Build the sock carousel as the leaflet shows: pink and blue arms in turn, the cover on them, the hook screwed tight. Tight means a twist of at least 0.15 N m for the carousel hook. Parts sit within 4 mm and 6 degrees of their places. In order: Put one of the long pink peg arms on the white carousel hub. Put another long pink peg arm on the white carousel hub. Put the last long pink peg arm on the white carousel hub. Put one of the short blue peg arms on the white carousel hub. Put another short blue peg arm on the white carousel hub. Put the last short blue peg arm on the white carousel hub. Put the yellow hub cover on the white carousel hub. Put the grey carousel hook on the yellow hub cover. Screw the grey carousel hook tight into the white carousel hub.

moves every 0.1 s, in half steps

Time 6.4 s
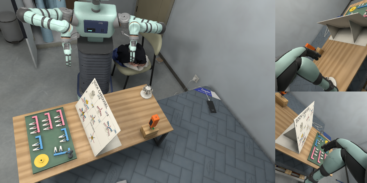C551 R430733481500600501516501401081t513490603i518589604m503590605e355694529 L531730508500600500483500599081t513510603i518411604m503410605e584707575

R499496503 L499496503
R499498503
R504500507502500496500
R510504513508500493500
R517510518513498487500
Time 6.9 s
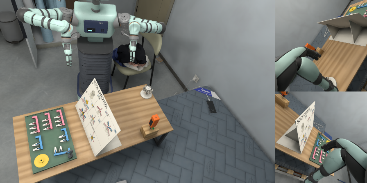C551 R431734482502600503516503401081t513490603i518589604m503590605e355694528 L531730508500600500483500599081t513510603i518411604m503410605e584707575

R523514523519498482500e502506496
R530516531524498479500e501504497
R539514538530500473500e503510493
R545512545536502467500e502516492 L499498503
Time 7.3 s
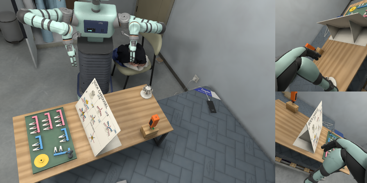C551 R438738489518596521519518403081t513490603i518589604m503590605e355696528 L531730508500600500483500599081t513510603i518411604m503410605e584707575

R550506549542504461500e502518492
R555498553549508457500e499524491
R558488554555512451500e500522493
R560474550560516448500e501522495
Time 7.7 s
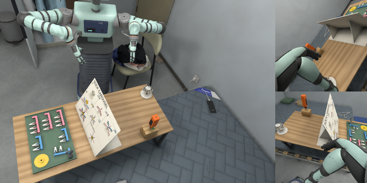C551 R451738501547572550523544413081t513490603i518589604m503590605e355700526 L531730508500600500483500599081t513510603i518411604m503410605e584707575

R561458543568522446500e499526491
R558446531574528444500e499530491
R550432514580534443500e496534493
R540428493587538443500e500532493
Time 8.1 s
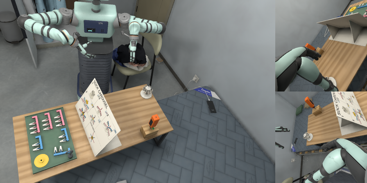C551 R465725508578514561533574441081t513490603i518589604m503590605e354705525 L531730508500600500483500599081t513510603i518411604m503410605e584707575

R530428468594542447500e499532494
R517432446598548449500e497538495
R501446432597550452500e490544499
R485462420596550455500e492536502
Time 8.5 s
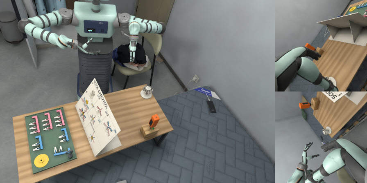C551 R469709495586451517551585486081t513490603i518589604m503590605e353712524 L531730508500600500483500599081t513510603i518411604m503410605e584707575

R471486415597552459500e487540505
R460518412601552466500e490542506
R454550418603550474500
R450574432604548483500
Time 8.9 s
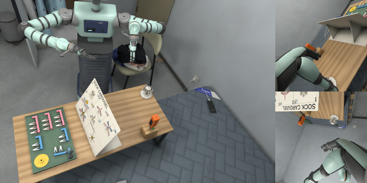C551 R461712474564446445572566521081t513490603i518589604m503590605e351719526 L531730508500600500483500599081t513510603i518411604m503410605e584706575

R448600452607544488500e489534509
R445608470607542492500e487532510
R436600482605544493500e488524512
R426580488604548492500e488512512
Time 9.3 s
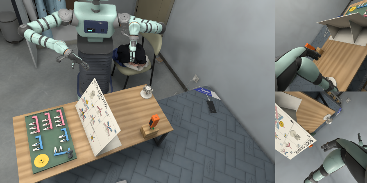C551 R448736464536506407586536536081t513490603i518589604m503590605e347726529 L531730508500600500483500599081t513510603i518411604m503410605e584707575

R422562502602550491500e488504512
R429550521596546494500e490504511
R439538538589538494500e492502510
R449528551581532496500e492504510
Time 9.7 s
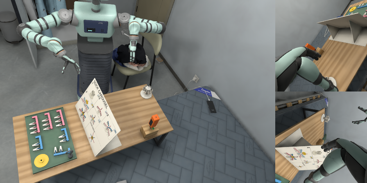C551 R431751468509568427597509520081t513490603i518589604m503590605e344726532 L530730508500600500483500599081t513510603i518411604m503410605e584707575

R457518556575528497500e494504506
R462506557566522498500e496502505
R468498556557516499500e496504505
R474490550548512499500e496502505
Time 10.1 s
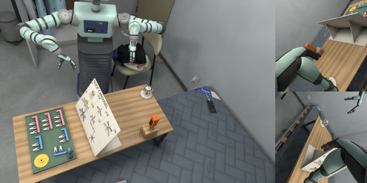C551 R423754480502593464600501507081t513490603i518589604m503590605e342727534 L530730508500600500483500599081t513510603i518411604m503410605e584707575

R478488546542508501500e498502504
R481488539533506501500e498502504
R486488531526504501500e500502500
R490490522519502500500e498502501
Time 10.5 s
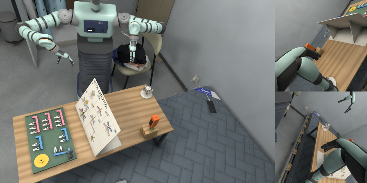C551 R418752491500600495600500500081t513490603i518589604m503590605e341727536 L530730508500600500484500599081t513510603i518411604m503410605e584707575

R494492513512502500500e500502500
R497494507
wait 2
R499498503
hold
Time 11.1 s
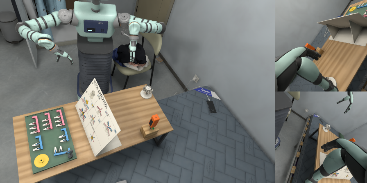C551 R417752493500600500600500500081t513490603i518589604m503590605e341727536 L530730508500600500483500599081t513510603i518411604m503410605e584707575

B500499501
B503495504
B508487510
B514478517
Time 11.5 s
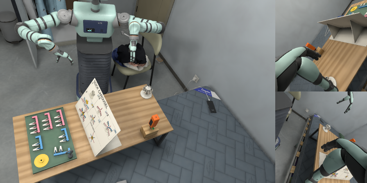C551 R418751490499600500600501502081t513490603i518589604m503590605e340727533 L530730508500600500481500598081t513510603i518411604m503410605e582707575

B519469524
B524462530
B528456534
B531451538
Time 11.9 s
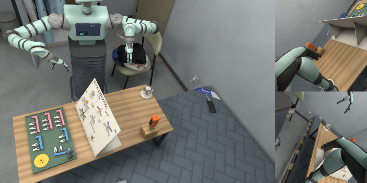C551 R413752472500600500599500511081t513490603i518589604m503590605e333727510 L524730500500600500472500596081t513510603i518411604m503410605e571707573

B533448542
B535445544
B536444544
B536444544
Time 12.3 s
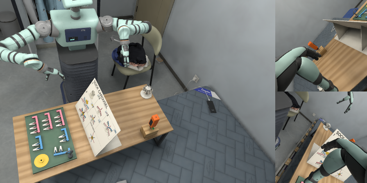C551 R412752448500600500597500524081t513490603i518589604m503590605e327727476 L518730491500600500460500591081t513510603i518411604m503410605e555707569

B535446543
B533449540
B530453536
B525459532
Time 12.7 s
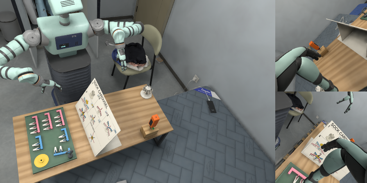C551 R412752428500600500594500535081t513490603i518589604m503590605e326727442 L513730482500600500450500587081t513510603i518411604m503410605e541706564

B521467527
B516474521
B511482514
B505491507
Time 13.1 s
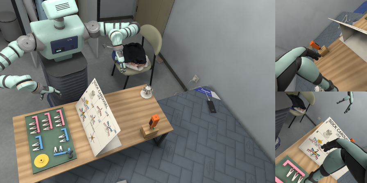C551 R414752416500600500591500541081t513490603i518589604m503590605e327727425 L511730476500600500444500583081t513510603i518411604m503410605e533706561

hold
hold
hold
hold
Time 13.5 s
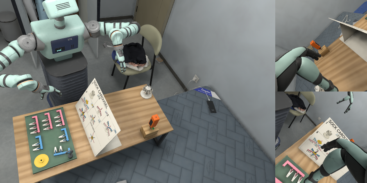C551 R415752417500600500591500541081t513490603i518589604m503590605e327727424 L511730477500600500444500583081t513510603i518411604m503410605e533706560

hold
hold
hold
hold
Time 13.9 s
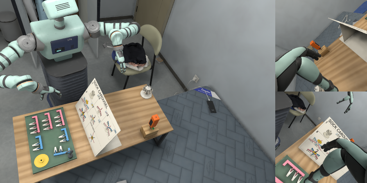C551 R414752416500600500591500541081t513490603i518589604m503590605e327727424 L511730477500600500444500583081t513510603i518411604m503410605e533707560

R500518504t500503501i500497501m500497500
R502542503t500509501i500491501m500491500
R505570504t500503501i500496501m500499500
R506594506t500507502i500496501m500497500
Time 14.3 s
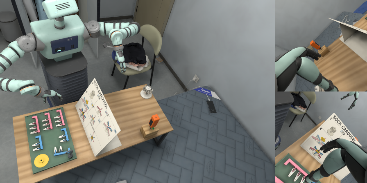C551 R415761417500600500591500541075t513495605i518582606m503584605e327732425 L511730477500600500444500583081t513510603i518411604m503410605e533707560

R504610507t500504500i500497500m500496500
R504616507500498500500t500504500m500495500
R505610509t500501499m500495500
R504598507t500498500i500502500m500499500
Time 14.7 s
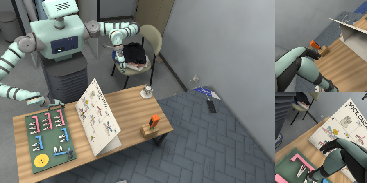C551 R417789418500600501591500542068t513499605i518579606m504580605e327746428 L511730477500600500444500583081t513510603i518411604m503410605e533707560

R503574505t500503500i500498500m500498500
R502548503t500501500i500499500m500499500
R501524502i500499500
Rt500505500i500498500m500497500
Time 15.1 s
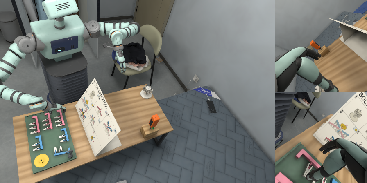C551 R417799418500600500591500542066t513500605i518579606m504579605e329753430 L511730477500600500444500583081t513510603i518411604m503410605e533706560

Rt500510501i500494501m500496500
Rt500499500i500500499m500501500
Rt500496499i500502499m500502500
hold
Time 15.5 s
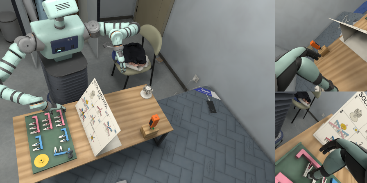C551 R417799418500600500591500542063t513502605i518577605m504578605e329753430 L511730477500600500444500583081t513510603i518411604m503410605e533707560

R498494504
hold
hold
R498496501
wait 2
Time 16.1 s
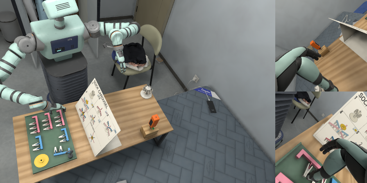C551 R417798419500600500591500542065t513500604i518578605m504578605e328753430 L511730477500600500444500583081t513510603i518411604m503410605e533707560

R498512497
R495528491499502498500
R494534490
R495532491500502500500
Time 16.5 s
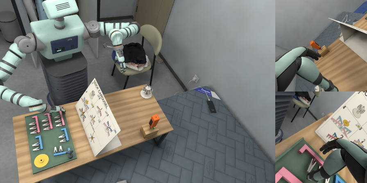C551 R416805417501600500591499541065t513500604i518578605m504578605e328756432 L511730477500600500444500583081t513510603i518411604m503410605e533707560

R498528497
R498522501
R499512503
hold
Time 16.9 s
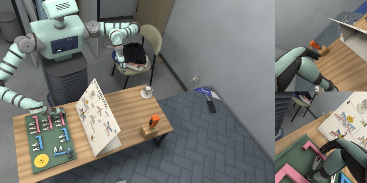C551 R416809416500600500591500540065t513500604i518578605m504578605e329758433 L511730477500600500444500583081t513510603i518411604m503410605e533707560

hold
hold
Rt500506500i500494500m500495500 L495496499498504501500t500495501i500505501m500506500
L491494496494510501500t500489501i500511501m500511500
Rt500506500i500494500m500495500 L488494495491514501500t500489501i500512501m500512500
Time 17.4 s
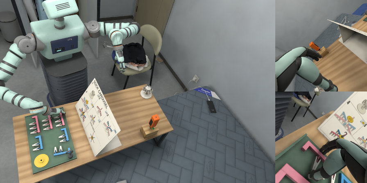C551 R416809416500600500591500540057t513504604i518574605m504575605e329758433 L511730476499600498447501585076t513505604i518417605m503416605e533707560

Rt500505500i500494500m500495500 L485494495489518502500t500488500i500511500m500512500
Rt500505500i500494500m500495500 L482490490488522503500t500489500i500511500m500512500
R498498501t499500500i500499500m500495500 L478490487484526505500t500498500i500501500m500501500
Rt500502500i500499500m500500499 L476490487482528506500t500493500i500504500m500502500
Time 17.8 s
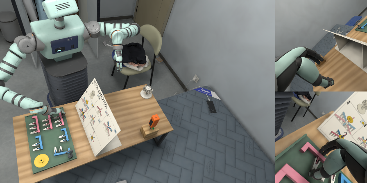C551 R416809416500600500591500540051t513507604i518570605m504570605e329758433 L507729473496599489462509592051t513493605i518429606m504429605e533711562

Rt500507500i500496500m500499500 L476490487482530506500t500496500i500503500m500504500
Rt501512500i500493500m500498500 L475490485481530504500t500497500i500502500m500503500
R498496501t501509500i500495500m500498500 L475490485481530504500i500501500
R500482500t500507500i500496500 L475490485481530504500t500498500i500502500m500501500
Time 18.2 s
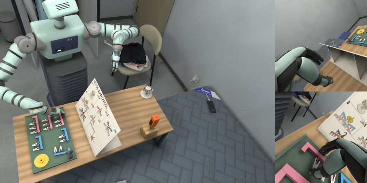C551 R416809416500600500591500540046t513511605i518568605m504570605e329758433 L501727469490597477483521596046t513490605i518431606m504431605e534716563

R501466502t500508499i500494499m500496499 L476490484482530506500t500494499i500505499m500502499
R499442503t500509499i500493499 L475490485482530506500t500499500i500501500m500501500
R499422505t501510499i500492500m500496500 L475490485481530504500m500501500e499550479
R505402513501500497500t501512499i500493500m500496500 L476490484481530504500
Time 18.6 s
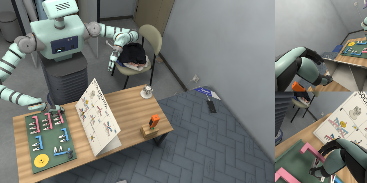C551 R416797416500600500591500540044t512511605i518567605m504568605e328752430 L496725465480593468504533594042t513488605i518433606m504432605e534725561

R512388521502498496500 L476490484481530504500
R523386526505498492500i499493499e511460479 L475490485481530504500
R533390529507498489500 L475490485481530504500
R550400529511496484500 L476492484481530504500
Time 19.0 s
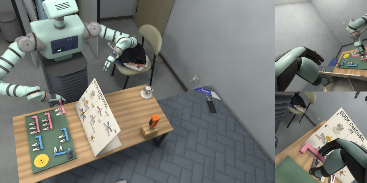C551 R421773422506600503591494541044t512511605i518566605m504568605e329742426 L490723461469587462524546585043t513488605i518433606m504432605e533735555

R565408527516494476500 L476492484482530506500
R575418525518492471500 L476490484482530506500
R583424525518492468500 L476490484481530504500
R585426526519492465500 L475490485481530504500
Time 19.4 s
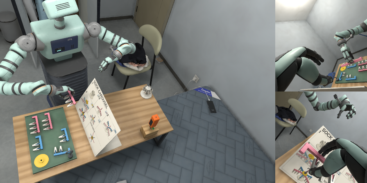C551 R438755428524596516585471544044t512511605i517566605m504568605e341743422 L485722457457580459540558571043t513488605i518433606m504432605e530744546

R585428526519492465500 L475490485481530504500
R585428526520494467500 L476490484483530503500
R583428525520494467500 L477492485486528504500
R577434524517494469500 L481492488486522504500
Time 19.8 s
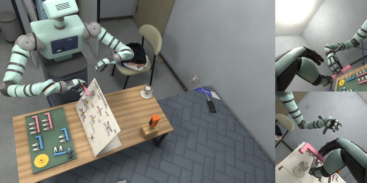C551 R458739433545583532572445542044t512511605i517566605m504568605e359747421 L480720453445574460553567552043t513488605i518433606m504432605e525749536

R569442522514494473500 L485492490488516503500
R551456516513496478500 L487494494492514502500
R532470511508498486500 L491494496494510501500
R516484507504500491500
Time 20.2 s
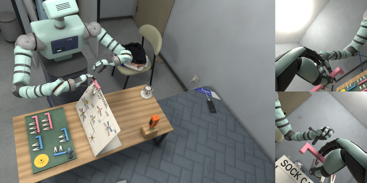C551 R470729437555572541561431539044t512511605i517566605m504568605e371749422 L477719451440570461556571541043t513488605i518433606m504432605e523751531

L496496500500502500500
hold
R497496502
Rt502512498
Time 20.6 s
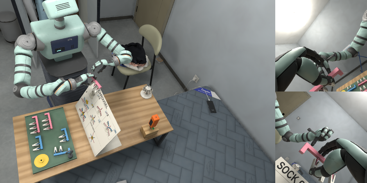C551 R471729437557571541560430538044t512511605i517566605m504568605e372750423 L477719451439570462557571541043t513488605i518433606m504432605e522751530

hold
L498496504
hold
hold
hold
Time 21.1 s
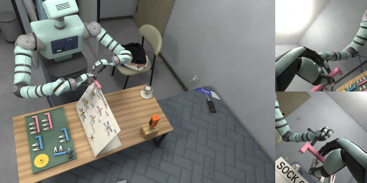C551 R471729437557571541560430538044t513511605i517566605m504568605e372750423 L477719451439570462557571541043t513488605i518433606m504432605e522751530

L490504499500498496500t500495500i500505500m500505500
L484512496501494490500
L479518492502494487500t500495500i500505500m500505500
L478520490502494487500t500495500i500506500m500505500
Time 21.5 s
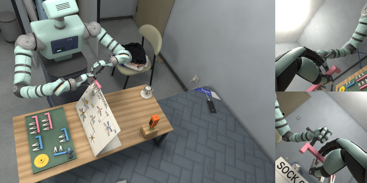C551 R471729437557571541560430538044t513511605i517566605m504568605e372750423 L474722450445574461560568543034t513484605i518437606m504437605e522751530

L478522490501496490500t500495500i500506500m500505500
L482520492t500496500i500506500m500505500
L490512494t500495500i500507500m500505500
Lt500495500i500507500m500505500
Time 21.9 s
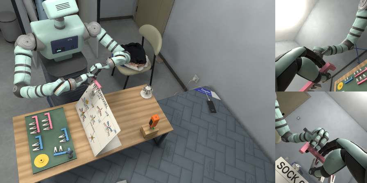C551 R471729437557571541560430538044t513511605i517566605m504568605e372750423 L471726447449576460562565545024t513480605i518444606m504442605e521752529

Lt500495500i500507500m500505500
Lt500495500i500507500m500505500
Lt500495500i500507500m500505500
Lt500494500i500508499m500505500
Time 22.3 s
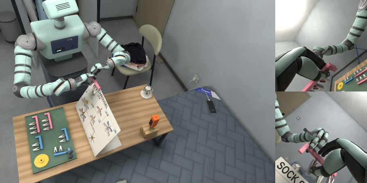C551 R471729437557571541560430538033t514518604i517562605m504566605e372750423 L471726447449576460562565545011t513474605i518452607m504449605e521752529

Rt499508499i500493499m500495499 Lt500499500i500502499m500505500
Rm500495499 Lm500505500
Rt499499502i501498501m500497501 Lt500499499m500505500
Rt499499502i501499501m500497501 Lt500493499i500505499m500500499
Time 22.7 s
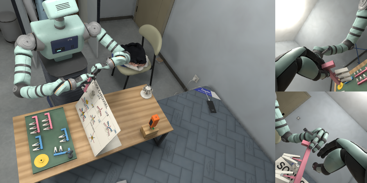C551 R471729437557571541560430538022t513524603i517556604m504561604e372750423 L471726447449576460562565545008t513474605i518453606m504455605e521752529

Rt499500501i500498501m500497501 Lt501489498i499508498m500500499
Rt500504500i500496500m500495500 Lt501486496i499511496m500501498
Rt500505500i500495500m500495500 Lt502486496i499512496
Ri500495500m500495500 Lt503487496
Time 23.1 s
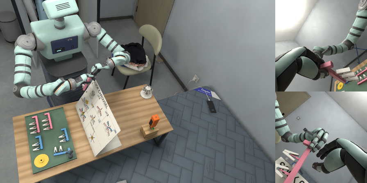C551 R471729437557571541560430538016t513526604i518553605m504556605e372750423 L471726447449576460562565545004t511471605i518453607m504456604e521752529

Rt500504500i500495500m500495500 Lt504488496i498512495
Rt500505500i500495500m500495500 Li498512495
Ri500495500m500495500
Rt500505500i500495500m500495500
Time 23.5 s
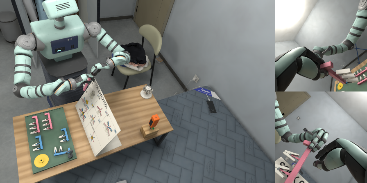C551 R471729437557571541560430538005t513531605i518547606m504550605e372750423 L471726447449576460562565545003t511471605i518453606m504457603e521752529

Rt500505500i500495500m500495500
R495492499t500495500i500506500m500503500
R484480493t500487500i500513500m500510500
R472470489504504500500t500482500i500518500m500515500
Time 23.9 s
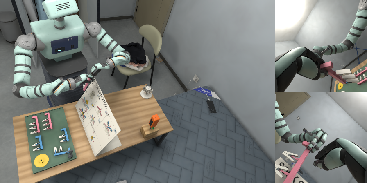C551 R470727436557571541560430538009t513529605i518549606m504551605e371749422 L471726447449576460562565545003t511471605i519453606m504457603e521752529

R466472490514516501500t500481500i500520500m500518500 Lt505489497
R466480497522526501500t500481500i500519500m500518500
R472492507529534502500t500481499i500518499m500518499
R479504515533538501500i500513499m500513499
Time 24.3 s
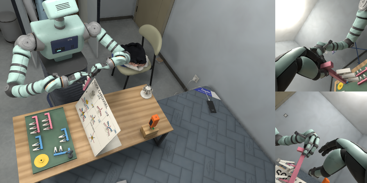C551 R463723435564566541566426515055t513506605i518573606m504573605e360750422 L471726447449576460562565545004t511471605i519453606m504457603e521752529

R481510518533538501500m500508500
R481510518533538501500
R479508519535538500500e450500509 Lt505488496
R481508523534536498500e480542521
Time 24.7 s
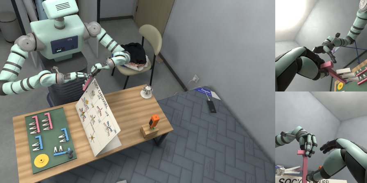C551 R459726439574556536566428477069t513499604i518581605m504581605e346749423 L471726447449576460562565545004t512471605i519453606m504457603e521752529

R483508522533536501500e511580535
R488508519533538501500e533592543
R492512518535540500500e545586548
R495514519535542500500e556578551
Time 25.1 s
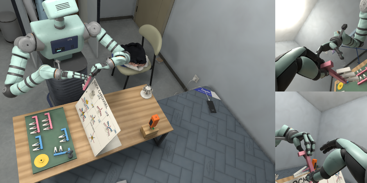C551 R457728443583548527554439443070t513499604i518581605m504581605e351767432 L471726447449576460562565545004t512471605i519453606m504457603e521752529

R498516520533540501500e566568552
R500514519531536500500e564554548
R499510514522526501500e549534536
R499506510515516502500
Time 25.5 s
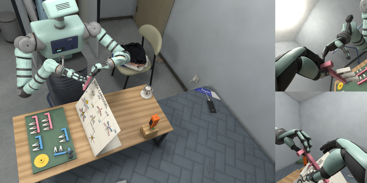C551 R457731446589544515536454419070t513499604i518581605m504581605e363779442 L471726447449576460562565545004t512471605i519453606m504457603e521752529

R500504512512512500500e550534549
R500502512509512499500e599572636
R500502507508510502500e617568677 Lt506488496
R500502507507508503500e595530653
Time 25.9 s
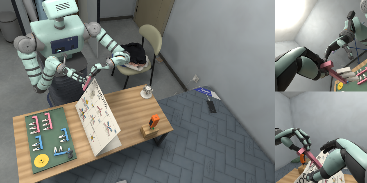C551 R457732447590543511530461413070t513499604i518581605m504581605e381791466 L471726447449576460562565545004t512471605i519453606m504457603e521752529

R500502504503506501500e554508591
Re520502534
R496498498 Lt503488496i498513495
hold
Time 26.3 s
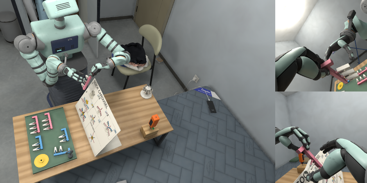C551 R457733447590544509527463411070t513499604i518581605m504581605e388792478 L471726447449576460562565545004t515472605i518453606m504457603e521752529

hold
hold
R499496503504496502500e502494485
R502498499508490505500e504490472 Lt501488496
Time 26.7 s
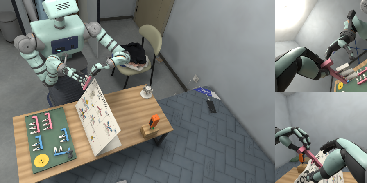C551 R457733448589544511529464411070t513499604i518581605m504581605e388792477 L471726448449576460562565545005t515472605i518453606m504457603e521752529

R503498498509488507500e506488466
R503498498510488508500e507486465
R502498499510486508500e506484464
R502496499510486508500e503484461
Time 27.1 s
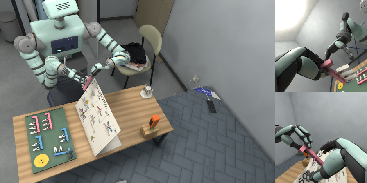C551 R458733447585548523539472412070t513499604i518581605m504581605e389789470 L471726447449576460562565545004t513472605i518453606m504457603e521752529

R502496499508488509500e500484461
R503498501508488509500e496484463
R507502503509488507500e493490469
R512504505507492503500e493494476
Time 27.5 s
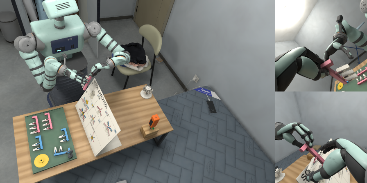C551 R459734448579552534549481415070t513499604i518581605m504581605e389786462 L471726447449576460562565545004t513472605i518453606m504457603e521752529

R516506507e492498486
R515506510500498500500e491500493
R507504508e493500497
Re497500499
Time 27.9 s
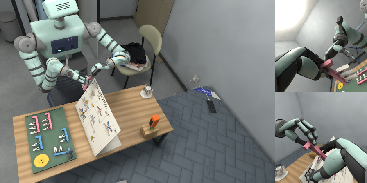C551 R463736449578552536551482416070t513499604i518581605m504581605e387786460 L471726447449576460562565545004t513472605i518453606m504457603e521752529

hold
R498496501
Rt500505500i500496500m500497500 Lt501489497
Rt500507500i500494500m500495500
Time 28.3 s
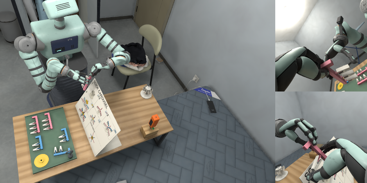C551 R463736449578552536551482416066t513501604i518578605m504580605e387786461 L471726447449576460562565545004t513472605i518453606m504457603e521752529

Rt500507500i500494500
Rt500507500i500494500m500495500
Rt500506500i500494500m500495500
Rt500506500i500494500m500495500
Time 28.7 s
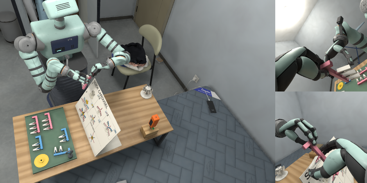C551 R463736449578552536551482416052t513508604i518572605m504573605e387786461 L471726447449576460562565545005t512472605i518454606m504457603e521752529

Rt500505500i500499500m500495500
Rt500505500i500501500m500495500
Rm500495500
Rt500504500m500495500
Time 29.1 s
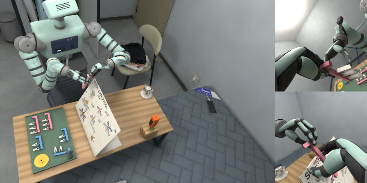C551 R463736449578552536551482416045t513513604i518572605m504569606e387786461 L471726447449576460562565545005t512472605i518454606m504457603e521752529

Rt499500500i500499500m500499499
Rt500504500i500496500m500499499
Rt500509499i500493500m500497499
Rt501511499i500493500
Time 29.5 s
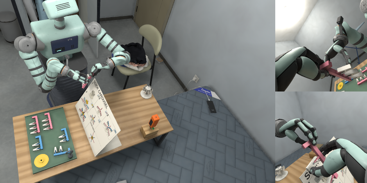C551 R463736449578552536551482416039t513516604i518569605m504567605e387786461 L471726447449576460562565545005t512472605i518454606m504457603e521752529

Lt504488496
Rt501508499i500493500m500495500
Rt500503500i500495500
Rt500499500
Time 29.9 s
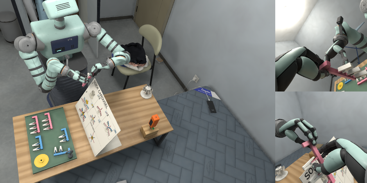C551 R463736449578552536551482416027t513524603i518565606m504562605e387786461 L471726447449576460562565545004t512472605i518454606m504457603e521752529

Rt500499500i500496499m500498500
Rm500498500
Rt500501500
hold
hold
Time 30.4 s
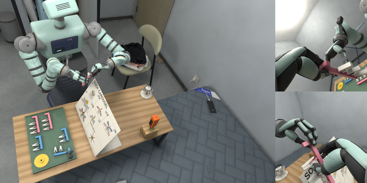C551 R463736449578552536551482416026t513523604i518564605m504560605e387786461 L471726447449576460562565545005t512472605i518454606m504457603e521752529

hold
hold
R497498502i500497500
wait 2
Re492498491
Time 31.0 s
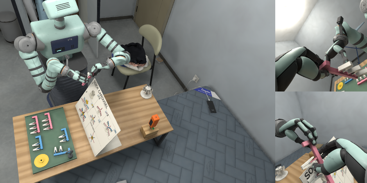C551 R463736449578552536551482416026t513523604i518563605m504560605e387786461 L471726447449576460562565545005t512472605i518454606m504457603e521752529

Rt499495501i500502500m500504501e488496484
Rt499484502i500510501m500513501e486494480
R497496502500500500500t499478501i500515500m500518500e486494480
R496496500t500481500i500514500m500515500e486494480
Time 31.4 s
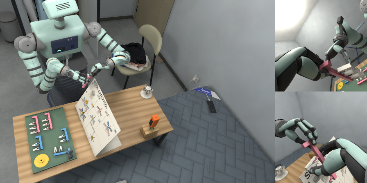C551 R463736449578552536551482416042t512514605i518570606m504568606e384785457 L471726447449576460562565545005t512472605i518454606m504457603e521752529

R493494500i500508499e482492478
R485488495i500503500e476488468
R477486488e475488470
R472500484
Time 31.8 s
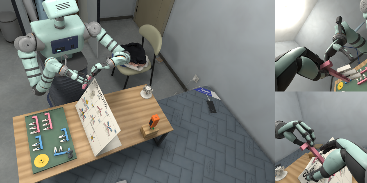C551 R460734447578552536551482416068t513499605i518580606m504579606e380783451 L471726447449576460562565545005t512472605i518454606m504457603e521752529

R473516481i500499500
R478524483
R486522488
R491512493
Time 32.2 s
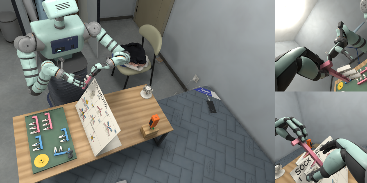C551 R455739444578552536551482416068t513499605i518579606m504579606e373786453 L471726447449576460562565545005t512472605i518454606m504457603e521752529

hold
R498498501
hold
R499498503500502500500t500502500i500498500m500498500
R501498506500506500500t500503500i500499500m500499500
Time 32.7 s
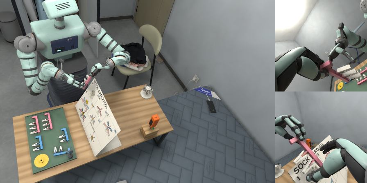C551 R455740443578552535550482415067t513499605i518579606m504579606e373786453 L471726447449576460562565545005t512472605i518454606m504457603e521752529

R502500511500512500500t500507501i500496501m500498500e499502503
R501502513499516498500t500500499i499500500m500500499e495500499
R501502513499518498500t500503500i500497500m500498500e501504506
R505502513500518500500t500498499i500501499m499500500e509504511
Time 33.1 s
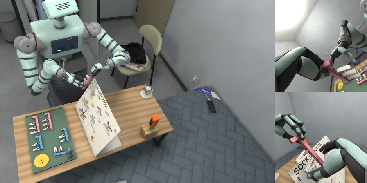C551 R456741445581551528542482411062t513503605i518577606m504578605e373787454 L471726447449576460562565545005t512472605i518454606m504457603e521752529

R509504515500516500500m499500500e510502508
R514508512t500498500m500501500e502500499
R517508509499502498500e496498493
R509504504e496498493
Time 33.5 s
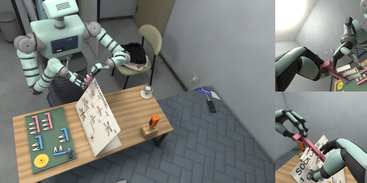C551 R459743447584551520533481408064t513501604i518578605m503578605e374787455 L471726447449576460562565545005t512472605i518454606m504457603e521752529

R501500502e498498497
Re499498498
hold
Rt500502500i500496500m500497500
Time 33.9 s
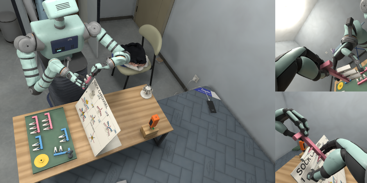C551 R460743447584551520533481408064t513501605i518577605m503578605e373787455 L471726447449576460562565545005t512472605i518454606m504457603e521752529

Rt500505500i500494500m500495500
Ri500494500m500495500
Rt500505500i500494500m500495500
Rt500504500i500494500m500495500
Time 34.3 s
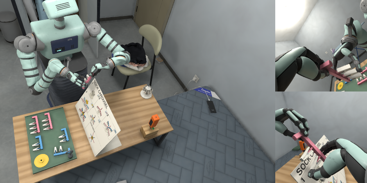C551 R460743447584551520533481408053t513506605i518571605m503572605e373787455 L471726447449576460562565545005t512472605i518454606m504457603e521752529

Rt500499500i500499500m500495500
Rt500499500m500495500
Rt500505500i500497500m500500499
Rt500511500i500494500m500500499
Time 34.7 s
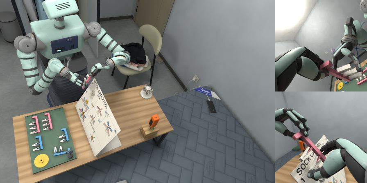C551 R460743447584551520533481408052t513505605i518570605m503570605e373787455 L471726447449576460562565545005t512472605i518454606m504457603e521752529

Rt500514500i500493500m500499500
Ri500493500m500497500
Rt500511499i500492499m500495499
Ri499491499m500495499
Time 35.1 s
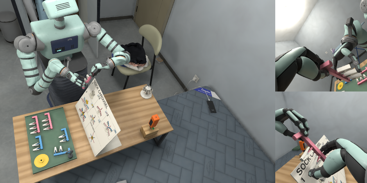C551 R460743447584551520533481408051t513507605i518570605m503571605e373787455 L471726447449576460562565545005t512472605i518454606m504457603e521752529

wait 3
Lt501494499i500506498
Lt500501500i500501500
Li500499500m500499500
Lt500501500i499498500m500498500
Lt500501499i500498499m500497500
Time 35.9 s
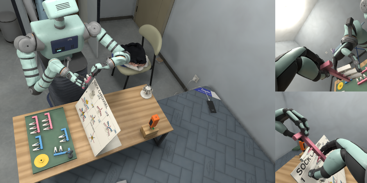C551 R460743447584551520533481408050t513507604i517570605m503570605e373787455 L471726447449576460562565545008t512475605i517452606m504456603e521752529

Lt500502499i500497499m500496500
Lt501508499i500489499m500490501
L499494503t501512500i500485500m500484502
L504486507t501514501i500484500m500483502
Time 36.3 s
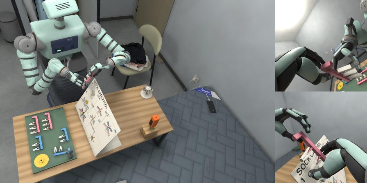C551 R460743447584551520534481408050t512507604i517570605m503570605e373787455 L471726447449576460562565545024t512481604i518443605m504446604e521752529

L512478512t500508500m500487501
R501496497495494499500 L517472513500504507500
R502494492489488497500 L521470511498506513500
R505492485482478497500 L518476508498506513500
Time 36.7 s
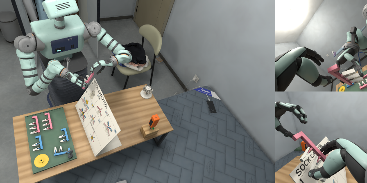C551 R461743446583551523539476411050t512507604i517570605m503570605e371786452 L476720450443573461559569542043t513489604i518432606m504433605e523750530

R508490479475470494500 L512484505499504510500m500499500
R510490473470466492500 L505490504500502507500
R510488473467464492500
R510488473467462492500
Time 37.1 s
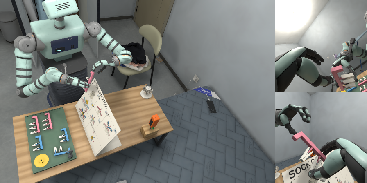C551 R463741441578553532558455432050t512507604i517570605m503570605e361779442 L477719450440570462557571541044t512489604i518432605m504432605e522751530

R511488475467462492500
R513486476464462491500
R515484477464462491500
R517480481467464492500e502438457
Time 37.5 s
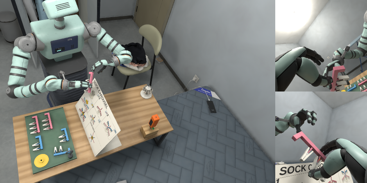C551 R466739435572558539570437465050t512507604i517570605m503570605e355765430 L477719450440570462557571541044t512489604i518432605m504432605e522751530

R519478484467464492500e525456471
R522476489464464491500e545472482
R522474494464462491500e559482490
R521474497467462492500
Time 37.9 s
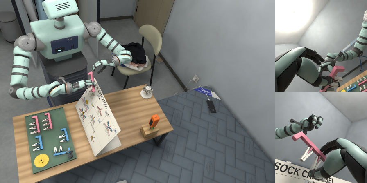C551 R471735432564564542570428502050t512507604i517570605m503570605e363758426 L477719450440570462557571541044t512489604i518432605m504432605e522751530

R521472497467464492500
R520474498468466493500
R518478499473470493500
R513482499478478494500
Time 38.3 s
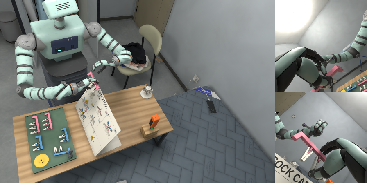C551 R475731431558569543562428532050t512507604i517570605m503570605e376752424 L477719450440570462557571541044t512489604i518432605m504432605e522751530

R507486500485486498500
R501492502493492500500
R498496501
hold
hold
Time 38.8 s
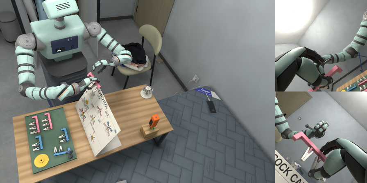C551 R476729431556572542559430541050t512507604i517570605m503570605e380748424 L477719450440570462557571541044t512489604i518432605m504432605e522751530

L485510498497500499500t500497500i500503500m500503500
L473524493496500498500t500495500i500505500m500505500
L471526490i500505500m500505500
L475522489t500496500i500506500m500505500
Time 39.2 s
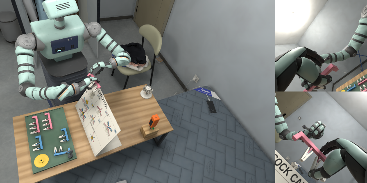C551 R476729431556572542559430541050t512507604i517570605m503570605e380748424 L473723449440570461557571540036t513485604i518436606m504437605e520754530

L485512495t500496500i500506500m500505500
Li500506500m500505500
Lt500497500i500506500m500505500
Lt500496500i500506500m500505500
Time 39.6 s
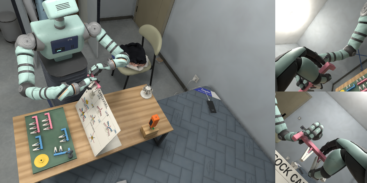C551 R476729431556572542559430541050t512507604i517570605m503570605e380748424 L471725448440570461557571540026t513482604i518444606m504443605e520756529

Li500506500m500505500
Lt500496500i500506500m500505500
Lt500496500i500506500m500505500
Lt500496500i500506500m500505500
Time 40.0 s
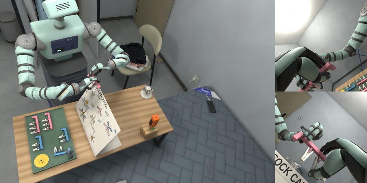C551 R476729431556572542559430541050t512507604i517570605m503570605e380748424 L471725448440570461557571540017t513478604i518450606m504448605e520756529

Ri501493500m500497501 Lt500496500i500507500m500505500
Lt500496500i500506499m500505500
Rt501509500i500494500m500498500 Lt500501500i500502499m500506500
Rt500503500i499498500m500499499 Lt500498500i500503499m500502500
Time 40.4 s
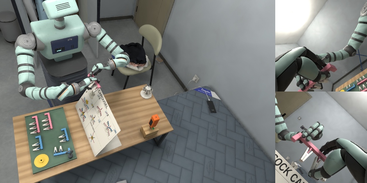C551 R476729431556572542559430541051t512507604i518570605m503570606e380748424 L471725448440570461557571540010t513477605i518455606m504454606e520756529

Rt500499500i499500500m500500499 Lt500493498i499506498m500501499
Rt500499500i499501500m500501500 Lt501487497i499508498m500501498
Rt500498500i500502500m500502500 Lt501486496i499509497m500503498
Rt500498500i500503500m500503500 Lm500503498
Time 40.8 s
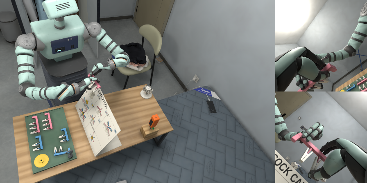C551 R476729431556572542559430541054t512504604i517571605m503571605e380748424 L471725448440570461557571540008t513475605i518456606m504454605e520756529

R496494500t501495500i500507500m500506500 Li499510496m500504498
R490486494m500506500
R482478490
R471468482t500499500
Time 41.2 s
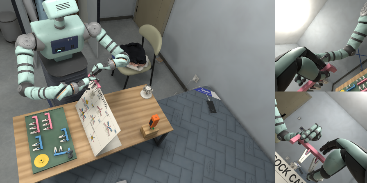C551 R475728430556572542559430541064t513500604i517577605m503577605e379747423 L471725448440570461557571540008t512475605i517456606m503454605e520756529

R458462476498500501500m500501500 L499498503
R444482475495502508500 L512504509504494500500
R432510475491504512500 L532512518509484499500
R426534477490504515500 L555520530513472499500
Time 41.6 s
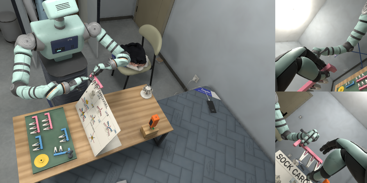C551 R463725423553576538563435542066t513500604i517578605m503578605e370744420 L475727449443571460555570546008t512475605i517456606m503454605e521756533

R425546479490504518500 L576526538518464499500
R426550481489504521500 L589532545521458499500
R428552480489502521500 L596536548522456498500
R428552480489502521500 L596538548525454499500
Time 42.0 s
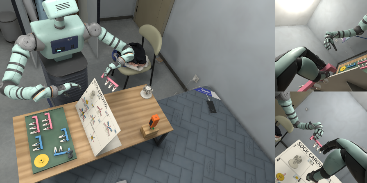C551 R446736418543585530573448545066t513500604i517578605m503578605e354745420 L494735458456578455537561570008t512475605i517456606m503454605e527754554

R427552478489504521500 L596538548525454499500e510478587
R427552478488504519500 L598538547524454497500
R425552479488504519500 L598538547524454497500
R425550479489504521500 L598538547525454499500
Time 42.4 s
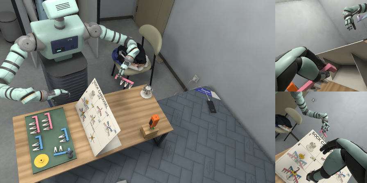C551 R430749413531593521581463546066t513500604i517578605m503578605e340745423 L516744469472586458509546588008t512475605i517456606m503454605e528748573

R428552480489504521500 L598538547525452499500
R428552480488504519500 L599538546524452497500e498464543
R427552478488504519500 L599538546526452496500e498468532
R427552478489506521500 L599540546526452496500
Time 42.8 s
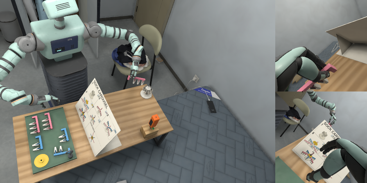C551 R414761408518598512586478546066t513500604i517578605m503578605e328744427 L538753479486593467476529593008t512475605i517456606m503454605e528740584

R427552478489506521500 L598540544524452497500
R428554480490504518500 L601540545525452499500
R429556482490504518500 L601538545525452499500
R434560486492502514500 L601538545524452497500
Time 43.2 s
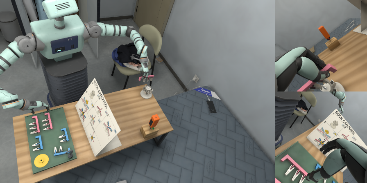C551 R397774403505600503590494543066t513500604i517578605m503578605e319743432 L561762489495598481445513582008t512475605i517456606m503454605e528733586

R437566488494502510500 L598540544524454497500
R442572493 L589546540524458497500
R449572496498500504500 L576550534520464498500
R462568499 L548558523512476497500
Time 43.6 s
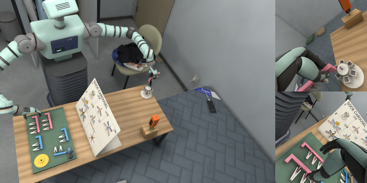C551 R385789400500600501590500543066t513500604i517578605m503578605e313747438 L581773498499600497422501563008t512475605i517456606m503454605e530734581

R475558501 L522562510506488499500
R488544503500500500500 L507556503
R494528501 L498542501502500499500
R498514501 L497522502
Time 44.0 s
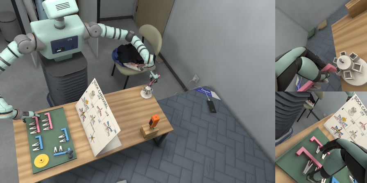C551 R381800400500600501590500543066t513500604i517578605m503578605e313753441 L584785499500600500419500559008t512475605i517456606m503454605e529740579

hold
R499498503 L497498499
hold
R498498501
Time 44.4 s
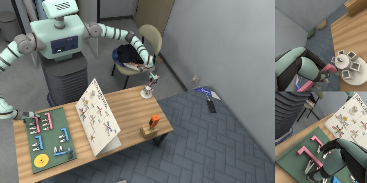C551 R381801400500600500590500543066t513500604i517578605m503578605e313753441 L583786499500600500419500559008t512475605i517456606m503454605e529741579

R498510501 L503496501499496498500
R498524501 L504496500497494499500
R498530501500502500500 L504498500496492498500
R498530501 L503502498496492498500
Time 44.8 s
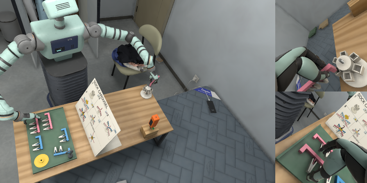C551 R381806400500600501591500542066t513500604i517578605m503578605e314756442 L585786499501600498417502555008t512475605i517456606m503454605e529741578

R499526503 L500510500
R499520503 L498518501
R499510503 L498520501
L499520503
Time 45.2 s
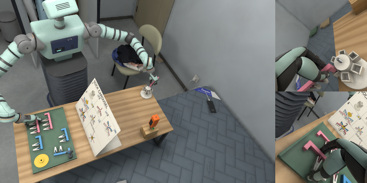C551 R381811400500600501591500542066t513500604i517578605m503578605e315759443 L585790498501600498416502554008t512475604i517456606m503454605e529744578

L499518503
R498498501 L498516501
L498508501
hold
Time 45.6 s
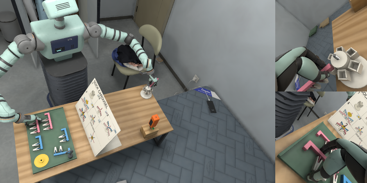C551 R381811400500600501591500542066t513500604i517578605m503578605e315759443 L585794499501600498416502554008t512475604i517456606m503454605e528746577

Rm500501500
hold
Rt500503500i500498500m500497500 Lt502490498i500507498m500502499
Rt500505500i500496500m500495500 Lt501497499i500502499m500501499
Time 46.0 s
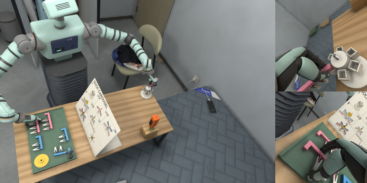C551 R381811400500600501591500542065t513500604i517578605m503578605e315759443 L585794499501600498416502554008t512475605i517456606m503454605e528746577

Rt500505500i500496500 Lt500501500i500499500m500499500
Rt500505500i501495500m500495500 Lt500501500m500499500
Rt500505500i501495500m500495500 Lt500501500i500495501m500498500
Rt500505500i500495500m500495500 Lt500501500i500495500m500497500
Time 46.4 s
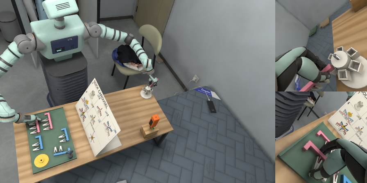C551 R381811400500600501591500542054t513506604i518572605m503573605e315759443 L585794499501600498416502554011t512478605i517456606m503453605e528746577

Rt500500501i500499500m500495500 Lt500504499i500490500m500492500
Rt500503500i500499500m500499500 Lt501510499i500480499m500487500
Rt500508500i500496500 L498492501t501514500i500480499m500484500
Rt501513499i500493500m500498500 L498480501t500510500i500484499m500487500
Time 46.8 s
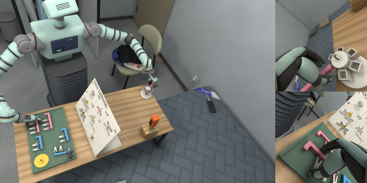C551 R381811400500600501591500542052t513507605i518571605m503571605e315759443 L585793499501600498416502554039t513489604i517437606m503438605e528745577

R498496501 L498468501t500504500i500493499
R498482501i500492499m500496499 L498450501t500499500
R498464501t500511499 L495434499501500502500t500498500
R501442502 L476426484499500510500
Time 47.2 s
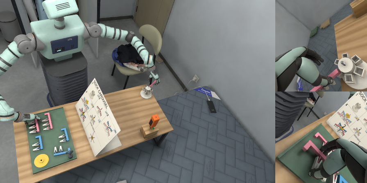C551 R381806400500600500591500542051t513507605i518570605m503571605e314756442 L584782498500600498416501554044t513490604i517433605m503433605e529740578

R509422504499500498500m500496500 L457428470497498518500
R530410508494502494500 L441438459495498524500
R553404511492506491500 L435448453496500528500
R566404514491508489500e514480480 L431450450497500530500
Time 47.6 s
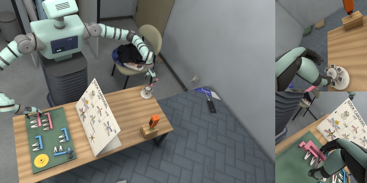C551 R390786402504600496592498539051t513507604i518570605m503571605e312748439 L570769488482598495416487553044t513489604i517433605m503432605e532735573

R573406517490506487500 L431450450497500530500
R577410520490506487500 L431450450496500528500
R579416523489508486500 L432452452494498529500
R584422524486510485500 L432452452495498531500
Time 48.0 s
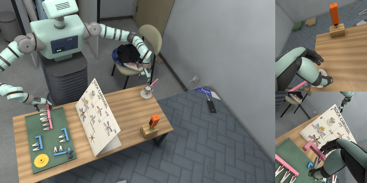C551 R405770405511599488593493535051t513507604i518570605m503571605e317744433 L557760478464593492420473553044t513489604i517433605m503432605e533732564

R589428529486510485500 L431450450495500531500
R596436532485510483500 L431450450496500528500e501494446
R597442533484510481500e569512468 L430452453496498528500
R598442535484510481500e578512467 L430454453494498529500
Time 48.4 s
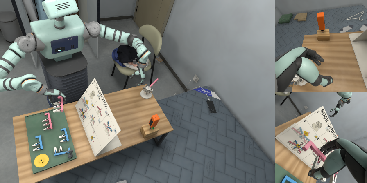C551 R429754412522594475595485528051t513507604i518570605m503571605e329743426 L539748465442581489428456553044t513489604i517433605m503432605e534729554

R599442537484510481500e587506470 L431452450494500529500
R600444536484510481500e593504473 L431452450496500528500
R599444534484510481500e601500478 L429452451496498528500
R599444537484510481500e606498483 L429454451495498531500
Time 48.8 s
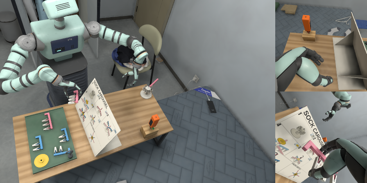C551 R451742419531587462594476523051t513507604i518570605m503571605e349743420 L523738454426566486438443555044t513489604i517433605m503432605e532726543

R599442537483508482500e612496492 L430452453495498531500
R600444536483510482500 L430452453496498528500
R598446535484510481500 L433454454495500526500
R589448533485508483500 L441460459494500525500
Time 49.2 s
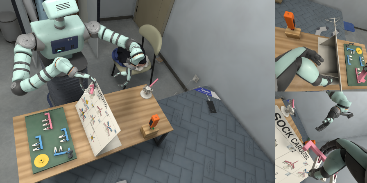C551 R473730426538578450592467520051t513507604i518570605m503571605e373740420 L508728443414548484452433556044t513489604i517433605m503432605e530724532

R580454529486508485500 L447466466496498521500
R560466523489506490500 L460474475498498515500
R540476516493504492500t502512499i499493500 L472480484497500511500
R518488508 L484488493
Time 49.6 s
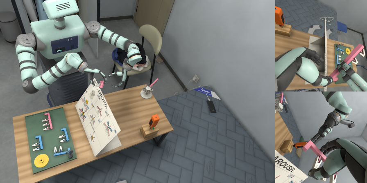C551 R485723430541572444591462518050t513508604i518570605m503571605e388737423 L501723438409539483459429557044t513489604i517433605m503432605e527724527

hold
R498498501497500499500
hold
Rt499511499
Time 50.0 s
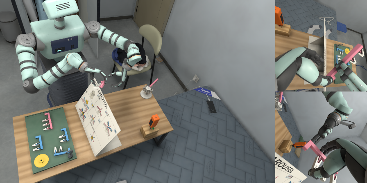C551 R485723430541571443591462518050t514508604i517571605m503571605e389737423 L501723438409539482459429557044t513489604i517433605m503432605e527724526

L496498500t500497500i500503500m500503500
L479500496503500501500t500495500i500505500m500505500
L461504493504500500500t500495500m500505500
L456508493503500498500t500495500i500504500m500505500
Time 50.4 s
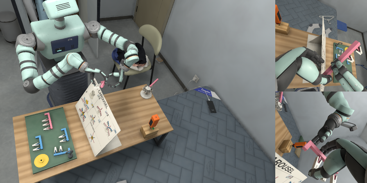C551 R485724430541571443591462518051t513508604i517571605m503571605e389737423 L496724437409539483459428556035t513485604i517437605m503437605e527724525

L464508494502500499500t500496500i500504500m500505500
R497496502 L478504499t500496500i500504500m500505500
Lt500496500i500504500m500505500
Lt500496500i500504500m500505500
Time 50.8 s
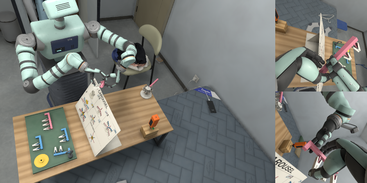C551 R485723430541571443591462518051t513508604i517571605m503571605e389737423 L492726436410539483459428556025t513480605i517442605m503443605e526725524

Lt500496500i500504500m500505500
Lt500496500i500504500m500505500
Lt500495500i500504500m500505500
Li500504500m500505500
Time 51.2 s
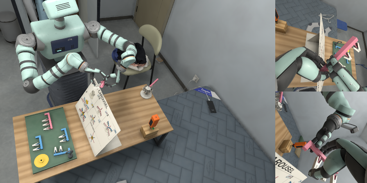C551 R485723430541571443591462518051t513508604i517571605m503571605e389737423 L492726436410539483459428556015t513475605i517447605m503449605e526725524

Lt500495500i500504500m500505500
Lt500495500i500504500m500505500
Lt500499500i500504501m500501500
Lt500500499i500504500
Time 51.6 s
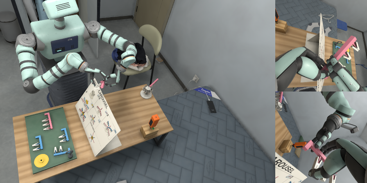C551 R485723430541571443591462518051t512507604i517570605m503571605e389737423 L492726436410539483459428556010t513474605i517451606m503452606e526725524

Li500506500
L496496500t500495499i500502499m500503499
Lt500490498i500504498m500504498
Lt501486496i500506497m501505498
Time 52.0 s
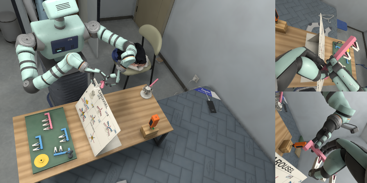C551 R485723430541571443591462518051t512507604i517570605m503571605e389737423 L492726436410539483459428556008t513473605i517452605m503453606e526725524

Li500507497
hold
Lm500505498
Rt500506500i500496500m500498500 Lt501488497
R497498502502500499500t501500500i500499500m500499500
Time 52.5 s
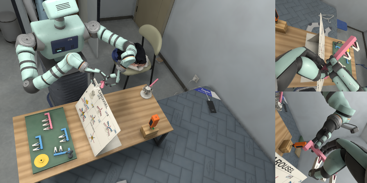C551 R485723430541571443591462518051t512507604i517570605m503571605e389737423 L492726436410539483459428556007t513472604i518452605m504452606e526725524

Rt500499500i500501500m500501500
Rt500499500i500502500m500502500
Rt500498500i500503500m500503500
Rt500497500i500503500m500503500
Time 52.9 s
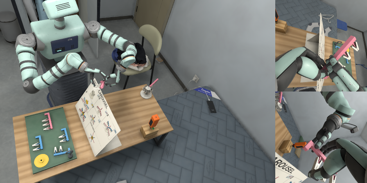C551 R485724430542571444590461518055t512505604i517573605m503573605e389737423 L492726436410539483459428556007t513472605i518452605m503453606e526725524

R493488509t500494500i500506500m500506500
R487476517
R473468525t500497500
R457462530502498503500
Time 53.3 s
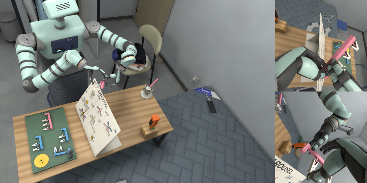C551 R483721432542571444590461518065t512500604i517578605m503578605e389735423 L492726436410539483459428556007t513472605i518452605m503453606e526725524

R440480517507496508500 L506502506502498496500
R427522490512494512500 L522510513507494491500
R418552467515490517500 L542518524510488485500
R417562458516490519500e406542491 L563528535515482477500
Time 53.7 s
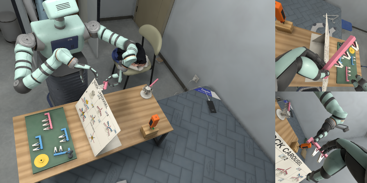C551 R470722433539577449592466520066t512500604i517578605m503579605e376735419 L496728438412544482454428552007t513472605i518452605m503453606e528723527

R418564460516490519500 L579538544519478473500e515490537
R419564462517490518500 L592542550522476471500e514492538
R419564462516490516500 L595544551524476470500
R418564460515490517500 L597544550525476467500
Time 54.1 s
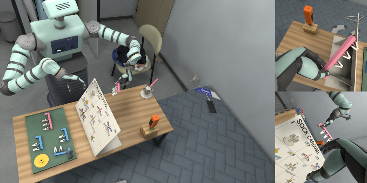C551 R452736425532587462594475524066t512500604i517578605m503579605e355743420 L515737447426563476433433532007t513472605i518452605m503453606e531721537

R419564457516490519500 L595546551523476465500
R419564457516490519500e427520522 L595546551523474468500
R421564461516490519500e435520524 L597548550523474468500
R421566465516490519500e443514525 L597548550525474467500
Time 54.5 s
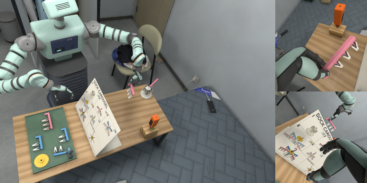C551 R432753415522595477594485530066t512500604i517578605m503579605e338747424 L540750459451584477413451504007t513472605i518452605m503453606e533719543

R422568467515490517500e449512523 L596548548523474465500
R425572472515490517500e456514524 L596548548523474465500
R428578480515492517500 L596548548525474467500
R432582487514492515500 L596548548523474468500
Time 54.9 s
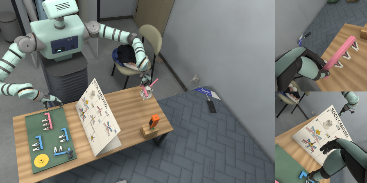C551 R416769409512599489593493535066t512500604i517578605m503579605e326750430 L562761469477596487406474479007t513472605i518452605m503453606e533721544

R436586494513492513500 L590552546521476469500
R439586499510492513500 L579554539519480470500
R447584501510494513500 L558560531515484477500
R460580503508496509500 L531564517508490486500
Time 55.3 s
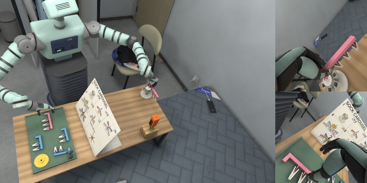C551 R402789408503600498591498540066t512500604i517578605m503579605e320755436 L580774478497600498407497463007t513472605i518452605m503453606e532726541

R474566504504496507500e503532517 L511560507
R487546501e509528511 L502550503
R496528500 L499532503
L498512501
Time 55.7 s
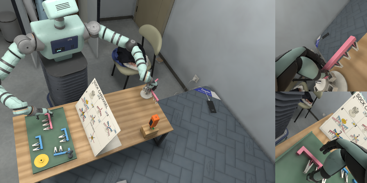C551 R399801408500600501591500542066t512500604i517578605m503579605e321761439 L582785479500600500408500461007t513472605i518452605m503453606e531732540

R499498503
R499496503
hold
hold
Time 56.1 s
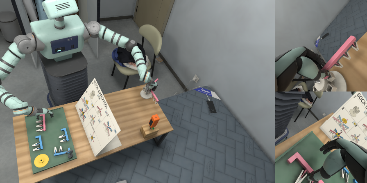C551 R399801409500600500591500542066t512500604i517578605m503579605e321761439 L581786479500600500408500461007t513472605i518452605m503453606e531732540

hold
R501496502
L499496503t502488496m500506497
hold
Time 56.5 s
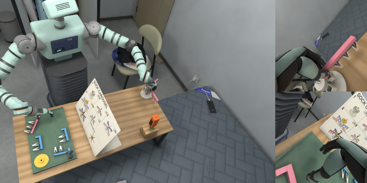C551 R399801408500600500591500542066t512500604i517578605m503579605e321761439 L581786479500600500408500461007t513472605i518452605m503453606e531732540

hold
hold
R490498499500506500500
R479498496500514500500
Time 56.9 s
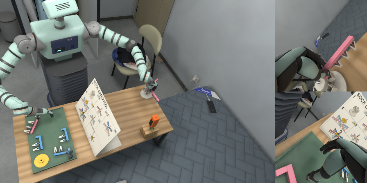C551 R398801408500600500591500540066t512500604i517578605m503579605e320761440 L582786479500600500408500461007t514472605i518452605m503453605e531732540

R470496492500520500500
R466496490500524500500
R464498491500526500500 Lt500488496
R464498491500526500500
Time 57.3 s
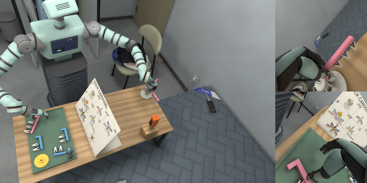C551 R393801406500600501596500526066t512500604i517578605m503579605e314759444 L582786479500600500408500461007t514472605i518452605m503453605e531732540

R466496490500524500500
R466496490500524500500
R464496491500526500500
R467496492500524500500
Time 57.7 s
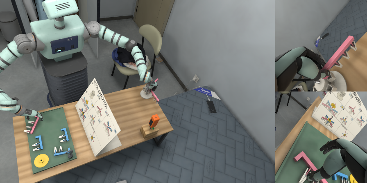C551 R384801403500600501600500505066t512500604i517578605m503579605e307757449 L582786479500600500408500461007t514472605i518452605m503453605e531732539

R473498493498520501500
R478498494498516501500
R486496497
R496498500500502500500
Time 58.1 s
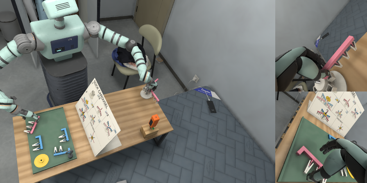C551 R379801402500600500600500493066t512500604i517578605m503579605e304756452 L582786479500600500408500461007t514472605i518452605m503453605e531732539

Lt499488496m501505498
R499496503
R499498503
R499510503 L499498503500502500500
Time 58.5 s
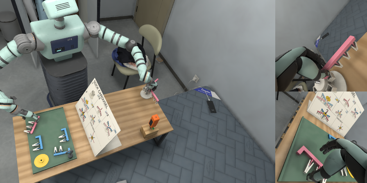C551 R379801402500600500600500493066t512500604i517578605m503579605e304756452 L582786479500600500408500461007t514472605i518452605m504453605e531732539

R499524503e510524506 L499500503500506500500
R499530503 L499500503498508501500
R499530503 L499502503498508501500
R501526502 L499502503498508501500
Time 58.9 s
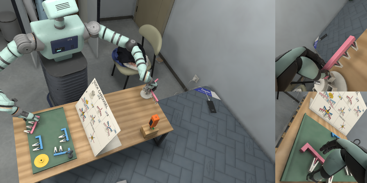C551 R379807402500600501600500493066t512500604i517578605m503579605e306760453 L582786479500600499406499466007t514472605i518452605m504453605e531732541

R500520500 L499502503499508503500
R498510501 L502500503499508503500
L502502503498506501500
R499498503 L500506504498504501500
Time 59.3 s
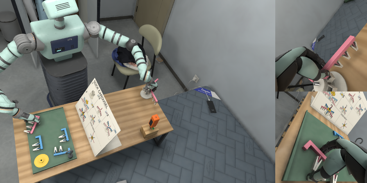C551 R379811402500600500600500493066t512500604i517578605m503579605e306762454 L582787479498600499404498471007t514472605i518452605m504453605e532732543

Rm501500500 L499512503500504500500
L498516501
L498516501
Rm500499500 L499514503
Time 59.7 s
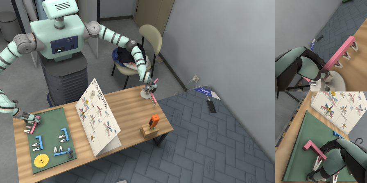C551 R379811402500600500600500493066t512500604i517578605m504579605e306762454 L582791479498600499404498473007t514472605i518452605m504453605e531734542

L499514503
hold
hold
hold
Rt500506500i500495500m500495500 Lt500494498i500503499m500503499
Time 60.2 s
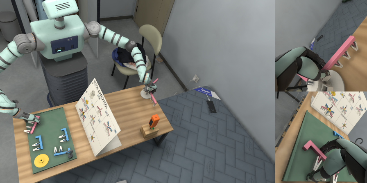C551 R379811402500600500600500493066t512500604i517578605m503579605e306762454 L582793479498600499404498473007t514472605i518452605m504453605e531735542

Lt501500500i500500501m500501500
Ri500495500m500495500 Lt500501500i500499500m500499500
Rt500505500i500495500m500495500 Lt500501500i500498500m500498500
Rt500505500i500495500m500495500 Lt499502500i500498499m500497500
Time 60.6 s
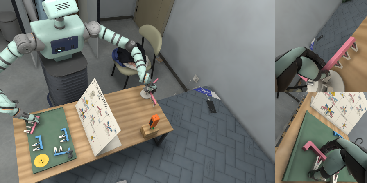C551 R379811402500600500600500493055t512506604i517572605m503573605e306762454 L582793479498600499404498473011t514474605i518450606m504452606e531735542

Rt500505500i500495500m500495500 Lt499502500i500497500m500497500
Rt501500500i500501500m500498500 Lt499507500i500492500m500490500
Rt501504500i500498500m500499500 L498494501t499512500i500487500m500486500
Rt501509500i500495500m500498500 L498480501t500513500i500486500m500485500
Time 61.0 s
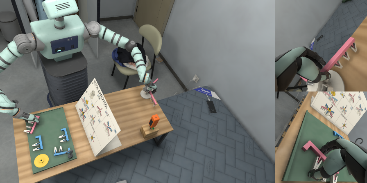C551 R379811402500600500600500493053t513506604i517572605m503571605e306762454 L582793479498600499404498473026t513481605i518443606m504442606e531735542

R498494501t500513500i500492500m500497500 L498464501t500508500
R498480501 L497444502498500501500
R501462502t500512499m500496499 L490426499497502502500
R504436502t500511499i500492499m500495499 L468424489492508510500
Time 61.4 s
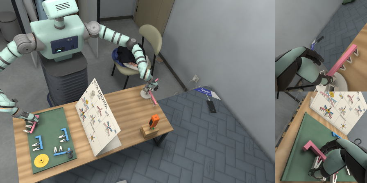C551 R379807402500600500600500493051t513508605i518571606m503572605e305760453 L581782479497600498404497474043t513489605i518433606m504433606e532730544

R513414502499500498500 L443430478485512518500
R540406504496500498500 L428436468481516523500
R567404507495500496500e524468453 L421442465480518526500
R580404506495498496500e538476447 L419446465480520526500
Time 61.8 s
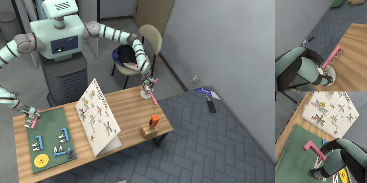C551 R388788402501600498600499493051t512507605i518570605m503571605e306751446 L566768472482597486403480486043t513489605i518433606m504433606e533725548

R583404507493498497500 L419448465480520526500
R584404508492498495500 L419446465479520527500
R582404509491498493500 L417446466479520527500
R583406511491498493500 L419446465479518527500
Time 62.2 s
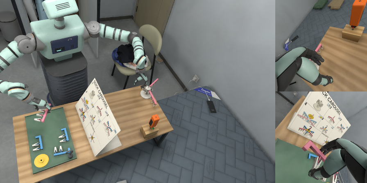C551 R406767403504600492600496495051t512507605i518570605m503571605e317743433 L548757464462589476408462505043t513489605i518433606m504433606e534721549

R588410515488498491500 L418446463479518527500
R592416522481496488500e578490456 L416448461479520527500
R593422531477494485500e581498461 L418448463479520527500
R595430539472492484500e583500467 L418448463477520528500
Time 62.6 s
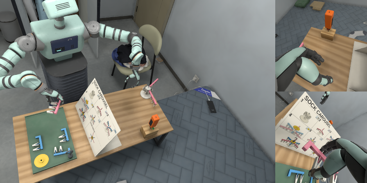C551 R427749408511597480599488499051t512507605i518570605m503571605e333739423 L530746455442576470418448524043t513489605i518433606m504433606e533720547

R598438547468492482500e589504473 L418448463476520526500
R600440550464492479500e594508479 L416446464478518525500
R600442550463492478500e600508485 L415448462479518527500
R599442548464490479500e603506493 L416448461479520527500
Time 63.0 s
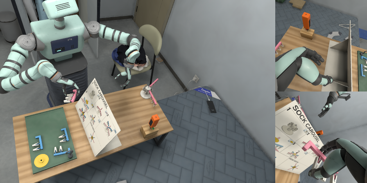C551 R449736417526587457597476509051t512507605i518570605m503571605e354738418 L511734446425558469434439544043t513489605i518433606m504433606e532722541

R596444548464490479500e605506501 L420450464479518524500
R590448546467492480500 L427454467481516523500
R581454543470492481500 L437460472484514521500
R562464530476494487500 L453470479488510514500
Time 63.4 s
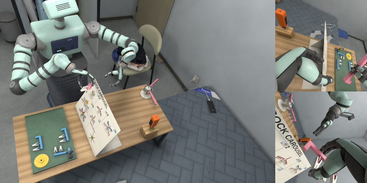C551 R470724426540570440592466522051t512507605i518570605m503571605e375738419 L495724439413541472451437560043t513489605i518433606m504433606e530725532

R540476520483496491500 L467480487492508510500
R518486510 L481488495494504506500
L493494500
R498498501499500498500
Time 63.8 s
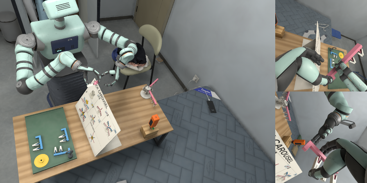C551 R476721429543564436590465526051t512507605i518570605m503571605e380737420 L491722437410535474456437565043t513489605i518433606m504433606e529726530

hold
hold
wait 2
R496498500
R494498501
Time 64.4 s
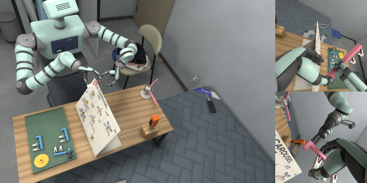C551 R476721429544563436590465526051t512507605i518570605m503571605e380738421 L491722437410535474456437565043t513489605i518433606m504433606e529726530

hold
hold
hold
L487500498502500499500t500493500i500505500m500506500
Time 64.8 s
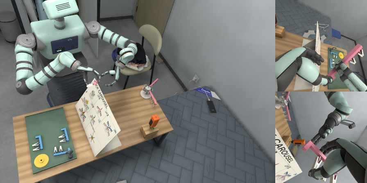C551 R476721429544563436590465526051t512507605i518570605m503571605e380738420 L491722437410535474456437564043t513489605i518433606m504433606e529726530

L475502496503498501500
L468502493t500493500i500506500m500506500
L465504493503498501500t500494500i500506500m500506500
L471506494t500494500i500506500m500506500
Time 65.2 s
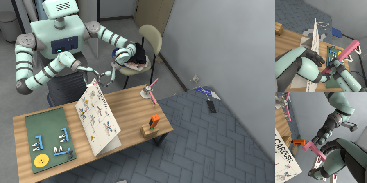C551 R476721429544563436590465526051t512507605i518570605m503571605e380738420 L484724435410535473456436562027t513480605i518441606m504441606e528726528

L476504495t500494500i500506500m500506500
L486500499t500494499i500506499m500506499
Lt500494499i500506499m500506499
Lt500494500i500505500m500506500
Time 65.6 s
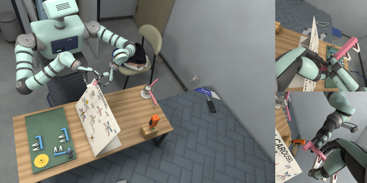C551 R476721429544563436590465526051t512507605i518570605m503571605e380738420 L482724435410535473456435562013t513473604i518448605m504448605e527726527

Lm500505500
Lt500496500i500504500m500505500
R498496501 Lt500501500i500505500m500500499
Lt500494498i499502499m500502499
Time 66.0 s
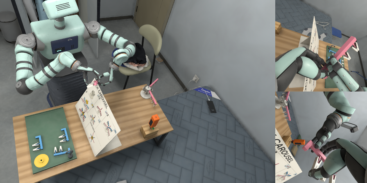C551 R476721428544563436590465526051t512507605i518570605m503571605e380738420 L482724435410535473456435562010t513473605i518451606m504451606e527726527

Lt500489496i499504498m500503498
Rt501509500i500495500m500497500 Lt501486495i499506497m500504498
Rt500503500i500498500m500499500
Rt500499500i500501500m500501500 Lt501489496m500505498
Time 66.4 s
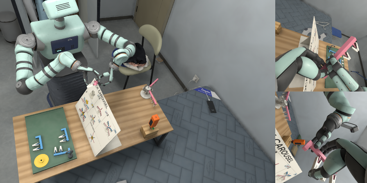C551 R476721428544563436590465526052t512507605i518571605m503571605e380738420 L482724435410535473456436562007t513470604i518450605m504451605e527726527

Rt500499500i500501500m500501500
Rt500498500i500502500m500502500
Rt500498500i500502500m500503500
R496494505t500494500i500506500m500506500
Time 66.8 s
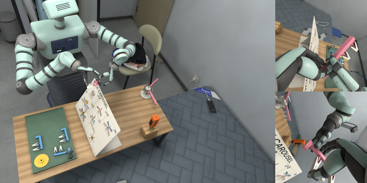C551 R476721429544563436590465526057t512504605i518573605m503574605e380738420 L482724435410535473456435562007t513471604i517450605m503451605e527726527

R492488510t500495500i500506500
R487482517
R482474525
R477472528
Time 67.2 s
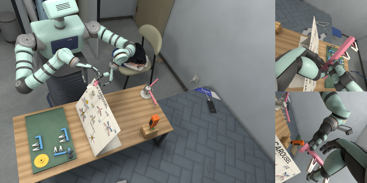C551 R473718432544563436590464526066t512500605i518578605m503578605e380735420 L482724435410535473456435562007t513471604i517450605m503451605e527726527

R465486516506498506500
R457504495511494510500
R459526471514494512500
R464544454515494514500
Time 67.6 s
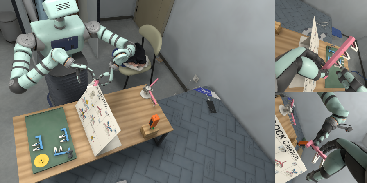C551 R465721429541571443591469527066t512500605i518578605m503578605e373734418 L482724435410535473456435562007t513471604i517450605m503451605e527726527

R467550448515494514500
R467550448515494514500e451532504 L501498502500502500500t500489497i500507498m500504499
R467550448515494514500 L514504512497506495500
R467552448515494514500 L530514524495512487500t497488496m500501499
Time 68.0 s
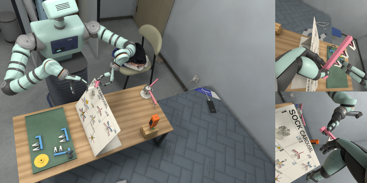C551 R457733418536581454593476528066t512500605i518579605m503578605e361740418 L484726436411538475456438565007t514471605i518450605m503452605e528727528

R468552449515494514500 L553526538493520476500
R470550450514494515500 L572534550491526468500m500504498
R470550450514494515500 L583542558489530465500
R468552449516494516500 L588546562487532463500e510526548
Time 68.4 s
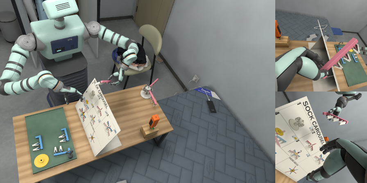C551 R451744408529589464593482530066t512500605i518579605m503578605e354743420 L498733445417554487456451576008t512470604i518450605m503450605e531730537

R468552449516492516500 L589546564488534460500e508526544
R469554451515494514500 L586546563488534460500t501489497m501505498
R471556455513494513500 L586548563488532460500
R472558456513494513500 L587546565488532460500
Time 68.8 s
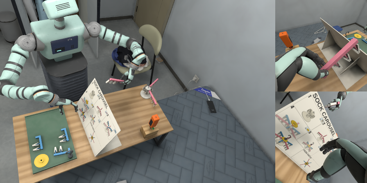C551 R444759396520595477593489534066t512500605i518579605m503578605e351745420 L521746461438578500467473591008t512470605i518450605m504450605e532735549

R473562462514494515500 L587546565490534459500
R475566466513494513500 L587548565489534458500
R477568469513496513500 L587548565487534459500e494534536
R476570472513496513500 L587548565488534460500
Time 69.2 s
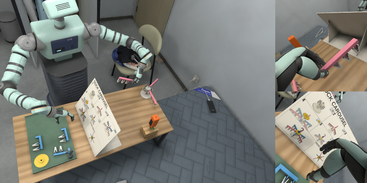C551 R438774389510599489593494537066t512500605i518579605m503578605e354748421 L542758475465593505486490598008t512470605i518451605m504450605e532740560

R477570474512494512500 L587550565490534459500
R479570476512494512500 L584550564490532459500
R481568479511496510500 L577552559490530464500
R483564482508496509500 L565556550491526468500
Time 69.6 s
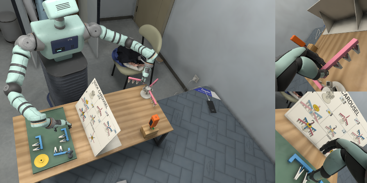C551 R434790383503600498591498541066t512500605i518579605m503578605e359751422 L561770489493600502507499600008t512470605i518451605m504450605e529747568

R486556488505498509500 L540562532494516478500
R491546493503500505500 L516564516498508489500e482544497
R496534498501500502500 L503554505t502489496
R497522499 L498542501
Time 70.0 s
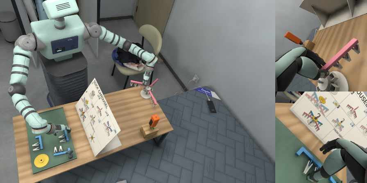C551 R433799382500600501591500542066t512500605i518579605m503578605e364753423 L565782492500600500513500599008t512470605i518451605m504450605e526756569

R497510502 L497522499
hold
hold
hold
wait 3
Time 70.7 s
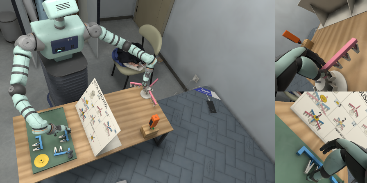C551 R433801382500600500591500542066t512500605i518579605m503578605e364754423 L565786492500600500513500599007t513470604i518450605m504450605e525757569

L496494500
hold
hold
hold
R500510500 L498504501499500503500
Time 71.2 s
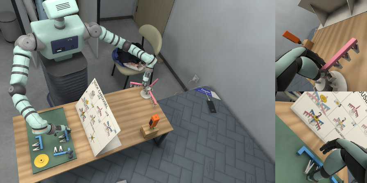C551 R433801382500600500591500542066t512500605i518579605m503578605e364754423 L565785492500600500513500599007t513470604i518450605m504450605e525757569

R500524500 L497510502499502505500
R500530500 L497514502499502505500
R498528501 L498514501500500504500
R498524501 L498516501
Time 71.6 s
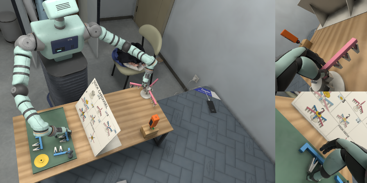C551 R433807382500600501591500542066t512500605i518579605m503578605e367756425 L565789492496600500514501599007t513470604i518450605m504450605e525759568

R498518501 L497516502
R497510502 L497516502
L498514501
L498508501
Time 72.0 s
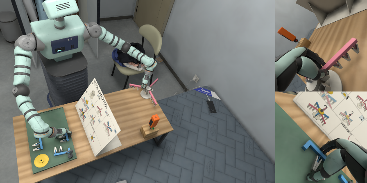C551 R433811382500600500591500542066t512500605i518579605m503578605e368757425 L565793492496600500514501599007t513470604i518450605m504450605e524760567

hold
hold
Li499508497m500504499
hold
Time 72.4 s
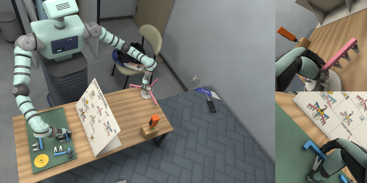C551 R433811382500600500591500542066t512500605i518579605m503578605e368757425 L565794492496600500514501599007t513471604i518450605m504451605e523761567

hold
hold
hold
hold
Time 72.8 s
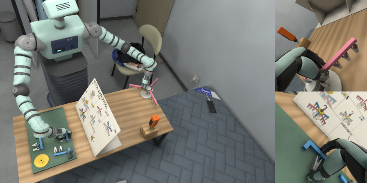C551 R433811382500600500591500542066t512500605i518579605m503578605e368757425 L565794492496600500514501599007t513471604i517451605m503451605e523761567

hold
hold
hold
hold
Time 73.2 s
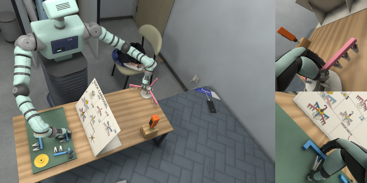C551 R433811382500600500591500542066t512500605i518579605m503578605e368757425 L565794492496600500514501599007t513471604i517451605m503451605e523761567

hold
hold
hold
hold
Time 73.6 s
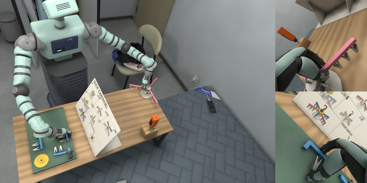C551 R433811382500600500591500542066t512500605i518579605m503578605e368757425 L565794492496600500514501599007t513471604i517451605m503451605e523761567

hold
hold
hold
hold
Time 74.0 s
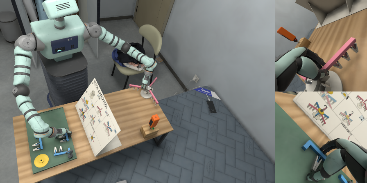C551 R433811382500600500591500542066t512500605i518579605m503578605e368757425 L565794492496600500514501599007t513471604i517451605m503451605e523761567

hold
hold
hold
hold
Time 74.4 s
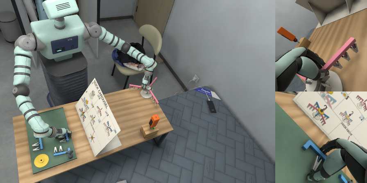C551 R433811382500600500591500542066t512500605i518579605m503578605e368757425 L565794492496600500514501599007t513471604i517451605m503451605e523761567

hold
hold
hold
Rt500504500i500494500m500495500 Lt500493498i500505498m500502499
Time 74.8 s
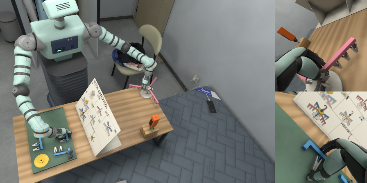C551 R433811382500600500591500542066t512500605i518579605m503578605e368757425 L565794492496600500514501599007t513471604i517451605m503451605e523761567

L498496501500502500500t500499500i500501500m500501500
Rt500504500i500494500m500495500 Lt500501500i500499500m500499500
Rt500504500i500494500m500495500 L498496501500500500500t500501500i500498500m500498500
Rt500504500i500494500m500495500 Lt500502500i500498500m500497500
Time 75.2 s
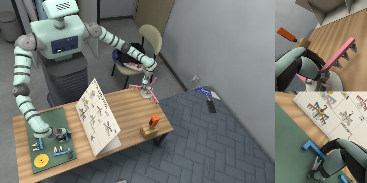C551 R433811382500600500591500542056t512504605i518572605m503573605e368757425 L565794492496600500514501599010t513473605i517449606m503450606e524760567

Rt500504500i500495500m500495500 Lt500502500i500497500m500497500
Rt500499500i499500500m500495500 Lt500507500i500493500m500493500
Rt500502500i500499500m500499500 L497492502t500511500i500488500m500488500
Rt500508500i500496500 L497480502t500514500i500487500m500486500
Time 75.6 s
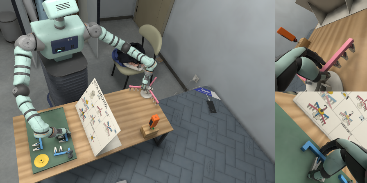C551 R433811382500600500591500542053t512504605i518569605m503569605e368757425 L565793492496600500514501599020t513477605i517444605m503445605e524760567

R499494503t501513500i500493500m500499500 L497464499
R499480503m500497500 L497444499
R498464501t501512499i500492499m500495499 L492428498498500501500
R498440504i500491499 L470422488491506505500
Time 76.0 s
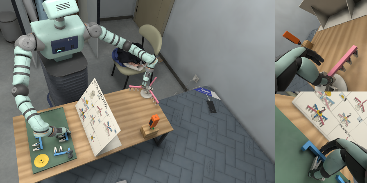C551 R433808382500600500591500542051t513506605i518569605m503570606e367756425 L565785491496600500514501599043t513489605i517433605m503433606e526755568

R502420508501500497500 L448422475486514508500
R518408522505498492500 L436428466481516511500
R533400536509496488500 L429434463479518512500
R540398544511494487500 L426436462478520513500e500508477
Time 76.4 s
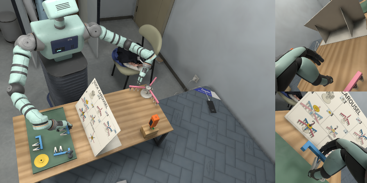C551 R438788386505600503590494543050t513506604i518568605m503569605e363751422 L551767484488599488525515596044t513489605i517433605m503432606e527753568

R544398546512494486500 L426436462479520515500e499510470
R546400550512494486500 L426436462479520515500
R546402550511494484500 L425436461478518513500
R547406551513494483500 L426438462478518513500
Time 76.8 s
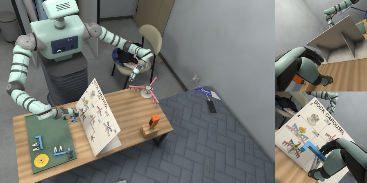C551 R448766397515598512587481546050t513506604i518568605m503569605e366745420 L535754475476594475536532588044t513489605i517433605m503432606e527754562

R552410555515492482500 L426436462479520515500
R557418561516492479500 L428436461479520512500
R562426565517492478500 L427438460479518512500
R567434570519492477500 L427438460478518513500e488512440
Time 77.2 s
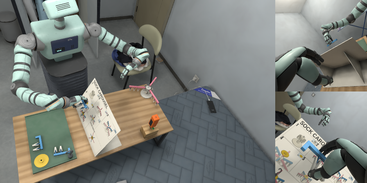C551 R461748410528593524580464547050t513506604i518568605m503569605e373742420 L519740466463586466544549575044t513489605i517433605m503432606e527755553

R569442573518490475500 L426438462478520513500e485512435
R569444573518490475500 L426438462479520515500
R571446572518490475500 L428440461480518514500
R566450568518492475500 L436444466481516511500
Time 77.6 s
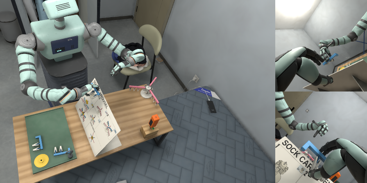C551 R478736426541583539568444547050t513506604i518568605m503569605e386743424 L503727457449576460548564560044t513489605i517433605m503432606e524756540

R557456561516494479500 L446452472483512510500
R542466547512494486500 L457464479486510508500
R526476531508496490500 L470476485491508505500
R512486516503498493500 L484486493
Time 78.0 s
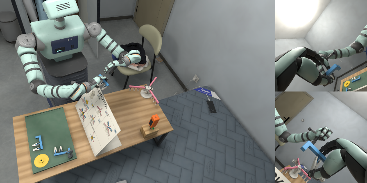C551 R488729437547574548560433544050t513506604i518568605m503569605e395744428 L494719451442569457549572549044t513489605i517433605m503432606e521755531

hold
hold
R497498502502502499500
hold
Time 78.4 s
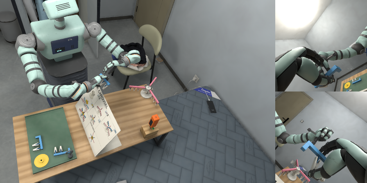C551 R489728437548573549559432544050t513506604i518568605m503569605e395745429 L493719451441568457549573549044t513489605i517433605m503432606e521755531

R496498500500500500500
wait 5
L497498502
hold
hold
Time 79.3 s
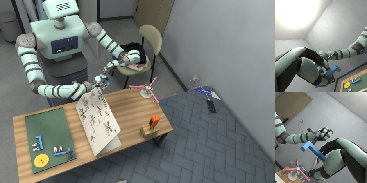C551 R489728437549572549559431543050t513506604i518568605m503569605e395745428 L493719451441568457549573549044t513489605i517433605m503432606e521756531

L489504497497502499500t500496500i500503500m500503500
L480512491t500493500i500505500m500505500
L477516488497502499500i500505500m500505500
L477516488t500495500i500505500m500506500
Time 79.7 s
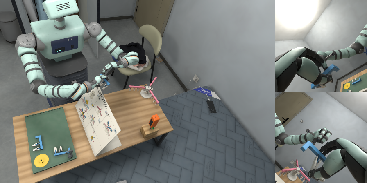C551 R489728437549572549559431543050t513506604i518568605m503569605e395745428 L490721449441568457550573547034t513484605i517437606m503437606e519758529

L478516490499502498500t500495500i500506500m500506500
L482512492t500495500i500506500m500506500
L490504494t500494500i500506500m500506500
Lt500494500i500506500m500506500
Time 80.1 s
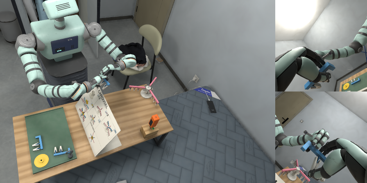C551 R489728437549572549559431543050t513506604i518568605m503569605e395745428 L487725447441568457551573546022t513478605i517444606m503444606e517760528

L498498501t500495500i500506500m500506500
Lt500494500i500506500m500506500
Lt500494500i500506500m500506500
L497496502t500494500i500506500m500506500
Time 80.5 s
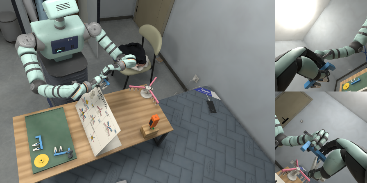C551 R489728437549572549559431543050t513506604i518568605m503569605e395745428 L487725447441568457550573546010t513473605i517450606m503450606e517760528

Lt500496499i500503499m500502499
Lt500492497i500504498m500503498
Rt500509500i499494500m501497500 Lt501487495i500506497m500504497
Rt500503500i500498500m500499500 Lt501487495i500507497
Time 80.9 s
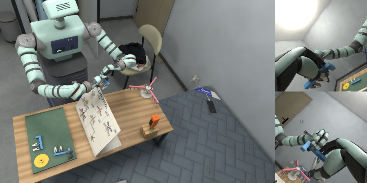C551 R489728437549572549559431543051t513506604i518569605m504569605e395745428 L487725447441568457551573546008t513471605i518451606m503451606e517760528

Rt500499500i500501500m500501500
Rt500499500i500501500m500501500
Rt500498500i500502500m500502500
Rt500498500i500502500m500503500
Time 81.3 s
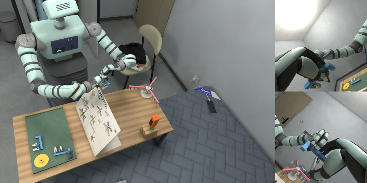C551 R489728437549572549559431543055t513503604i518571605m504571605e395745428 L487725447441568457550573546007t513471604i518451605m503451606e517760528

R496494500t500495500i500507500m500507500
R489482493i500508500m500507500
R478472483t500498500i500506500
R464464470497500502500
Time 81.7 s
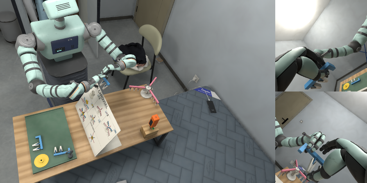C551 R486725434548573549559432543066t513500604i518578606m504578605e394743427 L487725447441568457550573546007t513471604i518451605m503451606e517760528

R451468461494502506500 L499498503
R441504456489506513500 L514504508503496498500
R437546456483510522500 L533512516507492496500
R437566456480510526500 L555524526512488493500e517496532
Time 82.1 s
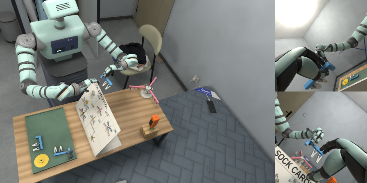C551 R473729424541583538569444546066t513500604i518579606m504578605e385740422 L493727449444571457550570551007t513471604i518451605m503451606e518760531

R438574458480510528500 L573532533515486491500
R439574457480510528500 L588538539518482487500
R441574459479510527500 L594540542520480486500
R438574458479510527500 L597542542521480485500
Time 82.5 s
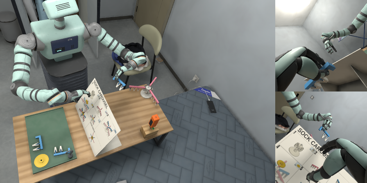C551 R461745415528593524580464547066t513500604i518579606m504578605e372742420 L510735457455580460548560564007t513471604i518451605m503451606e524757543

R438572458480510528500 L597542542521480485500
R436570454482508525500 L597542542520480486500
R434566451484506521500 L597542542520480486500e513480530
R430562449487506517500 L596542541521480485500e511480522
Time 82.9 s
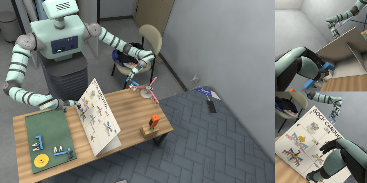C551 R445763402510599508589487545066t513500604i518579606m504578605e362744420 L536747467470590468541542581007t513471604i518451605m503451606e527753553

R426558446489506513500 L596542541521480485500e509478515
R423552445493504509500 L596544541521480485500
R422546444496502505500 L596544541521480485500
R421546442496500505500 L596544541521478485500
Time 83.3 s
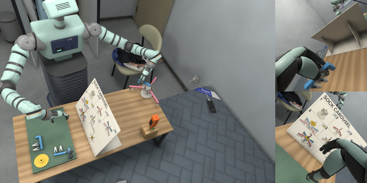C551 R428775390505600504590494543066t513500604i518579606m504578605e353746421 L558758476483597480531525592007t513471604i518451605m503451606e529748556

R420546440 L595542539521478485500
R420546440498502504500 L597542538521480485500
R420544440498502504500 L594544537521480485500
R419546441496502505500 L586550535520482486500
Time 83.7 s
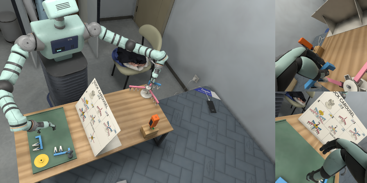C551 R411786376502600502591497542066t513500604i518579606m504578605e349747422 L580768486495600493518507598007t513471604i518451605m503451606e531742553

R422544444 L570554528515486486500
R435548450 L541558515510490489500
R451550464498500504500 L517560506
R473544481 L504552502
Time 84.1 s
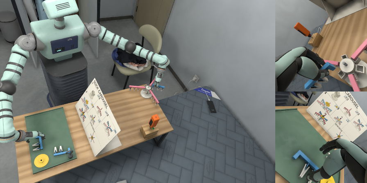C551 R398797366501600501591499542066t513500604i518579606m504578605e353747421 L588782489500600499513501599007t513471604i518451605m503451606e531741547

R490534494 L498538501
R498516501 L496520500
Lt502489496i499508497m501505497
hold
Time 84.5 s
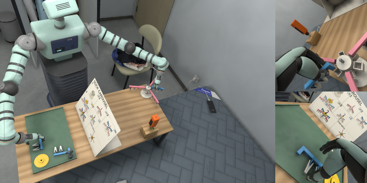C551 R398801365500600501591500542066t513500604i518579606m504578605e356747421 L588786489500600499513501599007t514471604i518452605m503451605e530743546

hold
L497496502
hold
R500496504 Lt500488497m500503499
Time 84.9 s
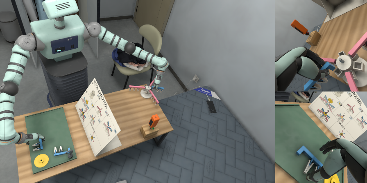C551 R398801365500600500591500542066t513500604i518579606m504578605e356747421 L588786489500600499513501599007t514472604i518452605m504452605e530743546

hold
R499496505
hold
hold
hold
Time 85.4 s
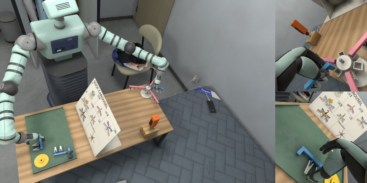C551 R398801366500600500591500542066t513500604i518579606m504578605e355748421 L588786489500600499513501599008t513471605i518452605m504451605e530743546

R499510503 L496496505502496499500
R499524503 L497496507503494501500
R499528503 L497498507501492502500
R498528501 L497498507500492500500
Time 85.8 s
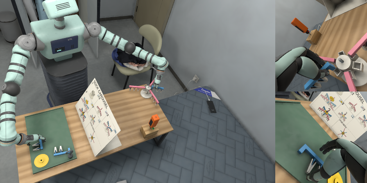C551 R398806365500600501591500542066t513500604i518579606m504578605e359748421 L588786490500600501509499600008t513471605i518452605m504451605e530744548

R498526501 L498498508502492499500
R498520504 L498496508502492499500
R499508505e512500500 L498500508501492502500
Re497508502 L498502508501494502500
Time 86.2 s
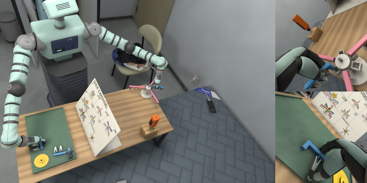C551 R398810365500600501591500542066t513500604i518579606m504578605e366746421 L589786491500600502503498600008t513471605i518452605m504451605e530746551

Re498504501 L496508505502496499500
Re503498501 L497514502
Re505498501 L497520502
Re505498501 L498520501
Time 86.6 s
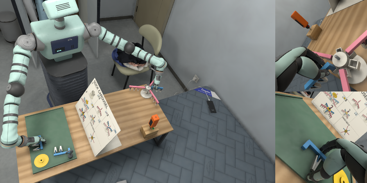C551 R398811365500600500591500542066t513500604i518579606m504579605e365747421 L588790491500600503501497600008t513471605i518452605m504451605e529748552

Re505498501 L498518501
R499496505e505498501 L497514502
Re505498501 L497506502
Re504498502
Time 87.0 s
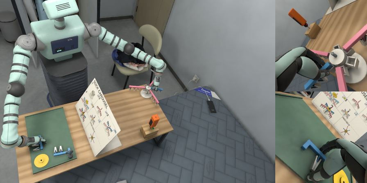C551 R398811365500600500591500542066t513500604i518579606m504578605e365747421 L589794491500600502501498600008t513471605i518452605m504451605e529749551

Re504498502
Re504498502
Re505498501
Re505498501
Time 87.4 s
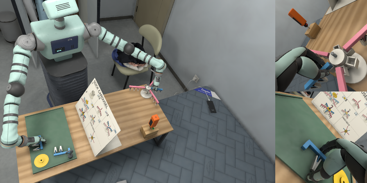C551 R398811365500600500591500542066t513500604i518579606m504579605e365747421 L589794491500600503501497600008t513471605i518452605m504451605e529749550

Re504498502
Re504500502
Rt500504500i500498500m500497500 Lt501491497i500506498m500503499
Rt500506500i500496500m500495500 Lt500497499i500502499m500501499
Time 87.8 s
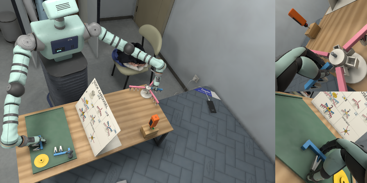C551 R398811365500600500591500542065t513500604i518578606m504578605e365747421 L589794491500600503501497600008t513472605i518452605m504451605e529749550

Rt500506500i500496500 Lt500501500i500499500m500499500
Rt500506500i500496500m500495500 Lt500501500i500498500
Rt500505500i500496500m500495500 Lt500501500i500498500m500498500
Rt500505500i500496500m500495500 Lt500502500i500497500m500497500
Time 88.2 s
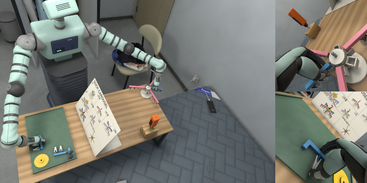C551 R398811365500600500591500542053t513507604i518573605m504573605e365747421 L589794491500600503501497600011t513474605i518450605m504450605e529749550

Rt499500500i500496500m499500500 Lt500505500i500494500m500494500
Rt500503500i500499500m500499500 Lt500510499i500489500m500489500
Rt500508500i500497500m500498500 L496492500t500514499i500485500m500486500
Rt501512500i499495500m500496500 L497480502m500489500
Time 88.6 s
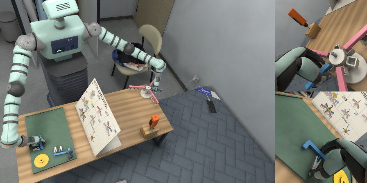C551 R398811365500600500591500542053t513507604i518572605m503572605e365747421 L589794491500600503501497600026t513480605i518442605m504441605e529749551

R499494505t501512500i499494500 L497466502
R497480507t501512499i500493500m500495499 L496448500
R497462507 L492436498499498503500
R500442507t500511499 L476428487502492511500
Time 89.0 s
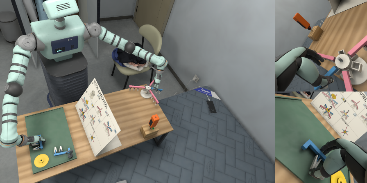C551 R398807365500600500591500542050t513509605i518572606m503572605e360749421 L588784491499600503500497600044t513489604i518433605m504433605e530746553

R506424510499500498500e457488498 L456430473504488519500
R529414522498502497500 L442440460505482525500
R554410533498502497500 L433448454507480528500
R567410539498502497500 L431452450508478530500
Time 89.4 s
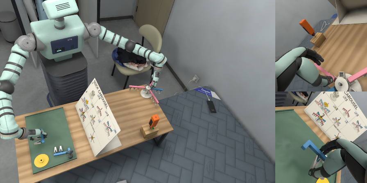C551 R405789369501600499591500541050t513509605i518572606m503572605e350746421 L576771483482598506489492599044t513489604i518432605m504433605e531742551

R574412542498502497500 L431454450508478533500
R575414544497502495500 L430456453508478533500
R574414542497502495500 L430454453507478531500
R573416545496502493500 L430452453507476531500
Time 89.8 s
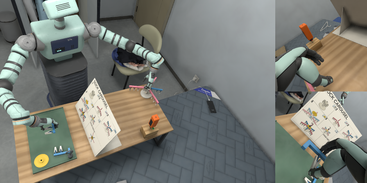C551 R419773377502600496592499540050t513509605i518572606m503572605e351742420 L562763473461592507477483596044t513489604i518432605m504433605e531739547

R574420547493502492500 L430454453507476531500
R577424552489504490500 L430454453507478531500
R579428555486506485500 L430454453507478531500
R581436559482510481500 L430454453507478531500
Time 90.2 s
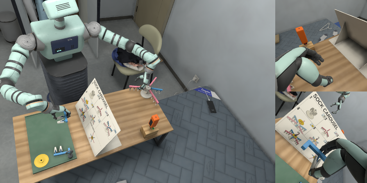C551 R436757387508599489593497537050t513509605i518572606m503572605e356738418 L547753462441580504466471590044t513489604i518432605m504433605e531735542

R582442563478512478500 L429454454507478531500
R581446566475510478500 L429454454507478531500
R584446567474510476500 L430456456507476531500
R584448567473512474500 L430456456507478531500
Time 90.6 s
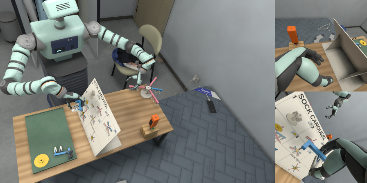C551 R458743402523592469594487530050t513509605i518572606m503572605e362737418 L529742450422562495459456580044t513489604i518432605m504433605e530732536

R584448567473512474500 L429454454507478531500
R584450567474512476500e576506511 L429456454507478531500
R581450566473512479500e584506515 L432456456507478528500
R576452562475512478500 L440462461506480526500
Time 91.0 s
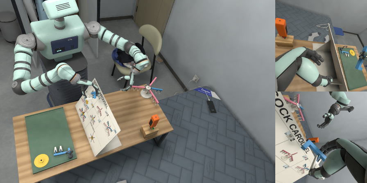C551 R477732415534579449594476525050t513509605i518572606m503572605e378738420 L513732439412544485459442570044t513489604i518432605m504433605e528730530

R568458555477510481500 L449468470504484523500
R550468540482506485500 L459474478503488517500
R532478527489504490500 L472482484502492511500
R513488513494502494500 L484490493500496504500
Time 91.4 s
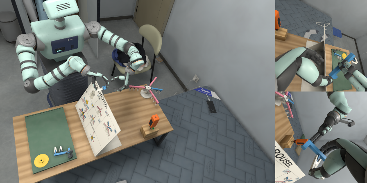C551 R489725424539567437592469524050t513509605i518572606m503572605e390737424 L505727433408533477461434564044t513489604i518432605m504433605e527729526

L492494498
hold
hold
hold
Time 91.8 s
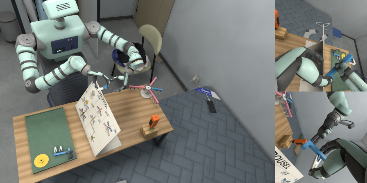C551 R489725425540566436592468524050t513509605i518572606m503572605e391737424 L504726433408532476461434564044t513489604i518432605m504433605e527729526

hold
hold
R496498500
hold
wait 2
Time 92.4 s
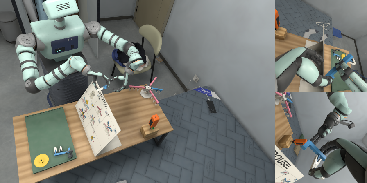C551 R489725424540566436592468524050t513509605i518572606m503572605e391737424 L504727433408532476461434564044t513489604i518432605m504433605e527729526

L480500498499502498500t500494500i500505500m500505500
L464504494497502495500
L458508492i500505500m500505500
L463506492499502498500t500496500i500505500m500505500
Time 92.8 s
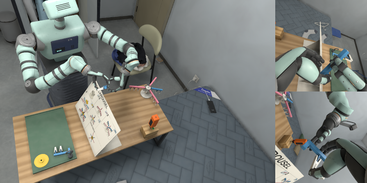C551 R489725424540566436592468524050t513509605i518572606m503572605e391737424 L499728431409534477460436565034t513484604i518437605m504437605e526730525

L477502497t499497500i500505500m500505500
Lt499497500i500505500m500505500
R498496501 Lt500497500i500505500m500505500
Lt500496500i500505500m500505500
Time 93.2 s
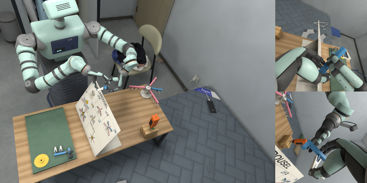C551 R489725424540566436592468524050t513509605i518572606m503572605e391737424 L496729431409534478460436566024t513480604i518444605m504444605e526730525

Li500505500m500505500
Lt500496500i500505500m500505500
Lt500496500i500505500m500505500
Lt500496500i500505500m500505500
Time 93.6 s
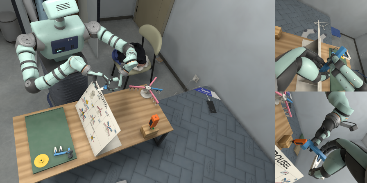C551 R489725424540566436592468524050t513509605i518572606m503572605e391737424 L496729431409534478460436566014t513476604i518450605m504450606e526730525

Lt500496500i500505500m500506500
Lt500496500i500506500m500506500
Rt500508499i499495500m500497500 Lt500499500i500501499m500501499
Rt500503500i500498500m500499500 Lt500495498i499503498m500501498
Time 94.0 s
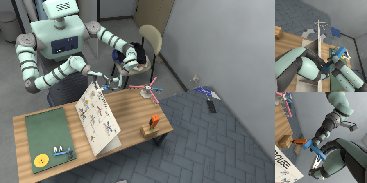C551 R489725424540566437592468524051t513508604i518572606m503572605e391737424 L496729431409534478460436566010t513475605i518452606m504453606e526730525

Rt501500500i500501500m500501500 Lt501491497i499505497m500502498
Rt500499500i500501500m500501500 Lt501489496i499507497m500503498
Rt500498500i500502500m500502500 Lt501490498
Rt500498500i500502500m500503500 Li500507498m500504499
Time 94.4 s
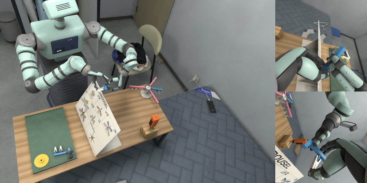C551 R489725424540566436592468524055t513506605i518574605m503574605e391737424 L496729431409534478460436566008t513473604i517453605m503453605e526730525

R496494505t500493500i500506500m500506500
R489484513i500504500m500504500 Lt500491497
R481474523500502500500
R467466527504506500500
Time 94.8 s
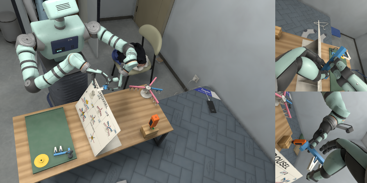C551 R487721427539567436592468522065t513500605i518578606m503578605e391736424 L496729431409534478460436566008t513473604i518453605m503454606e526730525

R453468519509512499500
R447496481515522498500
R444528440523532496500 L499498503
R441544421526538496500 L512506509502500492500
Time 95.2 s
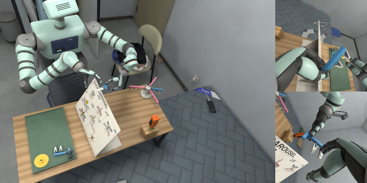C551 R475723420529574440593464500066t513500605i518578606m503578605e385737422 L497729431409535478460436566008t513474604i518453605m503454606e526731525

R442546418526540496500 L531516521504498484500
R443546420526540496500 L553526538506498475500e512498528
R443546420526538496500 L571534553508500467500e515498537
R444546422526538496500 L582540560512498461500e518494545
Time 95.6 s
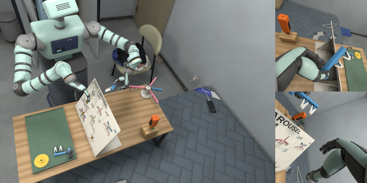C551 R462735402515585450587465466066t513500605i518578606m503578605e375743421 L510737440419554479446443562008t513474604i518453605m503454606e529730532

R444550422526538496500 L586546563512498458500
R447556422524538497500 L589548564513500455500
R450564427524536497500 L589548564513500455500
R455570432523536496500 L590548565511498456500
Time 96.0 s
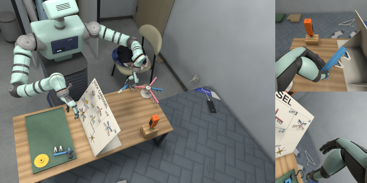C551 R452747388506593463575472440066t513500605i518578606m503578605e367749421 L529747452438576484431456557008t513474604i518453605m503454606e533728544

R459578438521534497500 L589548564511498456500
R464584443521532497500 L589548564513498455500
R466586443521530497500 L587548565514498457500
R466588446520530498500 L586548563512498458500
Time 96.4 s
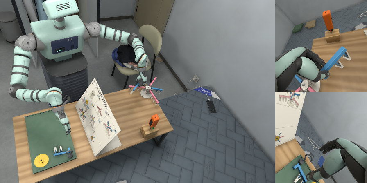C551 R443768373500598481554484418066t513500605i518578606m503578605e364755424 L552761468470595492418478552008t513474604i518453605m503454606e534729556

R467588448520530498500 L585550561511498456500e497522539
R468590447521532497500 L580554557510498459500
R469588448519530496500 L569558550509498464500
R473582458515524498500 L543564533507500477500
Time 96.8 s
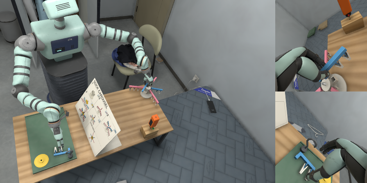C551 R436789362500600496534497406066t513500605i518578606m503578605e366758426 L570774480497600499414498550008t513474604i518453605m503454606e533734565

R480574470511516498500 L518564515503500489500
R490556483505510497500 L505556504
R495538496 L498544501
R498518501 L496522500
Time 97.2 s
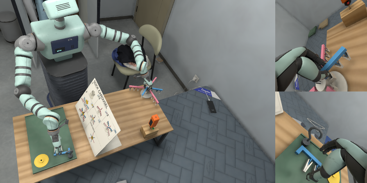C551 R435800359501600500528500404066t513500605i518578606m503578605e369760427 L571786481500600500414500550008t513474604i518453605m503454606e532739566

L497504502
hold
R497496502
hold
hold
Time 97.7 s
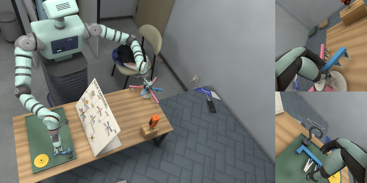C551 R435801359501600500528500404066t513500605i518578606m503578605e369761427 L571786481500600500414500550008t513474604i518453605m503454606e532740566

hold
L497496499
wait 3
R500510500 L499498503502502499500
R503524501 L501502502502506499500
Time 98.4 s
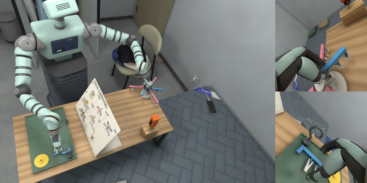C551 R435802358501600500528500404066t513500605i518578606m503578605e369761427 L571786481500600500414500551008t513474604i518453605m503454606e532740566

R501530502 L500506500500506500500
R500530500 L501508502500506500500
R498526501 L499510503500506500500
R498520501 L498512501
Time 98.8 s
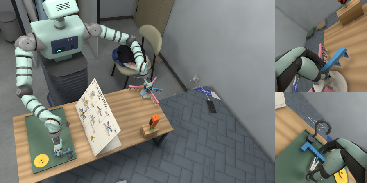C551 R435809358501600500528500404066t513500605i518578606m503578605e371762429 L572789481500600501417499555008t513474604i518453605m503454606e531741566

R498510501 L498514501
L497516502
R498496504 L497514502
R498496504 L498512501
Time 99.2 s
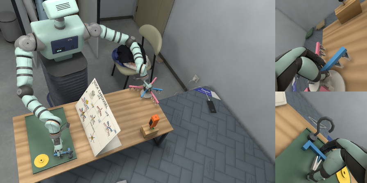C551 R435810358501600500528500404066t513500605i518578606m503578605e371763429 L572793481500600500417499555008t513474604i518453605m503454606e531743566

L498506501
hold
hold
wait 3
R499496503
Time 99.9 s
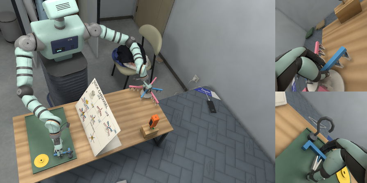C551 R435810358501600500528500404066t513500605i518578606m503578605e371763429 L572794481500600500417500555008t513474604i518453605m503454605e531744566

hold
hold
hold
Rt500505500i500496500m500495500 Lt500495499i500503499m500502499
R498496504 Lt501500500i500501500m500501500
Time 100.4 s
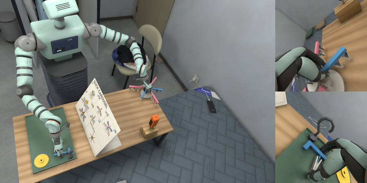C551 R435810359501600500528500404064t513501605i518577606m503577605e371763429 L572794481500600500417500555008t513474604i518453605m503454605e531744566

Ri500496500m500495500 Lt500501500i500499500m500499500
Rt499505500i500496500m500495500 Lt500501500i500498500m500498500
Ri500496500m500495500 Lt500502500i500497500m500497500
Rt500504500i500496500m500495500 Lt500502500i500497500m500496500
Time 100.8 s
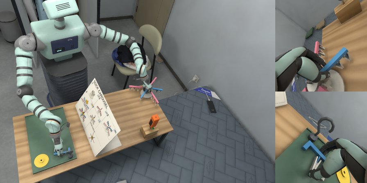C551 R435810359501600500528500404053t513506605i518572605m503571605e371763429 L572794481500600501417500555012t513476604i518451605m503452605e531744566

Rt500499500i500496500m500500499 Lt500508500i500490500m500488500
Rt500503500i500499500m500499500 L498490501t500513500i500485500m500484500
Rt500508500i500497500m500498500 L498476501t500513500i500485500m500484500
R497494502t501513500i500495500m500496500 L496456500t500507500
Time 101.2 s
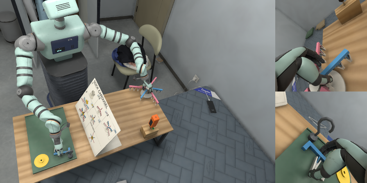C551 R435810359501600500528500404052t513507605i518571606m503571605e371763429 L572791481500600500417500555041t513489605i518435606m503435605e531743566

R497480502 L493432500500502500500t500502500
R497460502500498500500i500493499m500495499 L481414495497508502500
R499434503t500511499 L456410484491520508500i500499500
R500412504501494497500e490472483 L431416474485532514500
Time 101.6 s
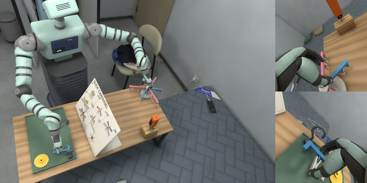C551 R436800359501600500529500404050t513507605i518570605m503570605e369761428 L565774478496600496423499564044t513489605i518433605m503432605e532735568

R506392510503482486500 L417422470481538516500
R514380515506472478500 L412424466480540517500
R516374516506466475500 L412424466478542518500
R517374518508462474500 L412426466478542518500
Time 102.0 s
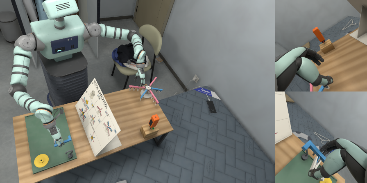C551 R439774362515599506549497413050t513507605i518570605m503570605e365754424 L546758471481597484445503584044t513489605i518433605m503432605e533731570

R521378527509460472500 L414426465478542518500
R523384540509458469500 L413426463478542518500
R526396556508456467500 L411426464478540518500
R527410573508456467500 L411426464478542518500
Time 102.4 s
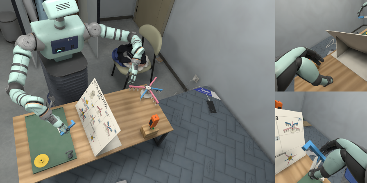C551 R446751373533592519572488432050t513507605i518570605m503570605e364748421 L527742462464591478472512595044t513489605i518433605m503432605e533731565

R528422586508454467500 L413426463480542517500
R529432592508454467500 L413426463480540517500
R531436596510454466500 L413426463478540518500
R532438597510454466500 L413428463478542518500
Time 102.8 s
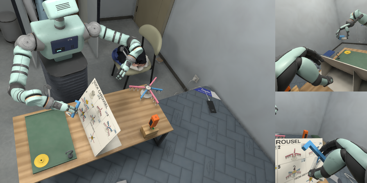C551 R453736393545581538586472458050t513507605i518570605m503570605e365750422 L508726454447582479500526597044t513489605i518433605m503432605e533733552

R531438596511456468500 L414428465480542517500
R530438598511456468500 L413428463480540517500
R532436597508454467500e557512513 L413428463478540518500
R531436596508454467500 L414430465478538518500
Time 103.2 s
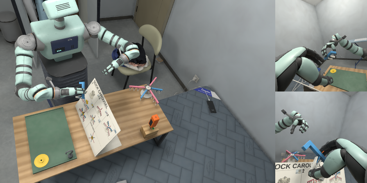C551 R460722414546567558587453485050t513507605i518570605m503570605e373752424 L489710446432572486526542587044t513489605i518433605m503432605e529734533

R531442591509458469500 L421434468480536514500
R528446583509462472500 L430440472482532513500
R522458564507470480500 L446456479487524510500
R514472543503480486500 L462470487491516508500
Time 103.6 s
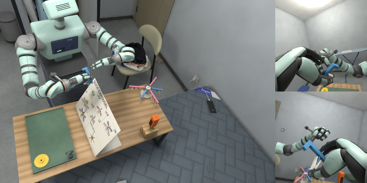C551 R465712430541556572579438504050t513507605i518570605m503570605e385752427 L475699440424564494540553575044t513489605i518433605m503432605e521731516

R506486522503490493500 L481482495
hold
R498496504 L499498503500500500500
hold
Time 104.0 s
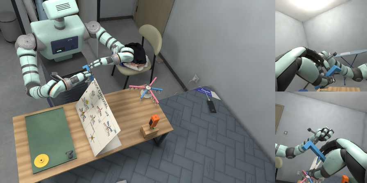C551 R465711432540555574577437505050t513507605i518570605m503570605e387752427 L474698440423564495540555573044t513489605i518433605m503432605e520731514

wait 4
L499498503
hold
hold
hold
L482508501501500502500t500495500i500505500m500505500
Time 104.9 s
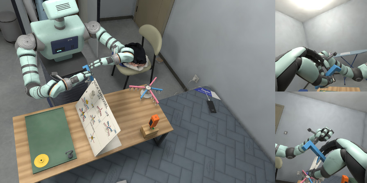C551 R465711432540555574577437505050t513507605i518570605m503570605e387752427 L474699440423563495540555573044t513489605i518433605m503432605e520731514

L466518502504502502500
L463522501t500495500i500505500m500505500
L469518500501500502500t500495500i500506500m500505500
L482510501t500496500i500506500m500505500
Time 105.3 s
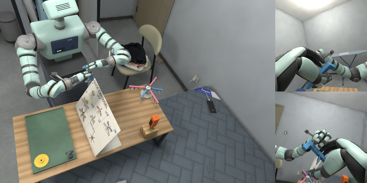C551 R465711432540555574577437505050t513507605i518570605m503570605e387752427 L467703439422562497540554574033t513484605i518439606m503438605e518735513

Lt500496500i500506500m500505500
Lt500495500i500506500m500505500
Lt500495500i500506500m500505500
Lt500495500i500506500m500505500
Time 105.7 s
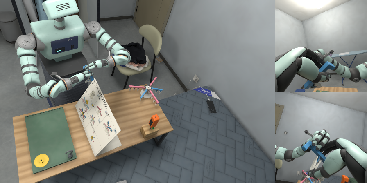C551 R465711432540555574577437505050t513507605i518570605m503570605e387752427 L467704439422562497540554574021t513479605i518446606m503444605e518735513

Lt500495500i500506500m500505500
Lt500495500i500506500m500505500
Lt500495500i500507500m500506500
Lt500495500i500502500m500506500
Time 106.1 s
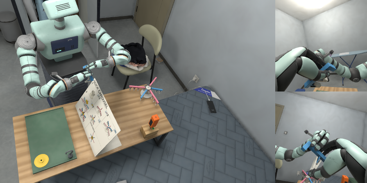C551 R465711432540555574577437505050t512507605i518570605m503570605e387752427 L467704439422562497540554574010t513474605i518452607m503451606e518735513

Lt500498500i500502499m500502500
Rt501509499i499495500m500496499 Lt500493498i499506498m501501499
Rt500503500i500498500m500499500 Lt501489497i499509497m501503498
Rt500499500i500501500m500501500 Lt501487495i499510496m500504497
Rt500499500m500502500
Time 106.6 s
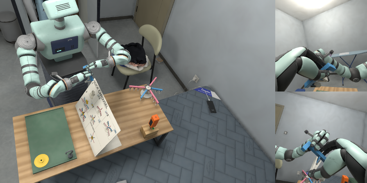C551 R465711432540555574577437505052t512506604i518571605m503571605e387752427 L467704439422562497540554574008t513473605i518453606m504451606e518735513

Rt500498500i500502500m500502500 Lt501488496
R498496501t500498500i500503500m500503500
R497494499t500495500i500507500m500506500 Lm501503499
R493490492t500494500i500508500m500508500
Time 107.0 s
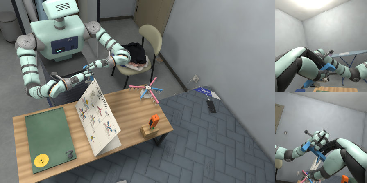C551 R465711432540555574577437505059t512503604i518575605m503575605e387752427 L467704439422562497540554574008t513473605i518454606m503452605e518735513

R488484484t500495500
R482476474
R477474465500502500500 L499498503
R471482455498508504500 L508506509504492500500
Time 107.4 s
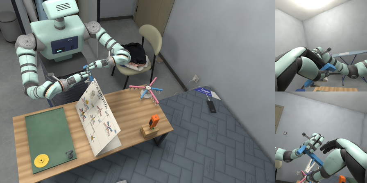C551 R462707426540555574577437505070t512498604i518581605m503581605e385747425 L467704439422562497540554574008t513473605i518454606m504451605e518736514

R464496447496512509500 L522514517508482498500
R460516445495520515500 L538522529512474497500
R457532444492526518500e455502492 L549528536518466499500
R457540444492528521500 L558534542521458497500e539506586
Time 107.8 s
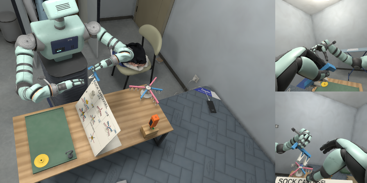C551 R454711413544561565584445495070t512498604i518581605m503581605e376745421 L475709444424564488525546585008t513473605i518454606m504451605e525737526

R460542445493528523500 L563538544521454497500e536498592
R460544445494528522500 L565540543522454498500e532488597
R459542443493528520500 L563540544524454497500e524476595
R459542443492528521500 L563540544523454496500
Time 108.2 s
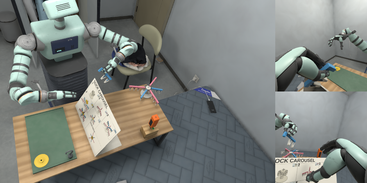C551 R446721399546571553589459479070t512498604i518581605m503581605e365746420 L490719453432568473493530595008t513473605i518454606m504451605e532735548

R460542445492528521500 L563538544523454496500
R460542445492528521500 L563540544523454496500t503488496i499508497
R460540445492528521500 L564540541523454496500
R462542444492528521500 L564540541524454497500
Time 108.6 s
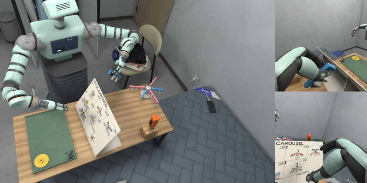C551 R438730388544580541588470464070t512498604i518581605m503581605e357745420 L502727461444575464464517592008t513473605i518454606m504452605e534726567

R461542442493528523500 L564540541524454497500
R461542442493530523500 L564540541523452496500
R460542445492530521500 L562538542523452496500
R460542445492528521500 L562538542526454496500
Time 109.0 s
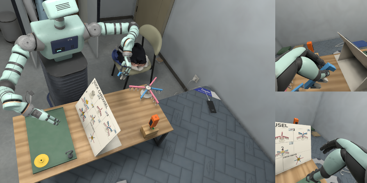C551 R430740374537589527583482447070t512498604i518581605m503581605e352745420 L517737469459582460434503575008t514473604i517453606m504452605e531717578

R462542444493528520500 L564540541526454496500
R464542443493528520500e503500501 L566540540523452496500
R462544444492528521500e507502500 L563540539523452496500
R466548446492528521500 L563540539524452497500
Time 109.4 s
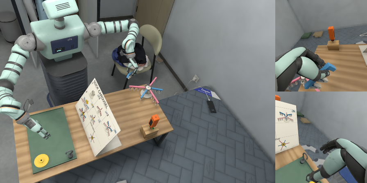C551 R421751361527595516572491431070t512498604i518581605m503581605e351744420 L532746478474590464412494546008t514473604i517453606m504452605e530713580

R468552449492526521500 L563540539524452497500
R473558455492524518500 L563540539525454495500
R479566461494524517500 L565540538525454495500
R484572470493520516500 L564542537524452497500
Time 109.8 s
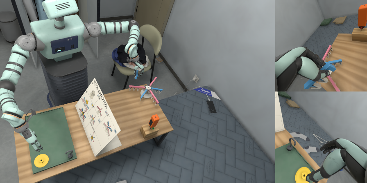C551 R413766348513599507556498417070t512498604i518581605m503581605e353746421 L549757488489596475401491506008t514473604i517453606m504452605e531715576

R490576476494516513500 L564542537524452497500
R494580482495516512500 L562542538524454497500
R497582488496514509500 L561542536523454496500
R498578489496512509500 L557548534523456496500t501488497
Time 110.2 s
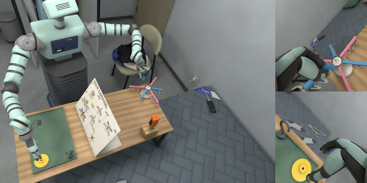C551 R412784343505600502546500411070t512498604i518581605m503581605e356751422 L564767497498599490405495469008t514473604i517453606m504452605e533719570

R498574489496510509500 L551554528520462498500
R499564494497508507500 L532560518513476499500
R499550498 L511562507506490499500
R498536501 L501554502
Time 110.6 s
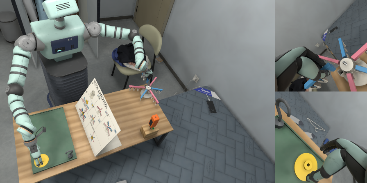C551 R412799341500600500541500409070t512498604i518581605m503581605e360755424 L572780502500600500413500451008t513473605i517453606m504452605e534726563

R497524502 L497540502
R498510504 L496522500500500500500
R498500504500502500500
hold
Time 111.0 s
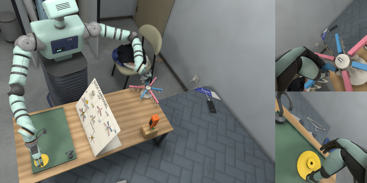C551 R411803341500600500541500409070t512498604i518581605m503581605e361756424 L572786502500600500413500451008t513473605i517453606m504452605e534729562

hold
R499496503
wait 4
Rm500499500
Rt500498500i498503500m500490499
Rt501495500i497506500m501467485 L498496501
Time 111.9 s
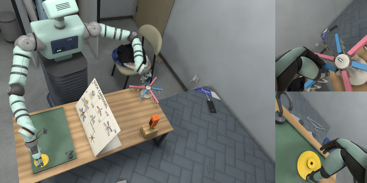C551 R412803341500600500541500409070t512498604i518581605m503580605e361756424 L572786501500600500413500451008t513473605i517453606m504452605e534729562

Rt501493499i496507499m501461469
Rt500494499i496505499m501470461
Rt500496499
hold
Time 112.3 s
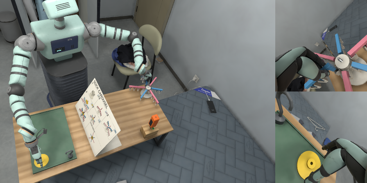C551 R412803341500600500541500409060t513491604i513588604m504538570e361756424 L572786501500600500413500451008t513473605i517453606m504452605e534729562

Rm501499496
hold
R499498503t500505501i500494501 L498498501500498500500
R499500503t500509500i500489495 L498504501499496498500
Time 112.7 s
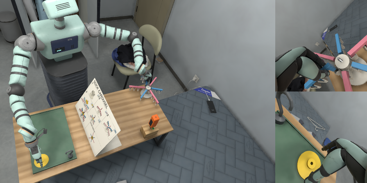C551 R412803341500600500541500409058t513491604i513586605m505536563e361756424 L572786501500600500413500450008t513473605i517453606m504452605e534729562

R498502501t500511495i500488491 L499510503501494497500
R497504502t500513488i500491488 L498514504501494497500
R498504504t500511487i501492489 L497516502
R499506503t500511491 L499518503500498500500
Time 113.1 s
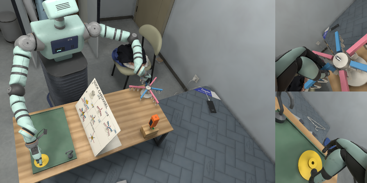C551 R412804341500600500541500409032t513508593i513569593m505536563e362756424 L572790502502600500415501447008t513473605i517453606m504452605e534731561

R499506503t500504496i500497497 L499518503
R499506503t500503499i500497500 L498518501
R499506503t500502499i500499500 L498512501
R498506501t500504499i500497499m500500498
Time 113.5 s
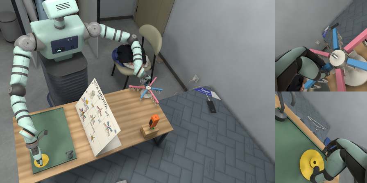C551 R412807341500600500541500409025t513513591i513566591m505536563e363756425 L572794502501600500415501447008t513473605i517453606m504452605e533733560

R497506502t500501500i500499500m500500499
R498504504t500502500i500497500m500500499
R499502503t500499500i500499500m500500501
R499502503t501500500i500501500 Lt500488496
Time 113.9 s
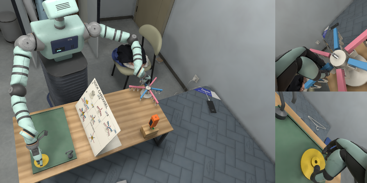C551 R412808341500600500541500409023t513514590i514563591m505536562e363757425 L572794502501600500415501447008t513473605i517453606m504452605e533733560

R499504503
R498508504
R498510504
R498512504t499500500
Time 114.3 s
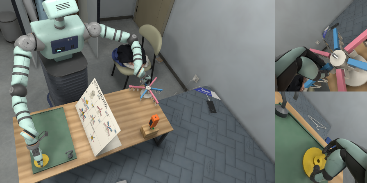C551 R412811341500600500541500409024t514514590i513565591m505536562e364757425 L572794502501600500415501447008t513473605i517453606m504451605e533733560

R499512503
R499510503
R499506503
hold
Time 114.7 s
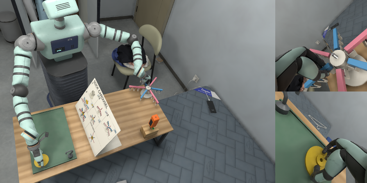C551 R412813341500600500541500409024t513514590i513565591m505536562e366757425 L572794502501600500415501447008t513473605i517453606m504451605e533733560

R498498504
Ri500500501
hold
Rt501504500i501495501 Lt501494498i500504498m500502499
Lt501500500i500501500m500501500
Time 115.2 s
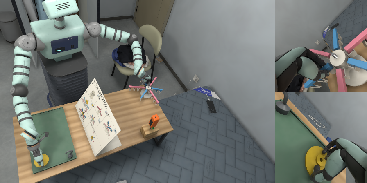C551 R412813341500600500541500409023t513515590i514564591m505536562e366757425 L572794502501600500415501447008t513473605i518453606m504451605e533733560

Ri501495500 Lt500501500i500499500m500499500
Rt500502500i500495500 Lt500501500i500498500m500498500
Rt499497500i500495500 Lt500502500i500498500m500497500
Ri500495500 Lt500502500i500497500m500497500
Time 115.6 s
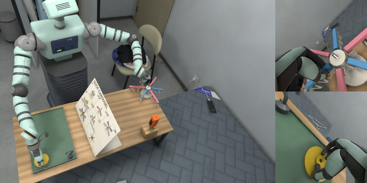C551 R412813341500600500541500409017t514517590i514557591m505536562e366757425 L572794502501600500415501447012t513475605i518451606m504450605e533733560

Rt500497500i501496500 Lt500507500i500490500m500492500
Ri500496501 Lt500512500i500485500m500487500
Ri500496501 L497486502t500516500i500482500m500484500
Ri500496500 L497470502t500511500m500487500
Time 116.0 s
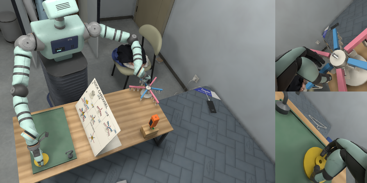C551 R412813341500600500541500409017t513515590i515552591m506536562e366757425 L572793502501600500415501447037t513486605i518436606m504437606e533733561

Ri501495500 L498450501i500493499
Rt500501500i500499500 L498432501
R497494502t500504499i500498499m500500499 L498430501
R497486502t500507499i500496498m500500497 L497444499
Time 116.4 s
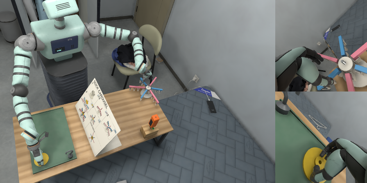C551 R412813341500600500541500409016t514515591i515551592m506536562e366757425 L572781502501600500415501447050t513492605i518430605m504429605e534726562

R499474503i501494497 L498462501
R499466503m500500497 L498482501
R498452504m500500497
R498430504
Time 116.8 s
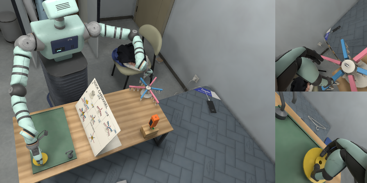C551 R412806341500600500540500409014t514518592i515552592m506537558e363757425 L572776502501600500415501447050t513492605i518430605m504429605e534724562

R498426504
R497438502m500500497
R498458501
hold
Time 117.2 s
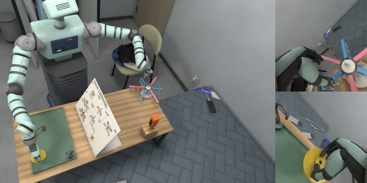C551 R412794341500600500541500409014t514518592i515552592m506537555e360754423 L572776502501600500415501447050t513492605i518430605m504429605e534724562

Rt499503497m500500498
R499496503
hold
R498490504m500501499 L489488502500506500500
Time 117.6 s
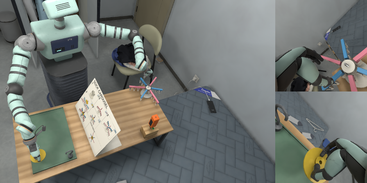C551 R412793341500600500541500409014t514518591i515552592m506537553e360753423 L572776502501600500415501447050t513492605i518430605m504429605e534724562

R498478504 L475476501500514500500
R498462501 L454458497500524500500
R498448501 L434440495500536500500
R498434504 L420426494500546500500
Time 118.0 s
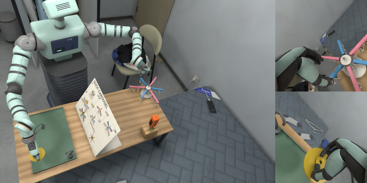C551 R412786341500600500541500409014t514518591i515552592m506538553e359751422 L563768501502600500407502463050t513492605i518430605m504429605e533719567

R498420504 L412418492501552502500
R499410503 L408416490501554502500
R498410501 L406416491501554502500
R498408501 L406414491501554502500
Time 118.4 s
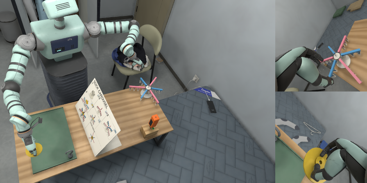C551 R412768341500600500541500409014t514518591i515552592m506538553e360744420 L543751498502600499400502502050t513492605i518430605m504429605e532710574

R499408503 L406412491501554502500e495476508
R498406504e511448487 L406412491502556503500
R497406502 L406414491502556503500
R498406501 L404412492499554503500
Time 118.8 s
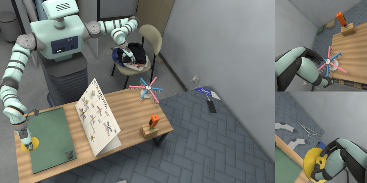C551 R412748341500600500541500409014t514518591i515552592m506538553e362733417 L523733496501600500409501542050t513492605i518430605m504429605e530704574

R499412503 L404414492499554503500
R498420504 L409418491501554502500
R499430503 L416424492501550502500
R499446503 L431434494501540502500e503486454
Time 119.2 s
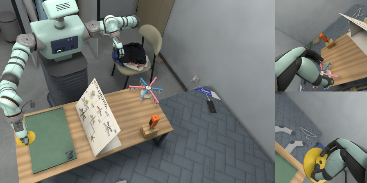C551 R412731341500600500541500409014t514518591i515552592m506538553e366722416 L504716494501600500432501574050t513492605i518430605m504429605e530698567

R498460504 L449450496501530502500
R498476504 L468470498499518503500
R499488503 L485486502499508503500
hold
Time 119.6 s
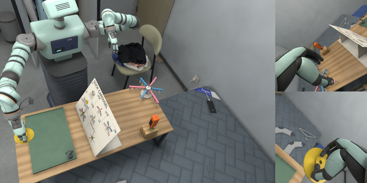C551 R411726341500600500541500409014t514518591i515552592m506538553e368718416 L497709493500600500444500583050t513492605i518430605m504429605e530696562

L498498501500500500500
hold
hold
L499496503
hold
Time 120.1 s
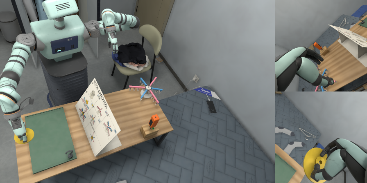C551 R412726341500600500541500409014t514518591i515552592m506538553e368718416 L497709493500600500444500583050t513492605i518430605m504429605e530696562

R499496505
hold
hold
R498498504
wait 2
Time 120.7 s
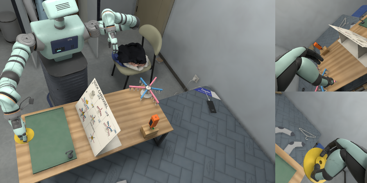C551 R412726341500600500541500409014t514518591i515552592m506538553e368718416 L497709493500600500444500583050t513492605i518430605m504429605e530696562

B501503506
B504509517
B506516529
B508522540
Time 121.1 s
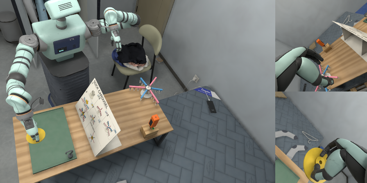C551 R428727343501600501546500411014t514518591i515552592m506538553e378718416 L504709500501600500439500579050t513492605i518430605m504429605e533696570

B510528551
B511533560
B512537566
B513540571
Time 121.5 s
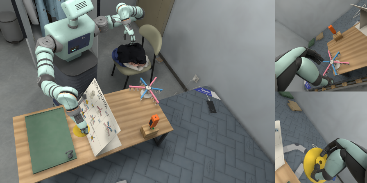C551 R473726355500600501560500420014t514518591i515552592m506538553e414718419 L523709522500600500427500568050t513492605i518430605m504429605e540696597

B514542575
B514542577
B513541576
B512540573
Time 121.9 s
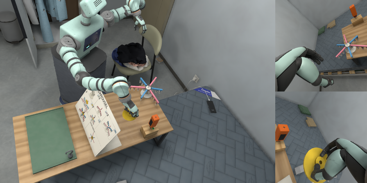C551 R533726383500600500577501436014t514518591i515552592m506538553e460718431 L542709557500600500413500550050t513492605i518430605m504429605e541696634

B512538568
B512534561
Rt498503498i502492495 B510529553
B508524544
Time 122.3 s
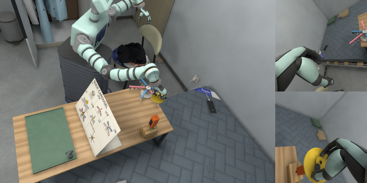C551 R579726420499600500588500453014t513518591i515552592m506538553e494718450 L552709593500600500405500531050t513492605i518430605m504429605e536696664

B506518533
B504511521
B502505509
hold
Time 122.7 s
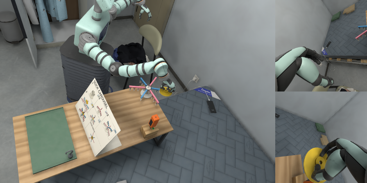C551 R589726431500600500591500458014t512518591i516552592m506538553e506718458 L553709602500600500403500526050t513492605i518430605m504429605e533696675

hold
hold
hold
hold
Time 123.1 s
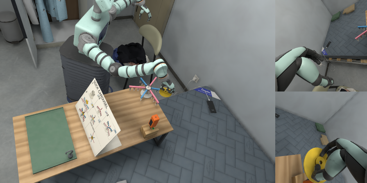C551 R589726430500600500591500458014t512518591i516552592m506538553e506718458 L553709601500600500403500526050t513492605i518430605m504429605e533696675

R498502504 L499504503e493496504
R498520501e511528503 L500518500e478490511
R499538498501500502500t501503498i501493496e517552501 L501532497501500502500e477500512
R499548498e520566498 L502542499e486520508
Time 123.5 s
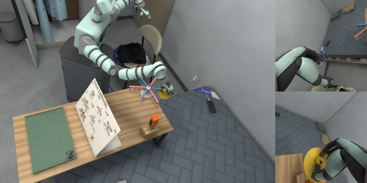C551 R589733430499600501591501458014t513518591i516552592m506538553e508724458 L553715601499600501403499526050t513492605i518430605m504429605e529695677

R500542500e519566496 L500540500e496534505
R498524504499500498500e516554495 L497528502499500498500e501534502
R491502505e511530498 L490508503e498518501
R490488503e505504501 L489494504499500498500
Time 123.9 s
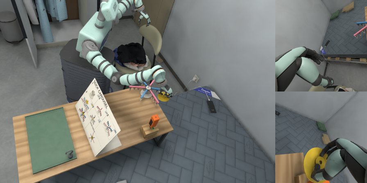C551 R589738430499600500591501458014t513518591i516552592m506538553e511737457 L554721601500600500403500526050t513492605i518430605m504429605e528701678

Re503496505
hold
R498502501
hold
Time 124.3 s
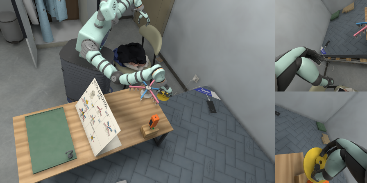C551 R589737430500600500591500458014t513518591i516552592m506538553e511736457 L553720601500600500403500526050t513492605i518430605m504429605e528701678

R502512508497500499500
R506526518493498500500
R514548527487496501500
R521572539480496502500
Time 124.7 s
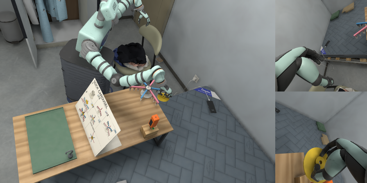C551 R591744433499600495591498459014t513518591i516552592m506538553e510742457 L553720601500600500403500526050t513492605i518430605m504429605e528701678

R524586553479496503500
R527590565480496502500
R523582582482496501500
R515568596487498501500
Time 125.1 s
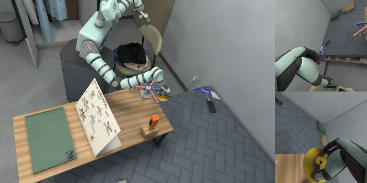C551 R596763447498598479592494462014t513518591i516552592m506538553e510756461 L553720601500600500403500526050t513492605i518430605m504429605e528701678

R508550607491500501500
R502534613496502500500
R494524615499504498500
R487522615503508498500
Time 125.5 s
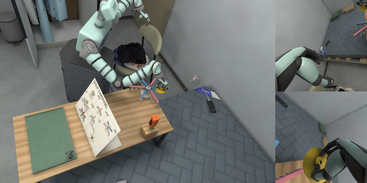C551 R597772471498597475592491461014t513518591i516552592m506538553e514766471 L553720601500600500403500526050t513492605i518430605m504429605e528701678

R462522601515514498500e504546554
R430520579526520496500
R416526550530522496500
R420536529530520496500
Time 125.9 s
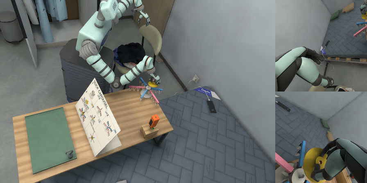C551 R583779491500600493585497447014t513518591i516552592m506538553e511780483 L553720601500600500403500526050t513492605i518430605m504429605e528701678

R445540514520514498500
R474538504509508499500
R490526499
R496510498501500502500
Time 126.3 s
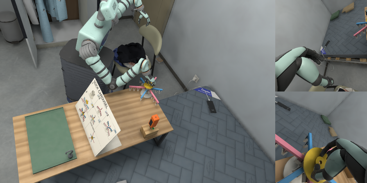C551 R578786492501600500582500443014t513518591i516552592m506538553e504788486 L553721601500600500403500526050t513492605i518430605m504429605e528701678

R497500499
hold
hold
R499498498503500501500
R500498500504500502500
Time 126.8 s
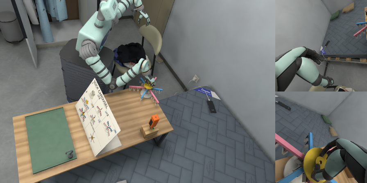C551 R578786492500600501582501443014t513518591i516552592m506538553e504788486 L553720601500600500403500526050t513492605i518430605m504429605e528701678

R500498500507500503500
R500500500507500503500t501503498i500494497
R500500500507500503500
R500500500507500503500
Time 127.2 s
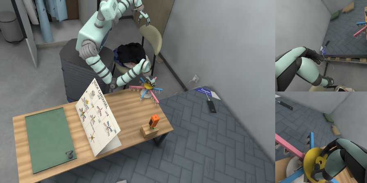C551 R578787492497600506582506443014t514518591i515552592m506538553e505788487 L553721601500600500403500526050t513492605i518430605m504429605e528701678

R499502498507500503500e503494493
R499504498507500503500
R499506498
R500508500
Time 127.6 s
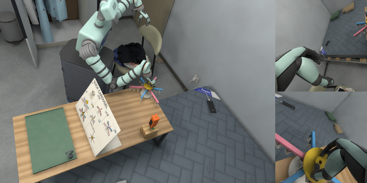C551 R579788492495599510582510443014t515518591i515552592m506538553e505788487 L553720601500600500403500526050t513492605i518430605m504429605e528701678

R497506499
hold
hold
hold
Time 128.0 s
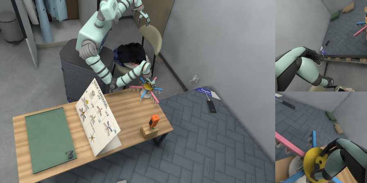C551 R579790492495599510582510443014t515518591i515552592m506538553e504788486 L553720601500600500403500526050t513492605i518430605m504429605e528701678

R498504501
R498510501
R497512499
R497510499
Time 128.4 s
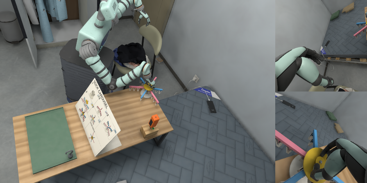C551 R579792492495599510582510443014t515518591i515552592m506538553e503789485 L553721601500600500403500526050t513492605i518430605m504429605e528701678

R497504499
hold
Rt498503498i501493497
hold
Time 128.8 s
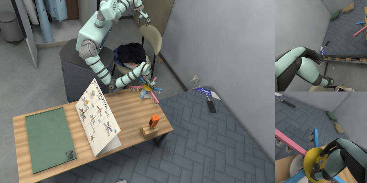C551 R579793492495599510582510443014t515518591i515552592m506538553e503789485 L553720601500600500403500526050t513492605i518430605m504429605e528701678

hold
hold
Rt500501499i501496498
Rt501500500i500499500
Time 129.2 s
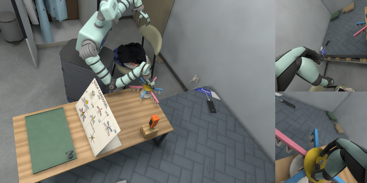C551 R579793492495599510582510443014t514518591i515552592m506538553e503789485 L553721601500600500403500526050t513492605i518430605m504429605e528701678

Rt500499500i500501500
Rt500498500i500502500
Rt499497500i499503500
Rt499494500i499511500m500499504
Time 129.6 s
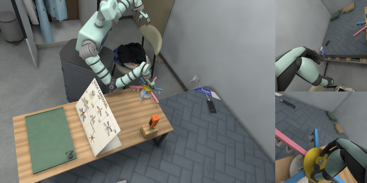C551 R579793492495599510582510443016t514516591i515553592m506538553e503789485 L553720601500600500403500526050t513492605i518430605m504429605e528701678

Rt498495500i499511500m500499506
R497494499t500498499i499508499m500499506
R497482499t500501499m500500505
R497470499m500500504
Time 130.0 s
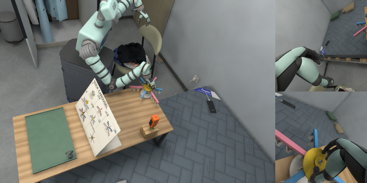C551 R579792492495599510582510443025t513512590i513564592m506536559e503789485 L553721601500600500403500526050t513492605i518430605m504429605e528701678

R498462501t500502500
R498458501
R497460499
R497468499
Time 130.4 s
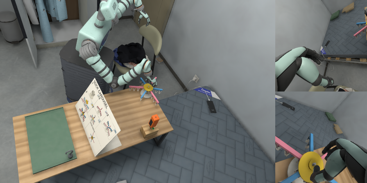C551 R579784492495599510582510443024t513514590i513565591m506536562e507787489 L553721601500600500403500526050t513492605i518430605m504429605e528701678

R497482499
hold
hold
R500476496500498500500t500502500i500497500e511488496 L498502489499502498500
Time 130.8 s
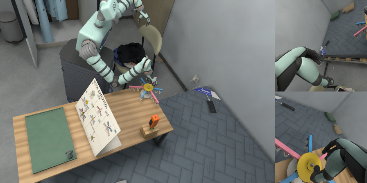C551 R579782492495599510582510443024t513514590i513565591m506536562e508786491 L553721601500600500403500526050t513492605i518430605m504429605e528701678

R503456486500496500500t500501500i500498500e521476497 L499508479498506497500
R516454456497488502500t501503500i501496499m500500499e523458465 L503514470498508497500
R529456423494478506500t501501500i500499500m500500501 L505516465495510496500
R538460399491472508500t500501500i500498500m499500500 L506524452494514494500
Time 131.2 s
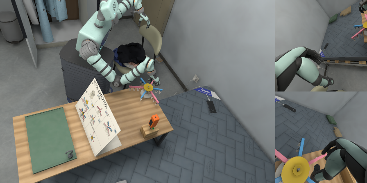C551 R582774486493599507585510449020t513516590i514561591m506536562e513777484 L554723597502600499405502530050t513492605i518430605m504429605e532702675

R541462389490468506500i500501500m500500501 L507528445493516492500
R542464387490466506500t500501500 L508532439493518492500
R540462388491470505500i500501500 L509534437491518493500
R527454389490478503500 L509536437490520492500
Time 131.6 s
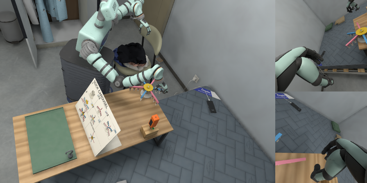C551 R591767462485599498594513470020t513517590i514562591m505536563e516759470 L557730584506600493409509542050t513492605i518430605m504429605e541706669

R507444391492490502500 L509536437492520491500
R477432402495512499500 L509534437492518491500
R449424414498530497500 L509534437490518492500
R432420424501540495500 L507536438490520492500
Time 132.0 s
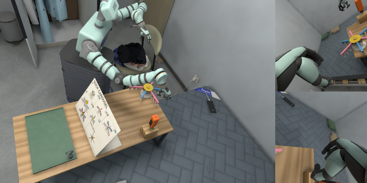C551 R589752437484599495593514466019t514517590i514562591m506536563e515745463 L560740568511598485418517555050t513492605i518430605m504429605e550714659

R424418431501546495500 L510536438490520492500
R422420435501548495500 L512536437492520491500
R421418438501548495500 L512536437492518491500
R421418438501548495500 L512536437491518493500
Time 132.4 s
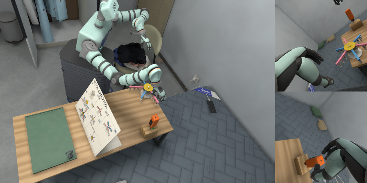C551 R573735422488599502576510436019t514517590i514562591m506536563e511738457 L563748553514596478428526565050t513492605i518430605m504429605e557726650

R420418436501550495500 L513536439490520492500
R420420436501548495500 L511536440492520491500
R420422436501546495500 L511536440492518491500
R417432431498542492500 L512536437492518491500
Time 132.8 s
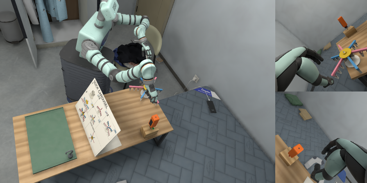C551 R557718407495600507550509414019t514517590i514562591m506536563e507725453 L565757539516594470440533573050t513492605i518430605m504429605e560738641

R414442425492538491500 L512536437490520492500
R411454420489530490500 L513536439490520492500
R412464418487526489500 L513538439492518491500
R412470418483522487500 L513538439492518491500
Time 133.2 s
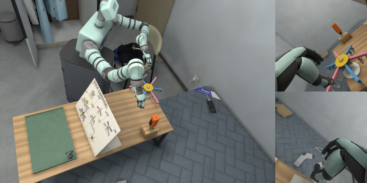C551 R539708388504600501528500404019t514517590i514562591m506536563e495718446 L568765525517591463454541579050t513492605i518430605m504429605e560749632

R412472418481520488500 L514536441490518492500
R412474418481520488500 L514536445491518493500
R412480418483520487500e435484476 L512538453493516492500
R408500427485514490500 L509538464494512494500
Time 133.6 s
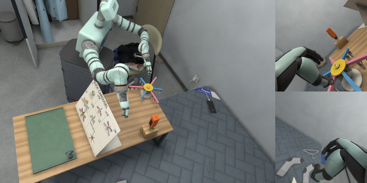C551 R523704371512599489514487402019t514517590i514562591m506536563e481715440 L571773513516589456466546582050t513492605i518430605m504429605e559756624

R402524437490508494500 L505538474495508496500
R409554456497500499500 L503538482498506497500
R416578476503494505500 L503536489499504498500
R417588486504490507500 L501534495
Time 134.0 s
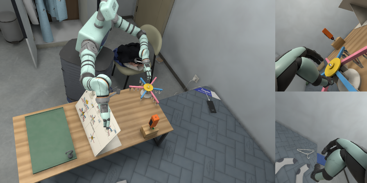C551 R501715357514598484511483402019t514517590i514562591m506536563e464725435 L572783507515587453472549583050t513492605i518430605m504429605e557761620

R419592490507488508500 L499528498
R418594491508488509500 L498522501499500498500
R418596491508488509500 L499518503
R419598490508488509500
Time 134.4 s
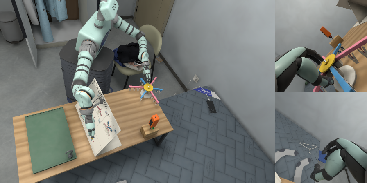C551 R485733355511599489520487403019t514517590i514562591m506536563e452742434 L572788506516587453473550582050t513492605i518430605m504429605e555765620

R419598490508488509500 L499500503
R419598490509488511500
R422598490509488511500
R422598490508488509500
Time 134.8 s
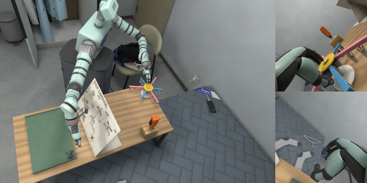C551 R465757352505600496531494405019t514517590i514562591m506536563e444753436 L572789506516587453473550582050t513492605i518430605m504429605e555765620

R425596491507488508500
R440592494504492507500
R460582496503494505500
R479566501
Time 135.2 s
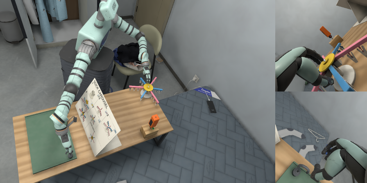C551 R452778349501600500538500408019t514517590i514562591m506536563e438759438 L572789506516587453473550582050t513492605i518430605m504429605e555765620

R490548503
R497522502
hold
hold
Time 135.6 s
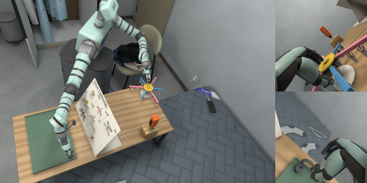C551 R451785349500600500538500408019t514517590i514562591m506536563e437762439 L572789506516587453473550582050t513492605i518430605m504429605e555765620

hold
hold
R500496504
R501494506 L499498505
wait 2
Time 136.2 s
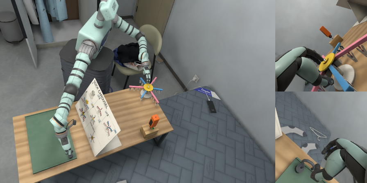C551 R451784350500600500538500408019t514517590i514562591m506536563e437762440 L572789506516587453473550582050t513492605i518430605m504429605e555765620

R499496503
hold
R499498503t500503500i500498500 L498498501
R501508502500496500500t501505500i501495500 L497508499
R501520502500494500500 L493518497
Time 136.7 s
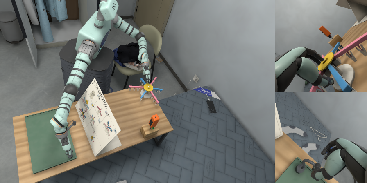C551 R452786349500600500540500408014t514520590i514559591m506536563e437762440 L572791506516587453473550582050t513492605i518430605m504429605e555766620

R499526503500494500500i500495500 L493518497
R498526501i500496500 L496516500
R499522503t500501500i500496500 L497514502
R498518504t500502500i501495500 L498514504
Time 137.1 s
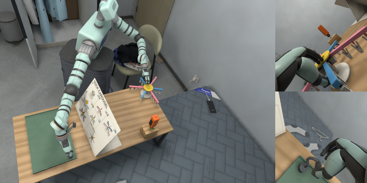C551 R452792349500600500542500409010t514523590i515554591m506536563e437764440 L571794506516587452473550582051t513492605i518429605m504428605e554769619

R498508504t500503500 L499516503
Rt500503500i500496500 L500520500m500503500
Rt500503500i500496500 L500518500501500502500
Rt500503500i500496501 Lm500506501
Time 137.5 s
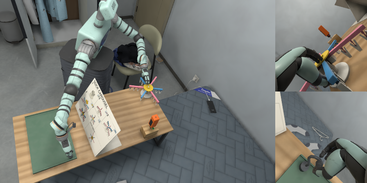C551 R451793350500600500542500409004t515526591i515549591m506536563e438764441 L571795506517585450473552581054t513492605i518426605m503424604e552771620

Rt500503500i500495500 Li500504501m500508501
Rt500503500i501495500 Li500505500m500509501
Rt500504500i501495500 Li500505500m500510501
Rt500499500i500499500 L502516499i500506500m500510501
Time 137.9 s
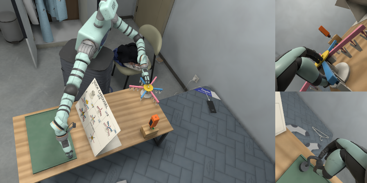C551 R451793350500600500542500409000t514529591i516545593m506536563e438764440 L571795506517585450474553581053t513492605i518427605m503425605e552771620

Rt500502498i500498498m500500499 Lm500511501
Rt501504497i501496497m500500497 Li500506500m500512501
R502500499t501506496i501495496 Li500506501
Rm500500497 Li500506501m501513501
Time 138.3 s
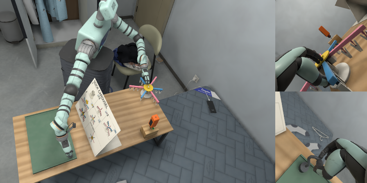C551 R451793349500600500542500409000t515529590i516544592m506536560e438764440 L571795506517585450474553581053t513492605i518428605m503426605e552771620

R502498499t500507498i501494497m500500497
Rt500505499i501496498 Li500506500m501514500
Rt500503500i501497499m500500497 Li500506500
Li500506499m500515499
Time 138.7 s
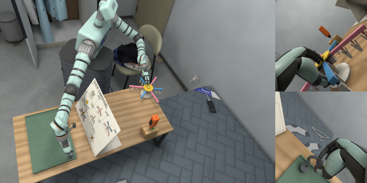C551 R451793349500600500542500409000t515529590i516545592m506537557e438764440 L571795506517585450474553581052t513492605i518429606m504426606e552771620

R501490502m500501498 Li500506499
R501474502 Li500506499m500516499
R504450502500498500500
R509424507500496500500
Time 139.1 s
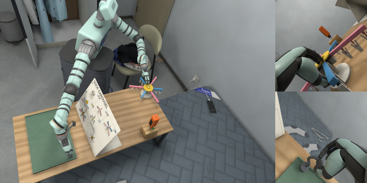C551 R452786349501600500542500409000t515529591i516545592m506537555e438762440 L571795506517585450474553581051t513492605i518430605m503427605e552771620

R522406517499488503500 Lm501516499
R542398531499478503500i500496498m500500501
R556396539500472500500t500504498i500496497 Lm501517499
R562396542500470500500i500495497m500500499 Li500505500
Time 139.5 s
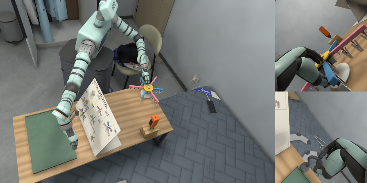C551 R461765356499600499557500418000t515529591i516545592m506537556e440756437 L571795506517585450474553581051t513492605i518430605m504427605e552771620

R563394544501470502500t501505498m500500498 Lm500518498
R562394545501468502500t501506497i501494496
R562394545502468499500m500500498
R563394544502468499500 Lm500519498
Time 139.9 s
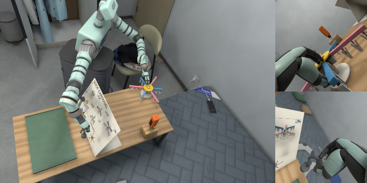C551 R474742365498600499574501433000t515529591i516544592m506537553e445745435 L571795506517585450474553581051t513492605i518430605m503427605e552771620

R564400548500468500500
R568408560501468497500
R571422572501466497500 Lm501519497
R572438583501466497500e507474500 Li500504500m501520497
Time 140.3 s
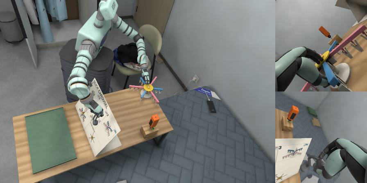C551 R489724379498600498588501453000t515529591i516544592m506537553e448733434 L571795506517585450474553581051t513492605i518430605m503428605e552771620

R575452591502466496500e507486500 Li500503501
R577462594502466496500
R577464598502466496500
R575466599504466495500 Lm500520497
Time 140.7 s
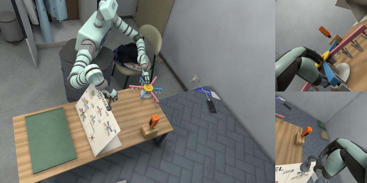C551 R505716399500600498597500476000t515529591i516544592m506537553e449728434 L571795506517585450474553581051t513492605i518430606m504428606e552771620

R575466599504464495500
R577466598502466496500e515462505 Lm500521496
R577466598501466495500e522460506
R579468597503464493500e534464506 Lm501522496
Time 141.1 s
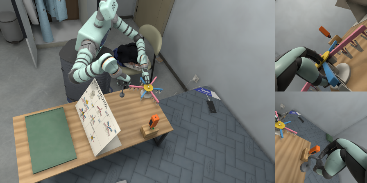C551 R521709421502600498600498502000t515529591i516544592m506537553e451720435 L571795506517585450474553581051t513492605i518430606m503428605e552771620

R579474595504464495500e558482503 Li500503500
R584482594502464496500e589502501 Li500502499
R588488597501464497500
R589494596502464499500 Lm501522495
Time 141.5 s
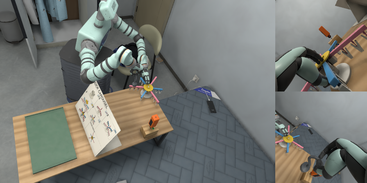C551 R539706441503600499596497528000t515529591i516544592m506537553e467718436 L572795505517585450474553581050t513492605i518430605m504428605e552771620

R588500594502462499500
R587504592499462498500
R580512588499464498500e595516534 Li500501500m500522496
R572522583500468500500
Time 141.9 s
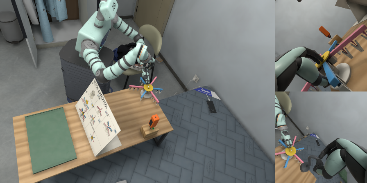C551 R557708460503600500585498553000t515529591i516544592m506537553e488719443 L572795505517585450474553581050t513492605i518430605m504428605e552771620

R561536575500472500500 Lm500523495
R550548565500476500500t500503499i501496498 L499520503
R541558557501478502500i501497498m500500501 Li500500501
R534564554501480502500m500500502
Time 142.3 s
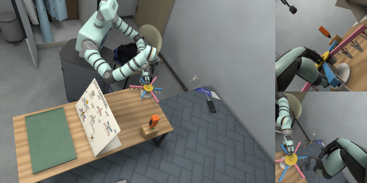C551 R568720474502600500573499568000t515529591i516544592m506537553e500726448 L571795505517585450474553581050t513492605i518430605m503428605e552771620

R532566553501482502500e535556523
R531566552501484502500m500500502
R530566550500484500500 Li500500499
R530564550500482500500
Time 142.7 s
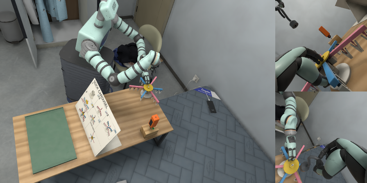C551 R573733484501600500565499576000t515529591i516545592m506537555e507737453 L571795505517585450474553581050t513492605i518430606m503428605e553771620

R526556543501484502500 Lm501524495
R520544534499488503500
R513526522 Li500499500
R505510509500498500500
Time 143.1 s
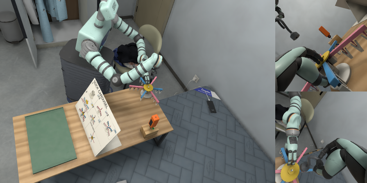C551 R578743492500600500558500581000t515529591i516545592m506537556e511743458 L572795505517585450474553581051t513492605i518430605m504428605e552771620

hold
R500498500
hold
Re498494497
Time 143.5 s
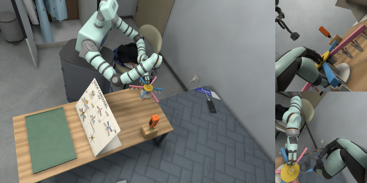C551 R578743492500600500558500581000t515529591i516545592m506537556e511743458 L571795505517585450474553581051t513492605i518429605m503428605e552771620

Re486472480
Re476454472 Lm501525495
Re474446471
Rt500504498i500496498e475442478
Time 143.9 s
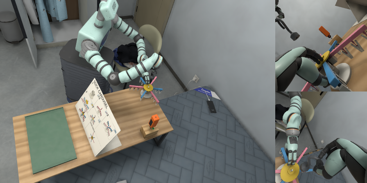C551 R578744492500600500558500581000t515529591i516545592m506537556e506735453 L572794505517585450474553581051t513492605i518429605m504429605e552771620

Ri500495497m500500499e475442482
Rt501505498m500500498e482442490 Lm500525495
Rt501506497i501494496e485446495
Rt500505498i501495497m500500498e485448498
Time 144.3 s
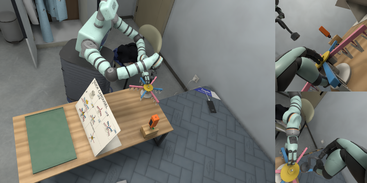C551 R578743492500600500558500581000t515529591i516544592m506537554e501722450 L572794505517585450474553581051t513492605i518429605m504429605e552771620

Rt500503499i501496498m499500500
Ri501497498m500500501
Rm500500502
hold
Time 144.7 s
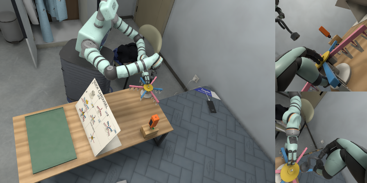C551 R578743492500600500558500581000t515529591i516545592m506537555e500718449 L571794505517585450474553581051t513492605i518429605m503429605e552771620

hold
R501514502
R501530502e501512497
R502540503501500502500e501516497
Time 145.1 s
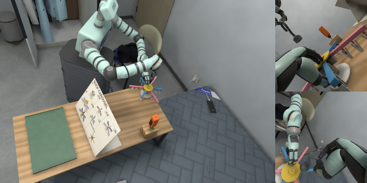C551 R578748492500600500558500581000t515529591i516545592m506537555e500720449 L571794505517585450474553581051t513492605i518429605m503429605e552771620

R502544503502500503500e507518500 Lm501525494
R501546502
R501546502499500503500
R502546503499500503500
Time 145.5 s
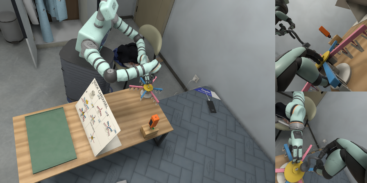C551 R578757492498600501558501581000t515529591i516545592m506537555e500724448 L572794505517585450474553581050t513492605i518429605m504429605e552771620

R502544503499500503500
R501538502501500502500
R499532503501500502500 Lm500525494
R499518503
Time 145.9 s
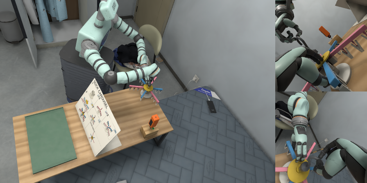C551 R578766492496600501558501581000t515529591i516545592m506537555e500728448 L572794505517585450474553581050t513492605i518429605m504429605e552771620

R501504502
hold
hold
R498504501
R497510499501500502500
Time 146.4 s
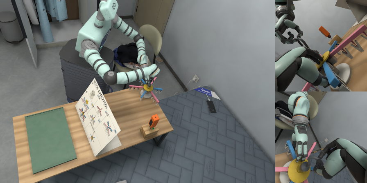C551 R578767493496600501558501581000t515529591i516545592m506537555e500729448 L571794505517585450474553581050t513492605i518429605m503429605e552771620

R497508499
R500504500
R500502500
R501504502
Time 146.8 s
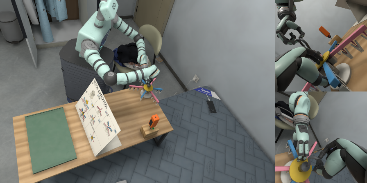C551 R578769492495600502558501581000t515529591i516545592m506537555e500730448 L571794505517585450474553581050t513492605i518429605m503429605e552771620

R501506502
R501506502
hold
Lm501525495
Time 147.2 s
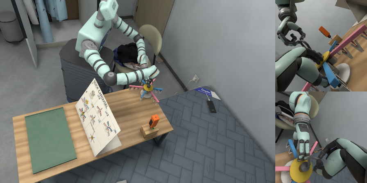C551 R578770493495600502558501581000t515529591i516545592m506537555e500730448 L572794505517585450474553581050t513492605i518429605m504429605e552771620

R500498500
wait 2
R500502500 Lm500525495
R500504500
R500504500t501503499i500496498m500500501
R500504500t501504498
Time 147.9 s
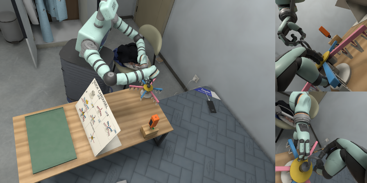C551 R578770493495600502558501581000t515529591i516545592m506537556e500731448 L571794505517585450474553581050t513492605i518429605m503429605e552771620

R502504499498510501500i501495497m500500499
R502504499498524501500t501505498m500500498
R499504498500540500500i501494497 Lm501525494
R501502497500552500500t501506498m500500498
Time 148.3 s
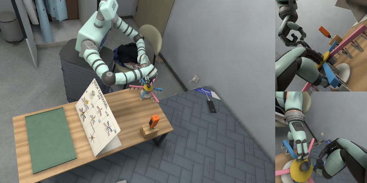C551 R578771492496600502575502567000t515529590i516545591m506537554e498729446 L571794505517585450474553581050t513492605i518429605m503429605e552771620

R501502497500558500500
R501502497500562500500e485468495
R501502497500562500500
R499502498502556499500
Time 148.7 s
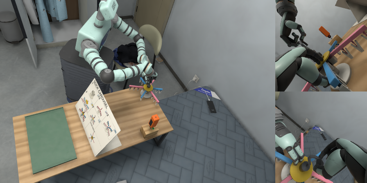C551 R578771492497600504596502528000t515529590i516544592m506537553e494723445 L571794506517585450474553581050t513492605i518429605m504429605e552771620

R498502497502544499500
R501502497500532500500 Lm500524494
R501502497500518500500
hold
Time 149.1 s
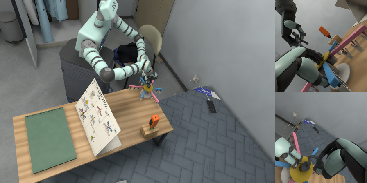C551 R578771492498600505600501508000t516530590i516544592m506537553e494720445 L571794505517585450474553581050t513492605i518429605m503429605e552771620

hold
Rt500504498i501495497
Rt500501499i500498499
Rt500499500i500501500
R499502498t500499500i500502500
Rt500498500i500502500
Rt500497500i500503500
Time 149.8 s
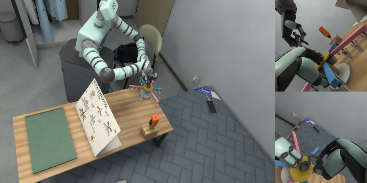C551 R578771492498600505600501508002t516528590i516547591m506537553e494720445 L571794505517585450474553581050t513492605i518429605m503430605e552771620

Rt500494500i499507500m500500501
Rt499489501i498515500m500499505
Rt498491502m500498506
Rt498496500i499507500m500499506
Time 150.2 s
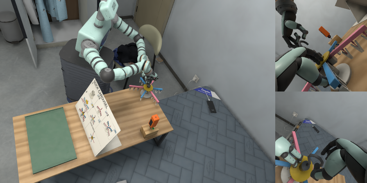C551 R578771491498600505600501508018t514518591i514560592m506536558e494721445 L571794505517585450474553581050t513492605i518429605m503430605e552771620

R501498502m500500505 Lm501523495
R501496502
R501486502
R501476502
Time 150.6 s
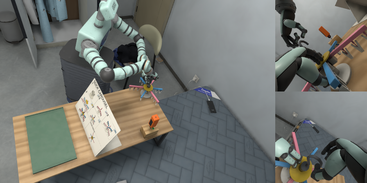C551 R578770492498600505600501508017t514518590i514561592m506536562e494720445 L571794505517585450474553581050t513492605i518429605m503430605e552771620

R500470500 Lm501522495
R500472500
R501482502
R501492502 Lm501522496
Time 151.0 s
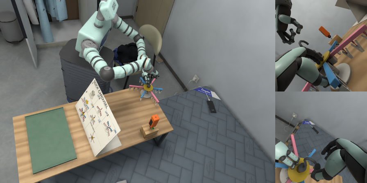C551 R578765492498600505600501508017t514518590i514561592m506536562e494718446 L571794505517585450474553581050t513492605i518429605m504430605e552771620

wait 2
Lm500522496
Rt500498503i500503504m499500504
Rt501491511i500512512m499501518
Rt500480514i501522513m498525538
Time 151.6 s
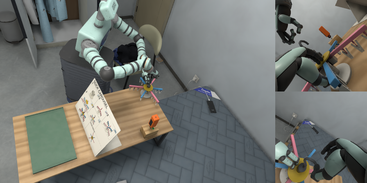C551 R578765492498600505600501508022t514516594i514565597m505535568e494718446 L571794505517585450474553581050t513492605i518429605m504429605e552771620

Rt500476509i503521507m498547537
Rt499481503i504515501m499545523
Rm500530506
Rt499495499m500515500
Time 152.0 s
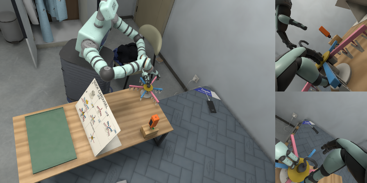C551 R578765492498600505600501508081t513491604i517588604m503582606e494718446 L571794505517585450474553581050t513492605i518429605m504429605e552771620

hold
hold
R500500500t500502501i500494501m500497500 Lm500521496
R500502500499500498500t500508501i500488501m500491500
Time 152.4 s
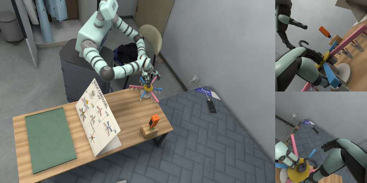C551 R578765492498600505600501508081t513490603i517589604m503589605e494718446 L571794505517585450474553581050t513492605i518429605m504429605e552771620

R496508500499500494500t500512501i500486501m500488500
R492512502499500491500t500511501i500495500m500489500
R491516501497502488500t500509500i500496500m500495500
R488520500497502483500t500502500i500499500m501500500
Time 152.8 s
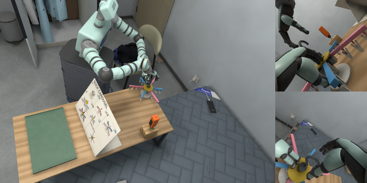C551 R576767492505600503600495508060t513503606i517576605m503576605e491719444 L571794505517585450474553581050t513492605i518429605m503429605e552771620

R487522501499500482500t500503500i500492500m500497500
R487520501498500485500t500497499i500499500m500498500
R491516501497500488500t500499499
R495512499499500491500
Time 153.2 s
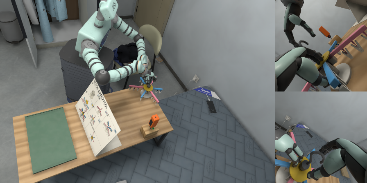C551 R574771492516599502598484508057t513503605i517572605m503574605e487723441 L571794505517585450474553581050t513492605i518429605m503429605e552771620

R497508495500500493500t500502500
R498506492t500512500i500491500m500495500
R498502489t500501500i501500500m500499500
R496498486t500507500i500496500m500498500
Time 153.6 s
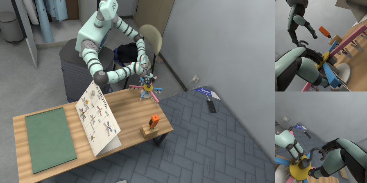C551 R573773490520598502598480508049t513509605i518569606m503571605e485724440 L571794505517585450474553581050t513492605i518429605m503429605e552771620

R492498482t500496500i500505500m500502500
R484500481i500503500 Lm500521497
R475500485
R465498493 Lm501520497
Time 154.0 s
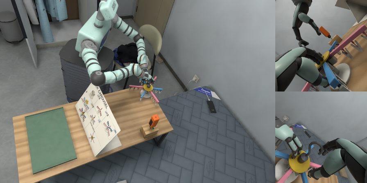C551 R570773486520598502598480508056t513506605i518575605m503573605e480723439 L571794505517585450474553581050t513492605i518429605m503429605e552771620

R463498508
R468500524
R479500536i500497500
R491498543e522500506
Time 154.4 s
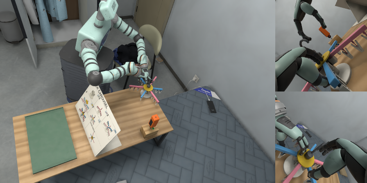C551 R563773490520598502598480507056t513505605i517574605m503573605e477722438 L571794506517585450474553581050t513492605i518429605m504429605e552771620

R504498546e538498513
R517500544e542508512
R530500531500498500500i500501500e544512516
R539500514m501502500
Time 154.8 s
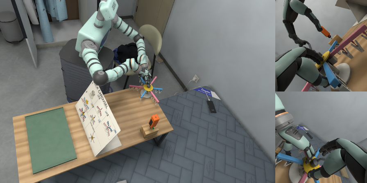C551 R566773498520598502598480508055t513505605i518572605m503572605e485723440 L571794506517585450474553581050t513492605i518429605m504429605e553771620

R541500494
R535500477m500503500
R522498463
R510498454
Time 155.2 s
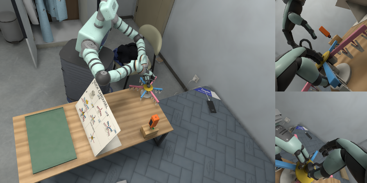C551 R573773495520598502598480508055t513505605i518573605m504573605e487724441 L571794506517585450474553581050t513492605i518429605m504429605e553771620

R499500454 Lm500520496
R485500460m499501500
R472500472
R461500486m500499500
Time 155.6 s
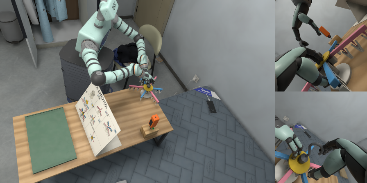C551 R570774486521598502598479508058t513505605i518575605m503575605e480723439 L571794505517585450474553581050t513492605i518429605m504429605e553771620

R461498505m500498500 Lm500520497
R467498522
R479498538i500497500
R492498545
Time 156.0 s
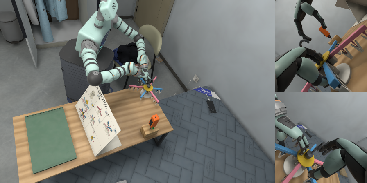C551 R563773490521598502598479508056t513505605i517574605m503574605e477722438 L571794505517585450474553581050t513492605i518429605m503430605e553771620

R506500545i501498500
R517500544i501500500
R530500531i501501500e545504517
R540500516m501502500 Lm501519497
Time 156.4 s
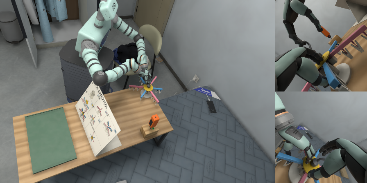C551 R566774498520598502598480508054t513505605i518572605m503572605e485724440 L571794506517585450474553581050t513492605i518429605m503430605e553771620

R541500494i500501500
R535500477
R522500463m500502500
R509500457 Lm500519498
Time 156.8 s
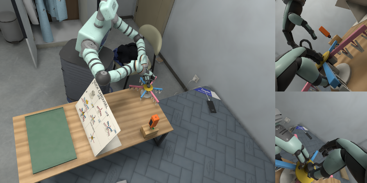C551 R573774495520598502598480508055t513505605i518573605m504573605e488724441 L571794506517585450474553581050t513492605i518429605m504429605e553771620

R501498462m499503500
R497498476
R499500487m499500500
hold
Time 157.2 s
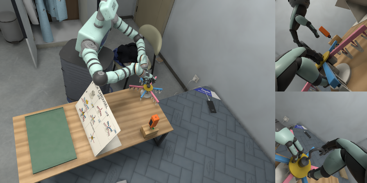C551 R573774489520598502598479508057t513505605i518573605m503576605e484724440 L571794506517585450474553581050t513492605i518429605m503429605e552771620

Rm500498500
hold
R500498500
hold
R497498495m500499500
R491498485500496500500
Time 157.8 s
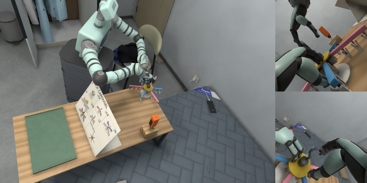C551 R573774488520598502598479508057t513505605i518574605m503575605e483724440 L571794506517585450474553581050t513492605i518429605m503429605e552771620

R481500479500492500500
R471500482500490500500
R466498494500488500500
R465498511500486500500i499498500
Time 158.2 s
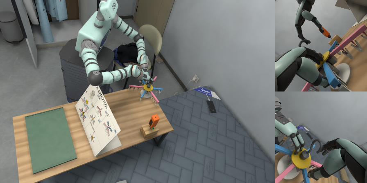C551 R567774485521598503597479515057t513505605i518575605m503574605e476722438 L571794506517585450474553581050t513492605i518429605m503429605e553771620

R471500526501486502500 Lm501519497
R482500536501486502500i500497501
R497498541500486500500
R510498541500486500500
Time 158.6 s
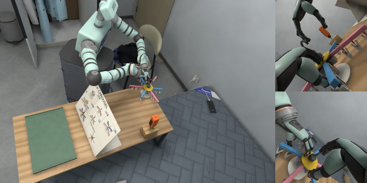C551 R562774491520598505595479524056t513505605i517573606m503574605e476722437 L571794506517585450474553581050t513492605i518429605m504430605e552771620

R524500532500486500500i501501500
R538500517500484500500 Lm500518498
R543500498501484502500m501502500
R539500479501486502500m500502500
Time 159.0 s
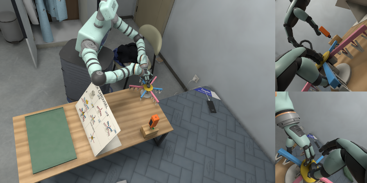C551 R569774496519598508591480536055t513505605i518573606m504572605e483723439 L571794506517585450474553581050t513492605i518429605m503429605e552771620

R532500464500490500500e507492503
R523498456499494498500m500503500e501494502
R510498454499496498500
R493500457m499501500
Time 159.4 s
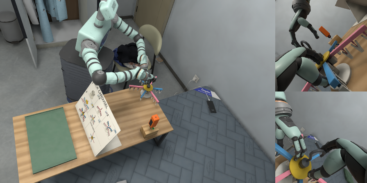C551 R574774489519598509589479541057t513505605i518573606m504575605e482722439 L571794506517585450474553581050t513492605i518429605m503429605e552771620

R478500467
R464500479m500498500 Lm501518497
R461500497i499498499m500498500
R464500517
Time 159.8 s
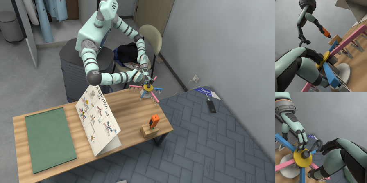C551 R568774483519598509589479541057t513505605i518575605m503574605e475721437 L571794506517585450474553581050t513492605i518429605m504430605e552771620

R470500532i500497500
R478498541 Lm500517498
R493498544501494502500
R510500541501484502500i500501500
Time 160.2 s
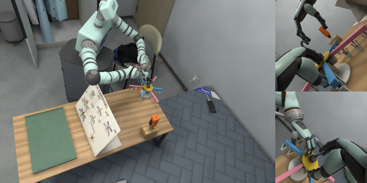C551 R563774491519598509588479543055t513505605i518572605m503573605e474721437 L571794506517585450474553581050t513492605i518429605m503430605e552771620

R526500529500476500500
R542500512500474500500m501502500
R547500493499472503500
R545500473498472501500m500503500
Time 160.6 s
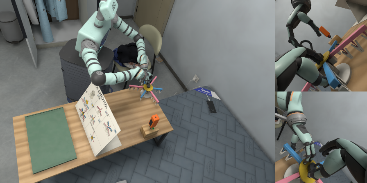C551 R570774493516598512578480559055t513505605i517573605m504572605e483724439 L571794506517585450474553581050t513492605i518429605m503429605e552771620

R536500467500476500500
R525500471502482499500 Lm501517499
R513500483502488499500
R505498492m499499500
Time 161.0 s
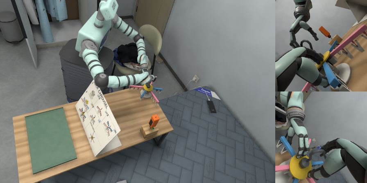C551 R576774488514598515569479569057t513505605i517573605m504576605e487729441 L571794506517585450474553581050t513492605i518429605m504429605e552771620

hold
Rm500498500 Lm500517498
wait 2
Rm500498500 Lm500517498
R500502500
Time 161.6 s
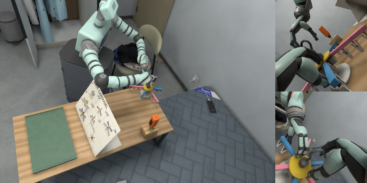C551 R576774488514598515569479570057t513505605i517573605m503575605e487729441 L571794506517585450474553581050t513492605i518429605m504429605e552771620

hold
Rm500497500 Lm500517498
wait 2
Rm500497500e504488502
Re508476505
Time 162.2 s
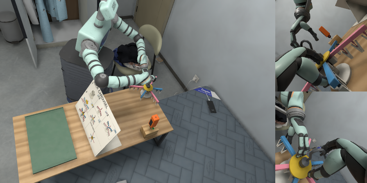C551 R576775488514598515569479569056t513505605i517573605m503574605e487728441 L571794506517585450474553581050t513492605i518429605m504429605e552771620

Rm500497500e505474504 Lm500516498
Re505478504
Rm501497500
hold
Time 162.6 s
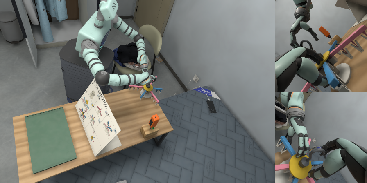C551 R576775488514598515569479569056t513505605i517573605m503574605e488724441 L571794506517585450474553581050t513492605i518429605m503429605e553771620

Rm501496500
Lm500516499
hold
R500498500498498501500t500501500i500496500m500499500
R499498503497496502500t500506500i500491500
R501498506493492504500t500509500i500488500m500500499
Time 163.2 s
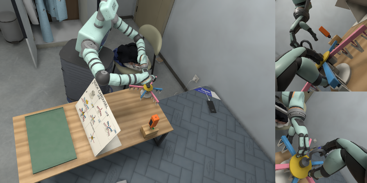C551 R576774488513598513568481571050t513508605i517567605m503574606e488723442 L571794506517585450474553581050t513492605i518429605m503429605e553771620

R502498511492490507500t500509500i500488500
R503498512491488508500t500509499i500495500
R503498512489486509500t500510499i500495500
R504498514487486510500t500504499i500496499m500496500
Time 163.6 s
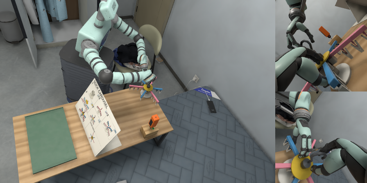C551 R576774490506600507561491579034t513519604i517558605m504574605e493723444 L571794506517585450474553581050t513492605i518429605m503429605e553771620

R504498514489486509500t501515497i500487497m500490500
R502498511491488508500t500502500i500499500m500495500
R501498509492492507500i500503501m500493501
R501498506m500490500
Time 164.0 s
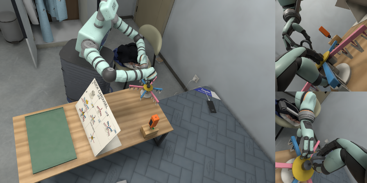C551 R576774493500600500555500583025t513523604i517555605m504565605e497721447 L571794506517585450474553581051t513492605i518429605m503429605e553771620

R501498502498508501500t500508498i500495499m500497500
R500498500498520501500t502524492i500484495m500494498 Lm501517499
R501498502500534500500t500498500i500502500m500496500e490476499
R501500502500544500500t500501500i500501500m500496500
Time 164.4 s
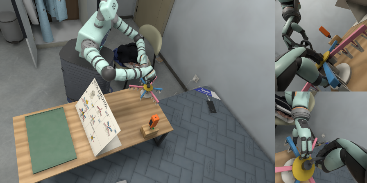C551 R576774493500600500570500571009t513532602i518550604m504558605e496718447 L571794506517585450474553581050t513492605i518429605m504429605e553771620

R501498502500548500500t499485504i500510503m500498501
R502498499500548500500t500488503
R502500499500546500500t500488502
R502500499500546500500t500497500 Lm500517498
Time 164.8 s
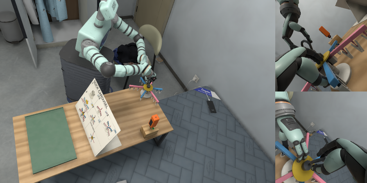C551 R577774493500600500590500543026t513519605i518556606m504558605e494711448 L571794506517585450474553581051t513492605i518429605m504429606e552771620

R502500499500548500500t500502500e505464516
R502500499500548500500m499498500
R501498497500548500500t500502500
R501500497500550500500
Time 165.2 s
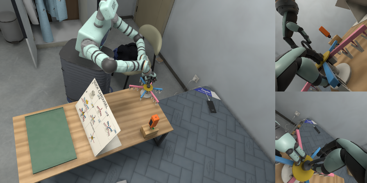C551 R577774493500600500600500508024t512521605i518557606m503559606e496705451 L571794506517585450474553581051t513492605i518429605m504429605e552771620

R501500497500550500500m500497499
R501500495500548500500m500496499
R500500496500548500500t501501500
R500500496500550500500 Lm500518497
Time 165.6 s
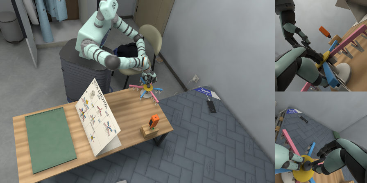C551 R577774493500600500596500472024t511521605i518557606m504559606e500702455 L571794506517585450474553581051t513492605i518429605m504428606e552771620

R500500496500550500500t502502499m499495498
R498500497501548502500
R498500497501548502500t503503499m498494498e529480541
R499500498498548501500t504504500
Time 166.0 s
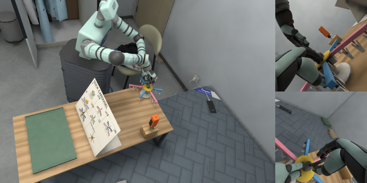C551 R577774493500600500581500441025t509520604i518557606m504558606e505698462 L571795506517585450474553581051t512492605i518429605m504428605e552771620

R499500498498546501500t505504500m498494498
R499498498501542502500t507505500 Li500501501m499520497
R499500498501534502500 Lt502500499
R499500498500526500500t511507500
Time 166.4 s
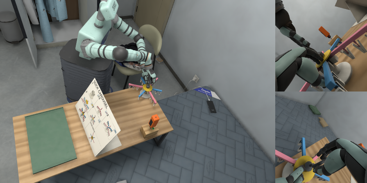C551 R577774493500600500562500421025t507519604i518557606m503557605e510696470 L571795506517585450474553581050t511491604i518429606m503429605e553771620

Rt512507499 Lt504500499
R499500498500506500500t513507499 Lt504501500
Rt513508499 Lt504502500
Rt514508499
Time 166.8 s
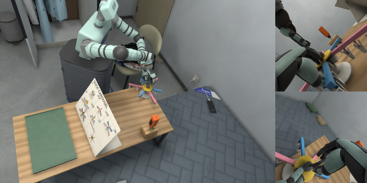C551 R577774493500600500559500419025t509520605i518557606m503557605e510695471 L571795506517585450474553581049t511491604i518429606m503429605e553771620

R500498500t514509498 Lt504502501i500500499
Rt514509498m499494498 Lt505502501
Rt515510498
Lm501519498
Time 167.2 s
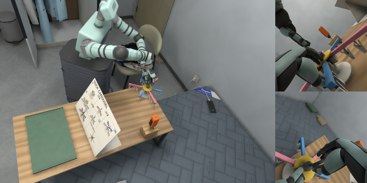C551 R577774493500600500559500419024t510520605i518557606m503557605e510695471 L571795506517585450475553581051t512492605i518429605m503429604e553771620

Rt515510498 Lt505501500
Rt515511497m500494498
R502500499500500500500t516507498i500504500m500499499 Lm500519498
R502500499500492500500t516500498i500510500m499506499
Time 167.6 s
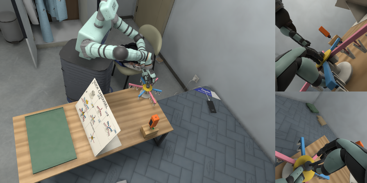C551 R577774493500600500560500420025t511520605i518557606m504557605e510695471 L572794506517585450474553581051t512492604i518429605m503429605e553771620

R503498501500484500500t517493499i500515500m499512499
R503498501500472500500t514488499i500515500m498517500 Lm500519498
R502494499500464500500t500487500m500516500 Lt504500500
R499482498500460500500t489490501m501509501
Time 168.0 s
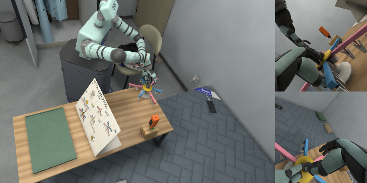C551 R577773493500600500577500436055t525507604i518575606m502575605e507697466 L571794506517585450475553581051t513492604i518429605m503429605e553771620

R494460494500466500500t487494501m501502501 L500512500
R484430484500480500500t490497500 L500494500
R468414470m500499500 L499468510m501518498
R444430449 L496438533
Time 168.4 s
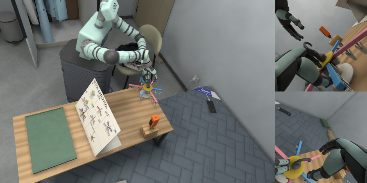C551 R573759488500600500585500447060t513503604i518575606m503576606e496693458 L572790507516586452473551582043t516493604i518429605m504445604e554769621

R428448438 L495420554t498499500i500500501m500495501
R427460436 L492422570t497499500m500485502
R440470445 L492434572m499485501e512444567
R456482461 L494452557t498500500m500490500
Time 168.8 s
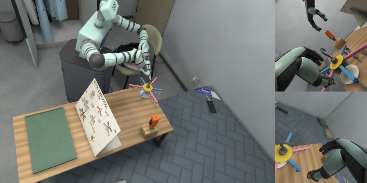C551 R559751475501600500585500447060t513503604i518575606m503576605e477694448 L570775521516586452473551582049t514492604i518429606m503432605e558758633

R474488476 L499470538
R489494490 L501486518
hold
L498498501
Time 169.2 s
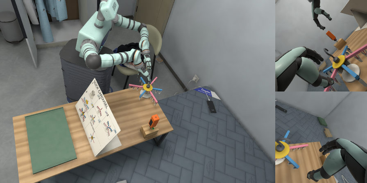C551 R557750472500600500585500447060t513503604i518575606m503576605e473695446 L571772524516586452473550582050t513492604i518429606m504430605e558754638

hold
R497498502
hold
R497498502
R495496503
hold
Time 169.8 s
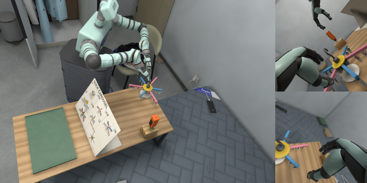C551 R556750472500600500585500447060t513503604i518575606m503576605e472695446 L571772524516587452473550582050t513492604i518429606m504429605e558754638

hold
hold
hold
hold
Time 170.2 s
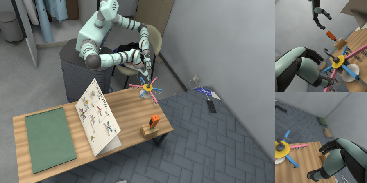C551 R556750472500600500585500447060t513503604i518575606m503576605e472695446 L571772524516587452473550582050t513492604i518429606m504429605e558754638

hold
hold
hold
hold
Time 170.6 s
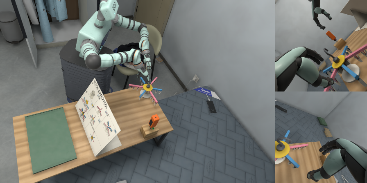C551 R556750472500600500585500447060t513503604i518575606m503576605e472695446 L571772524516587452473550582050t513492604i518429606m504429605e558754638

done
